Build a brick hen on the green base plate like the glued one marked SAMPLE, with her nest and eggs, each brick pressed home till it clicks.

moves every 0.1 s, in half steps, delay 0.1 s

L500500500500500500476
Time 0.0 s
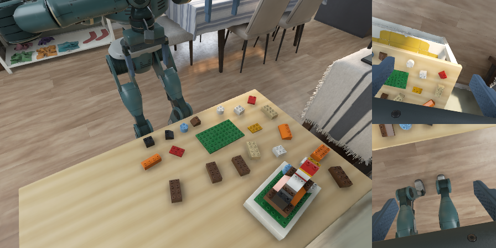C549 R474596393501600501416501446110e400551376 L535572439500600499584501554110e572530502

L507508494500494500500
L519520484500484500500
L534534472500474500500
L546544462500464500500
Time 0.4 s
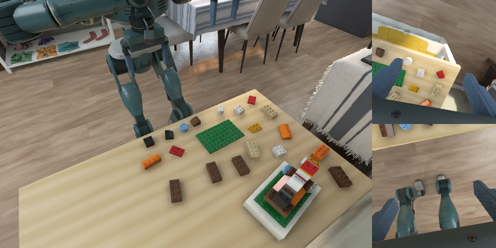C549 R473596393501600501416501446110e400551376 L537575436500600499580501560086e572531502

L554554454500456500500
L560560450501452498500
L560564448499452497500e500518472
L558566449499452497500e499520470
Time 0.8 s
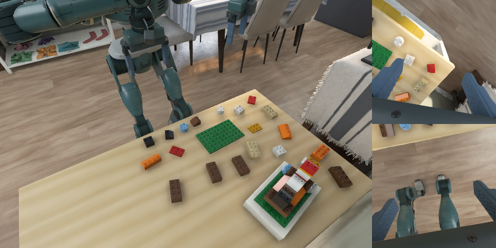C549 R474596393501600501416501446110e400551376 L549587426500600500555500583086e573536497

L558568449498452499500e497524467
L557570451498452499500
L556572453498454499500
L554574452500456500500
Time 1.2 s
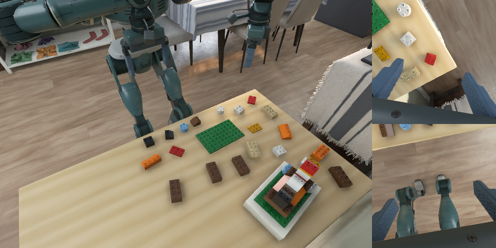C549 R473596393501600501416501446110e400551376 L562602415500600500522500598086e573541490

L552574453501456498500
L552576453499456497500
L551576455498458499500
L551576455498458499500
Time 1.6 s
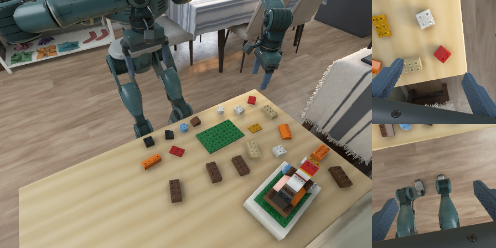C549 R473596393501600501416501446110e400551376 L574618405500600501488499599086e570549479

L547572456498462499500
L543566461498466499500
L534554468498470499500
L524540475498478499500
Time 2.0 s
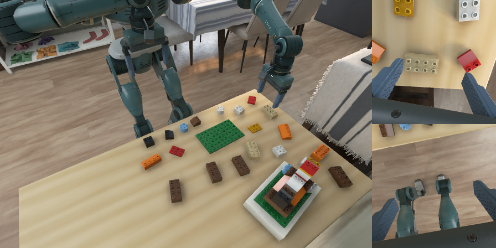C549 R474596393501600501416501446110e400551376 L584634396500600501461499592086e563561467

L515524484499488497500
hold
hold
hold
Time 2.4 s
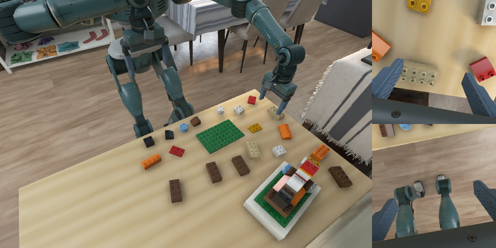C549 R474596393501600501416501446110e400551376 L587638394500600500454500589086e557567461

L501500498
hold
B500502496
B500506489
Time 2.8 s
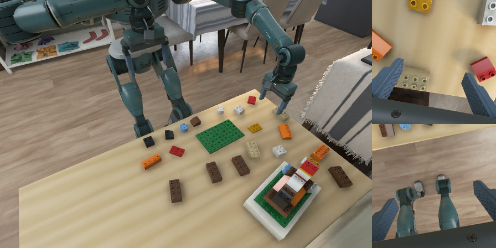C549 R473596393501600501416501446110e400551376 L587638393501600500454500589086e557567461

B500511482
B500516475
B500519469
B500523463
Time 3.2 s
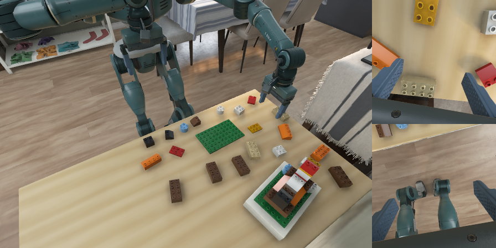C549 R472596395501600501412501452110e398551381 L585638388501600500460500591086e559567457

B501526457
B501529452
B501531448
B501533444
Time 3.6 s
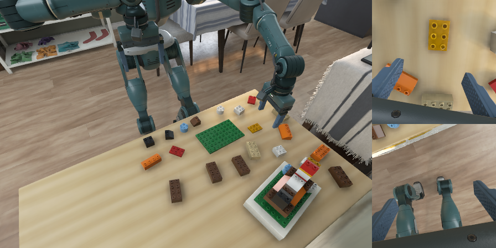C549 R468596398501600501407501464110e394551393 L579638376501600500472500596086e563567449

B501535441
B502537439
B502537438
B502537438
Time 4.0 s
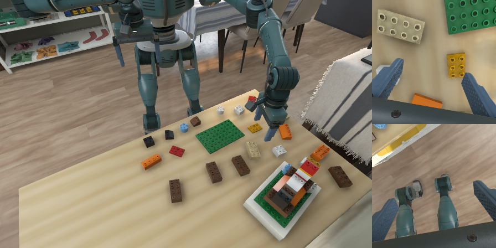C549 R464596403501600500402501482110e390551412 L569638361501600500490500600086e567567436

B501537438
B501537439
B501535441
B501533445
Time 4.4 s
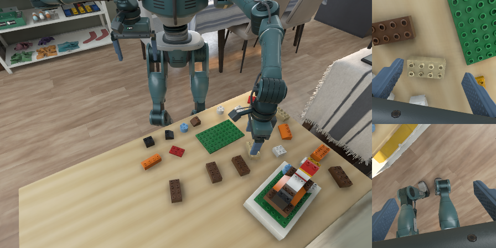C549 R461596409501600500400501500110e390551432 L557638348500600500509500600086e568567422

B501532448
B501529452
B501526456
B501522462
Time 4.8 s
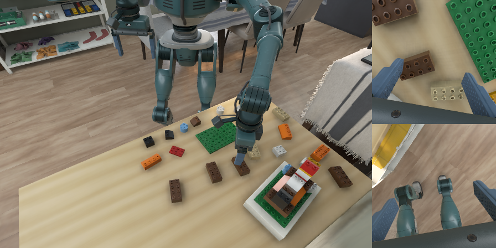C549 R460596415501600500401501516110e393551448 L544638339500600500524500597086e567567410

B500519468
B500515475
B500511482
B500507489
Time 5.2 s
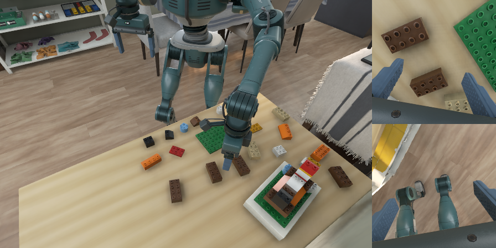C549 R459596418501600500403501525110e396551459 L536638335500600500533500594086e565567403

hold
hold
hold
hold
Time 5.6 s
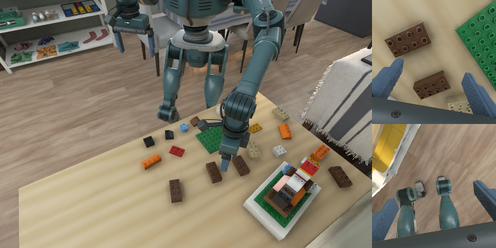C549 R459596418501600500403501526110e397551460 L535638335500600500534500594086e565567402

hold
L515496512500494500500
L532494527500488500500
L551490541500482500500
L561486553500476500500
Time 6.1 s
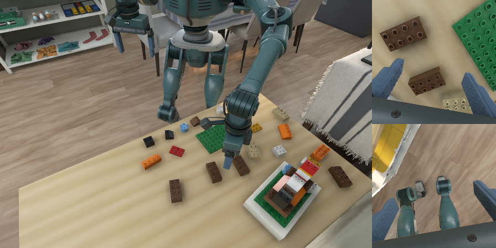C549 R459596418501600500403501526110e397551460 L539637337501600500530500595086e573565402

L570486563500472500500
L575488567502472501500
L579490568502472501500
L579494568502470501500
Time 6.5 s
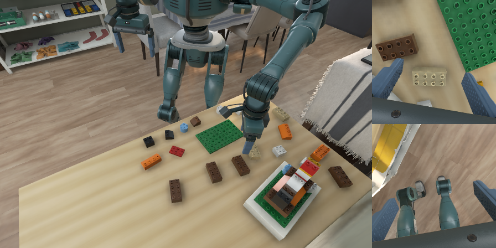C549 R459596418501600500403501526110e397551460 L554634350500600499511501599086e597558407

L578496570502470501500
L579500568502470501500
L579506568500470500500e576496565
L579508568500472500500
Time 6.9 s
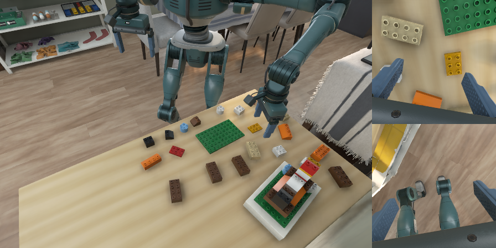C549 R459596418501600500403501526110e397551460 L571634365500600500488500599086e617556419

L577510568502472501500
L578514566503470499500
L571516561501472498500
L562514556500476500500
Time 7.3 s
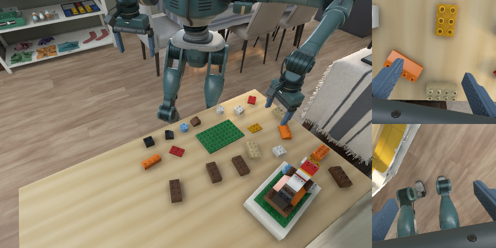C549 R459596418501600500403501526110e397551460 L588636380500600500466500594086e632558436

L550512542500482500500
L536508530503488499500
L518504515503494499500
L505502504500498500500
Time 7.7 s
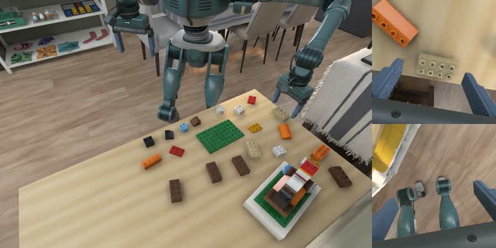C549 R459596418501600500403501526110e397551460 L599639390500600500453500588086e639561449

hold
hold
L499522504
L498542506
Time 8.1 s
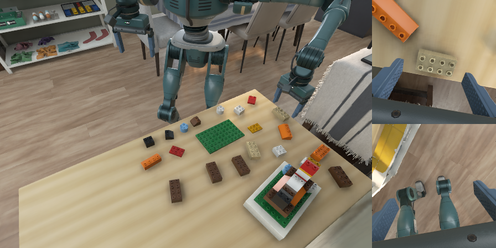C549 R459596418501600500403501526110e397551460 L600639390500600500452500588086e639561449

L500542504
L499530502500502500500
L499514502
L500504500
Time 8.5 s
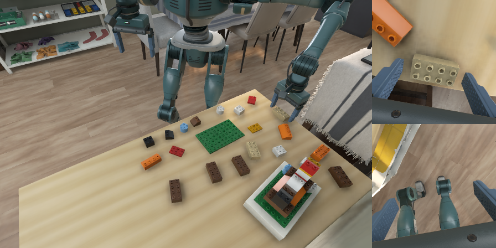C549 R459596418501600500403501526110e397551460 L600647391500600500452500588086e638562447

hold
hold
L500500500500500500460
L500500500500500500460
L500500500500500500460
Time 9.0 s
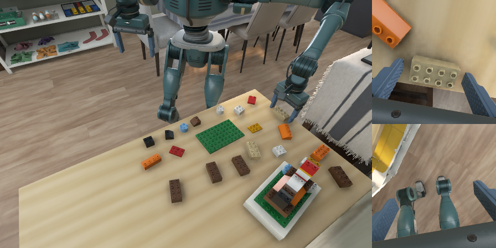C549 R459596418501600500403501526110e397551460 L600647391500600500453500588082e638562447

L500500500500500500460
L500500500500500500460
L500500500500500500490
L500496500500500500490
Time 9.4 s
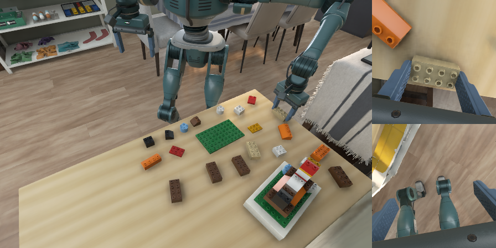C549 R459596418501600500403501526110e397551460 L600647391500600500453500588062e638562447

L500480500500500500490
L496462499500502500500
L478452492500512500500
L455450483500526500500
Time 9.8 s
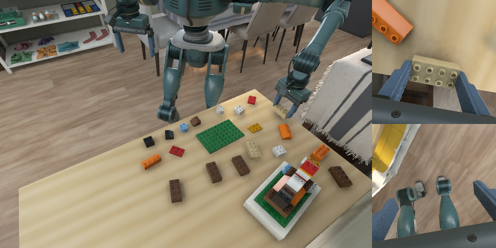C549 R459596418501600500403501526110e397551460 L599642391500600500454500589062e639561448

L430464476500542500500
L411480469502554501500
L404488466502560501500e447476418
L402492465500560500500
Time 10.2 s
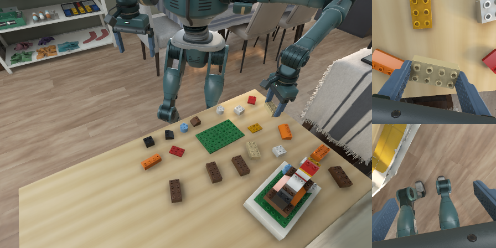C549 R459596418501600500403501526110e397551460 L583635385500600501487499599062e634559438

L402496465499560502500
L402500465499560502500
L402506465500560500500
L404510466500558500500
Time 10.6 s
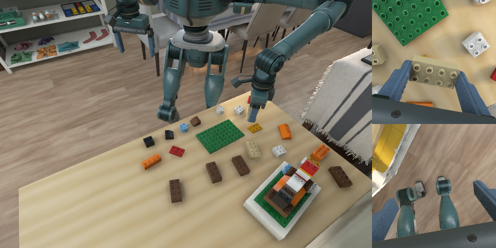C549 R459596418501600500403501526110e397551460 L561634377500600500533500595062e620555422

L404512466499560502500
L406512467499558502500
L411516471500554500500
L422518475500548500500
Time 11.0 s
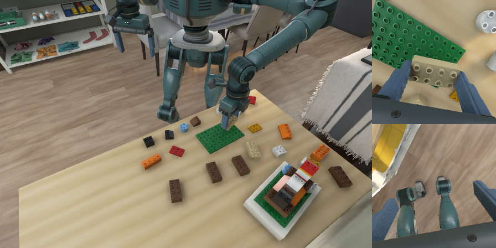C549 R459596418501600500403501526110e397551460 L540637370500600500570499571062e602557409

L441518480499536502500e440512477
L461516485499524502500e456508486
L481510493500514500500
L494504498
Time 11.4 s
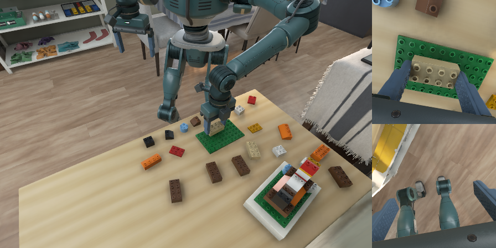C549 R459596418501600500403501526110e397551460 L529641366500600501585500552062e588560404

hold
hold
L504510500497500501500
L506522500
L506522500499500502500
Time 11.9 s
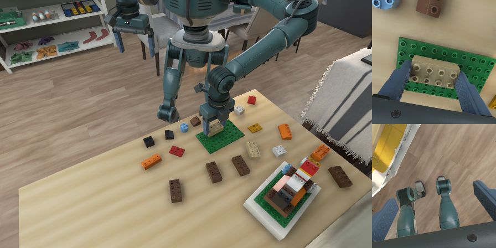C549 R459596418501600500403501526110e397551460 L529642366500600500586500551062e587561404

L502512501
hold
L500502500
L500502500
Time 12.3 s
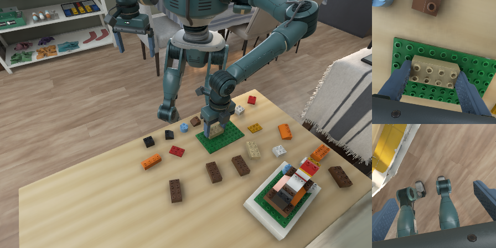C549 R459596418501600500403501526110e397551460 L529645366499600499586501551062e588562404

hold
L500504500
L501514503
L503524503
L503526503503500499500
L503526503
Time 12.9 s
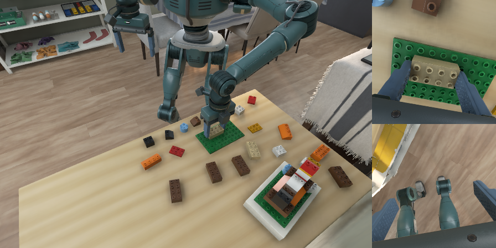C549 R459596418501600500403501526110e397551460 L529645366499600499586502551062e588562404

hold
hold
L502512501500500500500
L500502500
hold
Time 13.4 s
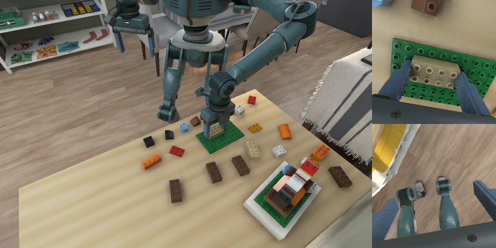C549 R459596418501600500403501526110e397551460 L529646366499600499586501551062e587563404

L500500500
hold
hold
L500500500500500500524
hold
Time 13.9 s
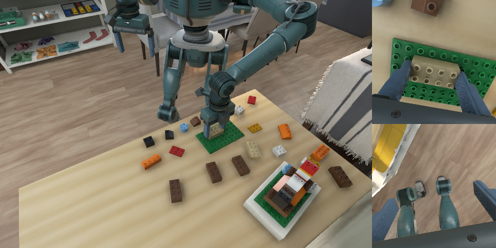C549 R459596418501600500403501526110e397551460 L529646366499600499586501551064e588563404

hold
hold
hold
hold
L500492500
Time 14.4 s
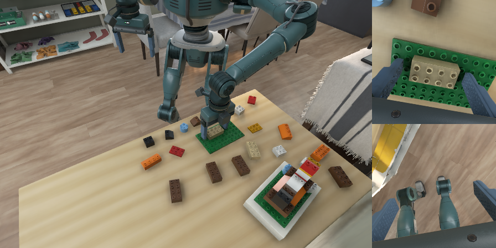C549 R459596418501600500403501526110e397551460 L529646366499600499586501551086e588563404

L500474500
L507458494500492500500
L520452486500478500500
L534460477500462500500
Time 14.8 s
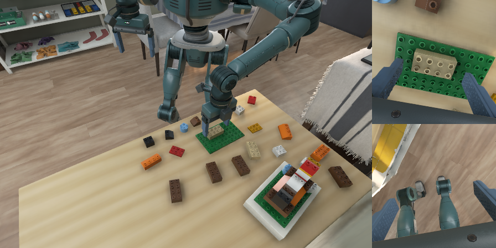C549 R459596418501600500403501526110e397551460 L530639365500600499583501555086e589560404

L548478469500448500500
L555490463500440500500
L557498462500438500500
L557504462500438500500e511496504
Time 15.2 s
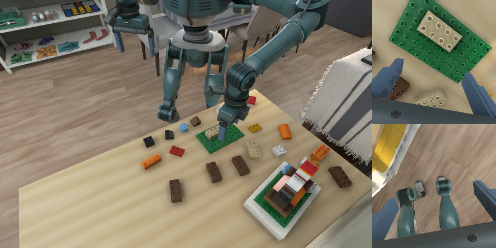C549 R459596418501600500403501526110e397551460 L541634358500600499555501583086e594558406

L556510464500440500500e509500504
L554512465500442500500
L551516468500446500500
L540514472500456500500
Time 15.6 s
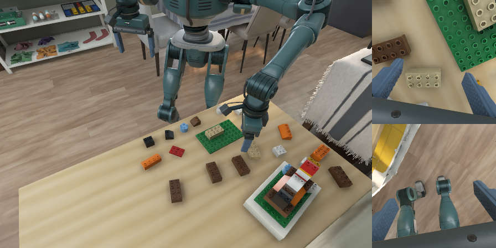C549 R459596418501600500403501526110e397551460 L553637350500600500513500599086e596559407

L529512479500468500500
L518508487500480500500
hold
hold
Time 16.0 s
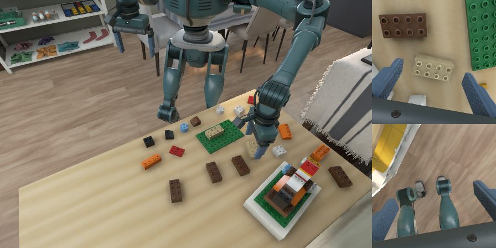C549 R459596418501600500403501526110e397551460 L559639346499600500491500600086e596561407

hold
hold
L510522502499502497500
L520540503
L516542502
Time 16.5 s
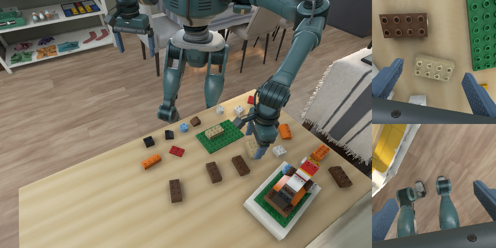C549 R459596418501600500403501526110e397551460 L559640347500600500492500600086e596562407

L506530500
hold
L500504500
hold
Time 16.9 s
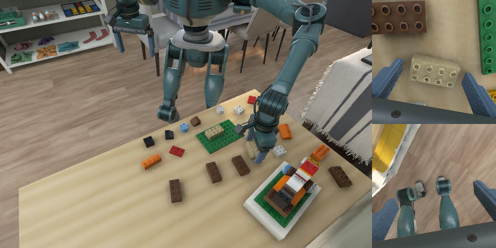C549 R459596418501600500403501526110e397551460 L562647347500600500492500600086e596565407

hold
L498500499500500500460
L500500500500500500460
L500500500500500500460
L500500500500500500460
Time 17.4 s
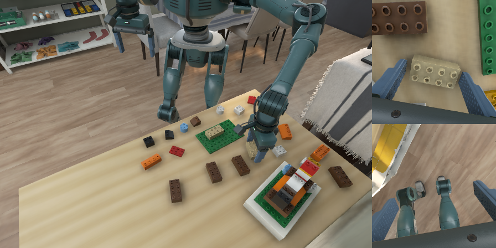C549 R459596418501600500403501526110e397551460 L562647347500600500492500600072e596565407

L500500500500500500460
L500500500500500500490
L500496500500500500490
L500482500500500500490
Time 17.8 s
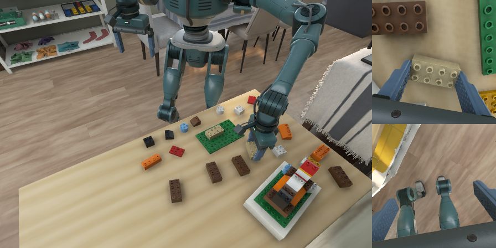C549 R459596418501600500403501526110e397551460 L562647347500600500492500600062e596565407

L497464501500502500500
L490452505500514500500
L477450510502528501500
L462462516502544501500
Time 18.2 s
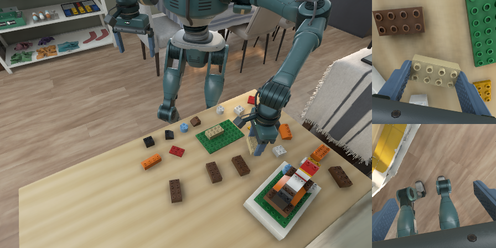C549 R459596418501600500403501526110e397551460 L560639348500600499500501600062e598562407

L450480520502556501500
L447492523502560501500
L447496523500560500500e483494494
L447500523500562500500e478492492
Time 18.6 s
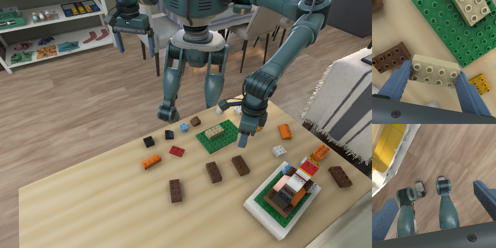C549 R459596418501600500403501526110e397551460 L549635352500600500540500592062e596559407

L447506523502560501500
L452510520502556501500
L457510518500550500500
L467510513500538500500
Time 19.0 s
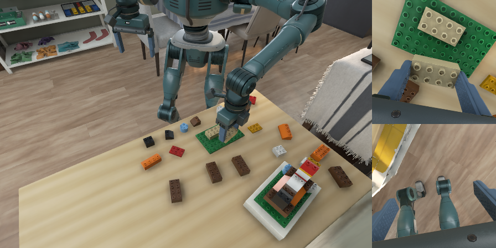C549 R459596418501600500403501526110e397551460 L538636357500600500576500565062e591559405

L475510510502528501500
L487506506
L497502503500504500500
hold
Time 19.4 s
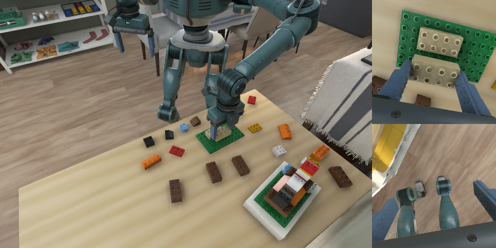C549 R459596418501600500403501526110e397551460 L534638359500600501586500551062e588560404

hold
L497516501497498501500
L497532503
L499532504499500502500
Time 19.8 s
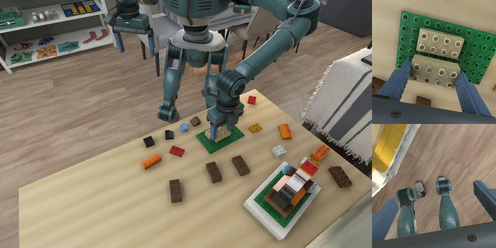C549 R459596418501600500403501526110e397551460 L534640359500600499586501552062e588560404

L499520502499500502500
L500512500
L500510500
hold
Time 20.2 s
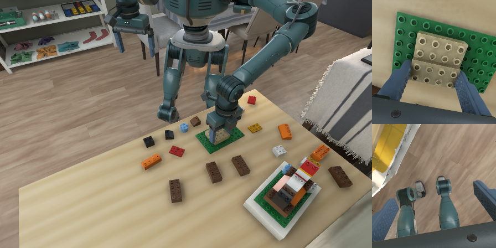C549 R459596418501600500403501526110e397551460 L534644359499600499586502552062e588563404

hold
hold
L503522503503500499500
L504542506
L504542506
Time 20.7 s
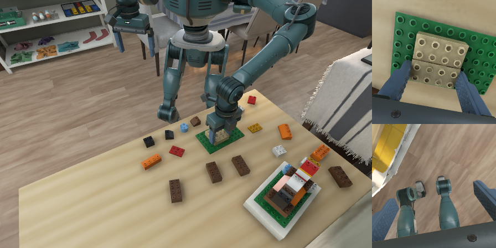C549 R459596418501600500403501526110e397551460 L533646359499600499586501552063e587564404

L504536506
L503520503
L501504503502500501500
L499500502
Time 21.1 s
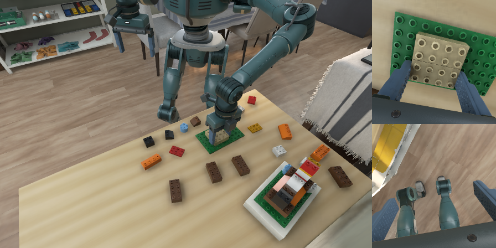C549 R459596418501600500403501526110e397551460 L533646359499600499586501552062e587564404

L500500500500500500500
hold
hold
L500500500500500500524
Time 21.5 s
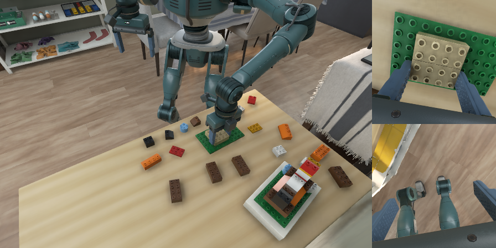C549 R459596418501600500403501526110e397551460 L533646359499600499586501552062e588564404

hold
hold
hold
hold
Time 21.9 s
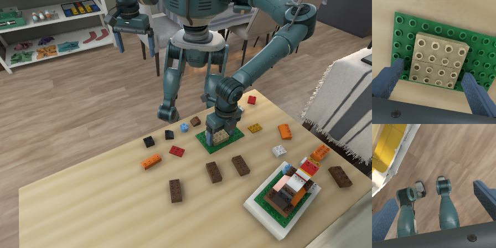C549 R459596418501600500403501526110e397551460 L533646359499600499586501552086e588564404

hold
L500496500
L500480500
L503460499
L522448493
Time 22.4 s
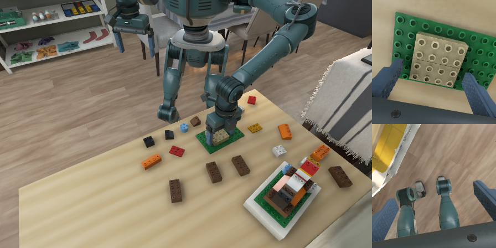C549 R459596418501600500403501526110e397551460 L533644359499600499586501552086e588563404

L546444485502498501500
L572448478503496499500e541470516
L589456474501496498500
L594462471500496500500
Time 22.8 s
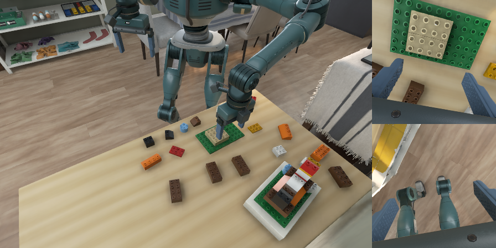C549 R459596418501600500403501526110e397551460 L543632356499600499585501553086e595557406

L597464470
L597468470501496498500
L597472470501496498500
L599476471501496498500
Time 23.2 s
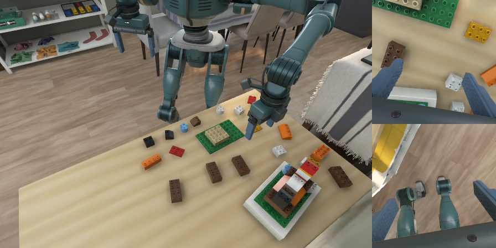C549 R459596418501600500403501526110e397551460 L564624350499600499583501555086e605555411

L601480470500496500500
L601486470500496500500
L599490471501496498500
L592494473501496498500
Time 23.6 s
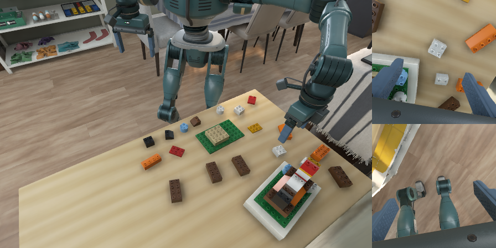C549 R459596418501600500403501526110e397551460 L586620343499600500582501557086e609555414

L582496475
L563496481501498498500
L544498486
L522500491
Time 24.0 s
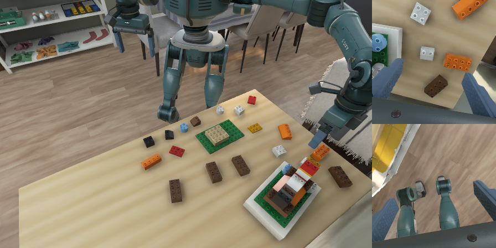C549 R459596418501600500403501526110e397551460 L604619338500600500581500559086e607557412

L508500497
L500500500
hold
L502502501
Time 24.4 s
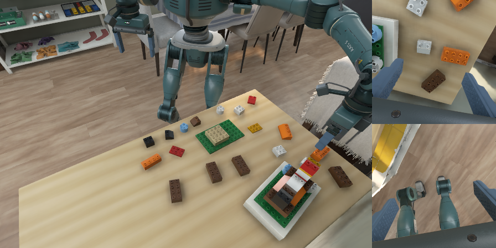C549 R459596418501600500403501526110e397551460 L607619337500600500580500559086e606558412

L514514508
L530532518500498500500
L542554524e532514518
L548568527e528520517
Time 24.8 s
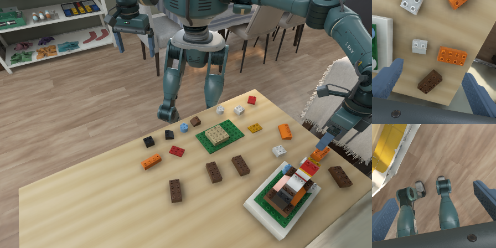C549 R459596418501600500403501526110e397551460 L610622339500600500580500560086e609559413

L541574522
L528574517
L514564509
L503556503
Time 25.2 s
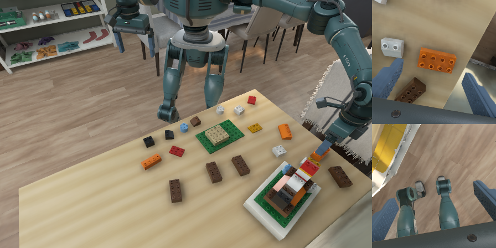C549 R459596418501600500403501526110e397551460 L618638344500600500580500560086e613565416

L498542499
L501528498
L500514500
hold
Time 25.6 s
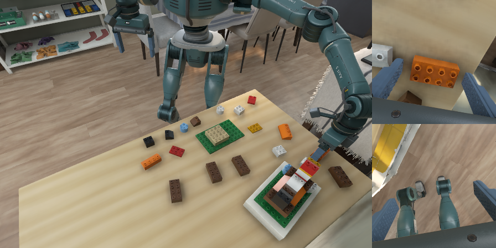C549 R459596418501600500403501526110e397551460 L619647344500600500580500560086e610570415

hold
hold
L500500500500500500460
L500500500500500500460
L500500500500500500460
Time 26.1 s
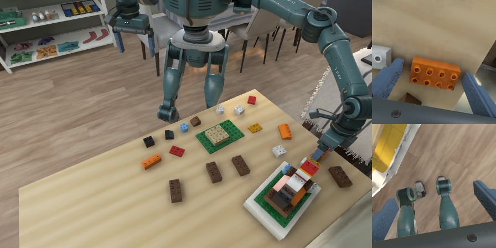C549 R459596418501600500403501526110e397551460 L619648344500600500580500560086e610570415

L500500500500500500460
L500500500500500500460
L500500500500500500490
L500496500500500500490
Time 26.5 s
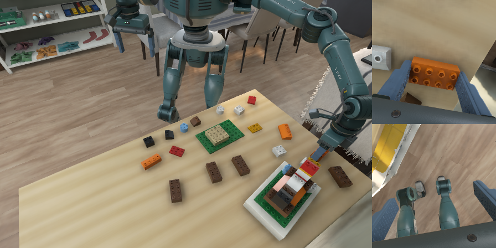C549 R459596418501600500403501526110e397551460 L619648344500600500580500560063e610570415

L500478500500500500490
L496460500500498500500
L477450504500488500500
L454450508500478500500
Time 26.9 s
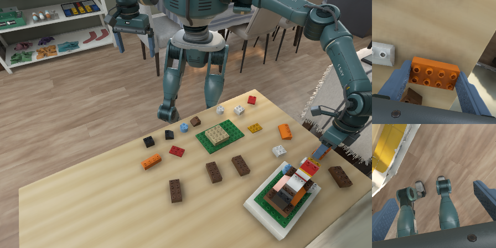C549 R459596418501600500403501526110e397551460 L618643344500600500579500561062e612567416

L426460515499466502500
L407474520499454502500
Re500500500 L398482521500450500500e500476500
L396486521500450500500e490480492
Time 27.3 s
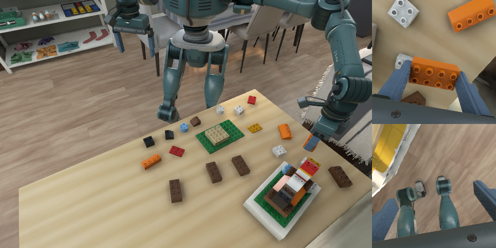C549 R459596418501600500403501526110e397551460 L604635347500600500562501578062e616561419

L396488521500450500500e485482490
L396492521500448500500
L394494520499448502500
L395498523499450502500
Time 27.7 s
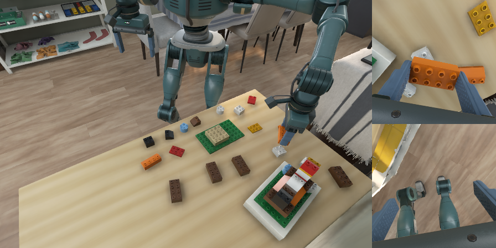C549 R459596418501600500403501526110e397551460 L581632352500600500529500596062e613557416

L398502521499450502500
L396506521500450500500
L393510522500448500500e445496471
L398510521499450502500e444496473
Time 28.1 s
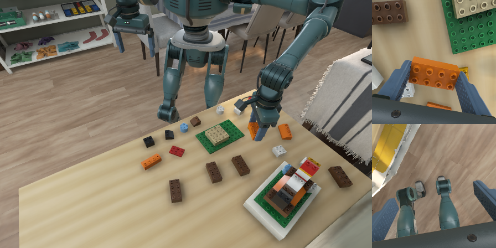C549 R459596418501600500403501526110e397551460 L558632357500600500492500600062e605557411

L405510520499454502500e446496478
L416512518500460500500
L436512512500468500500
L454508508497476501500
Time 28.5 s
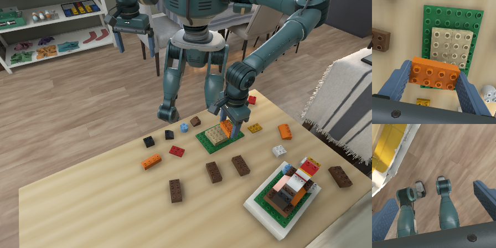C549 R459596418501600500403501526110e397551460 L537635361500600500458500591062e592556405

L477502504
L493500502500496500500
hold
hold
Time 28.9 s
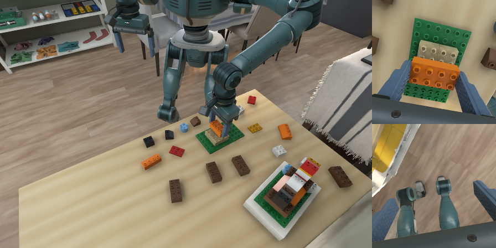C549 R459596418501600500403501526110e397551460 L531636362500600499448500586062e588556404

L501514503502502501500
L500528504
L501526503501502503500
L500514500
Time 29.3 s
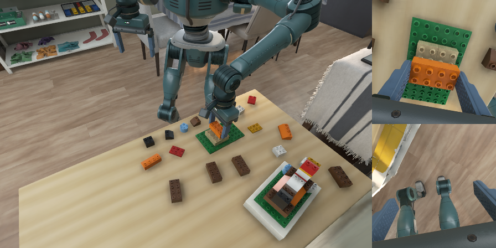C549 R459596418501600500403501526110e397551460 L531639363499600501449499586062e588558404

hold
L500502500
hold
hold
L503522503501500498500
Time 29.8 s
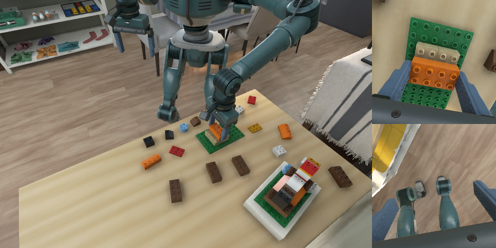C549 R459596418501600500403501526110e397551460 L531640363498600501449499586062e588559404

L505540504503500497500
L504542506
L505534504
L503520503501500498500
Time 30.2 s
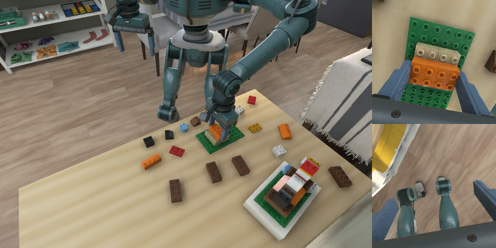C549 R459595419501600500403501526110e397551460 L531641362499600501449499586063e587560404

L502504501500500500500
L500500500
hold
hold
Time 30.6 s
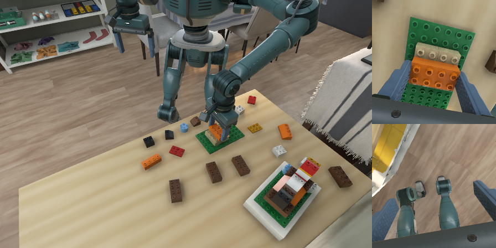C549 R459596418501600500403501526110e397551460 L531641362499600501449499586062e587560404

hold
L500500500500500500511
hold
hold
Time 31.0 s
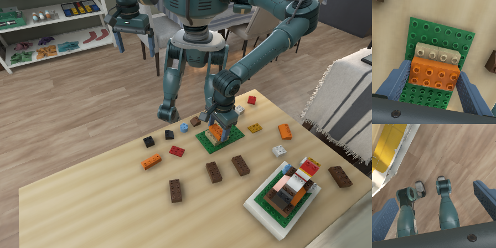C549 R459596418501600500403501526110e397551460 L531641362499600501449499586070e587560404

hold
L500496500
L500478500
L496460500500498500500
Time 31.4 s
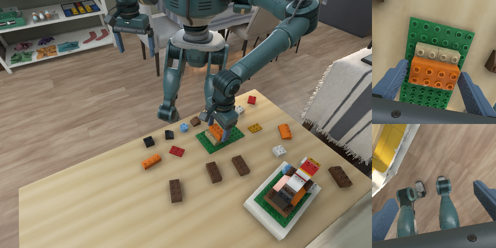C549 R459596418501600500403501526110e397551460 L531641363499600501449499586073e587560404

L474454507500490500500
L446460514498480499500
L418482520498472499500
L403504525500466500500e421494487
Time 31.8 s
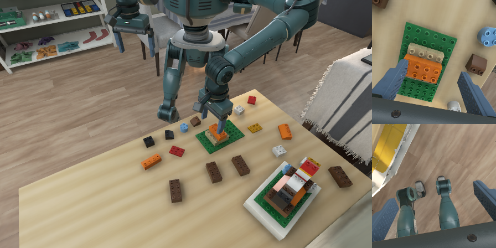C549 R459596418501600500403501526110e397551460 L523632365499600500441499580073e585556403

L407522527501466498500e420504491
L417528522498470499500
L436526517500478500500
L457522512500486500500
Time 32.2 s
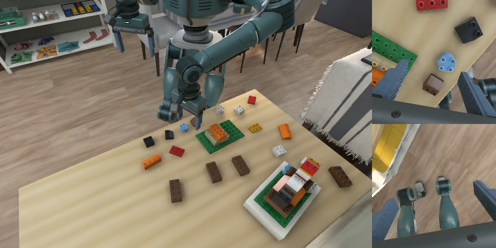C549 R459596418501600500403501526110e397551460 L503636370500600500423500564073e568557401

L478512507500492500500
hold
hold
L508522507500502500481
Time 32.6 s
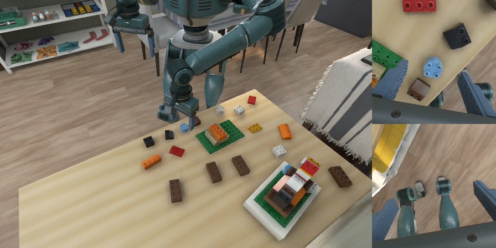C549 R459596418501600500403501526110e397551460 L499638371500600500420500560073e563559401

L511544515
L508544512
L503528503497500501500
L500514500
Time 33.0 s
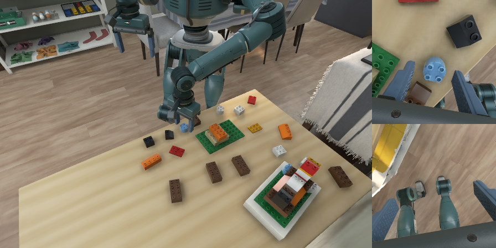C549 R459596418501600500403501526110e397551460 L501646373500600500420500561054e564562401

hold
hold
L500500500500500500460
L500500500500500500460
L500500500500500500460
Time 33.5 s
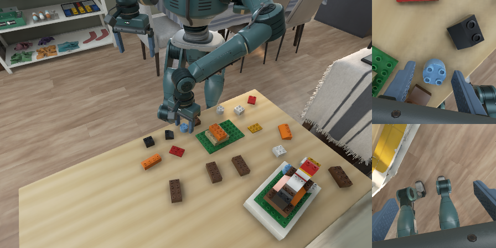C549 R459596418501600500403501526110e397551460 L501647373500600499420500561049e564563401

L500500500500502500460
L500500500500502500464
hold
L500496500
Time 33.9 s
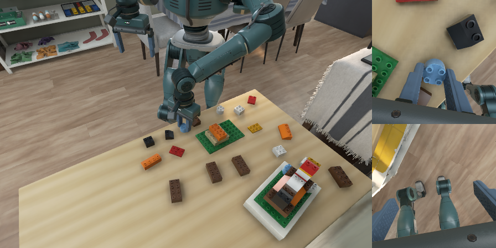C549 R459596418501600500403501526110e397551460 L501647373500600499421500561030e564563401

L500482500
L503464499
L516450502502504501500
L537446505503508499500
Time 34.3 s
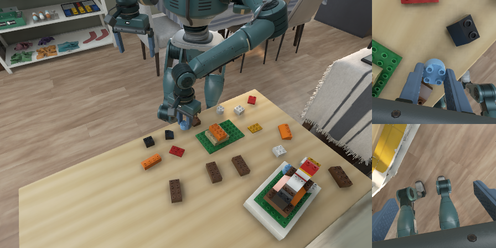C549 R459596418501600500403501526110e397551460 L502642373500600499421500562030e565561401

L563454509501514498500
L581466511500520500500
L591474513502524501500
L593478514503524499500
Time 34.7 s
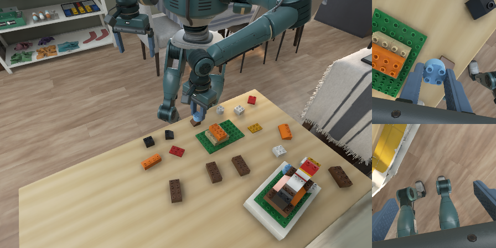C549 R459596418501600500403501526110e397551460 L516632375499600499430500571030e579554402

L591494515503524499500
L587512513501522498500e575494528
L575532511501518498500
L560542510502516501500
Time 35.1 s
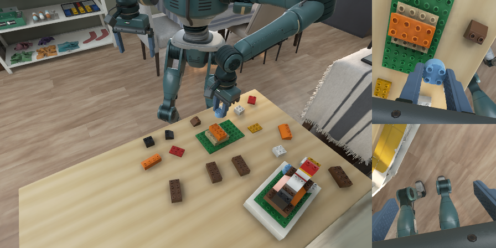C549 R459596418501600500403501526110e397551460 L536633378500600500443500582030e597552408

L545540506502512501500
L532530506500508500500
L516516502
hold
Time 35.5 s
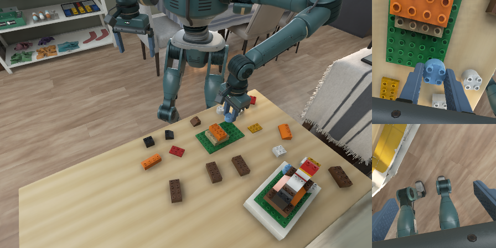C549 R459596418501600500403501526110e397551460 L545640380500600500450499586030e605555411

hold
hold
hold
L499514502
L500526504498500499500
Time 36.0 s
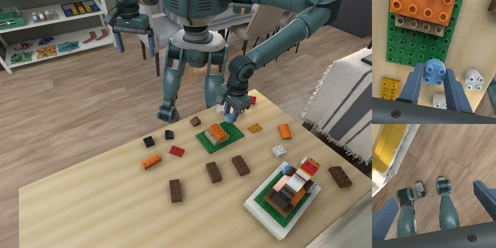C549 R459596418501600500403501526110e397551460 L545641379500600500450500586030e605555411

L501524503
L500514500
hold
hold
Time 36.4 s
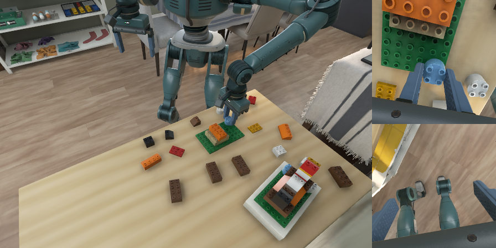C549 R459596418501600500403501526110e397551460 L545645380500600499450500586030e604557411

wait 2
L500500500
L500498500
hold
L501500503
L501514503
L503528503502498501500
L503528503
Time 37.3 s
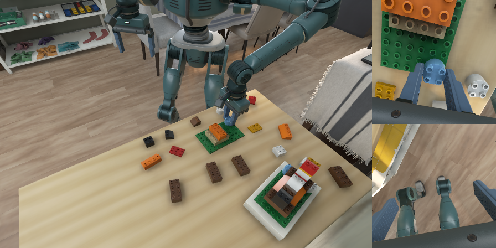C549 R459596418501600500403501526110e397551460 L545646380500600499449501586030e604558411

L503524503
L502514501
L500504500500500500500
L500502500
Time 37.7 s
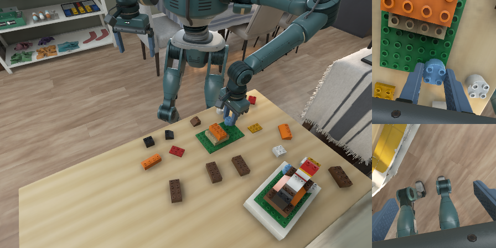C549 R459596418501600500403501526110e397551460 L545646380500600500449500586030e604558411

hold
hold
hold
L500502500500500500524
hold
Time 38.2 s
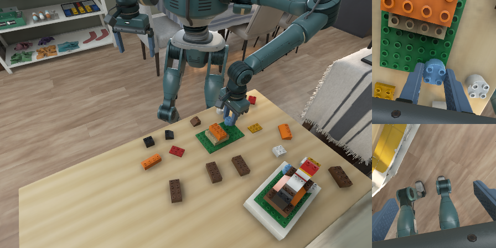C549 R459596418501600500403501526110e397551460 L545646380500600500449500586030e605558411

hold
hold
hold
hold
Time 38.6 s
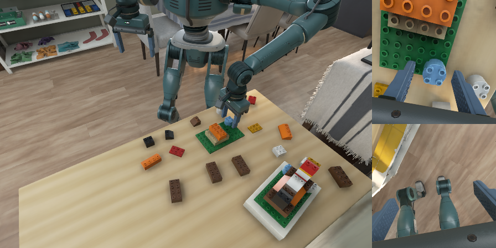C549 R459596418501600500403501526110e397551460 L545646380500600500449500586054e605558411

L500496500
L500482500
L499466502500498500500
L491456518500494500500e503476503
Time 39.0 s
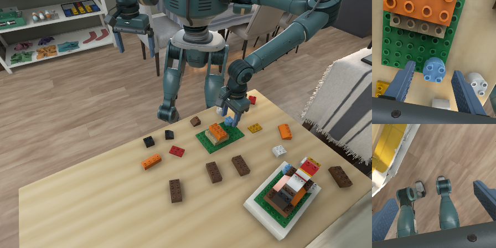C549 R459596418501600500403501526110e397551460 L545643380499600500449500586054e605557411

L482458536500490500500e501474503
L474478552500486500500
L471500560500482500500
L475512550500486500500
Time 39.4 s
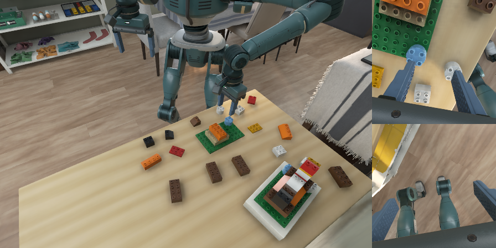C549 R459596418501600500403501526110e397551460 L540637389500600499442500581054e606553412

L482512536500490500500
L490508520
hold
hold
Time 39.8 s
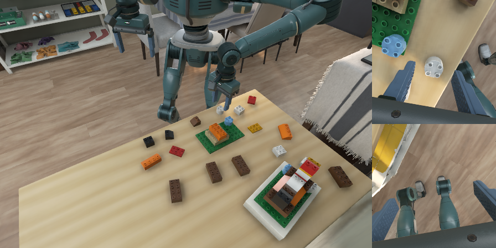C549 R459596418501600500403501526110e397551460 L537639396500600499437500577054e604554411

hold
L506522507503500499500
L510542512503502499500
L507542509
L503528503
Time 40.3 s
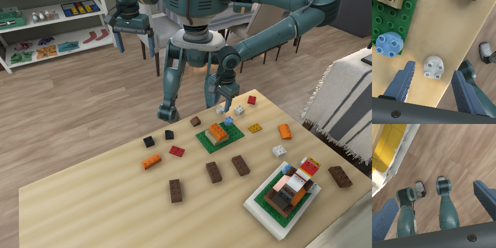C549 R459596418501600500403501526110e397551460 L538643397500600501437500578054e604556410

L502516501
hold
L500500500
hold
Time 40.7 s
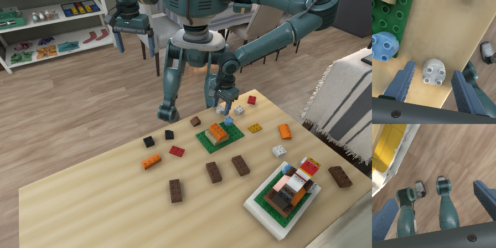C549 R459596418501600500403501526110e397551460 L539647397500600500437500578054e604558410

L500500500500500500460
L500500500500500500460
L500500500500500500460
L500500500500500500460
L500500500500500500467
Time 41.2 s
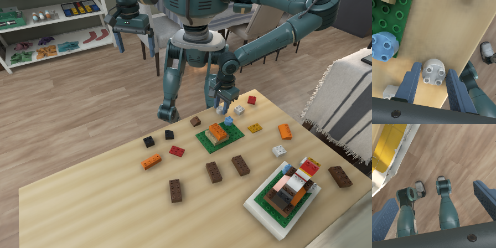C549 R459596418501600500403501526110e397551460 L539647397500600500437500578033e604558410

hold
L500496500
L500482500
L501464498e507476505
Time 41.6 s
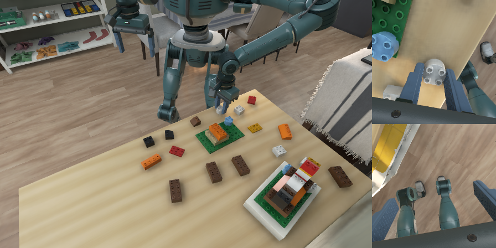C549 R459596418501600500403501526110e397551460 L539647397500600500437500578030e604558410

L506450485500502500500
L513446471500504500500
L524460447500506500500
L533480429501510498500
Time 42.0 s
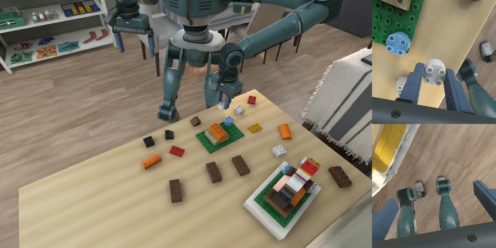C549 R459596418501600500403501526110e397551460 L540637394500600500439500579030e606553412

L535494417500512500500
L537502418500510500500
L534512427500510500500
L528522438498510499500
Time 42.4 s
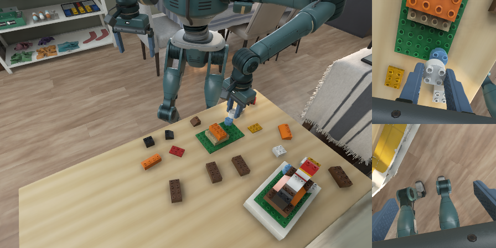C549 R459596418501600500403501526110e397551460 L548635377500600501445499583030e607553413

L520528454498506499500
L513524471498504499500
L508514486
hold
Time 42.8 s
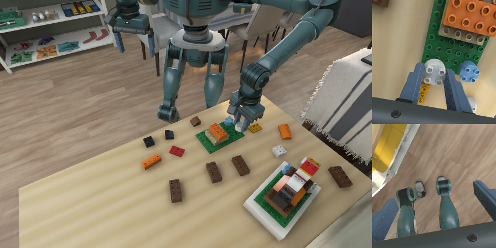C549 R459596418501600500403501526110e397551460 L552640367500600500449500586030e605557411

hold
hold
L500514500501500503500
L500526500
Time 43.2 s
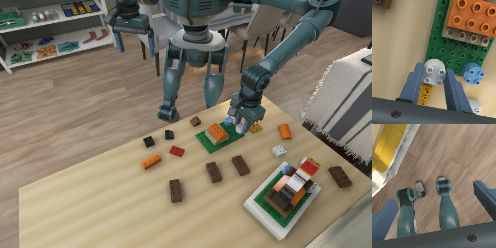C549 R459596418501600500403501526110e397551460 L553641366500600500450500586030e605557411

L500524500499500502500
L500514500
hold
hold
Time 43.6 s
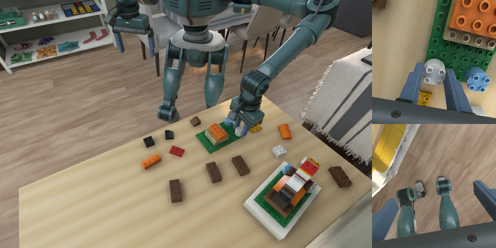C549 R459596418501600500403501526110e397551460 L553645366499600500449500586030e605559411

hold
L501516503502500501500
L502528505503500499500e491508495
L502528505e491504495
L503524503
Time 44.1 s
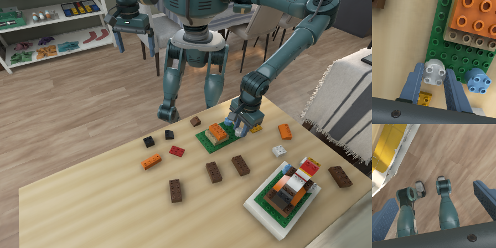C549 R459596418501600500403501526110e397551460 L553646366499600500449500586030e604559411

L501514503
L500504500500500500500
L500500500
hold
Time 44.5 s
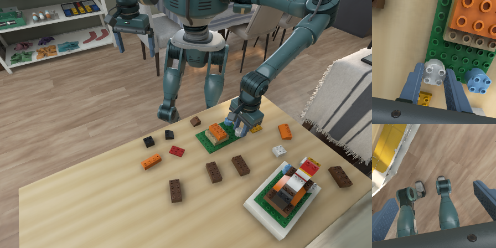C549 R459596418501600500403501526110e397551460 L553646366499600500449500586030e604559410

hold
hold
L500500500500500500540
L500500500500500500540
L500500500500500500540
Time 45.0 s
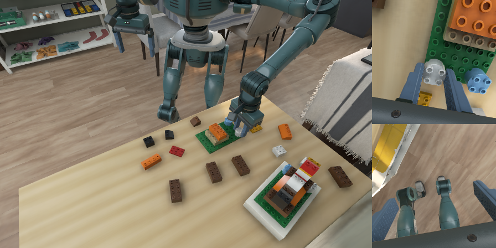C549 R459596418501600500403501526110e397551460 L553646366499600500449500586030e604559410

L500500500500500500534
hold
hold
hold
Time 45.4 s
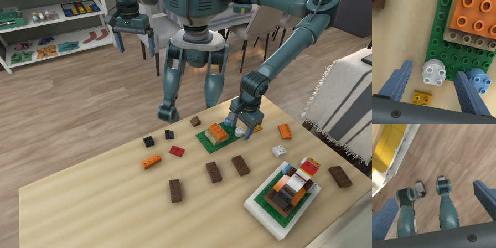C549 R459596418501600500403501526110e397551460 L553646366499600500449500586067e604559410

hold
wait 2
L500496500
L500484500
L499468497
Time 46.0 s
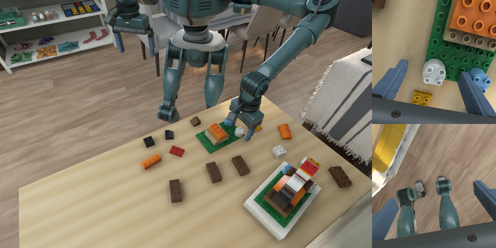C549 R459596418501600500403501526110e397551460 L553645366499600500449500586074e604559411

L497456484
L494454464500502500500
L490470441500506500500
L486488424500506500500
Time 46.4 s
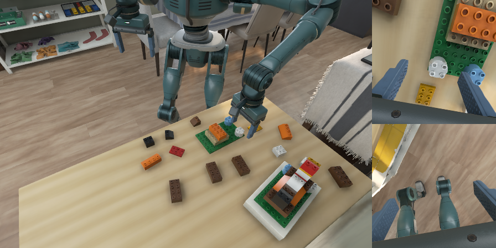C549 R459596418501600500403501526110e397551460 L552637362499600500450500587074e603556410

L486504424501506498500
L487512433501506498500
L489514449
L494512464498502499500
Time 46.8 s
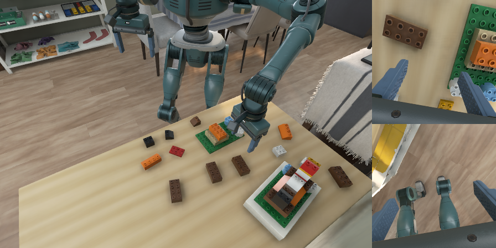C549 R459596418501600500403501526110e397551460 L549636347499600501454499589074e590560405

L497506480498502499500
hold
hold
hold
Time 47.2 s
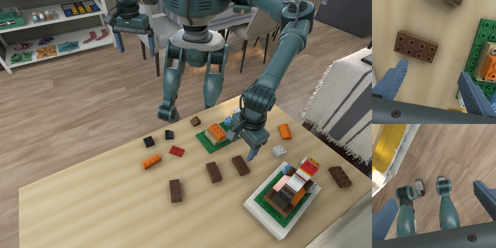C549 R459596418501600500403501526110e397551460 L548638342500600500455500589074e585562403

B504499496
B516497483
B531494466
B544491452
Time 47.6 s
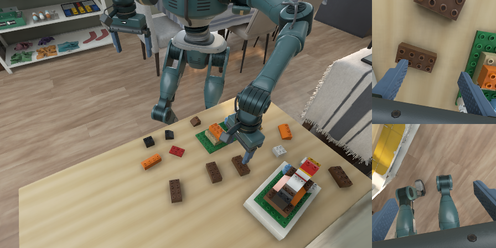C549 R454595417501600500404501529110e395551460 L541637337499600500458500591074e582562400

B550489446
B548489447
B540491456
B527495470
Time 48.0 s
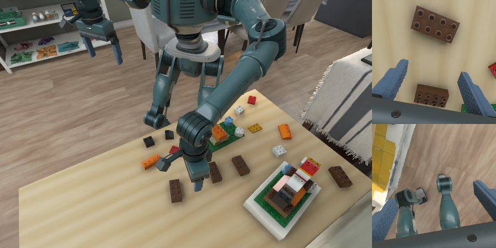C549 R430596408501600500410501544110e379551461 L503638316500600500473500596074e555562373

B511498487
hold
hold
hold
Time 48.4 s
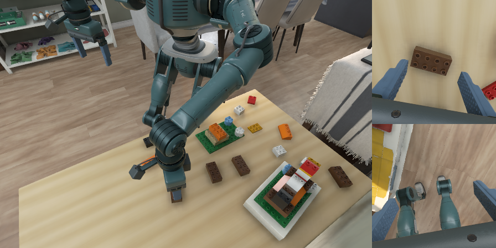C549 R425596407501600500412501547110e373551462 L494638313500600500477500597074e544562364

hold
hold
hold
L497500497500504500500
L494502493500508500500
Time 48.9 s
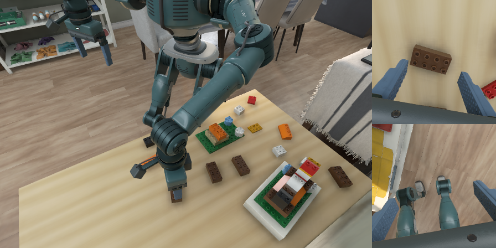C549 R425596407501600500412501547110e374551463 L495638313500600500477500597074e544562364

L494502493500510500500
L494500493500510500500
hold
hold
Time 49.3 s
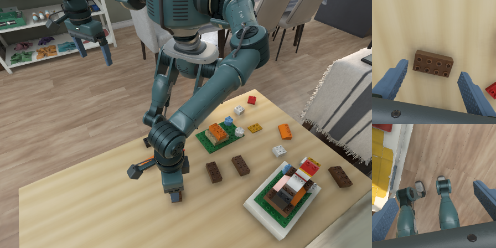C549 R425596407501600500412501547110e374551462 L493638311500600500484500599074e542563364

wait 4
L503500499
hold
hold
hold
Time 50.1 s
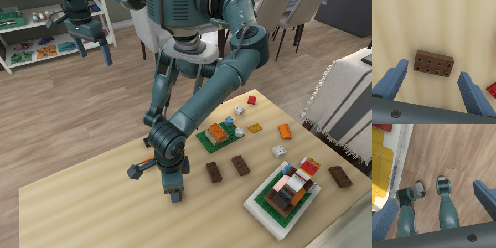C549 R425596407501600500412501547110e374551462 L493638311500600500484500599074e542563364

L506524502501502498512
L512546502
L510546502
L504530501
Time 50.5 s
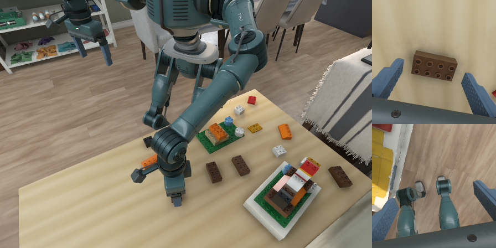C549 R425596407501600500412501547110e374551462 L495644311501600500484500599086e541566365

L499514502
L498504499
hold
hold
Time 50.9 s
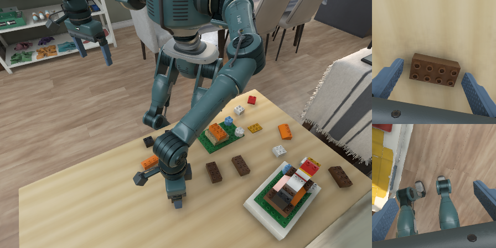C549 R425596407501600500412501547110e374551462 L495647311501600500484500599086e541568365

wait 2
L500500500500500500460
L500500500500500500460
L500500500500500500460
L502500501500500500460
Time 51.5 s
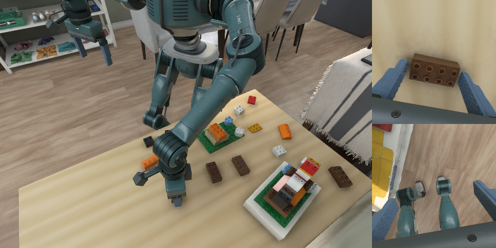C549 R425596407501600500412501547110e374551462 L495647311501600500484500599071e541568365

L500500500500500500460
L500500500500500500490
L500490500500500500490
L500470500500500500490
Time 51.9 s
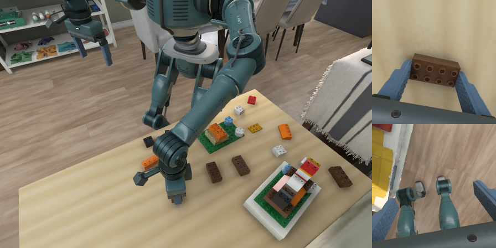C549 R425596407501600500412501547110e374551462 L495647311501600500485500599062e541568365

L507450509500496500500
L519440529500492500500
L533444553500488500500
L545458575500484500500
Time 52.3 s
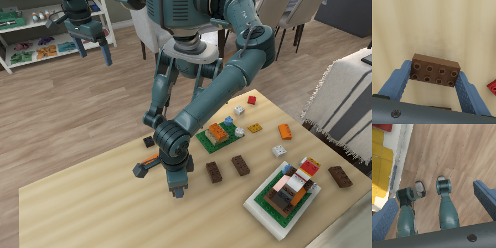C549 R425596407501600500412501547110e374551462 L497638314501600500482500598062e548561364

L553470586502480501500
L557478592502478501500e595474527
L556488594502478501500e592478535
L556498594502478501500
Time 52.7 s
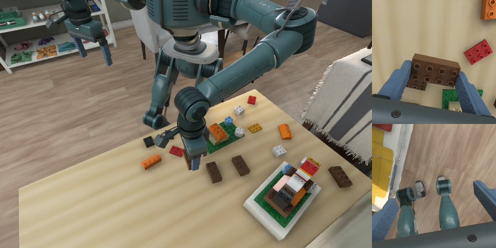C549 R425596407501600500412501547110e374551462 L508630332500600499468501595062e569554369

L556506590503480499500
L551510581503482499500
L541512567500484500500
L530512550500488500500
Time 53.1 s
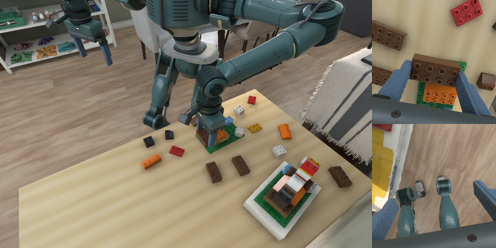C549 R425596407501600500412501547110e374551462 L520631351500600500454500589062e586554377

L518510532
L508506514502498501500
hold
hold
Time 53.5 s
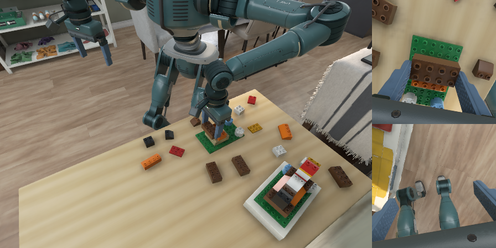C549 R425596407501600500412501547110e374551462 L524633359500600500449500586062e592556381

hold
L501516503501500498500
L502534505501502498500
L502532505501502498500
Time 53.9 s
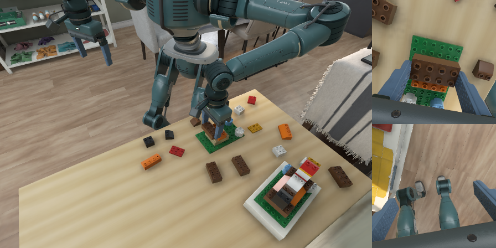C549 R425596407501600500412501547110e374551462 L524634359500600501449499586062e592556381

L503520503
L502514501
L501510498
hold
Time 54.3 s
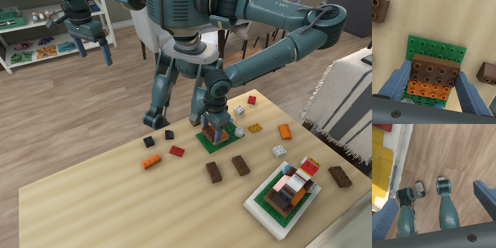C549 R425596407501600500412501547110e374551462 L525640360501600501450500587062e591557380

L500502500
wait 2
L501514503e493494495
L503524503e491500495
L503522503503500499500
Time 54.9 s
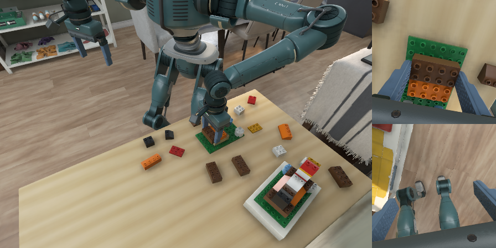C549 R425596407501600500412501547110e374551462 L525641359501600501450500586062e590557379

hold
L501510503500500500500
L500502500
L500500500
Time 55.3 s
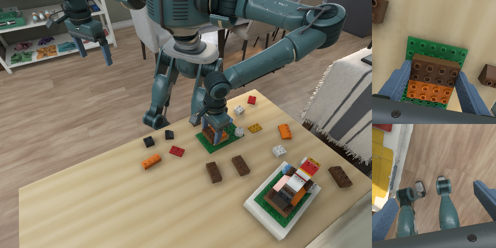C549 R425596407501600500412501547110e374551463 L525641359501600501450500587062e590557379

hold
hold
L499500502500500500524
hold
L500500500
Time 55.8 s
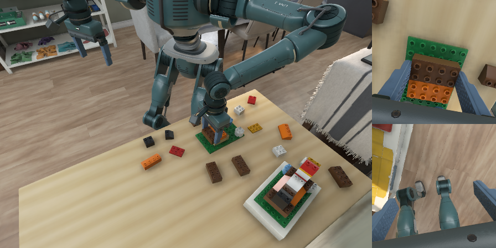C549 R425596407501600500412501547110e374551462 L525641360501600501450500586064e590557379

hold
hold
hold
L500498500
L500484500
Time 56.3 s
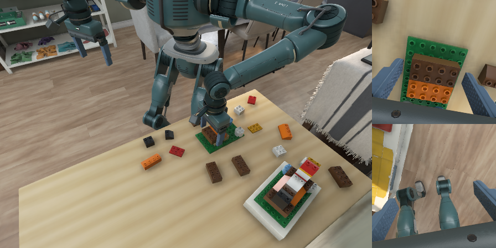C549 R425596407501600500412501547110e374551462 L525641360501600501450500587086e590557379

L501466496
L510456485500502500500
L523458468500506500500
L537474448500510500500
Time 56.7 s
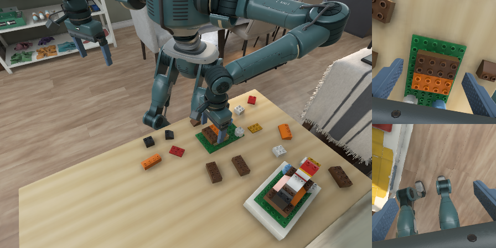C549 R425596407501600500412501547110e374551462 L526635358501600501450500587086e592556381

L548492435500512500500
L552504430500512500500
L551512432500512500500
L545522438500512500500
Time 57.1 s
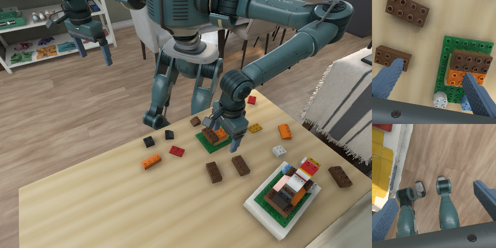C549 R425596407501600500412501547110e374551462 L535632345500600501458500591086e595556383

L538528446500510500500
L528526459497508501500e490502492
L521520474497506501500e495498496
L510510485
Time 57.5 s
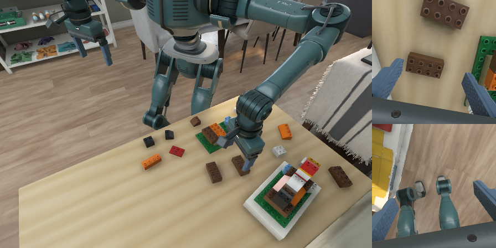C549 R425596407501600500412501547110e374551463 L543637333500600501465499594086e594557382

L504504495
hold
hold
hold
hold
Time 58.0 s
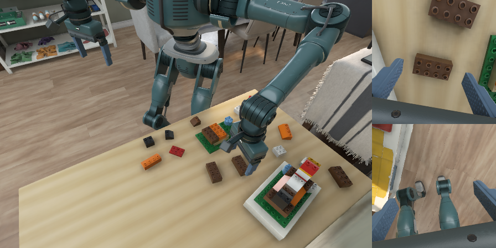C549 R425596407501600500412501547110e374551462 L545638331500600500466500594086e593557382

L497500501
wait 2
L500500500
hold
L502504501
L508524501501502498500
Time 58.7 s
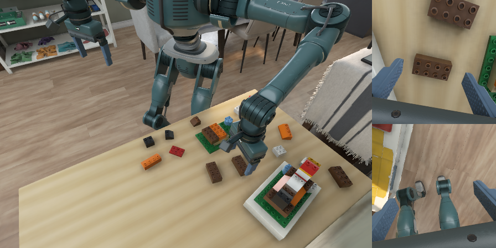C549 R425596407501600500412501547110e374551462 L545638332499600500466500594086e593557382

L516544504
L512544502
L506530502
L499514502
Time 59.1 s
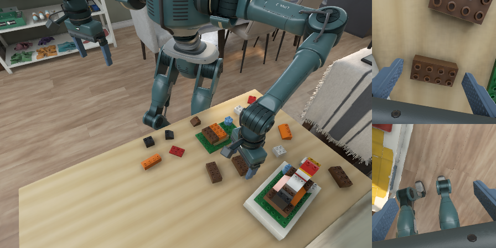C549 R425596407501600500412501547110e374551462 L547646332500600500467500594086e593559381

L500504500
hold
hold
L500500500500500500460
L500500500500500500460
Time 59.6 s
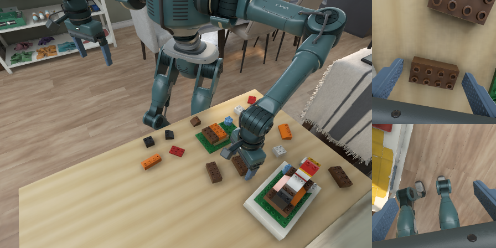C549 R425596407501600500412501547110e374551462 L547647332500600500467500594086e592559381

L500500500500500500460
L500500500500500500460
L500500500500500500460
L500500500500500500490
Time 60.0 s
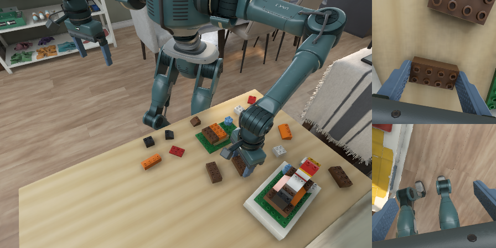C549 R425596407501600500412501547110e374551462 L547647332500600500467500594063e592559381

L500498500500500500490
L500482500500500500490
L499462502
L496446516500498500500
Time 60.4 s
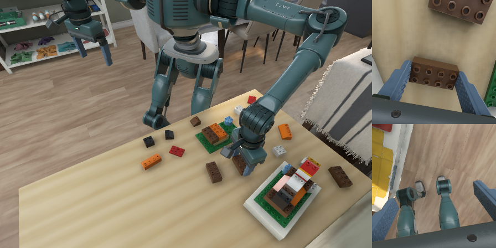C549 R425596407501600500412501547110e374551462 L547645332500600500467500594062e593559381

L492440533500494500500
L485448556500490500500
L480460576502488501500
L478472588502486501500
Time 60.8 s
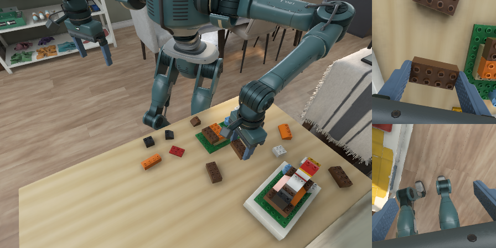C549 R425596407501600500412501547110e374551462 L544633342500600500462500592062e599557387

L479484590500486500500
L479496584500488500500
L481508574502488501500
L487516557502490501500
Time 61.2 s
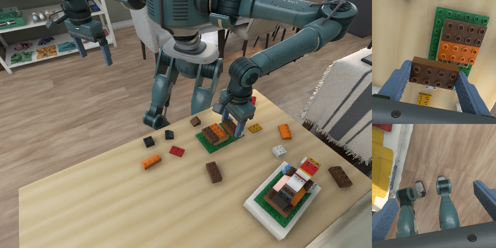C549 R425596407501600500412501547110e374551462 L540630360500600500453500588062e604559393

L492516540502494501500
L494510521
hold
L500500500500500500500
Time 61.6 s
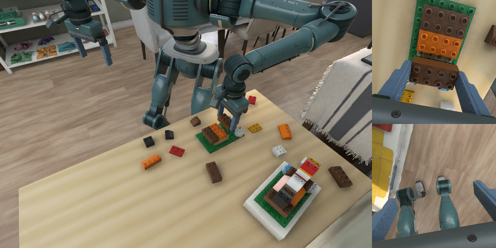C549 R425596407501600500412501547110e374551462 L538633368500600500449500586062e605560394

hold
L500502500
L497518497
L497534497
L497532497
L497520497
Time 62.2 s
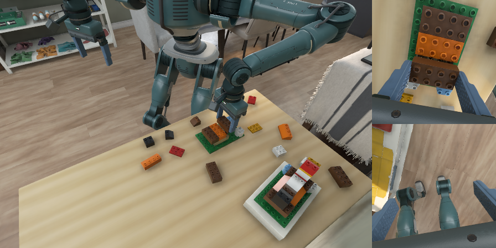C549 R425596407501600500412501547110e374551462 L538637367500600501449500586062e604560393

L498512499
L500510500
L500506500
hold
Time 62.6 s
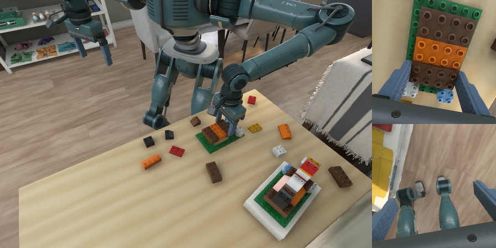C549 R425596407501600500412501547110e374551462 L537640367500600500449500586062e603560392

hold
L501514503
L503524503501500498500
L503522503
L501518503
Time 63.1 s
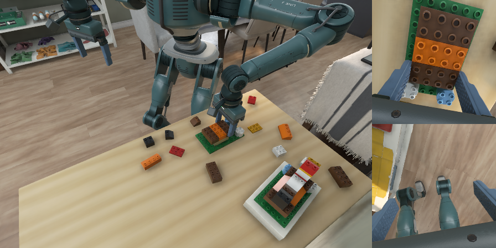C549 R425596407501600500412501547110e374551462 L537641367500600500449500586062e603560391

L501510503
L500502500
L500502500500500500500
hold
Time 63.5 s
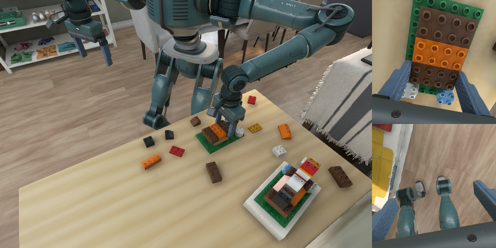C549 R425596407501600500412501547110e374551463 L537641367501600500449500586062e603560391

hold
L500500500
L500500500500498500524
hold
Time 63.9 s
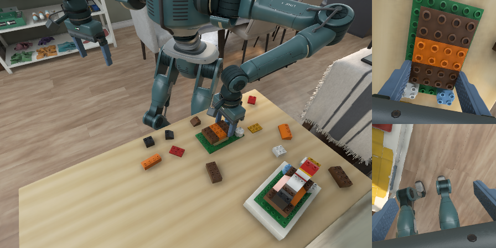C549 R425596407501600500412501547110e374551463 L537641367500600500449500586064e603560391

L500500500500500500500
hold
L500496500
L500480500
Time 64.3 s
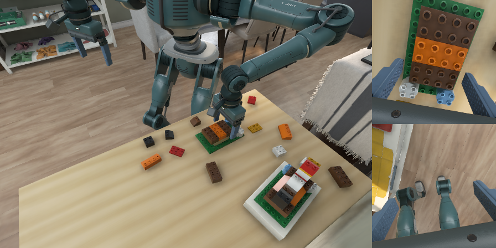C549 R425596407501600500412501547110e374551462 L537641367500600500449500586086e603560391

L504460500500502500500
L530454501500508500500
L559458501500518500500
L586472505502526501500
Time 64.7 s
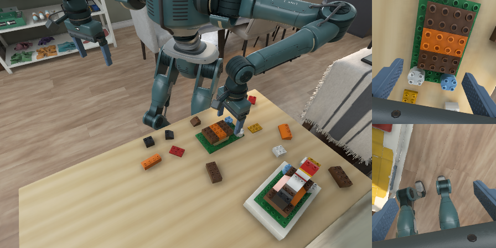C549 R425596407501600500412501547110e374551462 L542633367500600500453500588086e606560395

L601484504502530501500
L610498503500532500500e541530601
L610508503501534498500e531530593
L607516504501534498500
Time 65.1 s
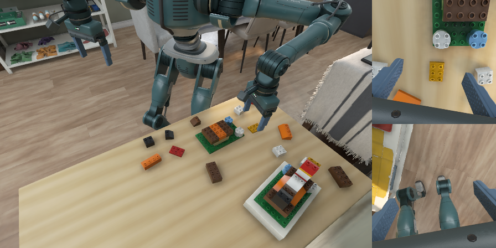C549 R425596407501600500412501547110e374551462 L564630368499600500474500597086e617565416

L606522503500532500500
L597526503500530500500
L587528503501526498500e505504543
L566524501501520498500e502508529
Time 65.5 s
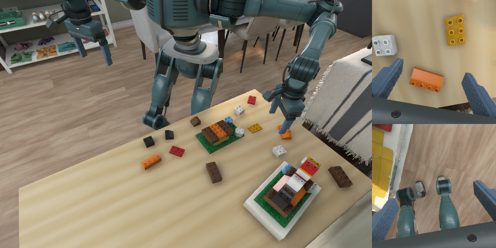C549 R425596407501600500412501547110e374551462 L586635368500600500497500600086e621567432

L544518502500516500500
L523510500
hold
hold
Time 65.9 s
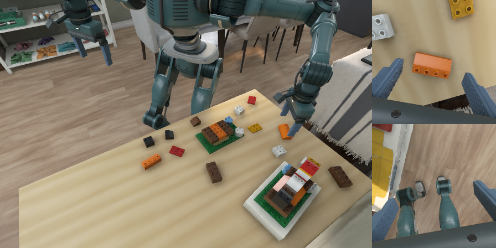C549 R425596407501600500412501547110e374551462 L594639368499600500506500600086e621568437

hold
L509524499
L518546498501500498500
L514544497
L505528498
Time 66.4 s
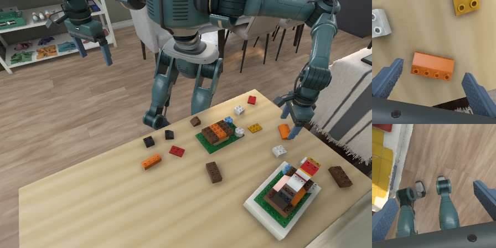C549 R425596407501600500412501547110e374551462 L596644368500600500506500600086e621568435

L500514500
hold
hold
hold
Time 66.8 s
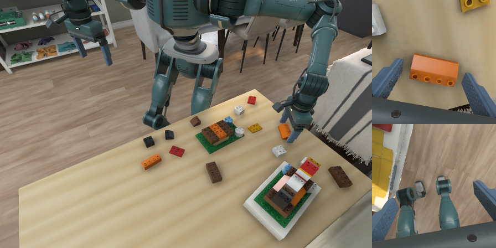C549 R425596407501600500412501547110e374551462 L597647368500600500506500600086e621568434

L499500502500500500460
L499500502500500500460
L500500500500500500460
L500500500500500500460
L500500500500500500460
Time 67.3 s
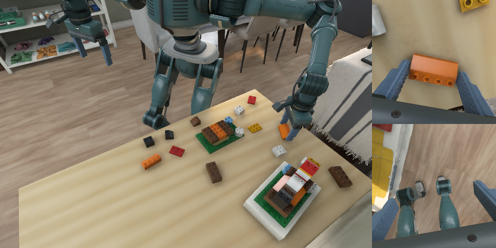C549 R425596407501600500412501547110e374551462 L597647368501600500506500600064e621568434

L500500500500500500490
L500488500500500500490e500508506
L500468500500500500490
L490452498500490500500
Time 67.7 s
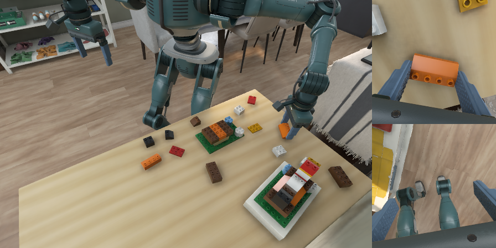C549 R425596407501600500412501547110e374551462 L597646368500600500506500600062e621568435

L472446496500472500500
L452450492500454500500
L435464491500438500500e497502469
L427476490498430499500e495504462
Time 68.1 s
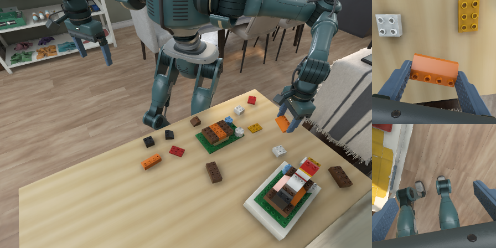C549 R425596407501600500412501547110e374551462 L589635367500600500481500598062e621568434

L425480489498426499500e494498455
L424482491499426502500e489496449
L424484491499426502500e488492446
L425488489498426499500e483488438
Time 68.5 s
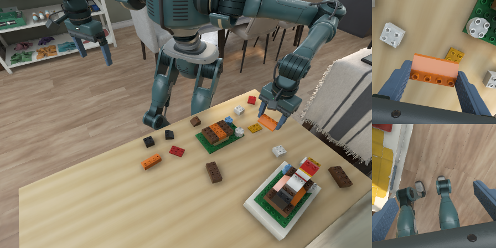C549 R425596407501600500412501547110e374551462 L573630365500600500432500573062e619568425

L424492491498426499500
L424496491499426502500
L426500491499426502500
L427502490498426499500
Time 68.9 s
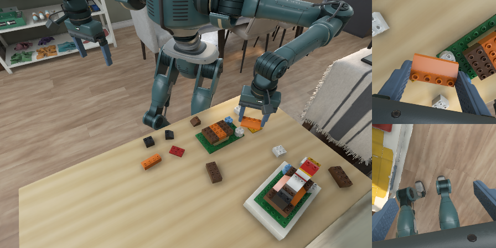C549 R425596407501600500412501547110e374551462 L556629363500600500404500527062e615564411

L424504491498426499500
L429506490499428502500
L435506491499434502500
L445508492499446502500e459482455
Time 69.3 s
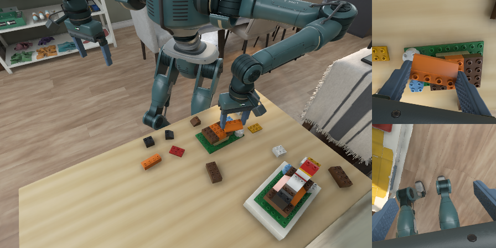C549 R425596407501600500412501547110e374551462 L541630361500600500404500473062e607560396

L459506495500460500500
L475504497500474500500
L489502500
L498500499
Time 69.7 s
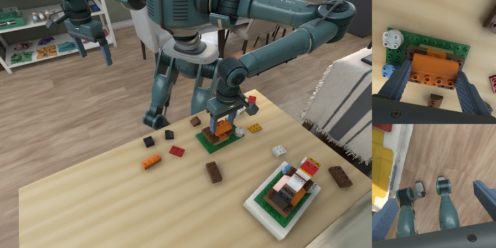C549 R425596407501600500412501547110e374551462 L533631360500600500414500449062e600557388

hold
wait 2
L502514501499500502500
L501526503
L499522502
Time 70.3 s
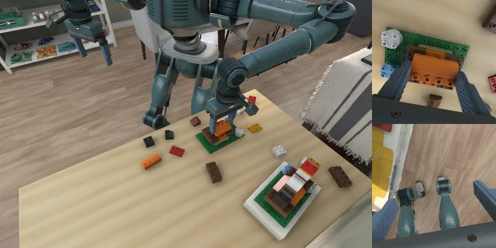C549 R425596407501600500412501547110e374551462 L533632360499600500414499449062e600557388

L498514499
hold
hold
hold
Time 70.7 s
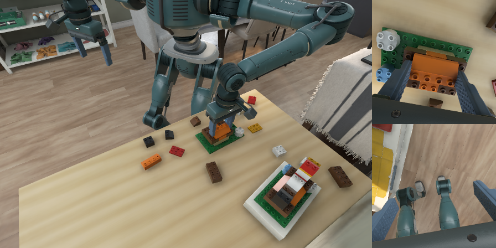C549 R425596407501600500412501547110e374551462 L533635360499600500414499449062e599558387

L503518503
L505532504503500499500
L505532504
L505526504
L504516501501500498500
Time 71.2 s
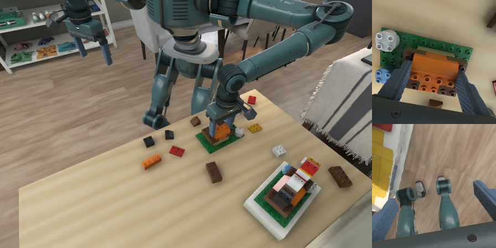C549 R425596408501600500412501547110e374551462 L533636360499600500414499449062e599558387

L500504500500500500500
L500500500
hold
hold
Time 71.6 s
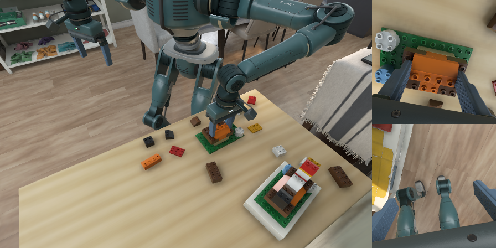C549 R425596407501600500412501547110e374551462 L533636360499600500414499449062e599558387

hold
L503516503
L505530504503500499500
L505534504
L505532504
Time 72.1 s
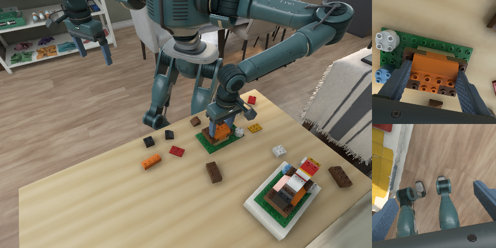C549 R425595408501600500412501547110e374551462 L533636360499600500414499449062e599558387

L503518503
L502504501500500500500
L500502500
L500500500
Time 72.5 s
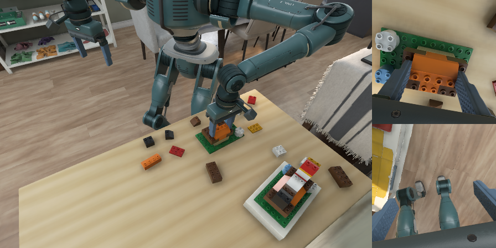C549 R425596407501600500412501547110e374551462 L533636360499600500414499449062e599559387

hold
hold
L500500500500500500524
hold
hold
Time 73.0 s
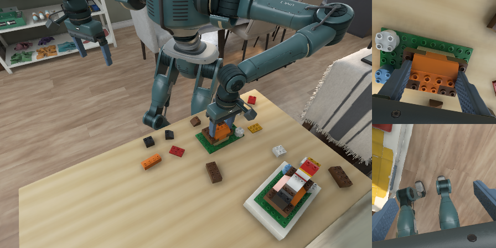C549 R425596407501600500412501547110e374551462 L533636360499600500414499449066e599559387

hold
hold
hold
L500490500
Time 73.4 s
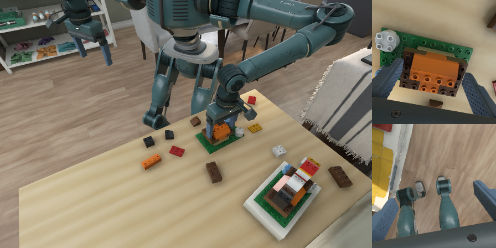C549 R425596407501600500412501547110e374551462 L533636360499600500414499449086e599559387

L500472500
L487458495
L463458484498498499500e471478474
L438470472499496497500
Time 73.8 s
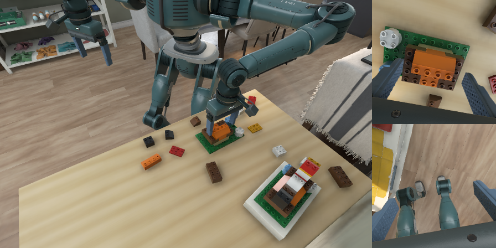C549 R425596407501600500412501547110e374551462 L532631360498600500414498449086e599558387

L419486465
L410498462500498500500
L406506460500496500500
L406512460500496500500
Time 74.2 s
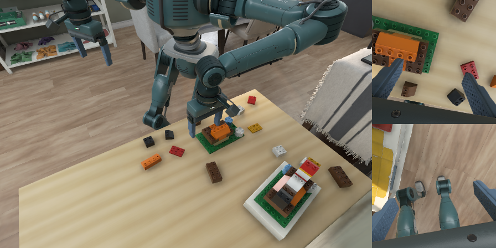C549 R425596407501600500412501547110e374551462 L515627353500600499415499447086e584553376

L407518458500496500500e403500461
L410524460499496502500e401502469
L412528462499496502500e402512476
L415530464e408524483
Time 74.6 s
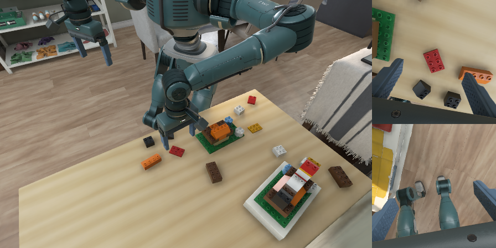C549 R425596407501600500412501547110e374551462 L495630344500600500417500444086e562553367

L423532467498498499500
L438530472498498499500
L455522479
L473512488499498502500
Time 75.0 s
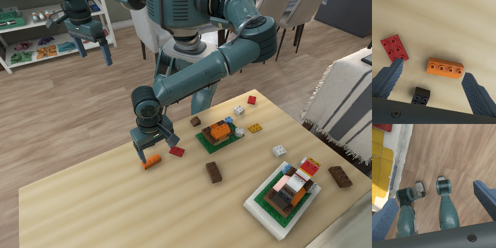C549 R425596407501600500412501547110e374551462 L478637337501600500418501443086e543558364

L489506494
L499502497
hold
hold
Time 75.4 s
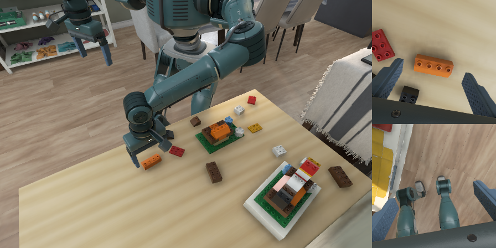C549 R425596407501600500412501547110e374551462 L475639335500600500418500442086e539560364

hold
hold
hold
L503500499
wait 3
L491522507
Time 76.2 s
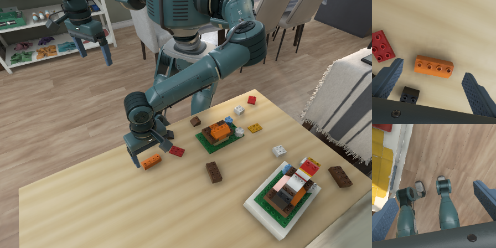C549 R425596407501600500412501547110e374551462 L475639335500600500418500442086e539560364

L486542514501500498500
L489544513
L496530505
L500514500
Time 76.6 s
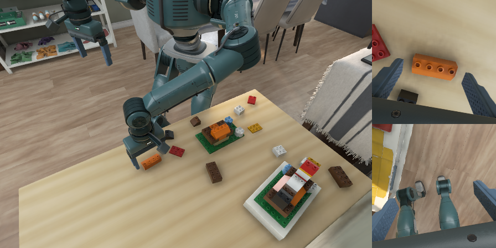C549 R425596407501600500412501547110e374551462 L473645337501600500418501442086e536564365

L500504500
hold
hold
hold
L500500500500500500460
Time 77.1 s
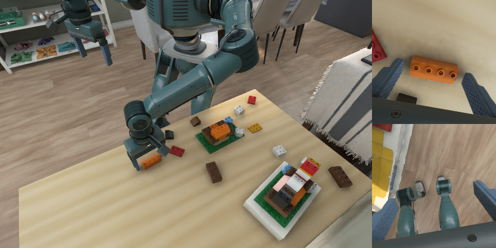C549 R425596407501600500412501547110e374551462 L473647337501600500418501442086e536565365

L500500500500500500460
L500500500500500500460
L500500500500500500460
L500500500500500500460
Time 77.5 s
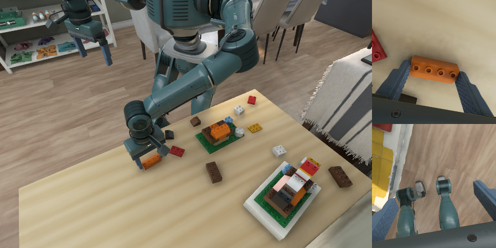C549 R425596407501600500412501547110e374551462 L473647337501600500418501442063e536565365

L500500500500500500490
L500496500500500500490
L500480500500500500490
L504460501
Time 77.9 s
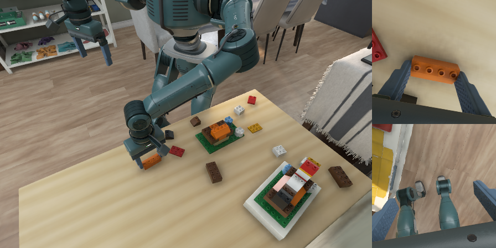C549 R425596407501600500412501547110e374551462 L473646337501600500418501442062e536565365

L520446510
L539442521
L562450534500502500500
L578460542500504500500
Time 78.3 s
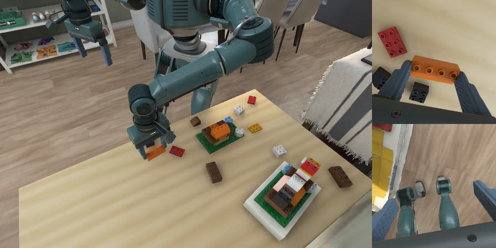C549 R425596407501600500412501547110e374551462 L479635340500600500418500442062e543558364

L587470548
L591474549503504499500
L591478549503504499500e594480529
L591482549502504501500
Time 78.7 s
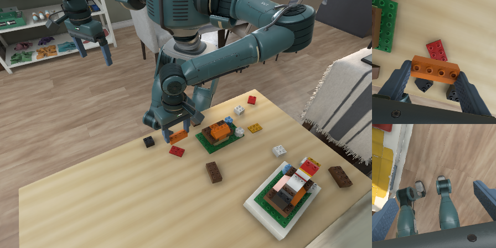C549 R425596407501600500412501547110e374551462 L498628351500600499417500445062e564553367

L592486550500504500500
L591488549501504498500
L585498547
L574508541503504499500
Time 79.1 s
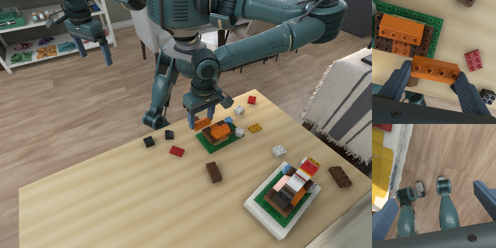C549 R425596407501600500412501547110e374551462 L517625361500600499415499447062e586552377

L557516530
L537516520
L519512512
hold
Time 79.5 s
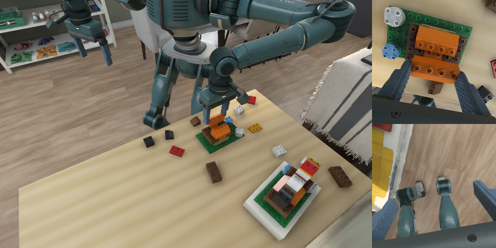C549 R425596407501600500412501547110e374551462 L528628367500600500414500448062e598556386

L500500500
hold
L500502500
L501516496497502501500
L503530493496502500500
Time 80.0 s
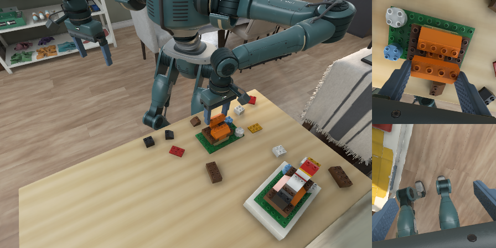C549 R425596407501600500412501547110e374551462 L528629367500600500414500449062e598557387

L502528494
L501520496
L501514498
L502510501
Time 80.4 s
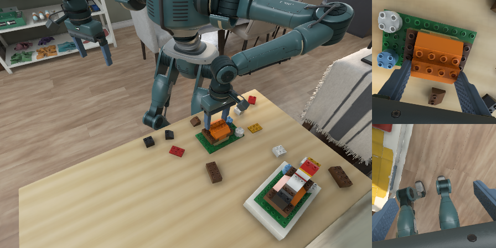C549 R425596407501600500412501547110e374551462 L529634366500600498414499449062e598558386

L500506500
hold
hold
L504518501503500499500e497498497
L506534502e492500493
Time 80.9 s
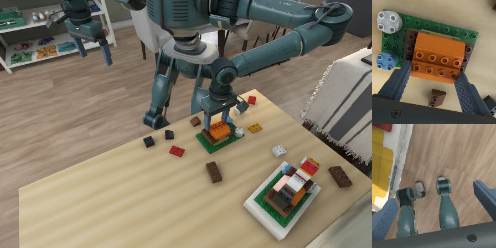C549 R425596407501600500412501547110e374551462 L529635366500600498414499449062e598558386

L506532502
hold
L504514501
L500502500500500500500
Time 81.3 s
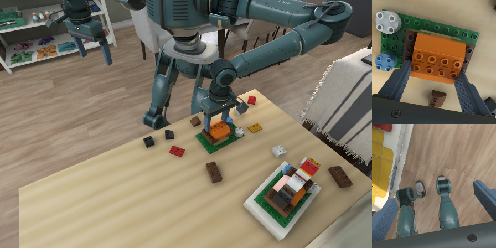C549 R425596408501600500412501547110e374551462 L529636366500600498414499449062e597557385

L500498500
hold
hold
hold
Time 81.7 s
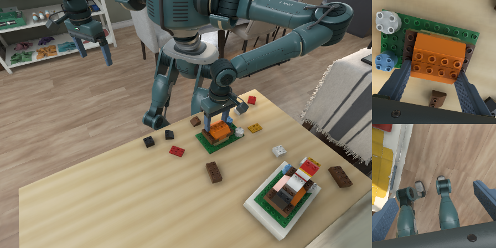C549 R425596407501600500412501547110e374552462 L529636366500600498414499449062e597558385

L500498500500500500524
hold
hold
hold
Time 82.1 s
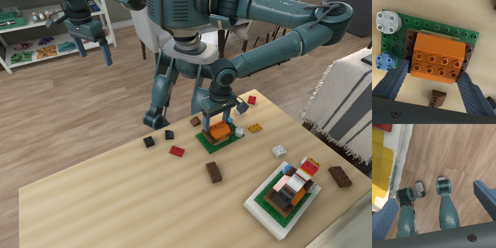C549 R425596407501600500412501547110e374551462 L529636366500600498414499449077e597558385

hold
hold
L500498500
L500480500
L503460497500502500500
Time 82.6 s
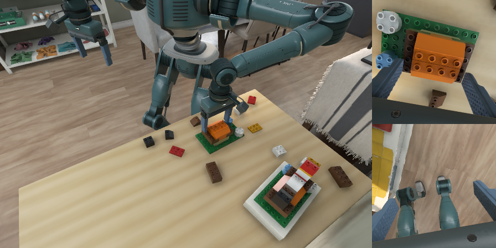C549 R425596407501600500412501547110e374551462 L529635366500600499414500449086e597557385

L526456486500516500500
L552462475500532500500
L575478464502546501500
L590492455502556501500
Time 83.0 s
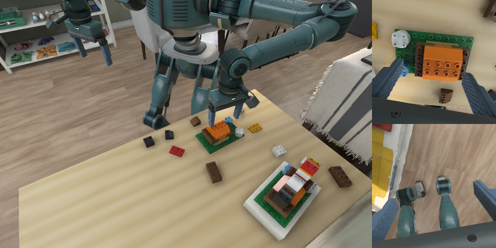C549 R425596407501600500412501547110e374551462 L537627363500600498407499464086e603558391

L597500453501562498500
L599500454501562498500
L599502454500562500500
L599506452500562500500
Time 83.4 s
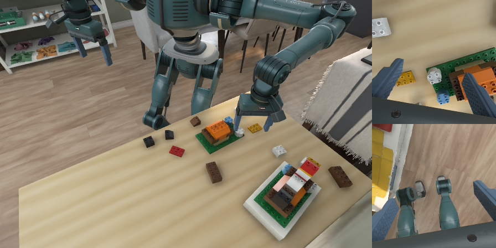C549 R425596407501600500412501547110e374551462 L558626352499600499400499509086e611562403

L597506451501564498500
L597506453501564498500
L597508453501562498500
L597508453500562500500
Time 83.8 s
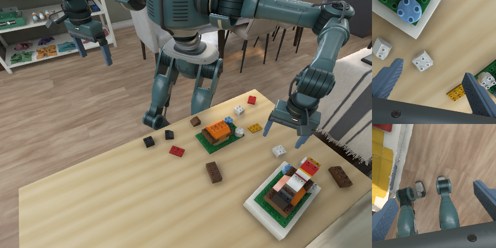C549 R425596407501600500412501547110e374551462 L579628342499600500415499553086e614564408

L595506452500562500500
L595506452499562497500
L597506453499562497500
L594510454501562498500
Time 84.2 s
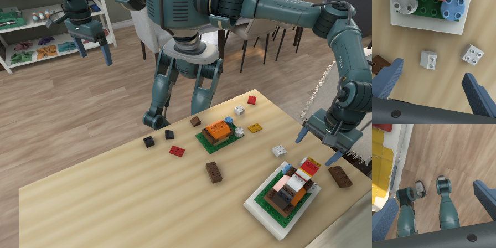C549 R425596407501600500412501547110e374551463 L601629332499600500447500585086e613563405

L582524458500554500500e473488453
L567538465500544500500e468490449
L550538474499534497500e469500456
L532532482499524497500e476506467
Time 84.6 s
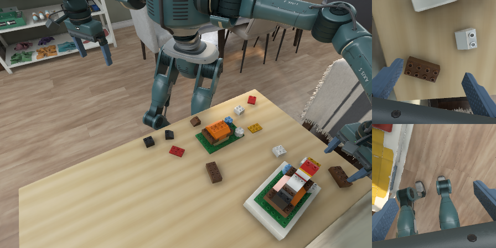C549 R425596407501600500412501547110e374551462 L617635323499600500482499598086e607561396

L516518491e486504482
hold
hold
hold
hold
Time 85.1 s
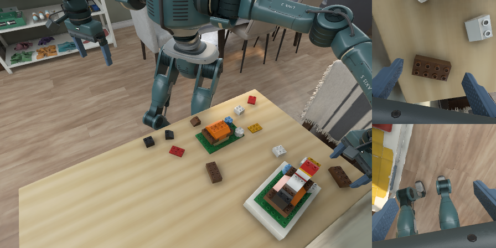C549 R425596407501600500412501547110e374551462 L621638322500600500489500599086e603561391

hold
L499500502
L499502502
hold
hold
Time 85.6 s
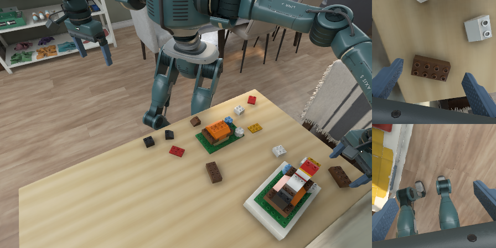C549 R425596407501600500412501547110e374551462 L620638322500600500489500599086e603561392

hold
L509506499
L516514497
L513528499
L504538500
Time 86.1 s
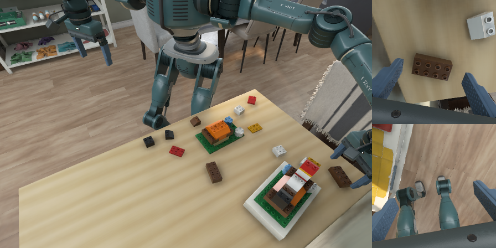C549 R425596407501600500412501547110e374551462 L622640322500600500489500599086e602562390

L500538500
L500528500
L500514500
L500504500
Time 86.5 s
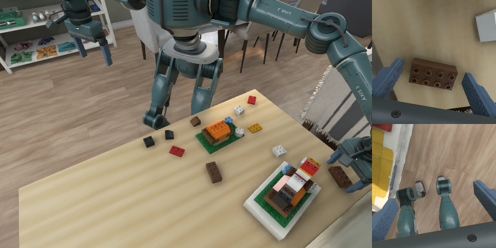C549 R425596407501600500412501547110e374551462 L623647322500600500489500599086e599565387

hold
hold
L500500500500502500460
L500500500500502500460
L500500500500500500460
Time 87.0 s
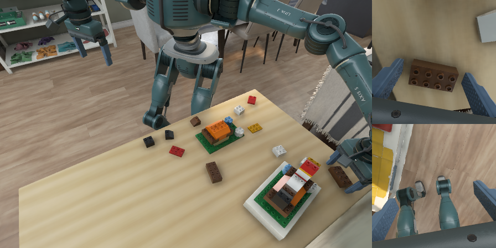C549 R425596407501600500412501547110e374551462 L623648321500600500490500599081e599565387

L500500500500500500460
L500500500500500500460
L500500500500500500490
L500490500500500500490
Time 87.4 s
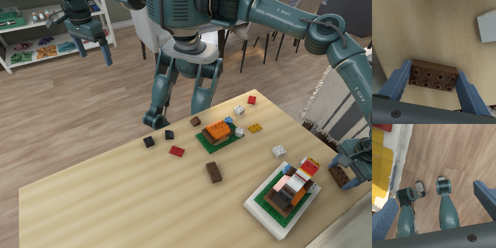C549 R425596407501600500412501547110e374551462 L623648321500600500490500599062e599565387

L500470500500500500490
L492448503500498500500
L481434510500496500500
L462436522502494501500
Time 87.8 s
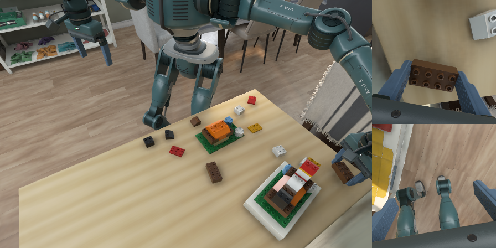C549 R425596407501600500412501547110e374551462 L622640322500600500489500599062e602563390

L439448537502490501500
L423464546500488500500
L415482549500488500500
L410492552500488500500
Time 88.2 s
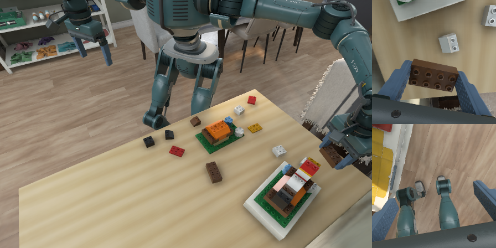C549 R425596407501600500412501547110e374551462 L608630330500600499481501598062e611562403

L407496553502486501500
L409494553502486501500e508512524
L410496552502486501500
L408496551501488503500
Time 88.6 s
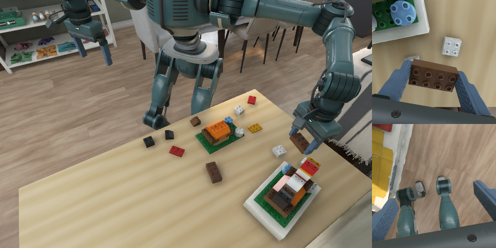C549 R425596407501600500412501547110e374551462 L588628342501600500472501596062e615564410

L411496554501488503500
L411496554501486503500
L410498552502486501500
L410500552500486500500
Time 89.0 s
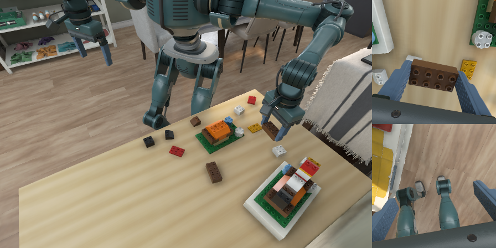C549 R425596407501600500412501547110e374551462 L569627353500600500462500593062e615564411

L410502552500486500500
L415502549501488503500
L424502544501488503500
L437504538500490500500
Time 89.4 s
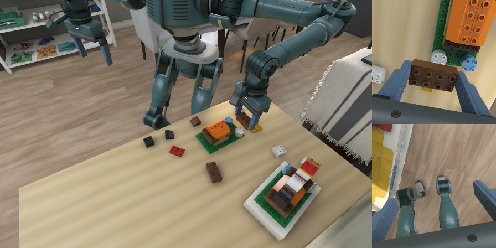C549 R425596407501600500412501547110e374551462 L550627364500600500454500589062e612562405

L452506527500494500500
L470506517502496501500
L488504508
hold
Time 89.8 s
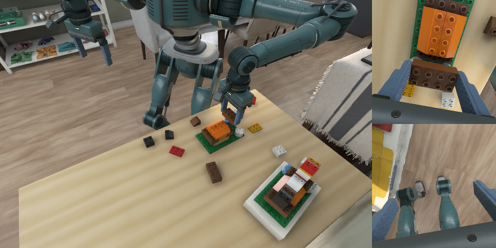C549 R425596407501600500412501547110e374551462 L541628369501600501450500586062e608560398

hold
hold
L498516495499498502500
L497532490
L497532492
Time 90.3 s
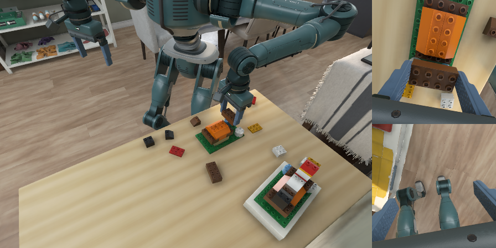C549 R425596407501600500412501547110e374551462 L541630369500600501449499586062e608560398

L497522497
L498514499
L498508499
L500504500
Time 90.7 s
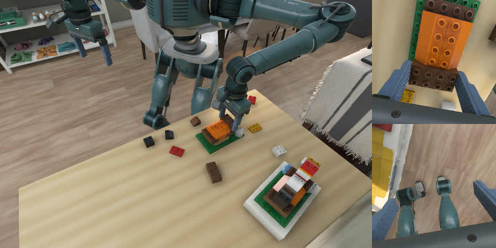C549 R425596407501600500412501547110e374551462 L540635368500600501449499586062e607561396

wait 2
L500500500
L500498500
hold
L499500502
L501510503
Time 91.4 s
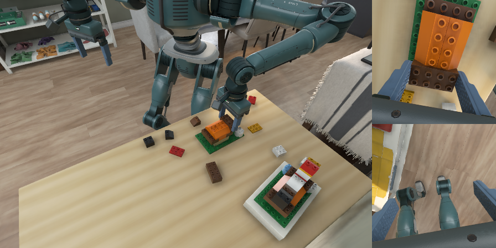C549 R425596407501600500412501547110e374551462 L540635368500600501449499586062e607561396

L503520503
L503518503
hold
L502506501
L500502500
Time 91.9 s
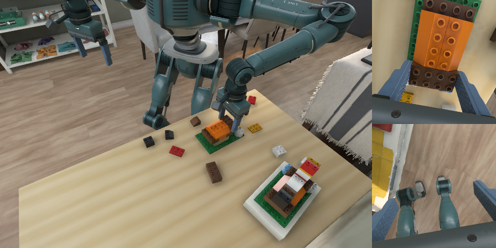C549 R425596407501600500412501547110e374551462 L540636368499600500449500586062e607561396

L500500500
L500500500500500500500
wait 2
L500500500500500500511
hold
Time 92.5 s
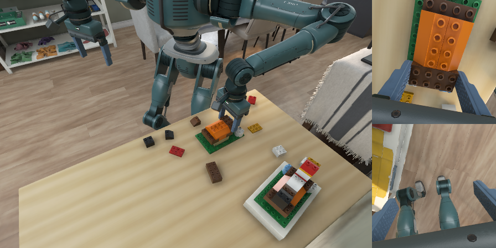C549 R425596407501600500412501547110e374551462 L540636368500600500449500586062e607561396

hold
hold
L500490500
L500472500
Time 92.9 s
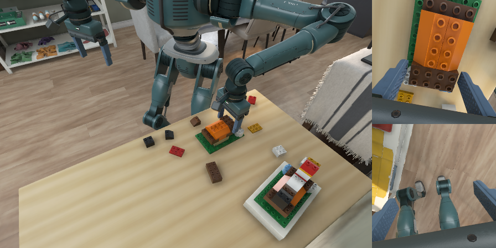C549 R425596407501600500412501547110e374551462 L540636368500600500449500586073e607561396

L511460493500502500500
L530458483500504500500
L549466472500508500500
L568486461500510500500
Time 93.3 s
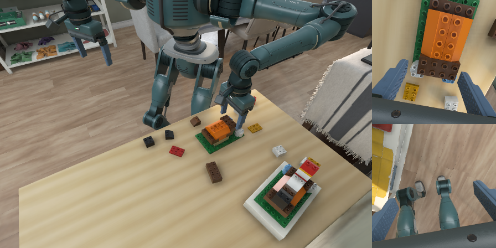C549 R425596407501600500412501547110e374551462 L543629367499600500450500587073e609561399

L581504456500512500500
L583514454501514498500
L581522456501514498500
L579530455500512500500
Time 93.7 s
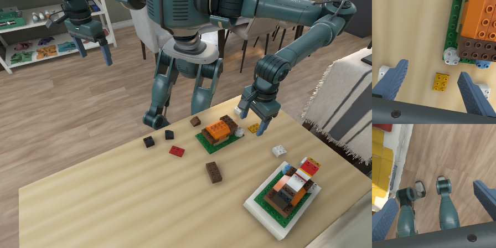C549 R425596407501600500412501547110e374551462 L559628358499600500458500591073e614562407

L575532460500512500500
L567534463498512499500
L554530469498510499500
L540524479499506497500
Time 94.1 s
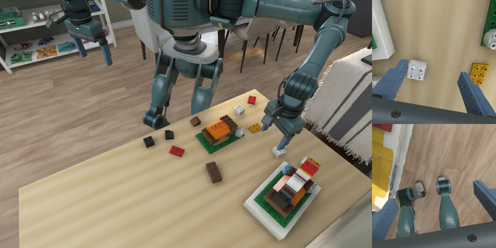C549 R425596407501600500412501547110e374551463 L576635348499600500467500594073e615562409

L525514486
L511506493500502500500
hold
hold
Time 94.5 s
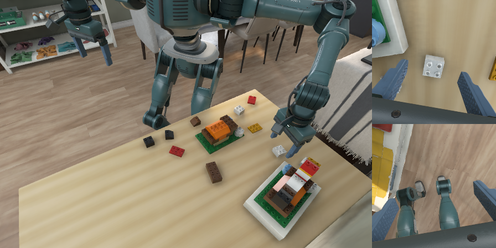C549 R425596407501600500412501547110e374551463 L582639345500600500470500595073e614562409

L505522504500494500481
L511542506500490500500
L507542503
L502530501
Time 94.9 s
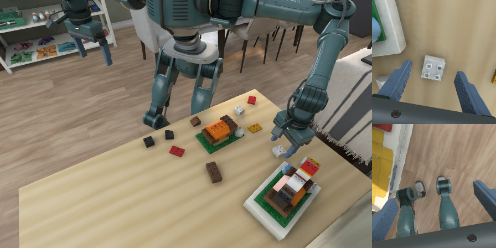C549 R425596407501600500412501547110e374551462 L583643346500600500466500594058e614562408

hold
L502504501
L500500500
hold
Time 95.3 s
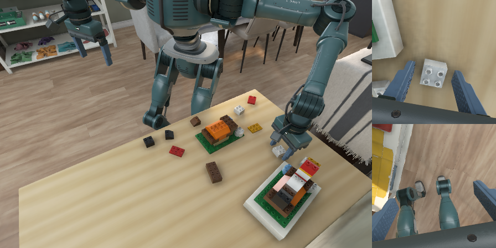C549 R425596407501600500412501547110e374551462 L583647346500600500466500594054e613562407

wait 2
L500500500499500497460
L500500500499500497460
L500500500500500500460
L500500500500500500460
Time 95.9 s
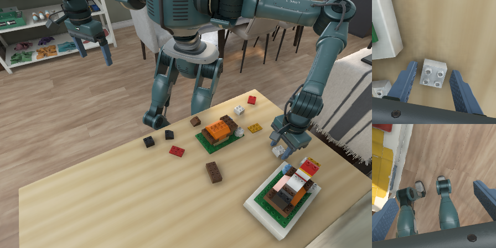C549 R425596407501600500412501547110e374551462 L583647346501600500466501594044e613562407

L500500500500500500465
hold
L500490500
L500472500e504504512
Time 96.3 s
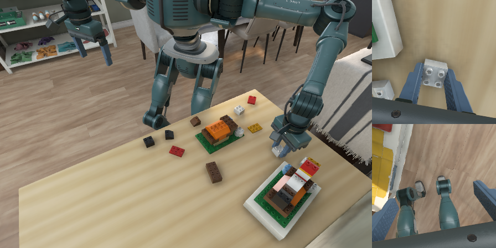C549 R425596407501600500412501547110e374551462 L583647346501600500466501594030e613562407

L492454503500498500500e506506517
L477442510500496500500e507504520
L455440522500494500500e506502513
L434450533500492500500e502502505
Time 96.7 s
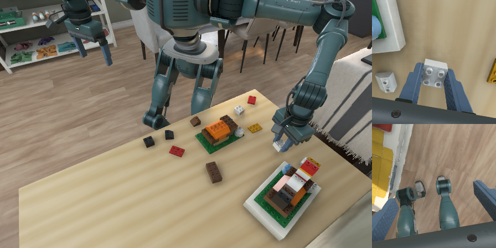C549 R425596407501600500412501547110e374551462 L581638347500600499464501593030e615563410

L422460541502490501500
L417466544502490501500
L417474546500490500500
L415478545500488500500
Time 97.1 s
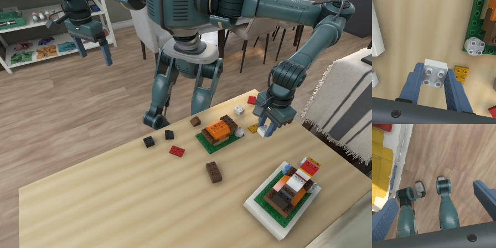C549 R425596407501600500412501547110e374551462 L565629355501600500458500591030e615563410

L418486542500488500500
L423496539499490502500
L438504534501492503500
L454506525502494501500
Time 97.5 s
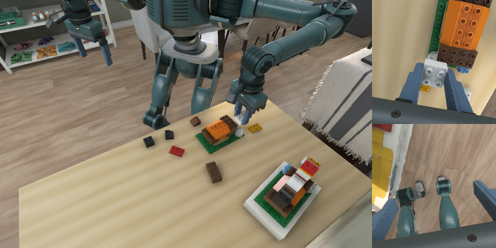C549 R425596407501600500412501547110e374551462 L547625365501600499451501587030e611561402

L470506517
hold
hold
hold
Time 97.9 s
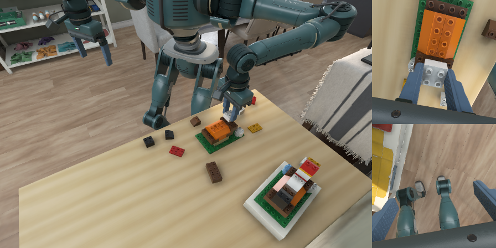C549 R425596407501600500412501547110e374551462 L540626369501600500449501586030e608561397

hold
hold
L501500498
hold
hold
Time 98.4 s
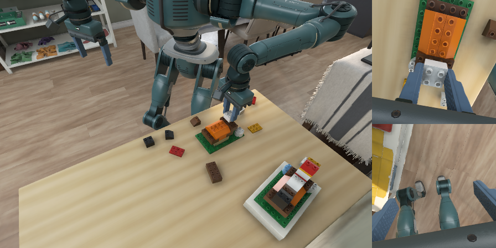C549 R425596407501600500412501547110e374551462 L541626368501600500449500586030e608561398

hold
L499512502
L499524502
L499522502
L502512501
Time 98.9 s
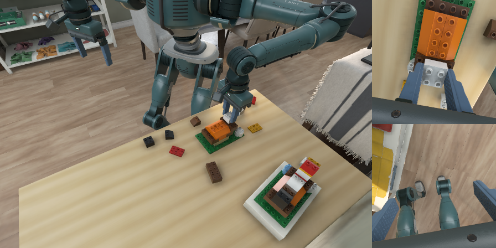C549 R425596407501600500412501547110e374551462 L540629369501600500449500586030e608561397

L500506500
hold
L500504500
hold
hold
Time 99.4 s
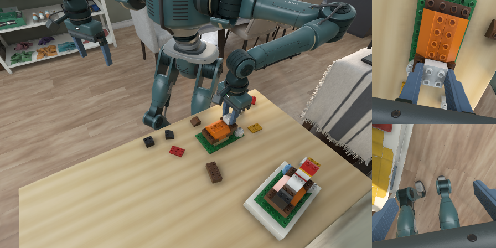C549 R425596407501600500412501547110e374551462 L540630369501600500449500586030e607561397

hold
hold
L500510500
L500516500502500501500
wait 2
L500512500500500500500
L500508500
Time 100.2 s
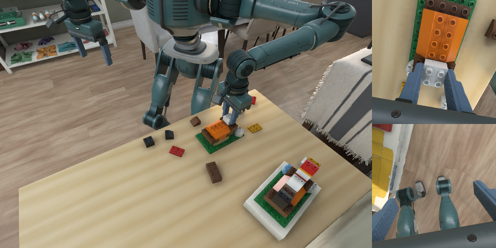C549 R425596407501600500412501547110e374551462 L540630369501600501449500586030e607561397

L500506500
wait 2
L501502498
L501498498
hold
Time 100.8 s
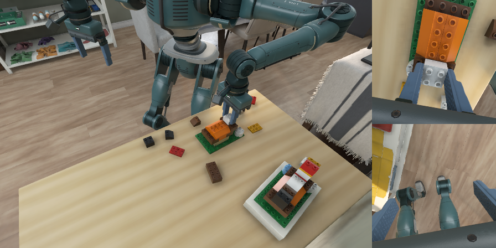C549 R425596407501600500412501547110e374551462 L541630369501600501449500586030e607561397

L502498501
L502502501
L500506500
hold
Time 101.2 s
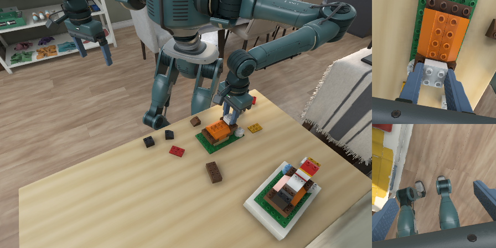C549 R425596407501600500412501547110e374551462 L541630368501600501449500586030e608561397

hold
L500500500
L500498500
L497496501
hold
L500502500
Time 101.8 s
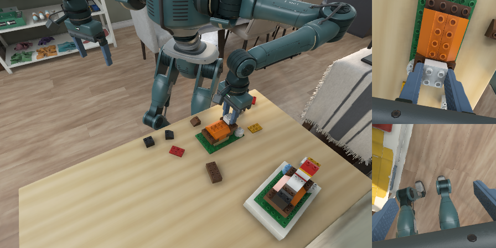C549 R425596407501600500412501547110e374551462 L541630369501600501449500586030e608561397

L500506500
hold
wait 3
L500510500
L500518500
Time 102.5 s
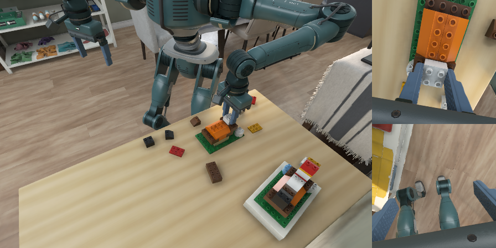C549 R425596407501600500412501547110e374551462 L541630369501600500449500586030e607561397

hold
hold
L500514500
L500510500
L500508500
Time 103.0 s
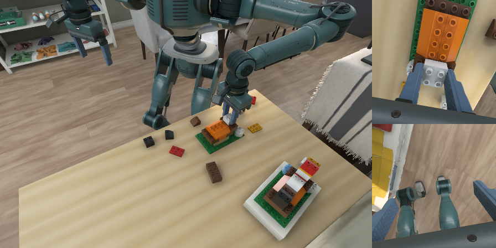C549 R425596407501600500412501547110e374551462 L541630369501600501449500586030e607561397

hold
hold
L500514500
L498520499
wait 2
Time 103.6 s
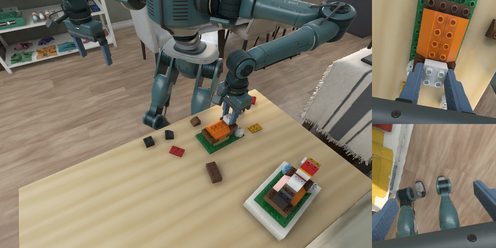C549 R425596408501600500412501547110e374551462 L541630369501600501449500586030e607561397

L500516500
L500510500
hold
L498508499
hold
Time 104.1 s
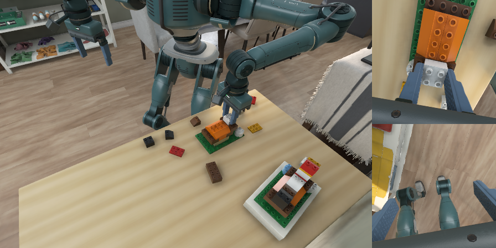C549 R425596407501600500412501547110e374551462 L541630369501600501449500586030e607561397

hold
L500504500
L500498500
L500498500499502502500
hold
L500502500
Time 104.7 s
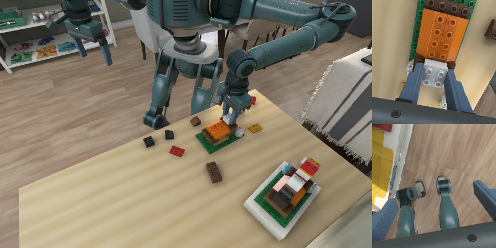C549 R425596407501600500412501547110e374551462 L541630369501600501449500586030e608561397

L500506500
hold
hold
L500514500
L500522500
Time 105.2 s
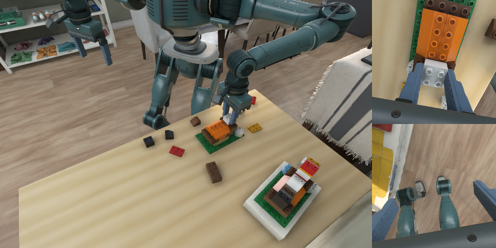C549 R425596407501600500412501547110e374551462 L541630369501600500449500586030e608561397

L500524500
L500522500
L500508500
L500500500500500500500
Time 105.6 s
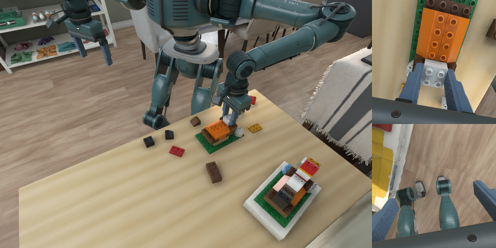C549 R425596407501600500412501547110e374551462 L541631369501600500449501586030e607561397

hold
hold
hold
hold
L500500500500500500524
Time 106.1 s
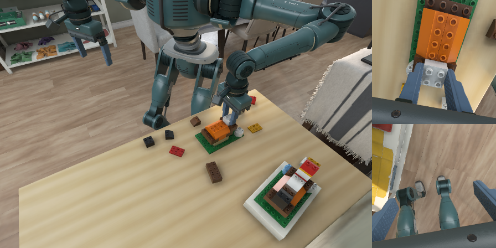C549 R425596407501600500412501547110e374551462 L541631369501600500449501586030e608561397

hold
hold
hold
hold
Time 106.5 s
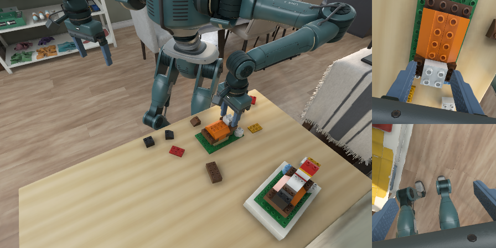C549 R425596407501600500412501547110e374551462 L541631369501600500449501586054e608561397

hold
L500488500
L501470498
L512460496499490502500
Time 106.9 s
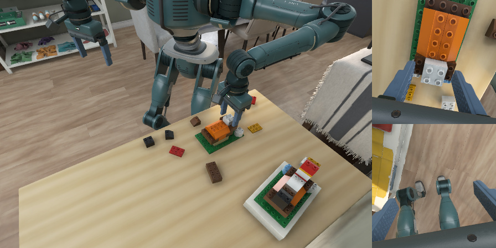C549 R425596407501600500412501547110e374551462 L541629369501600500449501586054e608561397

L540460491500474500500
L568472485500456500500
L586488477500442500500
L596502472500434500500
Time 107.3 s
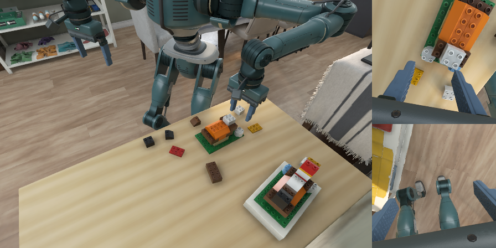C549 R425596407501600500412501547110e374551462 L551622366500600500430500571054e612561405

L597510468500432500500
L594516465500432500500e512508541
L590518459501432498500
L585522451499432497500
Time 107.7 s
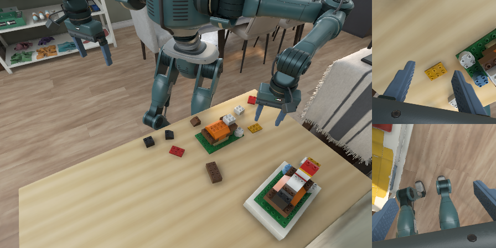C549 R425596407501600500412501547110e374551462 L572625359499600500404499527054e618562417

L582528446499432497500
L578532440498434499500
L573534436498436499500
L567534436499440497500
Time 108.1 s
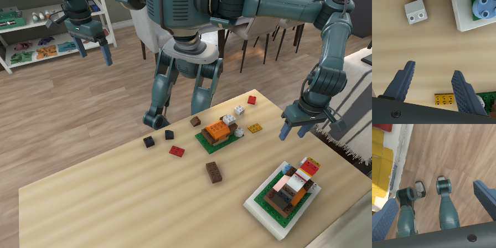C549 R425596407501600500412501547110e374551463 L590631346499600500403499476054e617562415

L557532438499444497500
L547528449498454499500
L534522461498468499500
L521514474498480499500
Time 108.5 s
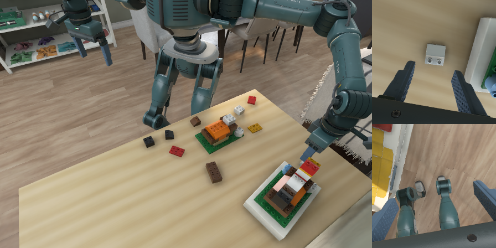C549 R425596407501600500412501547110e374551463 L602637334499600500419500441054e613561406

hold
L501502498500498500500
hold
hold
L493524506
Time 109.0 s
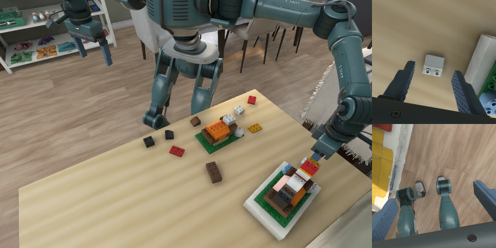C549 R425596407501600500412501547110e374551462 L603638332499600500423500436054e611562403

L489544511501500498500
L493544508
L497530503
L500514500
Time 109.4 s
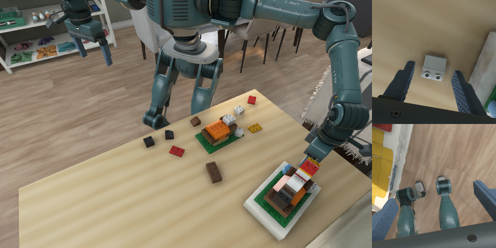C549 R425596407501600500412501547110e374551462 L602645333500600500423501436054e611562402

hold
L500500500
hold
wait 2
L500500500500500500460
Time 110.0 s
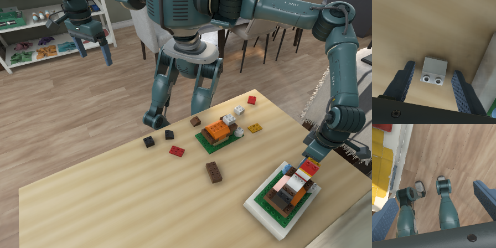C549 R425596407501600500412501547110e374551462 L602647333500600500423500436054e610562401

L500500500500500500460
L500500500500500500460
L500500500500500500460
L500500500500500500467
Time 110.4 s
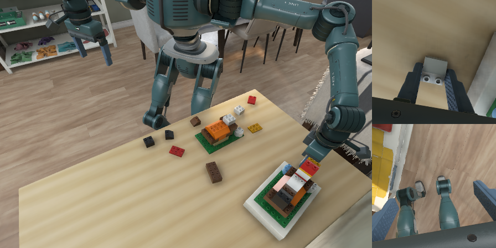C549 R425596407501600500412501547110e374551462 L602647333500600500423500436031e610562401

hold
L500488500
L500470500
L491452507500508500500
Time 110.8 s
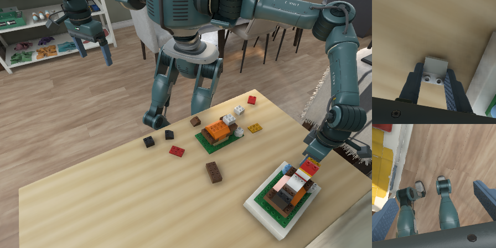C549 R425596407501600500412501547110e374551462 L602646333500600500423501436030e610562401

L474442522500520500500
L455444539500538500500e520500544
L436454555502554501500e520504544
L424462561501562503500e515506540
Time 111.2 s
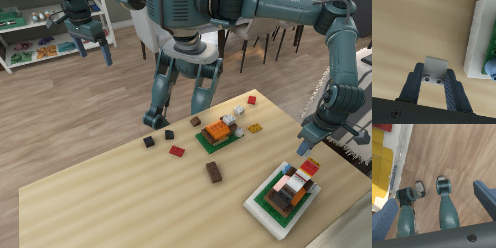C549 R425596407501600500412501547110e374551462 L595634340501600499411500454030e614561408

L417466561501566503500e512504530
L414472559502568501500e505502515
L409476553502568501500
L404476545502570501500
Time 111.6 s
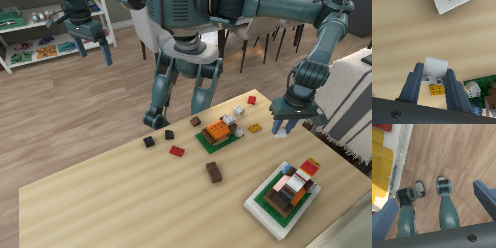C549 R425596407501600500412501547110e374551462 L577627353501600499400501502030e617562415

L402476540502570501500
L399478535502570501500
L398482528504570501500
L400490520502566501500
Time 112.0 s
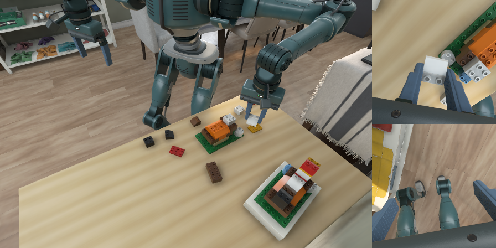C549 R425596407501600500412501547110e374551462 L555622361501600499415501553030e614561409

L408502517501558503500
L425510512501548503500
L444514507500536500500
L466514504500522500500
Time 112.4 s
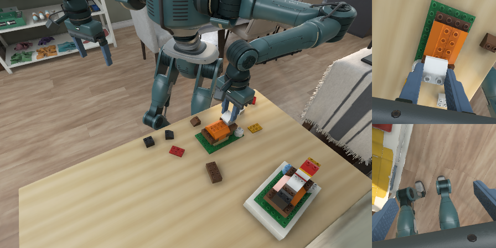C549 R425596407501600500412501547110e374551462 L537622365500600500444500583030e606560395

L487508501
L498502499
hold
hold
L502516501499498502500
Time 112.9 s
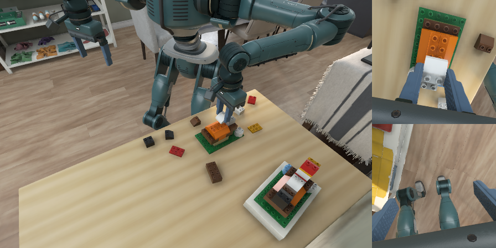C549 R425596407501600500412501547110e374551462 L534624365500600500449500586030e603561391

L506530502499498504500
L505528504
L503520503
L502514501
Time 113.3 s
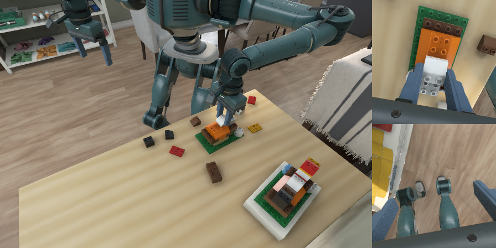C549 R425596407501600500412501547110e374551462 L535628365499600499448500586030e604561392

L501510498
hold
hold
hold
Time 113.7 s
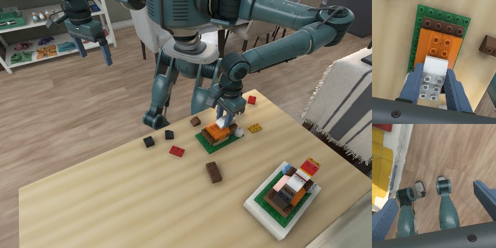C549 R425596407501600500412501547110e374551462 L535630365499600499448500586030e604562392

L501514503
L503524503503500499500
L503522503
hold
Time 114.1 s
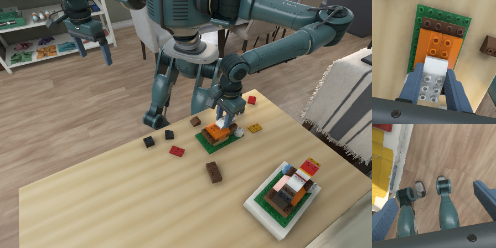C549 R425596408501600500412501547110e374551462 L535631365499600499448500586030e604562392

L501510503502500501500
L500502500
hold
hold
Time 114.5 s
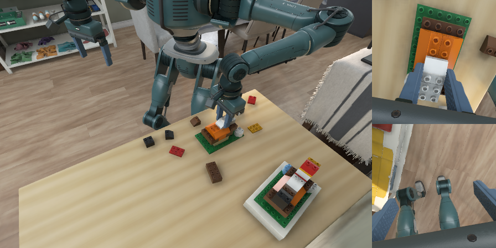C549 R425596407501600500412501547110e374551462 L535631365499600499448500586030e604562392

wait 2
L500500500499500502540
L500500500499500502540
L500500500500500500540
L500500500502500501540
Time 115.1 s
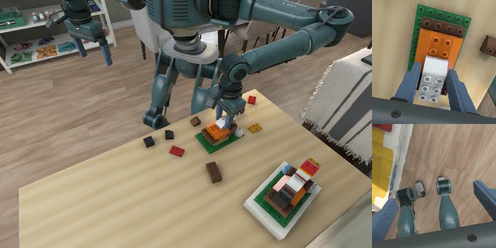C549 R425596407501600500412501547110e374551462 L535631365499600499449500586042e604562392

L500500500502500501535
hold
hold
hold
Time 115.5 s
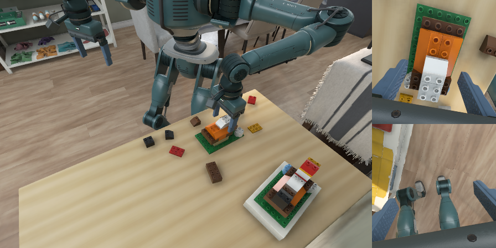C549 R425596407501600500412501547110e374551462 L535631365499600500448499586078e604562392

hold
hold
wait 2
L500488500
L500470500
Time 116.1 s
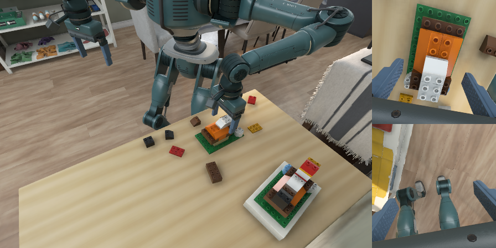C549 R425596407501600500412501547110e374551462 L535631365499600500449499586086e604562392

Re499500502 L495458485500502500500e496486494
L488460459500508500500
L482476429501514498500
L476502410501518498500
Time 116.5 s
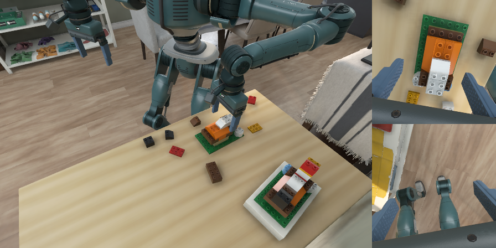C549 R425596407501600500412501547110e374551463 L533623359498600500452500588086e603560391

L472522404500518500500
L473540407500518500500
L477550412498518499500e442506455
L481554425498516499500
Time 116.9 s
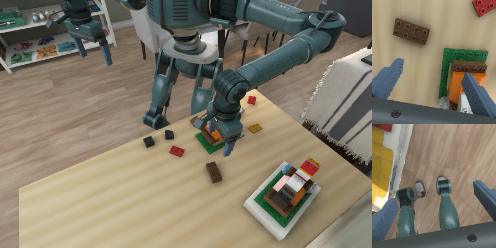C549 R425596407501600500412501547110e374551462 L527629339499600501465499594086e591560380

L484548441498512499500
L488540457498508499500
L492526471498506499500
hold
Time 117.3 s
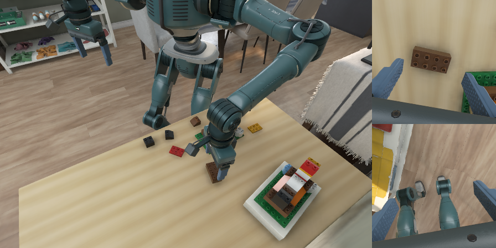C549 R425596407501600500412501547110e374551462 L524638327500600501472499596086e580563373

hold
hold
hold
L508524501500498500500
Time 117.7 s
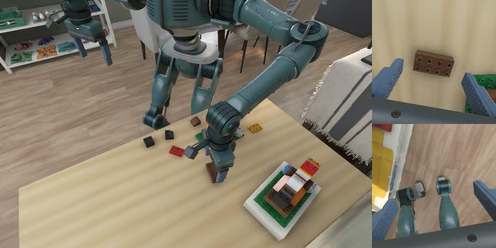C549 R425596407501600500412501547110e374551462 L524638326500600500473500596086e579564373

L516544504
L513544505500498500500
L504528501
L500514500
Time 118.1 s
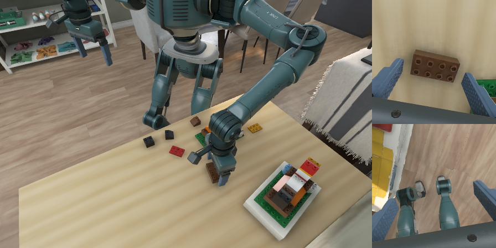C549 R425596407501600500412501547110e374551462 L526646327500600500472500596086e579566373

hold
L500502500
hold
L500500500500500500460
L500500500500500500460
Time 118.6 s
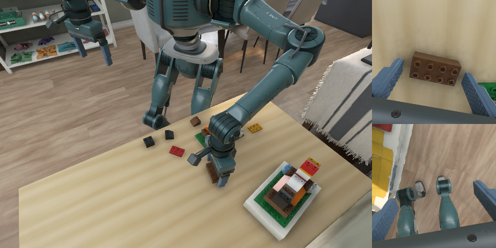C549 R425596407501600500412501547110e374551462 L526647326500600500472500596086e579567373

L500500500500500500460
L500500500500500500460
L500500500500500500460
L500500500500500500490
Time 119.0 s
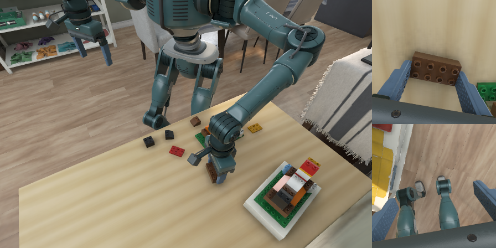C549 R425596407501600500412501547110e374551462 L526647326500600500472500596063e579567373

L500496500500500500490
L500478500500500500490
L499458504
L496442522500494500500
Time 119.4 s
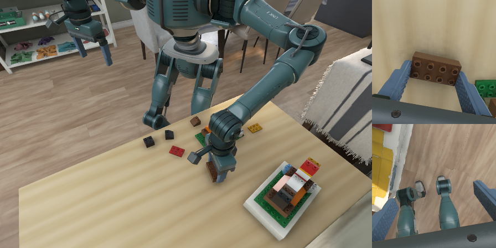C549 R425596407501600500412501547110e374551462 L526644327500600500472500596062e579566373

L492434544500488500500
L487440570500484500500
L484452588502480501500
L483466590502478501500
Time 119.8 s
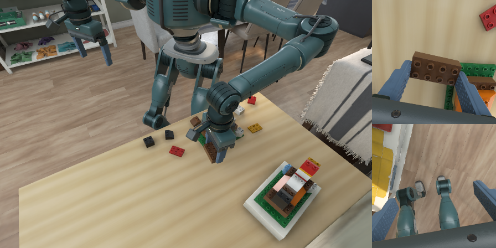C549 R425596407501600500412501547110e374551462 L524631338500600499463500593062e585562376

L485476584501478498500e519488512
L487494568501482498500e511494506
L491506548502488501500e506500502
L495508524
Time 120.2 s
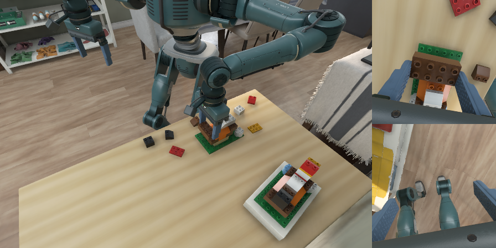C549 R425596407501600500412501547110e374551462 L521628355500600499450501586062e590560379

hold
hold
L500500500
L502504501
L503518503
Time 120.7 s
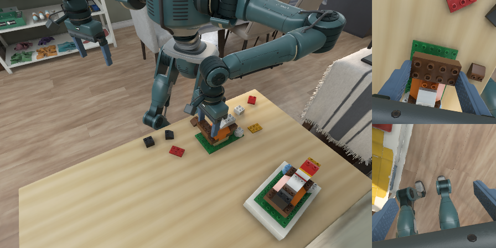C549 R425596407501600500412501547110e374551462 L521628357500600500449500586062e590560380

L505532504
L505530504
L503522503
L502514501
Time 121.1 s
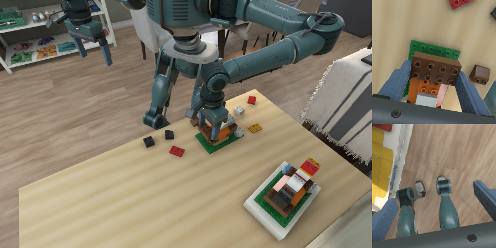C549 R425596407501600500412501547110e374551462 L522633357500600500449500586062e591562380

L500510500
hold
L500502500
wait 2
L500512500
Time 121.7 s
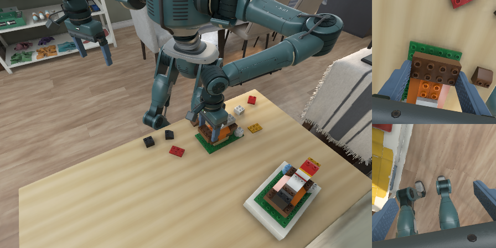C549 R425596407501600500412501547110e374551462 L522635357500600500449500586062e591562380

L502520501503500499500
hold
hold
L502508501500500500500
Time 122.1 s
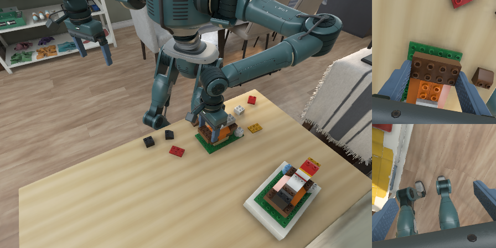C549 R425596408501600500412501547110e374551462 L522636357500600500449500586062e590563379

L500502500
hold
hold
L500500500500500500511
hold
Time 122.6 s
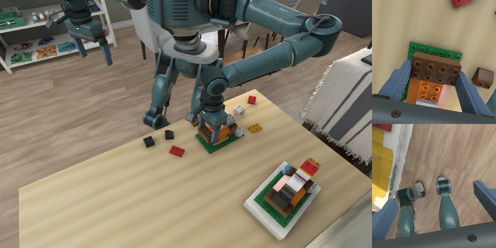C549 R425596407501600500412501547110e374551462 L522636357500600500449500586062e590563379

hold
hold
L500490500
L500470500
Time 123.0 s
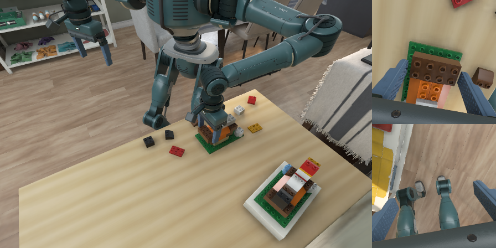C549 R425596407501600500412501547110e374551462 L522636358500600500449500586073e590563379

L493458512499502502500
L482458536499504502500
L471470560500506500500
L461488580500508500500e478492483
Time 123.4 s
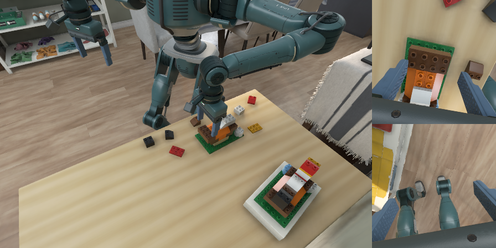C549 R425596407501600500412501547110e374551462 L520629361499600500450500587073e591561380

L461514581500508500500
L469540565500506500500
L479552544502504501500
L488548525
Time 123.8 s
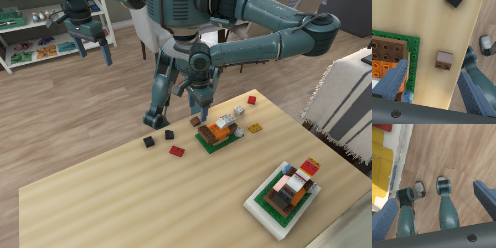C549 R425596407501600500412501547110e374551462 L512631377500600500455500589073e585561376

L495532513500502500500
L499514504
hold
L500500500
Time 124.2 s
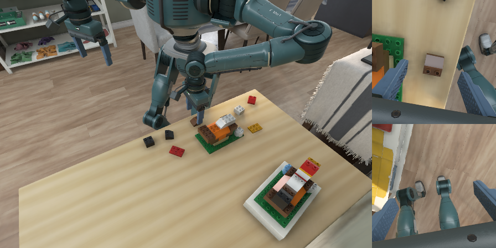C549 R425596407501600500412501547110e374551462 L511638381500600500456500590073e583565375

hold
L503512503500500500481
L512536507
L514546508500498500500
L507538505
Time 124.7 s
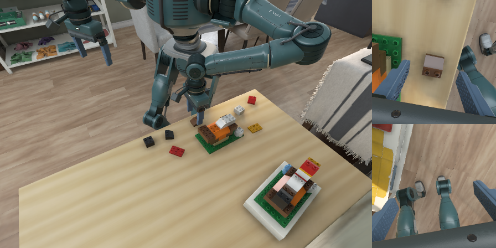C549 R425596407501600500412501547110e374551463 L512642381500600500456500590064e583566375

L501522503
L500510500
L500502500
hold
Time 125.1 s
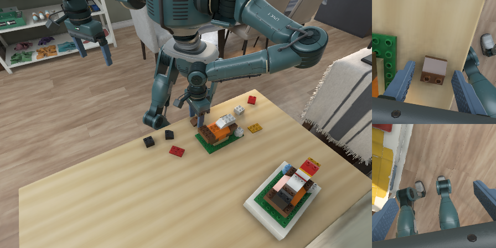C549 R425596407501600500412501547110e374551463 L513648382500600500455500589054e583568375

hold
L500500500500500500460
L500500500502500501460
L500500500502500501460
hold
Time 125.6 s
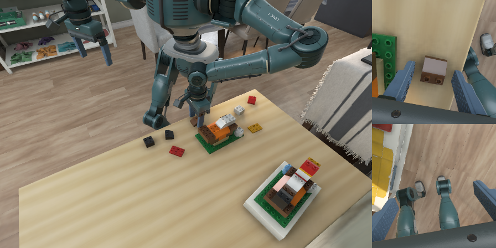C549 R425596407501600500412501547110e374551463 L513648382500600501455499589054e583568375

hold
L500500500498500499460
L500500500498500499464
hold
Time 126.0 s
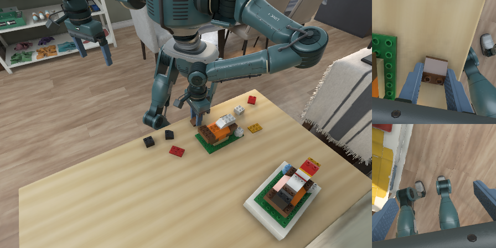C549 R425596407501600500412501547110e374551463 L513648382500600500455500589031e583568375

L500488500e503490499
L500468500e504480500
L505446491500498500500
L515428482502494501500
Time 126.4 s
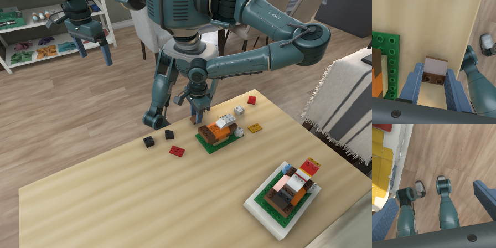C549 R425596407501600500412501547110e374551462 L513643382500600500455500589030e583566375

L527420468502490501500
L540418451500486500500
L551430438501482498500
L560450431501480498500
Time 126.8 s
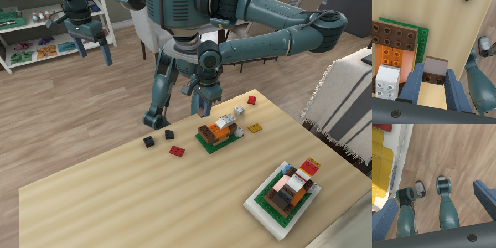C549 R425596407501600500412501547110e374551462 L520625373499600500448499585030e592560381

L565472424501478498500
L570490417498474499500
L569498419498476499500
L564500426498478499500
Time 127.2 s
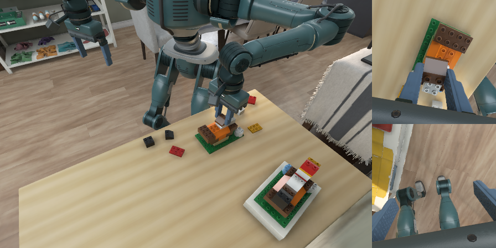C549 R425596407501600500412501547110e374551463 L534620357499600501433499574030e601560389

L553502439499482497500
L538502455501486498500
L523500472500492500500
L511500489
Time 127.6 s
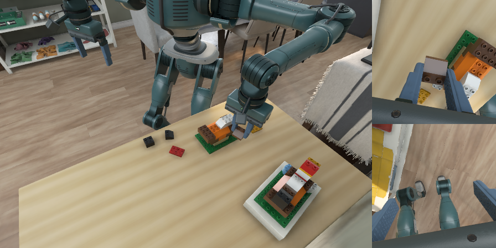C549 R425596407501600500412501547110e374551463 L545620344499600501425499566030e603560391

hold
hold
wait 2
L498500499
L497500501
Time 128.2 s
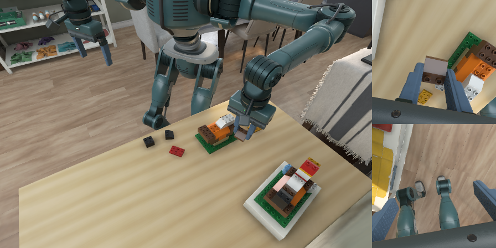C549 R425596407501600500412501547110e374551462 L545620344499600501424499565030e603560391

hold
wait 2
B500499501
B501495503
B502490506
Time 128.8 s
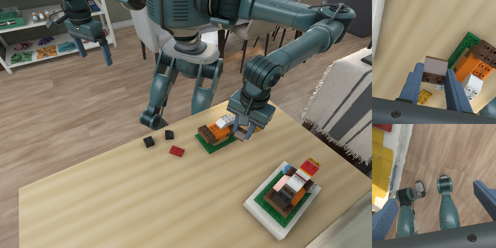C549 R425596407501600500412501547110e374551462 L545620344499600501424499565030e603560391

B504484509
B505479512
B506475514
B507472516
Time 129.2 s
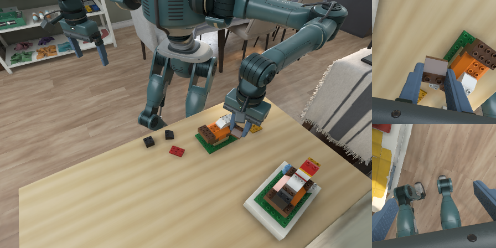C549 R420596407501600500411501545110e368551461 L542620347499600501423499563030e599560396

B509469518
B509467520
B509465521
B510464521
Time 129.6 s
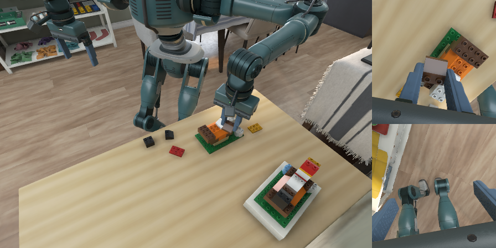C549 R411596406501600500408501540110e356551457 L536620353499600500419499559030e590560404

B510464521
B509465520
B509467519
B508469518
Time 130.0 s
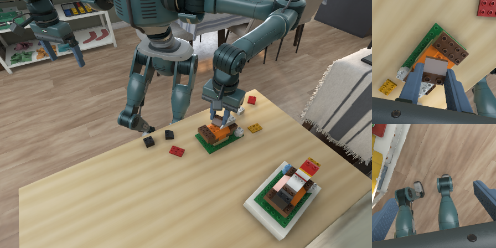C549 R400596404501600500406501534110e341551451 L528620359499600500416499554030e578560414

B507472517
B506476514
B505481511
B504486509
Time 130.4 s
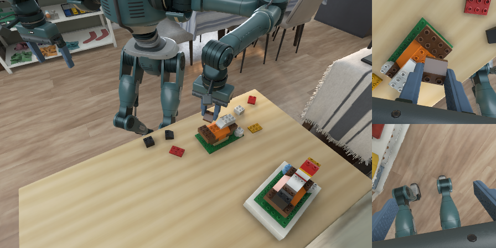C549 R391596402501600500404501529110e331551446 L522620363499600500413499549030e569560421

B503491506
B501495502
hold
hold
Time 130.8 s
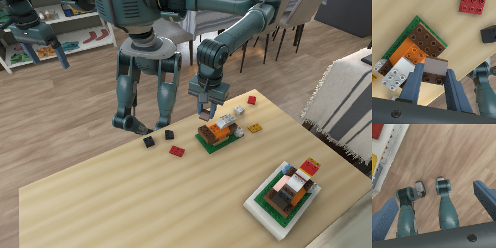C549 R388596401501600500404501527110e327551444 L519620365499600500412499548030e566560423

hold
hold
hold
L501498498500486500500
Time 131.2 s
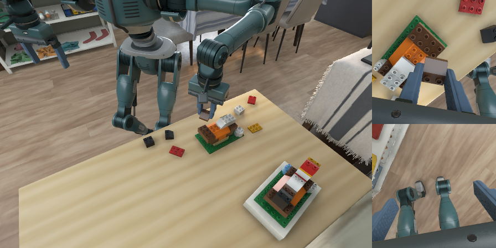C549 R388596401501600500404501528110e327551444 L519620365499600500412499548030e566560423

L503496499500470500500
L505494498500456500500
L505494498500444500500
L506494496498436499500
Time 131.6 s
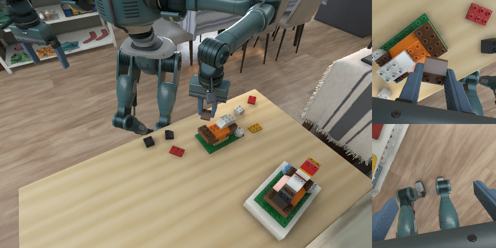C549 R388596401501600500404501528110e327551444 L520619364499600500403499524030e566560423

L506492496499430497500
L506492496501428498500
L506496496500428500500
L508498497500428500500
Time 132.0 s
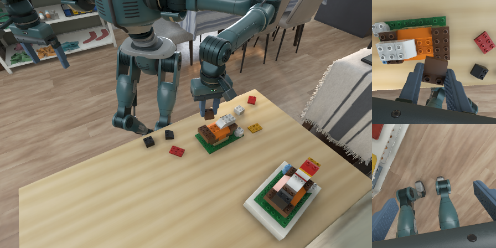C549 R388596401501600500404501528110e327551444 L521618363500600500404500472030e566560423

L508498497498428499500
L506500496498428499500
L506504496500428500500
L508506495500428500500
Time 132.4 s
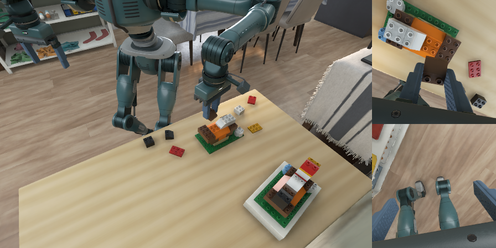C549 R388596401501600500404501528110e327551444 L523618362500600499433499426030e566560424

L506506496500428500500
L506508496501428498500
Re500502500 L506508496501428498500e499494497
L506510496498428499500
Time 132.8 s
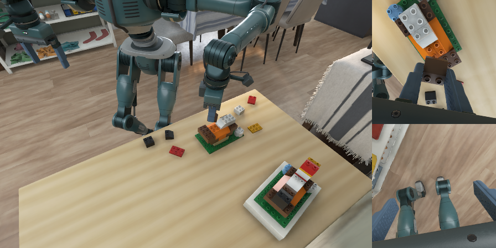C549 R388596401501600500404501528110e327551444 L524619362500600500481500402030e566561423

L506512496498428499500
L508514497500434500500
L506512496500442500500
L503512497500454500500
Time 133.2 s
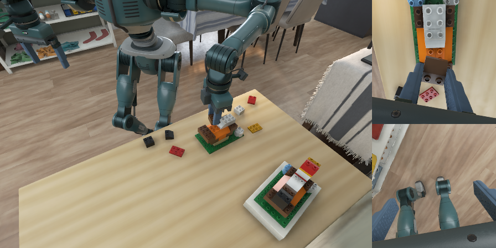C549 R388596401501600500404501528110e327551444 L526622361500600500532500405030e566560423

L503510499500468500500
L500504500500482500500
L500500500
L500500500
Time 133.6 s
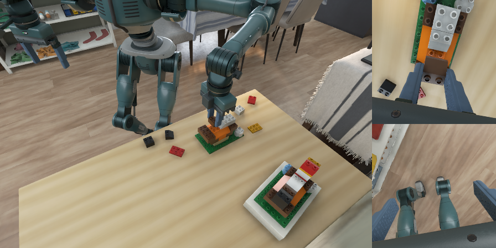C549 R388596401501600500404501528110e327551444 L526623360500600500552500414030e566561423

hold
L500504500
L501518503
L503532503497502501500
L504532501
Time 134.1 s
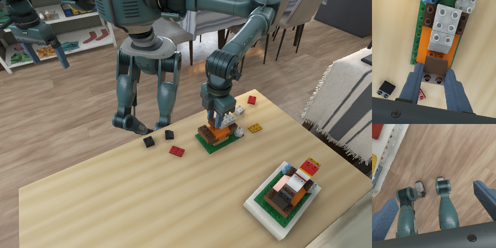C549 R388596401501600500404501528110e327551444 L526626360500600500551500414030e566561423

L504522501
L502514501
L500508500
L500504500
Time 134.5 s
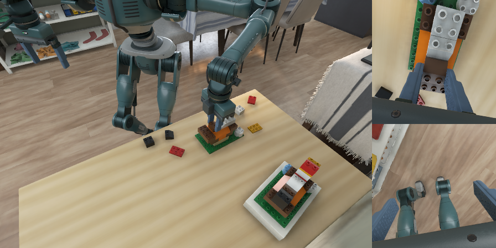C549 R388596401501600500404501528110e327551444 L527631361499600499551499414030e566562423

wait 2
L501516503502500501500
L500528504
L500526504
hold
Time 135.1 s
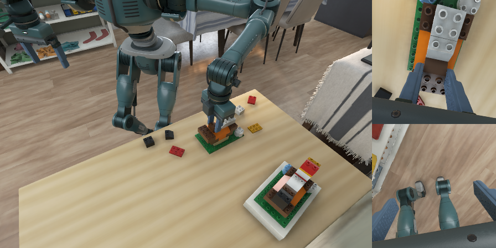C549 R388596401501600500404501528110e327551444 L527631361499600499551499414030e566562423

L501514503
L500504500
L500502500500500500500
hold
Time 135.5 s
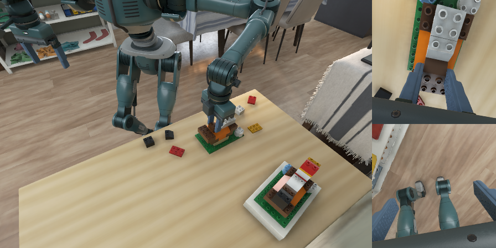C549 R388596401501600500404501528110e327552444 L527631361499600499551499414030e566562423

hold
L500500500500500500524
hold
hold
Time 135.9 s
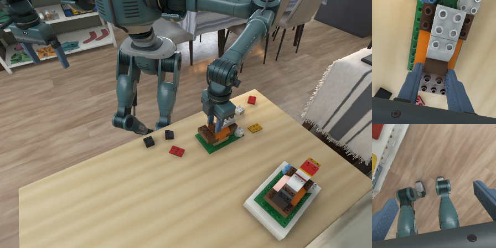C549 R388596401501600500404501528110e327551444 L527631361499600499551499414037e566562423

hold
hold
hold
L500498500
L500482500
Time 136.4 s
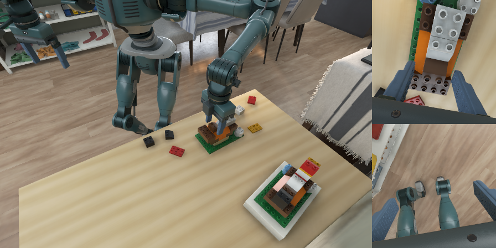C549 R388596401501600500404501528110e327551444 L527631361499600499551499414054e566562423

L496462499500502500500
L478456492503516499500
L458464482503534499500e483490466
L437492474500552500500e472492451
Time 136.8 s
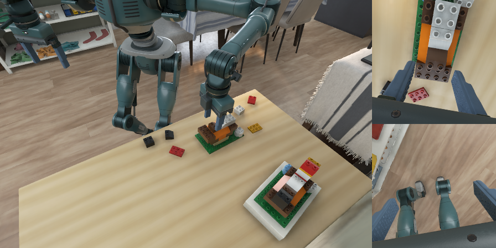C549 R388596401501600500404501528110e327551444 L524624359499600500543500410054e565561423

L426518470500564500500e463498439
L422540469502566501500
L422550469502564501500
L431556474500558500500
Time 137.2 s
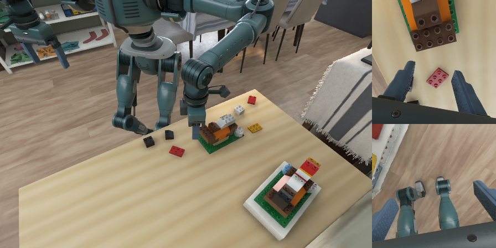C549 R388596401501600500404501528110e327552444 L508629353499600501498501400054e557561410

L440552477498550499500
L453542482500538500500
L468530488500526500500
L483516494498514499500
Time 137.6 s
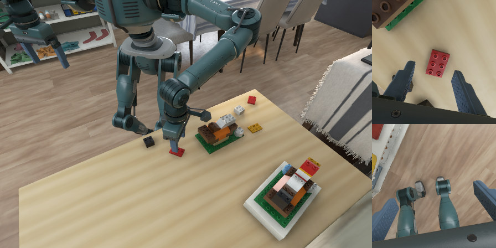C549 R388596401501600500404501528110e327552444 L496639348500600501464501407054e547565400

hold
hold
hold
hold
hold
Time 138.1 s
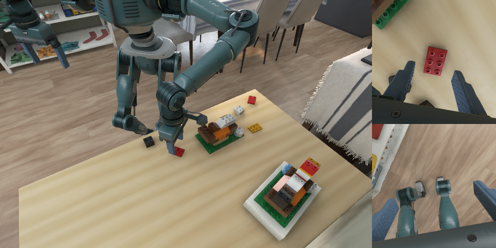C549 R388596401501600500404501528110e327552444 L494640348501600500461500408054e545566399

L503500499
hold
L501500498
hold
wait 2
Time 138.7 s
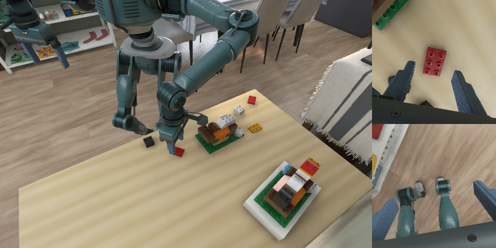C549 R388596401501600500404501528110e327552444 L495640347501600500461500408054e545566399

L492522505501500503500
L484542509
L487542506
L495528502
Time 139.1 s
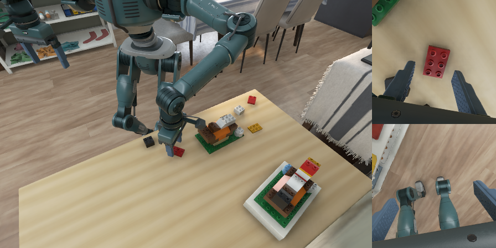C549 R388596401501600500404501528110e327552444 L492646349499600501461501408054e544568398

L500514500
hold
hold
hold
L500500500500498500460
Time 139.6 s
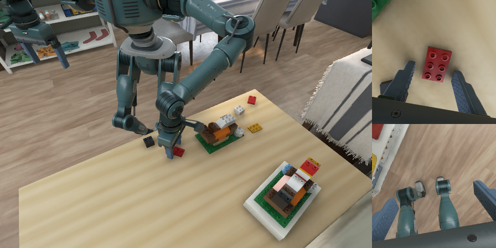C549 R388596401501600500404501528110e327552444 L492649349500600501461500408054e543569398

L500500500500498500460
L500500500500500500460
L500500500500500500460
L500500500500500500466
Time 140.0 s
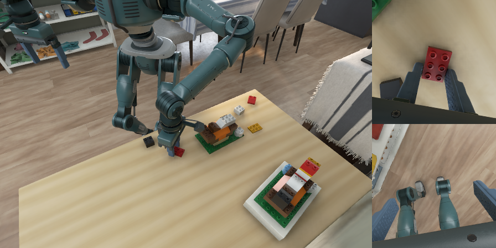C549 R388596401501600500404501528110e327552444 L492649349499600501462500408031e543569398

hold
L500488500
L500470500
L507448503500496500500
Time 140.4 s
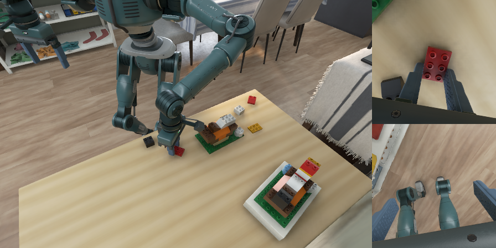C549 R388596401501600500404501528110e327552444 L492647348499600501462500408031e543569398

L522434508500488500500
L539428515500478500500e540464530
L554430522500470500500
L562438528501466498500
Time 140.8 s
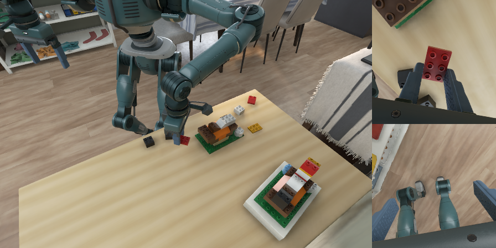C549 R388596401501600500404501528110e327552444 L498632351499600500473500404031e549563402

L564446528501464498500
L565462527500464500500
L565478527500464500500
L567490527500464500500
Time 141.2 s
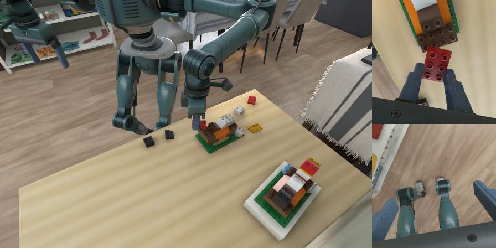C549 R388596401501600500404501528110e327552444 L513622357499600500500500400031e559560413

L567496527501464498500
L567500527501464498500
L565502527500464500500
L561502525500464500500
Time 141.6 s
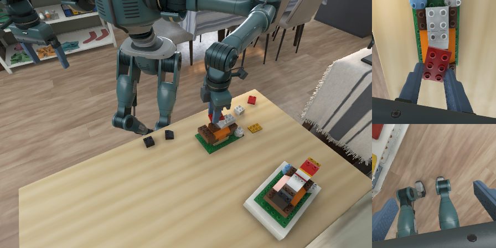C549 R388596401501600500404501528110e327552444 L527621363500600500527500404031e566561425

L557504526500468500500
L545506521501474498500
L535506515501480498500
L522504508500488500500
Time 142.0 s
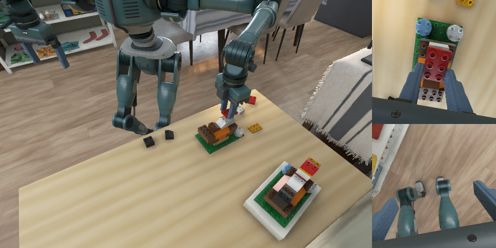C549 R388596401501600500404501528110e327552444 L538622368500600500548500412031e571561434

L509502504
hold
hold
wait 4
L500514500
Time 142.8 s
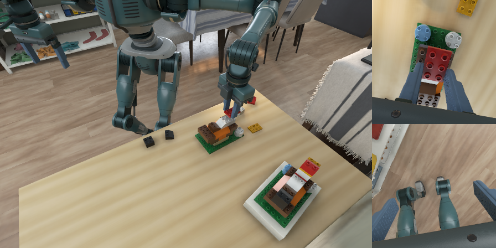C549 R388596401501600500404501528110e327552444 L540623369500600500551500414031e571561437

L501526498499500502500
L501524498
L500514500
hold
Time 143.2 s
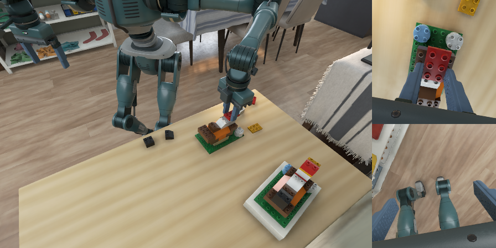C549 R388596401501600500404501528110e327552444 L540627369499600500551500414031e571561436

hold
hold
L500512500
L499520502
L499520502502500501500
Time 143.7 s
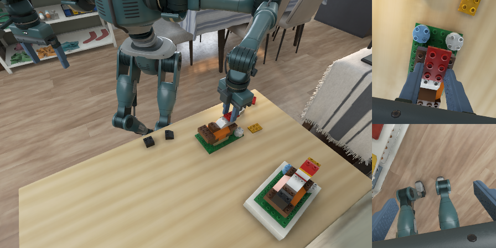C549 R388596401501600500404501528110e327552444 L540627369499600499551500414031e571561436

L499514502
L500508500
L500502500500500500500
L500500500
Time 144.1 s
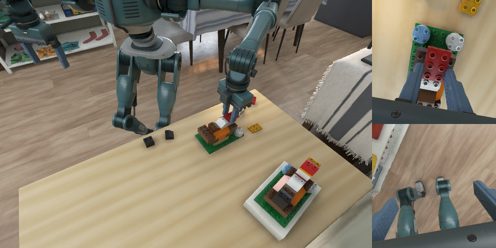C549 R388596401501600500404501528110e327552444 L540628369499600499551500414031e571561436

hold
hold
L500500500500500500510
hold
hold
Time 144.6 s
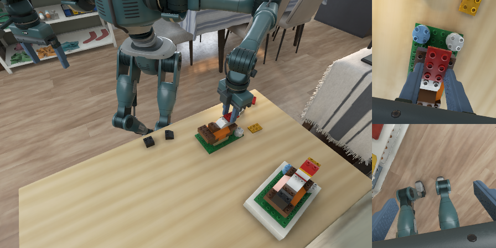C549 R388596401501600500404501528110e327552444 L540628369499600499551500414032e571562436

hold
L500490500
L500472500
L508464512500498500500
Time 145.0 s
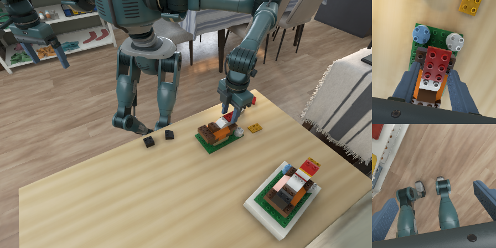C549 R388596401501600500404501528110e327552444 L540627369499600500551500414041e571561436

L523468536500494500500
L536486556500490500500
L545508568500488500500
Re500498500 L546530571500488500500e510506581
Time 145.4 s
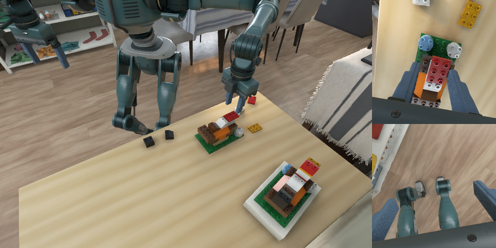C549 R388596401501600500404501528110e327552444 L545621376499600499555500416041e574561445

L544548566500488500500e505508572
L538556559500490500500e501502560
L535556554502492501500e499498553
L528546545500492500500
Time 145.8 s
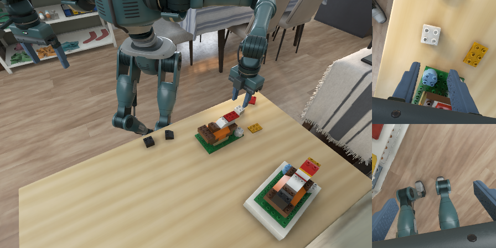C549 R388596401501600500404501528110e327552444 L554631390500600499562499422041e575562461

L521534534501494498500
L514520520
L506508507
L501502503
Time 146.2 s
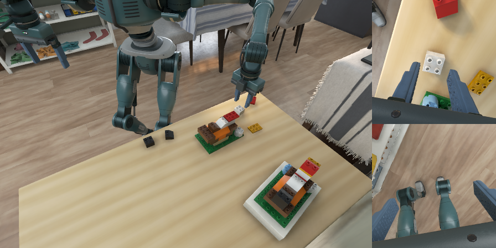C549 R388596401501600500404501528110e327551444 L559638398500600499565500424041e575561467

hold
hold
L494524493500500500513
L489546489502502501500
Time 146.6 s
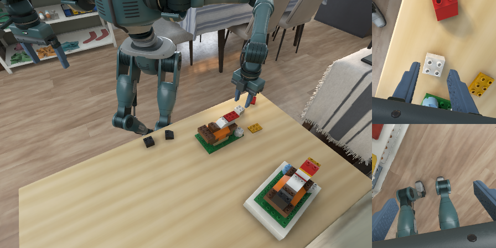C549 R388596401501600500404501528110e327551444 L559639398500600499565500424041e575561468

L492544493
L498528499
L499512502
L500504500
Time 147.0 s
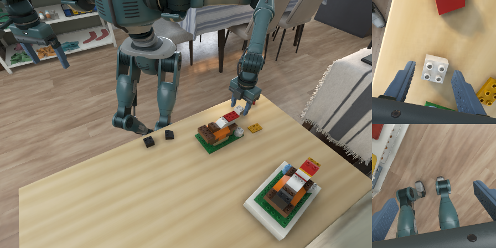C549 R388596401501600500404501528110e327551444 L558647396500600500565501424054e575561462

hold
hold
L500500500500500500460
L500500500500500500460
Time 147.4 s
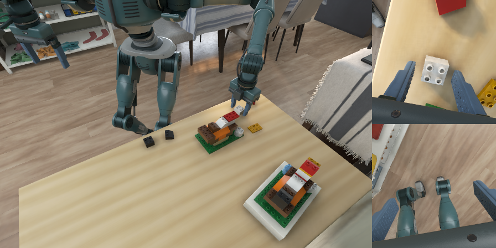C549 R388596401501600500404501528110e327551444 L558647396500600500565500424054e575561462

L500500500500500500460
L500500500500500500460
L500500500500500500467
hold
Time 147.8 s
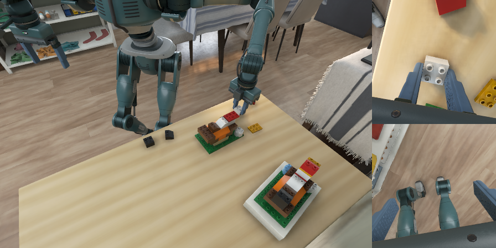C549 R388596401501600500404501528110e327551444 L558648396500600500565500424031e575561462

L500496500
L500480500e500506513
L499460497
L492440488500502500500
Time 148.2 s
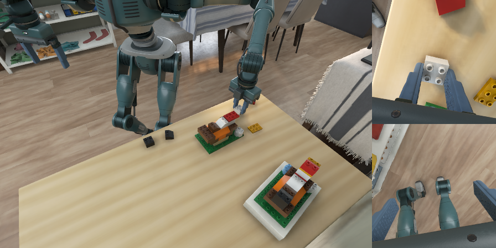C549 R388596401501600500404501528110e327552444 L558646396500600500565501424030e575562463

L485428477500504500500
L474424460500506500500
L467426447500508500500
L462432437501510498500
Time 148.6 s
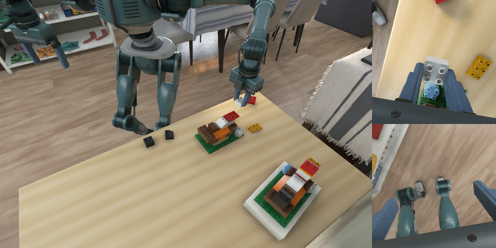C549 R388596401501600500404501528110e327552444 L555631392500600500562500422030e575561462

L459440433500512500500
L455466432500512500500
L456492434500510500500
L467506447500508500500
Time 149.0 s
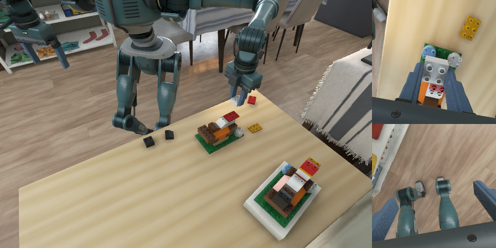C549 R388596401501600500404501528110e327552444 L546619378500600500556500417030e574561446

L477508464498508499500
L488504481
hold
hold
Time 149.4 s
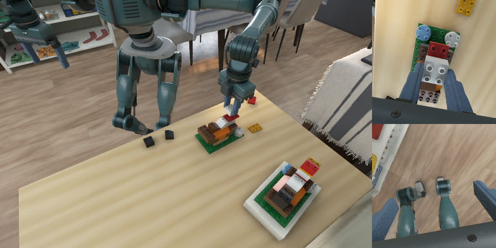C549 R388596401501600500404501528110e327552444 L540620369501600500551500414030e571561436

hold
L500514500
L500526500499498502500
L500524500
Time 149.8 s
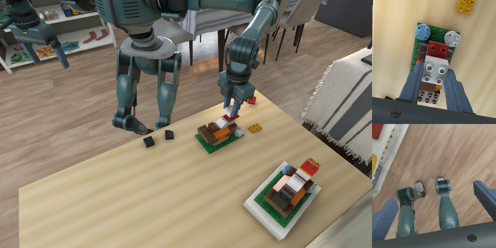C549 R388596401501600500404501528110e327552444 L540622369500600500551500414030e571561436

L502514501
hold
L500502500
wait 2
L499512502
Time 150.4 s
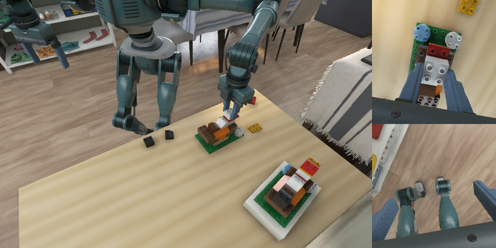C549 R388596401501600500404501528110e327552444 L540624369500600499552500415030e571561436

L499520502
L499518502
hold
L500508500
L500502500
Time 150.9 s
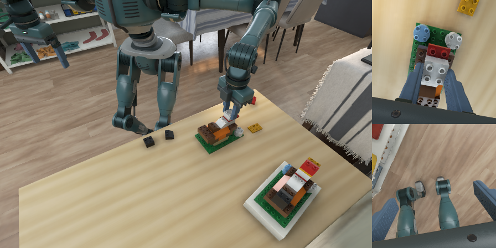C549 R388596401501600500404501528110e327552444 L540625369500600499552499415030e571561436

L500500500
hold
hold
L500500500500500500524
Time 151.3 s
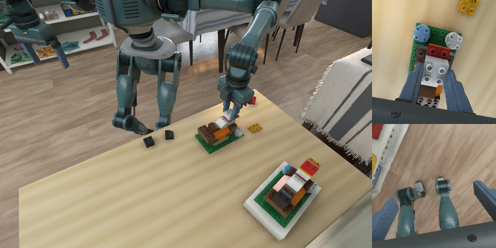C549 R388596401501600500404501528110e327552444 L540625369500600499552500415030e571561436

hold
hold
hold
hold
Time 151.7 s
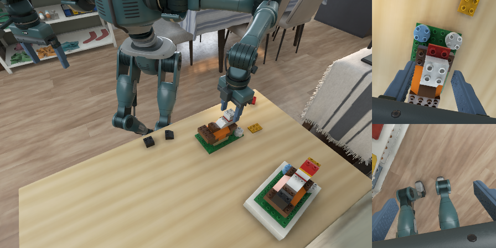C549 R388596401501600500404501528110e327552444 L540625369500600499552500415054e571561436

hold
L500490500
L500472500
L513460500500502500500
L535458505500504500500
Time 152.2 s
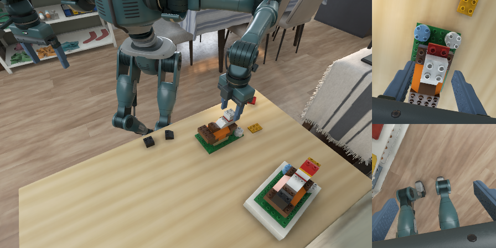C549 R388596401501600500404501528110e327552444 L540622369500600499552500415054e572561437

L555480508500504500500
L570518512500504500500
L572552512501506498500
Re501500498 L567568510501506498500e504508518
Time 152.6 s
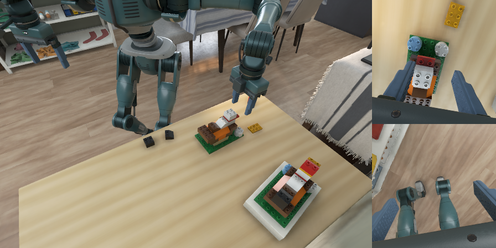C549 R388596401501600500404501528110e327552444 L551619371500600499549500413054e573561442

L559572509500504500500
L552566509500504500500
L543556510
L532542506500502500500
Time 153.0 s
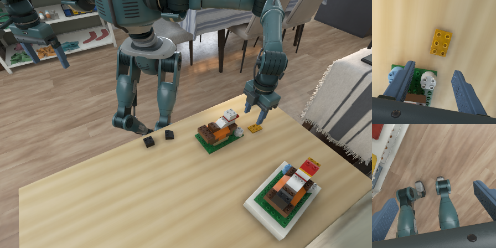C549 R388596401501600500404501528110e327552444 L564634373500600500546500411054e574562445

L518526503
L508510501
L502502501
hold
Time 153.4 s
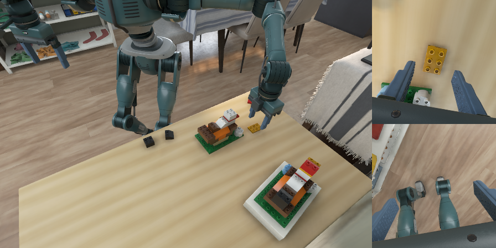C549 R388596401501600500404501528110e327552444 L569640373500600500545500411054e573562444

hold
L493522497
L485544494
L489544496
L498530499
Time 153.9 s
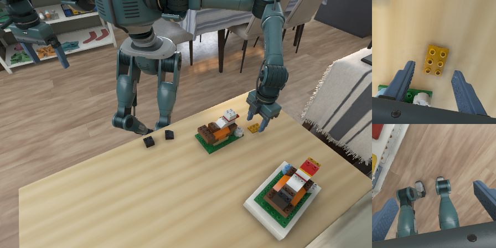C549 R388596401501600500404501528110e327552444 L568645373500600500545500411054e573562442

L502514501
hold
hold
L500500500500500500460
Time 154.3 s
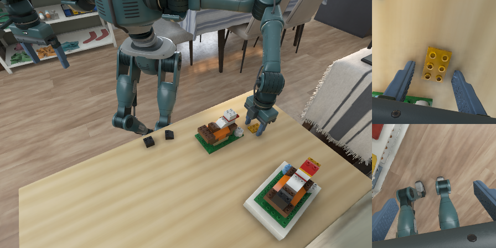C549 R388596401501600500404501528110e327552444 L567649373500600500545500411054e572562440

L500500500500500500460
L500500500500500500460
L500500500500500500461
hold
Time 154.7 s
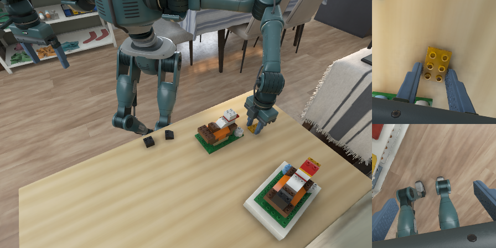C549 R388596401501600500404501528110e327552444 L567649373500600500545500411031e572562440

hold
L500496500
L498480499
L498460499
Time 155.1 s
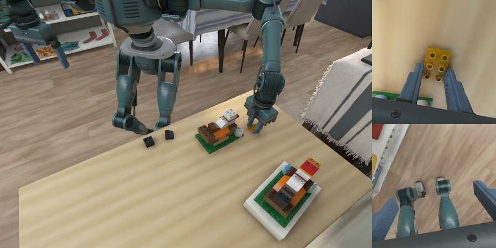C549 R388596401501600500404501528110e327552444 L567648373500600500545500411031e572562440

L492442499
L480428497
L464418493501498498500
L452416492503496499500
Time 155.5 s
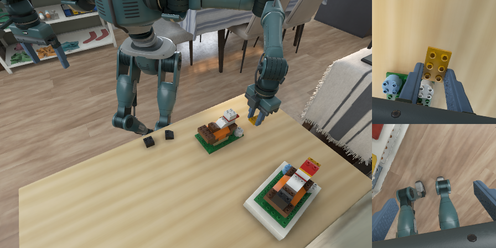C549 R388596401501600500404501528110e327552444 L564634372500600500546500411031e573561444

L445418492502494501500
L441426491
L433450490500496500500
L429478490500494500500
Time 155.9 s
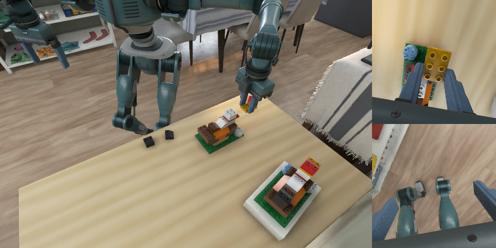C549 R388596401501600500404501528110e327552444 L552617370500600500548500412031e573561442

L440496490500494500500
L457504495
L479504499
L494502500
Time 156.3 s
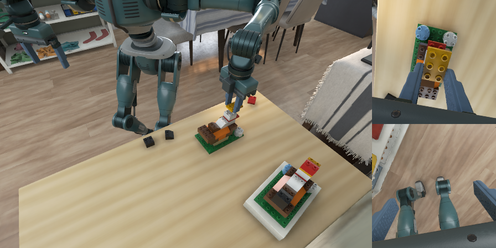C549 R388596401501600500404501528110e327552444 L540616369501600500551500414031e571561437

hold
hold
L500516500499500502500
L502528501497498501500
L502524501
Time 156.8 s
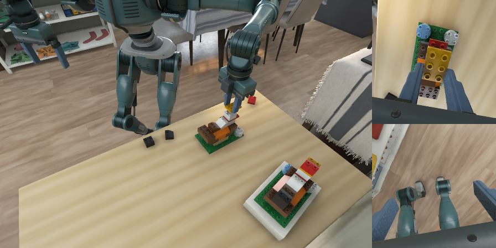C549 R388596401501600500404501528110e327552444 L540618369500600500551500414031e571561436

L500512500
hold
L500502500
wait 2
L499512502
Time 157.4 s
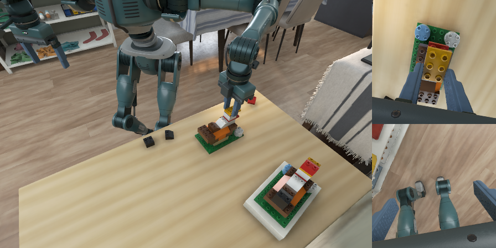C549 R388596401501600500404501528110e327552444 L540621369500600499552499415031e572561437

L497520501
L497520501502500501500
L499514502
L499508502
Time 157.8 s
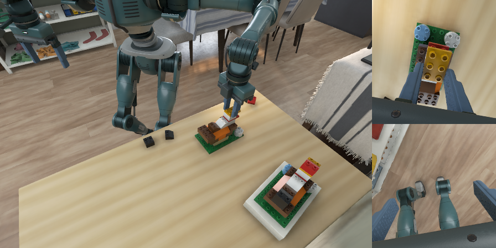C549 R388596401501600500404501528110e327552444 L540622369500600499552499415031e572561437

L500502500
L500500500500500500500
hold
hold
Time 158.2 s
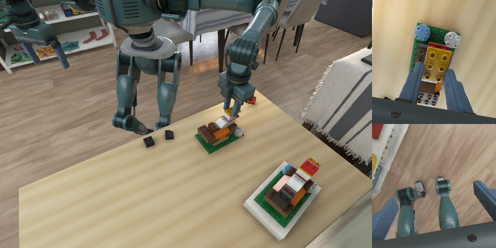C549 R388596401501600500404501528110e327552444 L540622369500600499552499415031e572561437

L500500500500500500510
hold
hold
hold
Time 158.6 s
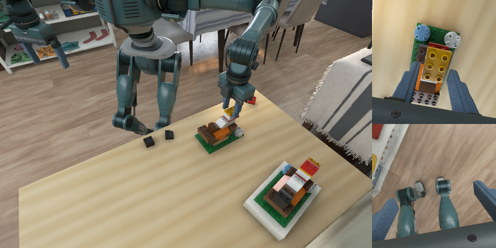C549 R388596401501600500404501528110e327552444 L540622369500600499552499415041e572561437

L500490500
L498472499
L482464496500512500500
L454470491500532500500
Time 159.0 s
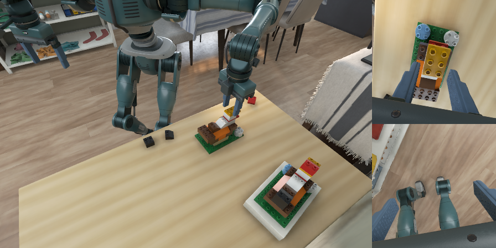C549 R388596401501600500404501528110e327552444 L540618369500600499551499414041e572561437

L428486486500548500500
L413506482502558501500
L405520481502562501500
L402524482500564500500
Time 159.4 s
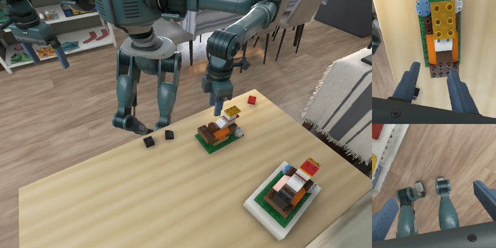C549 R388596401501600500404501528110e327552444 L524616366500600500516500401041e568561428

L404526483500564500500
L406528484500562500500e456506434
L406532482500562500500e448508433
L408536483499560502500e448510440
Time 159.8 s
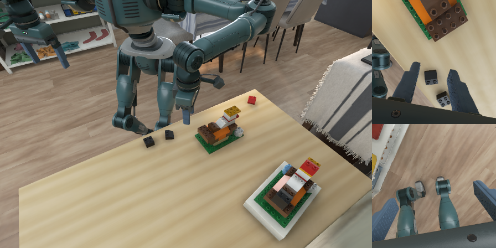C549 R388596401501600500404501528110e327552444 L503622362500600499468500405041e559563413

L409542485501560503500
L410542483500560500500
L416542483500556500500
L424542486500550500500
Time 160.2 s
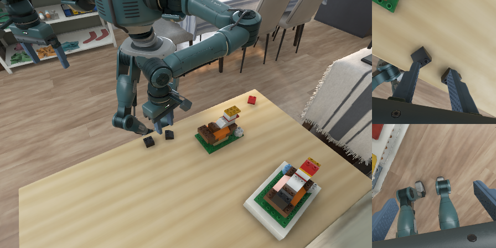C549 R388596401501600500404501528110e327552444 L483631358500600500429500430041e546566400

L438534487500542500500
L452526491499532502500
L470516495499518502500
hold
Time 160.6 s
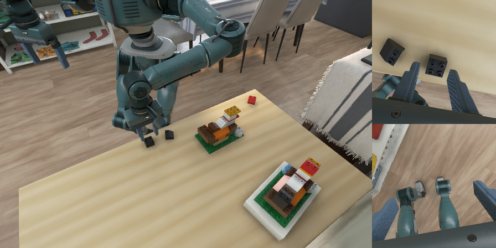C549 R388596401501600500404501528110e327552444 L470638356500600500412500453041e535570393

hold
L500500500500500500500
hold
hold
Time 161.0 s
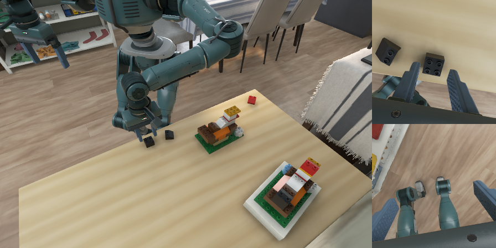C549 R388596401501600500404501528110e327552444 L469638356500600500411500454041e533571392

L497522507498500499513
L495544513
L496544511
L499530502
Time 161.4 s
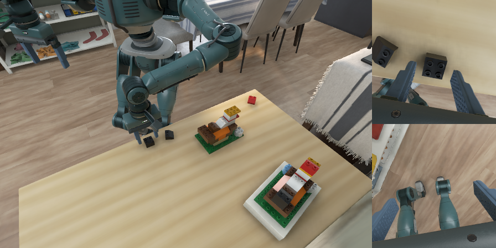C549 R388596401501600500404501528110e327552444 L469644357500600499411500454054e533573392

L500514500
L500504500
hold
hold
L500500500500500500460
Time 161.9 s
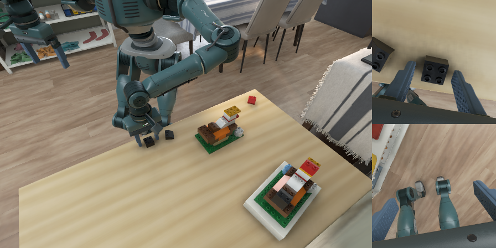C549 R388596401501600500404501528110e327552444 L469647357500600499411500454054e532574392

L500500500500500500460
L500500500500500500460
L500500500500500500460
hold
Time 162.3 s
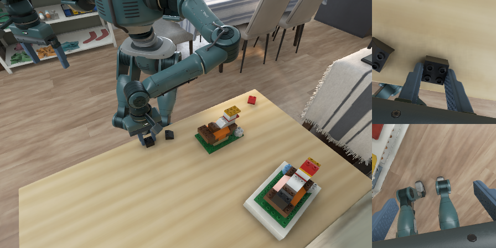C549 R388596401501600500404501528110e327552444 L469647357500600499411500454031e532574392

hold
L500488500
L500470500
L509450499502508501500
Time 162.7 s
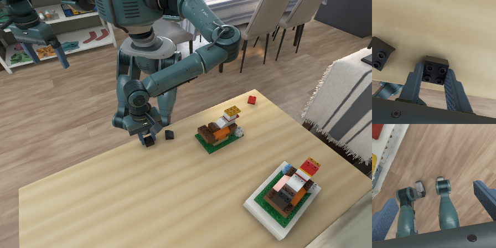C549 R388596401501600500404501528110e327552444 L469645357500600499411500454030e532574392

L527438497502522501500e528468511
L548440499500540500500e544466521
L569450498500556500500e554472531
L579460500502566501500e555474536
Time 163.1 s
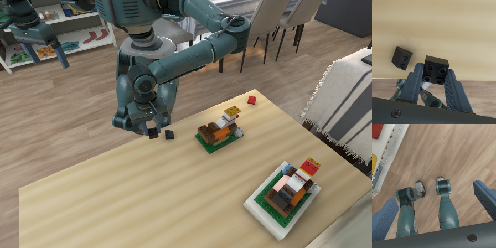C549 R388596401501600500404501528110e327552444 L476633357500600499403500475030e538568394

L582464499502568501500
L582470499500570500500
L580476498500570500500
L582484499503570499500
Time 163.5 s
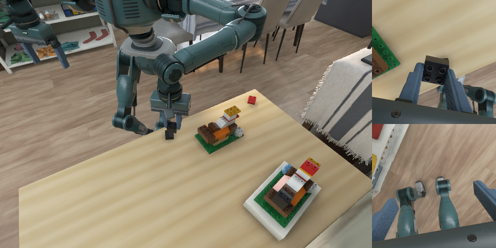C549 R388596401501600500404501528110e327552444 L494626357499600499403499526030e550564403

L582488499501570498500
L577492499500566500500
L571494499500560500500
L560498499500552500500
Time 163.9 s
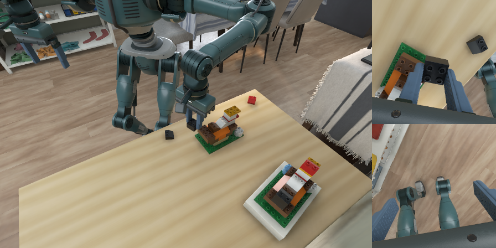C549 R388596401501600500404501528110e327552444 L511623357499600500428500569030e559563413

L545502500501540498500
L526504499501524498500
L511502500
L502502501500502500500
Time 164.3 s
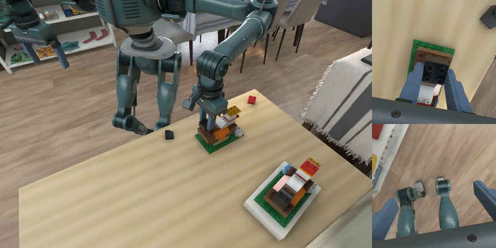C549 R388596401501600500404501528110e327552444 L520623357500600500447500585030e562562417

L500500500
hold
L500508500
L504524501499502502500
L507532503
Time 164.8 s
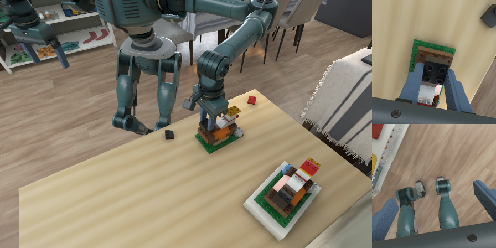C549 R388596401501600500404501528110e327552444 L520624357500600500448500585030e562563418

L506526502499502502500
L501516503
L500512500
L502508501
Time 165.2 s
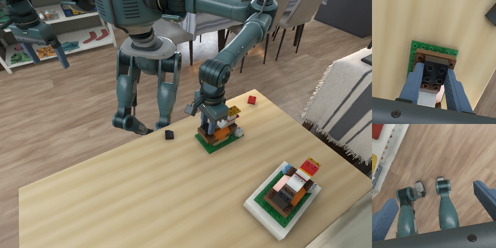C549 R388596401501600500404501528110e327552444 L521630357499600500449500586030e563564418

hold
hold
hold
L500502500
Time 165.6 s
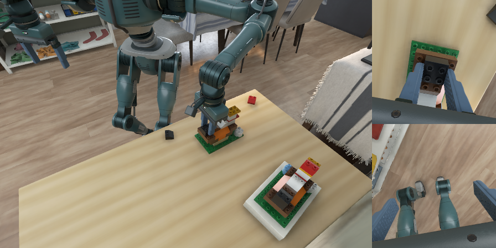C549 R388596401501600500404501528110e327552444 L521630357499600499449500586030e563564419

L501512503502498501500
L503520503
L503520503
L503514503
L502508501
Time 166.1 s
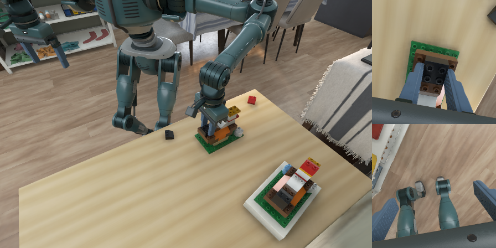C549 R388596401501600500404501528110e327552444 L521631357498600499449500586030e563564419

L502502501
L500500500500500500500
hold
hold
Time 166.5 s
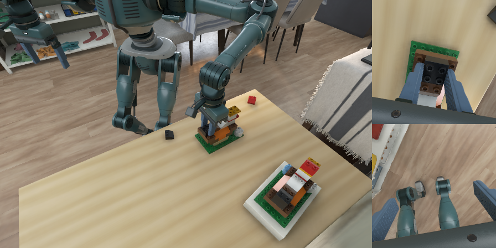C549 R388596401501600500404501528110e327552444 L521631357498600500449500586030e563564419

hold
L500500500500500500524
hold
hold
hold
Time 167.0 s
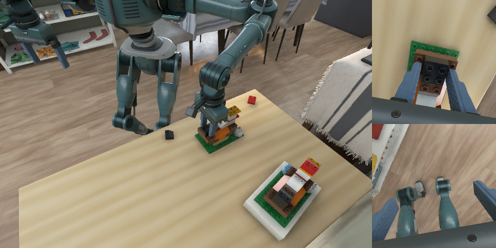C549 R388596401501600500404501528110e327552444 L521631357498600499449500586042e563564419

hold
hold
L500490500
L500470500
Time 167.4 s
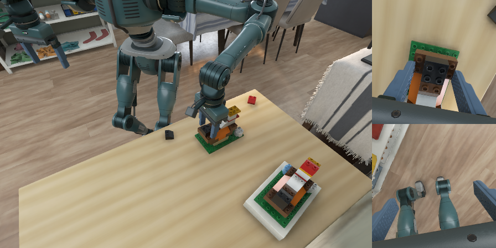C549 R388596401501600500404501528110e327552444 L521631357498600499449500586054e563564419

L487458501501504498500
L466458506501512498500
L440474512500522500500e487490478
L421502517500528500500e477492466
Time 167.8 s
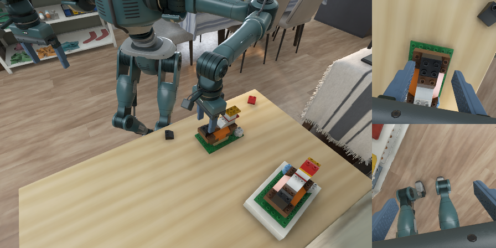C549 R388596401501600500404501528110e327552444 L518624358499600500452500588054e563563418

L412528518501532498500e469506458
L415546517503532499500e462516454
L421552517502528501500
L430550516500524500500
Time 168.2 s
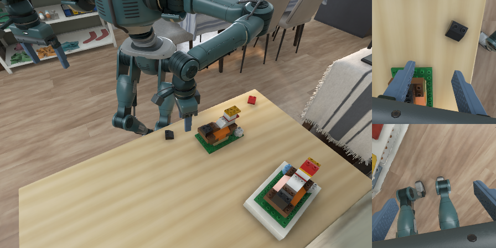C549 R388596401501600500404501528110e327552444 L500628362500600500473500596054e556564409

L442542512500522500500
L456530509500516500500
L472518507499510502500
hold
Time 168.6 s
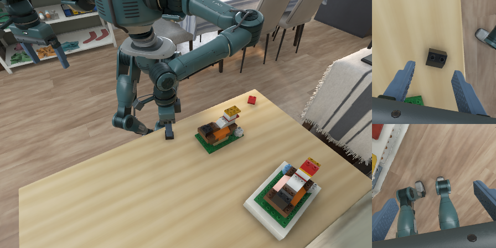C549 R388596401501600500404501528110e327552444 L487637364501600501489499599054e549567402

L500502500500500500500
hold
hold
L510524502500498500500
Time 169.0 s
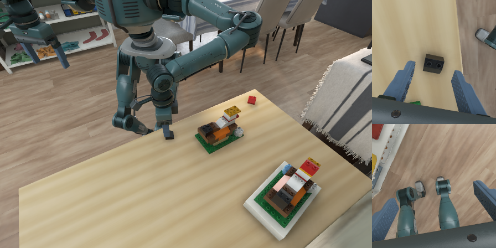C549 R388596401501600500404501528110e327552444 L485638365500600500491500600054e548568402

L518548503500496500500
L515546501
L504530500
L500514500
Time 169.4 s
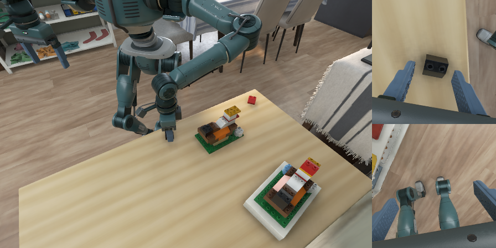C549 R388596401501600500404501528110e327552444 L488646365500600501489499599054e549570403

L500504500
hold
hold
L500500500498500499460
L500500500500500500460
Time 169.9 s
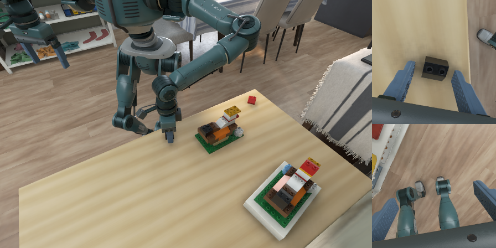C549 R388596401501600500404501528110e327552444 L488648365500600500489500599054e548571402

L500500500500500500460
L500500500500500500460
L500500500500500500467
hold
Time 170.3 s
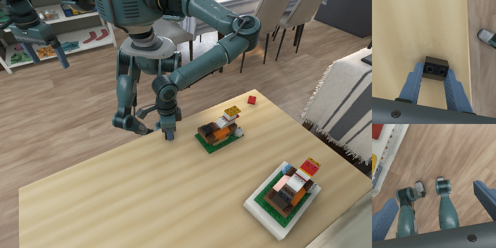C549 R388596401501600500404501528110e327552444 L488648365500600500489500599031e548571402

L500490500
L500470500
L508450497499496502500
L521436495500492500500
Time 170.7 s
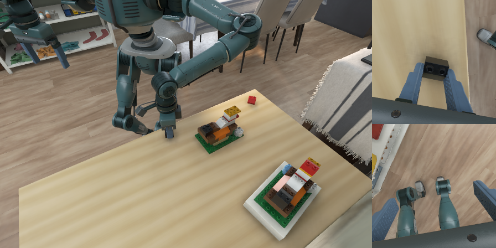C549 R388596401501600500404501528110e327552444 L488643365500600500489500599030e549570403

L540430491500486500500
L559432484500476500500
L574436481500472500500
L578438480500470500500
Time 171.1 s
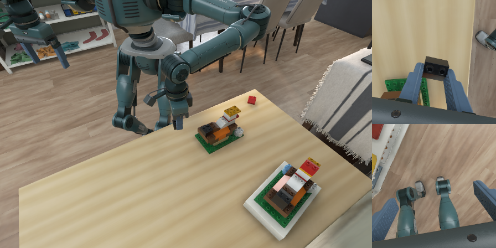C549 R388596401501600500404501528110e327552444 L498628362500600500475500597030e555565408

L577454482500470500500
L575478483500472500500
L568498485501476498500
L552506487501482498500
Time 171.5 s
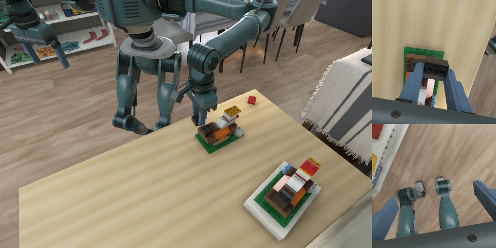C549 R388596401501600500404501528110e327552444 L515620359499600500455500589030e562562416

L531506492498488499500
L512502496
L503500499
hold
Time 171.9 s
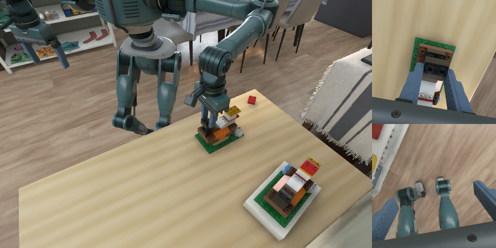C549 R388596401501600500404501528110e327552444 L521621357500600499448501586030e563562419

hold
L499514502502500501500
L499526502504500501500
L500524500
L500514500e500494496
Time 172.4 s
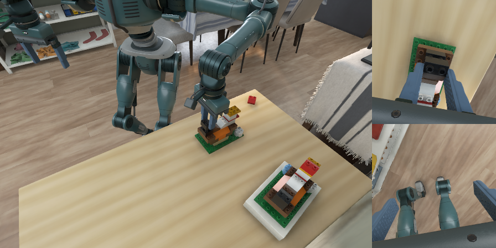C549 R388596401501600500404501528110e327552444 L521624357499600500448499586030e563563419

L500506500
hold
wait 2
L500502500
L502512501
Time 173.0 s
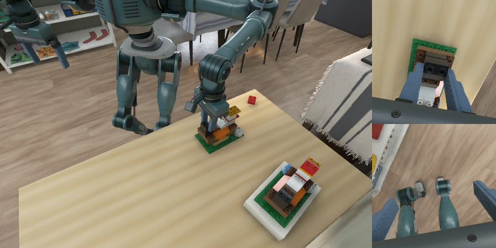C549 R388596401501600500404501528110e327552444 L521626357499600501448499586030e563562418

L503520503
L503518503503500499500
hold
L502508501502500501500
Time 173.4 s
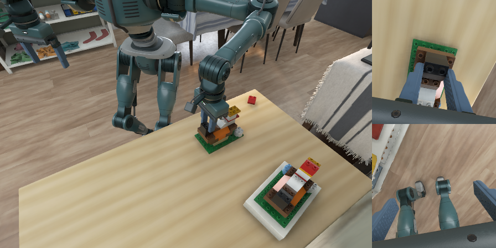C549 R388596401501600500404501528110e327552444 L521627357499600500448500586030e563562418

L500502500
L500500500500500500500
hold
hold
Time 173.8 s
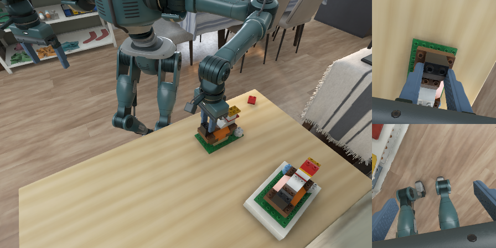C549 R388596401501600500404501528110e327552444 L521627357500600500448499586030e563562418

L500500500500500500524
hold
hold
hold
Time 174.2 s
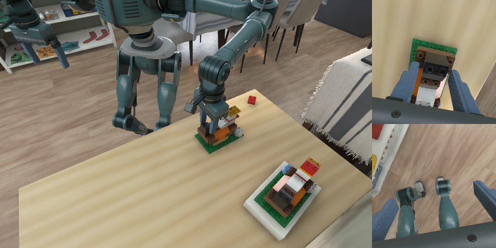C549 R388596401501600500404501528110e327552444 L521627357499600501448499586048e563562418

hold
hold
L500488500
L500468500
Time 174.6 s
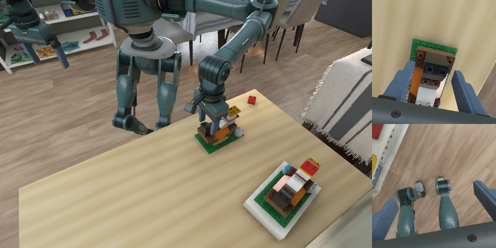C549 R388596401501600500404501528110e327552444 L521627357500600501448499586054e563562418

L512452509500496500500
L530448528500490500500
L550456549500482500500
L567472566500474500500
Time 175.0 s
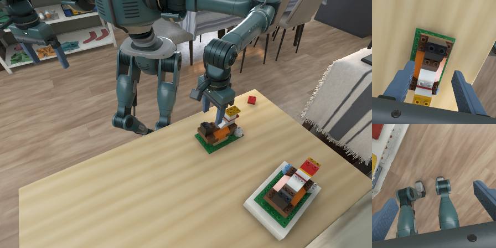C549 R388596401501600500404501528110e327552444 L525617362499600500444500583054e565561422

L576486576500470500500
L577496578500470500500
L575508578500470500500
Re500500500 L574528575503472499500e515504597
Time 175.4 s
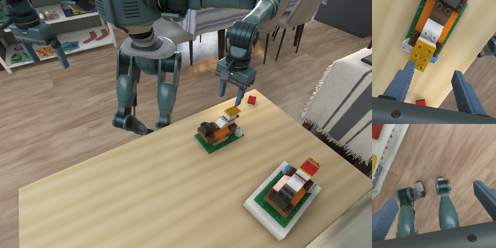C549 R388596401501600500404501528110e327552444 L542614378499600499427500568054e573560443

L571544572503474499500e509504591
L568552568500474500500e504500587
L568554568500474500500e496496578
L568556568500474500500e493496574
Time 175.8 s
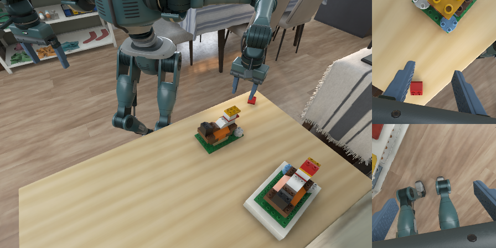C549 R388596401501600500404501528110e327552444 L557624394499600500415500552054e575561463

L565552565501476498500e491498565
L561548559501478498500e490500554
L550540549500480500500
L537530538500486500500
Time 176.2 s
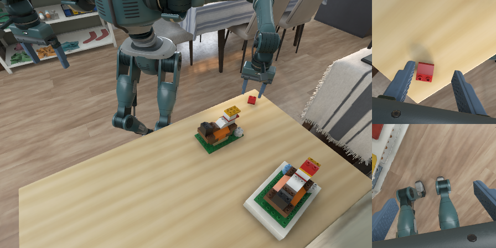C549 R388596401501600500404501528110e327552444 L571635407500600500407500536054e573560478

L523518524501492498500
hold
hold
L500500500
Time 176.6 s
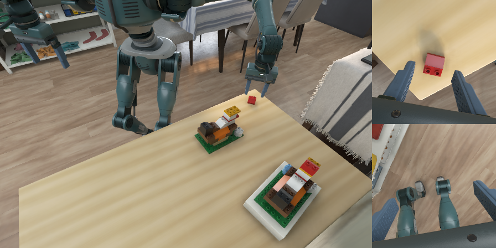C549 R388596401501600500404501528110e327552444 L575638411500600500405500531054e572560482

hold
L500512504
L502536511499504502500
L501544513499506502500
L502536507e502508494
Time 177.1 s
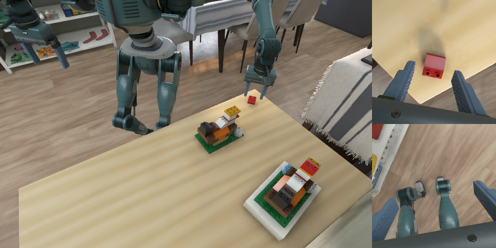C549 R388596401501600500404501528110e327552444 L575643413499600500405500532054e572560482

L499520502e503508497
L500508500e498506499
hold
hold
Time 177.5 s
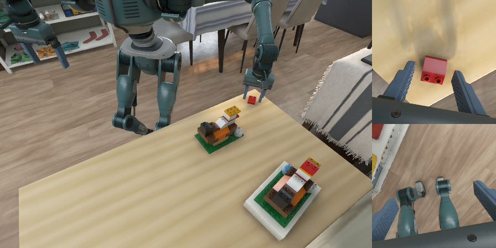C549 R388596401501600500404501528110e327552444 L575647413499600500406499533054e572561481

hold
L500500500500500500460
L500500500500500500460
L500500500500500500460
L500500500500500500460
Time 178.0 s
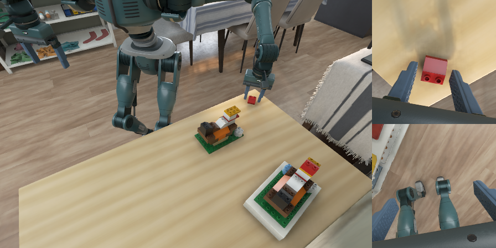C549 R388596401501600500404501528110e327552444 L575647413499600500406499533043e572561481

L500500500500500500466
hold
L500488500
L500468500
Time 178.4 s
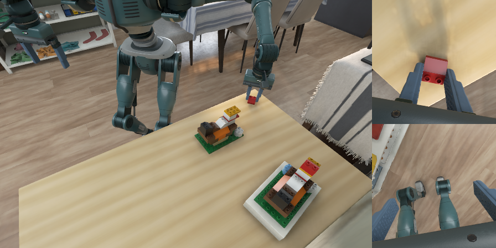C549 R388596401501600500404501528110e327552444 L575647413499600500406499533030e572561481

L494450493501490498500
L486440482501472498500
L477442470500454500500e503502486
L469452458500438500500e507508477
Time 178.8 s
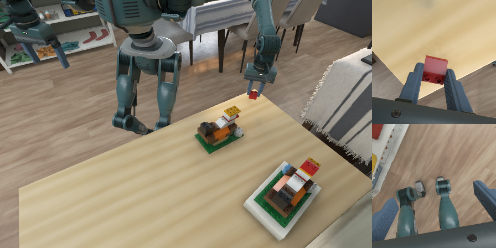C549 R388596401501600500404501528110e327552444 L574637412500600500403500524030e572559482

L464462452500430500500e508506462
L463464452500428500500e511506459
L464464454498426499500
L464466454499426497500
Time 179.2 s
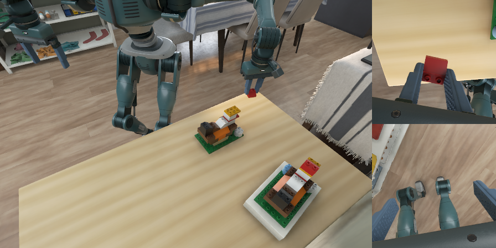C549 R388596401501600500404501528110e327552444 L567628402500600500403500474030e574560475

L464466454500426500500
L464466454500426500500
L464466454498426499500e505504448
L464468454498426499500e500506444
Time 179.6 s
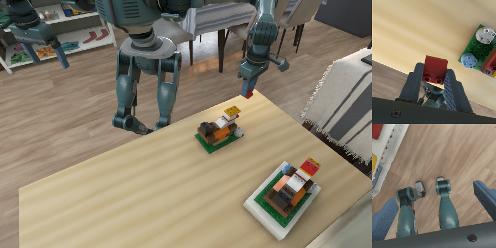C549 R388596401501600500404501528110e327552444 L559620392500600500431500427030e575560465

L464470452500426500500e498504442
L464472452500426500500e497502441
L464480454499426497500
L464492454499426497500
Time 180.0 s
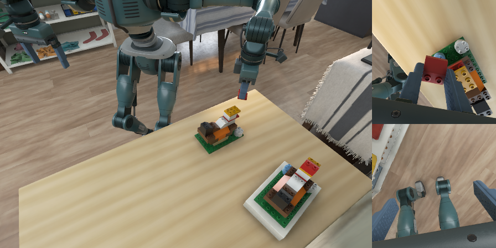C549 R388596401501600500404501528110e327552444 L551613382500600500480500402030e575561452

L465502457498430499500
L468506460497436501500
L474508467499446502500
L481506476500460500500
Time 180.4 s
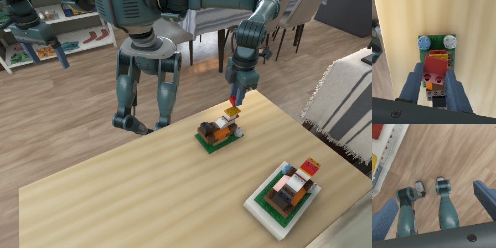C549 R388596401501600500404501528110e327552444 L543613373501600500532500405030e573560441

L489504485500474500500
hold
L498500499500498500500
hold
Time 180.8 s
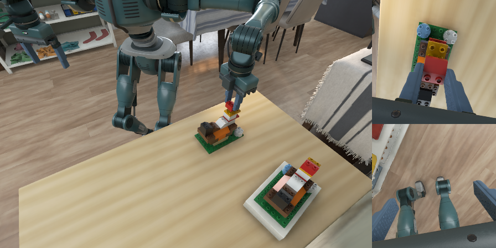C549 R388596401501600500404501528110e327552444 L540614369500600500551500414030e571561436

hold
L500512500497500501500
L499524502
L499522502
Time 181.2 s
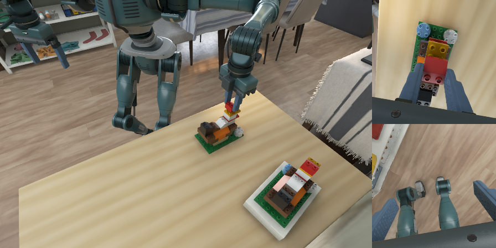C549 R388596401501600500404501528110e327552444 L540615369500600499551500414030e571561437

L500512500
hold
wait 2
L498504499
L497512501
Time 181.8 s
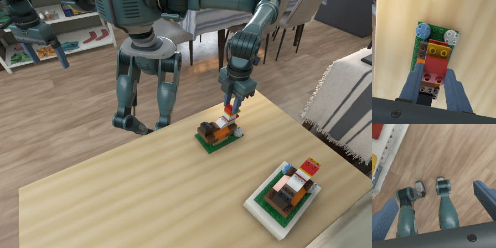C549 R388596401501600500404501528110e327552444 L540617369500600499551499414030e572561437

L497520501
L497520501
hold
L499508502
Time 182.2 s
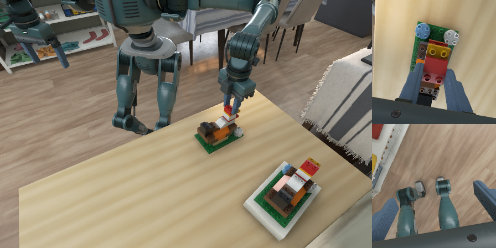C549 R388596401501600500404501528110e327552444 L540618369500600498551499414030e572561437

L500502500500502500500
hold
hold
L500500500500500500540
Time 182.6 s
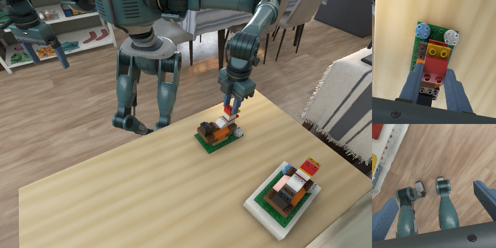C549 R388596401501600500404501528110e327552444 L540618369500600499551499414030e572561437

L500500500500500500540
L500500500500500500540
hold
hold
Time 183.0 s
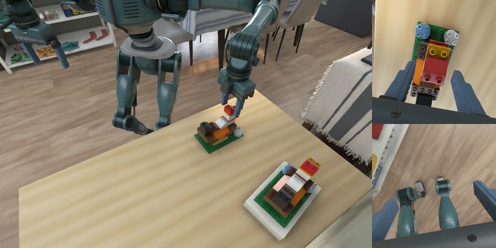C549 R388596401501600500404501528110e327552444 L540618369500600499551499414057e572561437

hold
hold
hold
hold
L500486500
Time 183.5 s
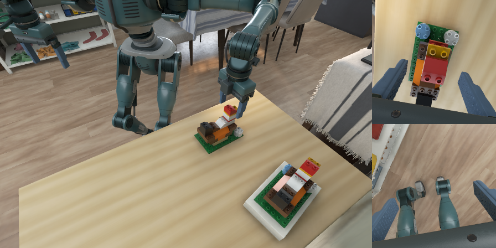C549 R388596401501600500404501528110e327552444 L540618369500600499551499414075e572561437

L498468499
L489454502502508501500
L472446507502520501500
L449448511500534500500
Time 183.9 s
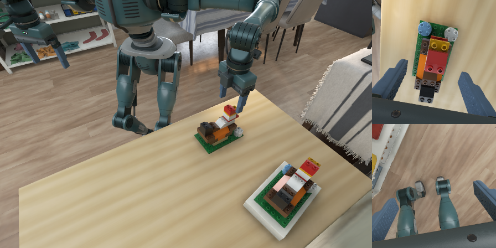C549 R388596401501600500404501528110e327552444 L538611369500600499547499412075e572560437

L428456516500546500500
L418466518502552501500
L416474520502556501500
L418482518502554501500
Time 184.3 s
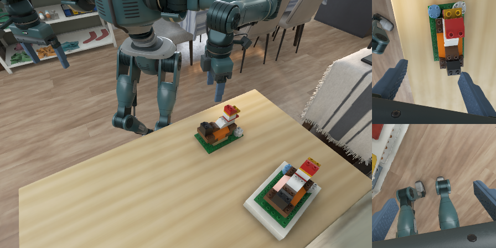C549 R388596401501600500404501528110e327552444 L523602373500600499514499401075e570560431

Re499500502 L425490517500548500500e481490461
L439498513500538500500
L456498509502528501500
L476500506502516501500
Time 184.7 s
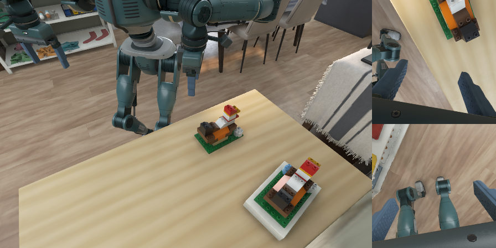C549 R388596401501600500404501528110e327552444 L508600376500600500480500402075e566558423

hold
hold
hold
L500500500500500500500
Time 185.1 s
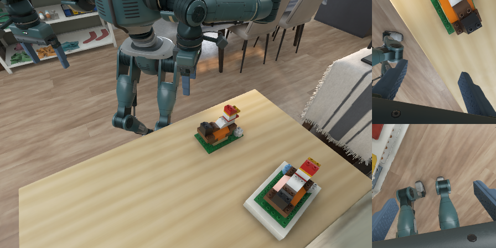C549 R388596401501600500404501528110e327552444 L506600377500600500476500403075e564558421

hold
hold
hold
hold
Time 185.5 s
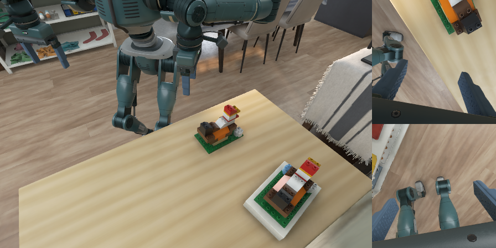C549 R388596401501600500404501528110e327552444 L506600377500600500476500403075e564558421

hold
hold
hold
hold
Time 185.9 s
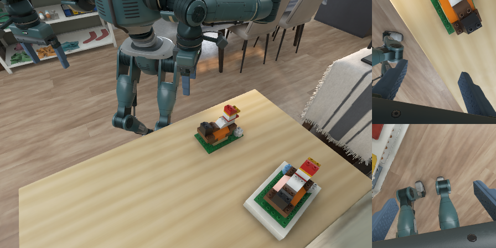C549 R388596401501600500404501528110e327552444 L506600377500600500476500403075e564558421

done
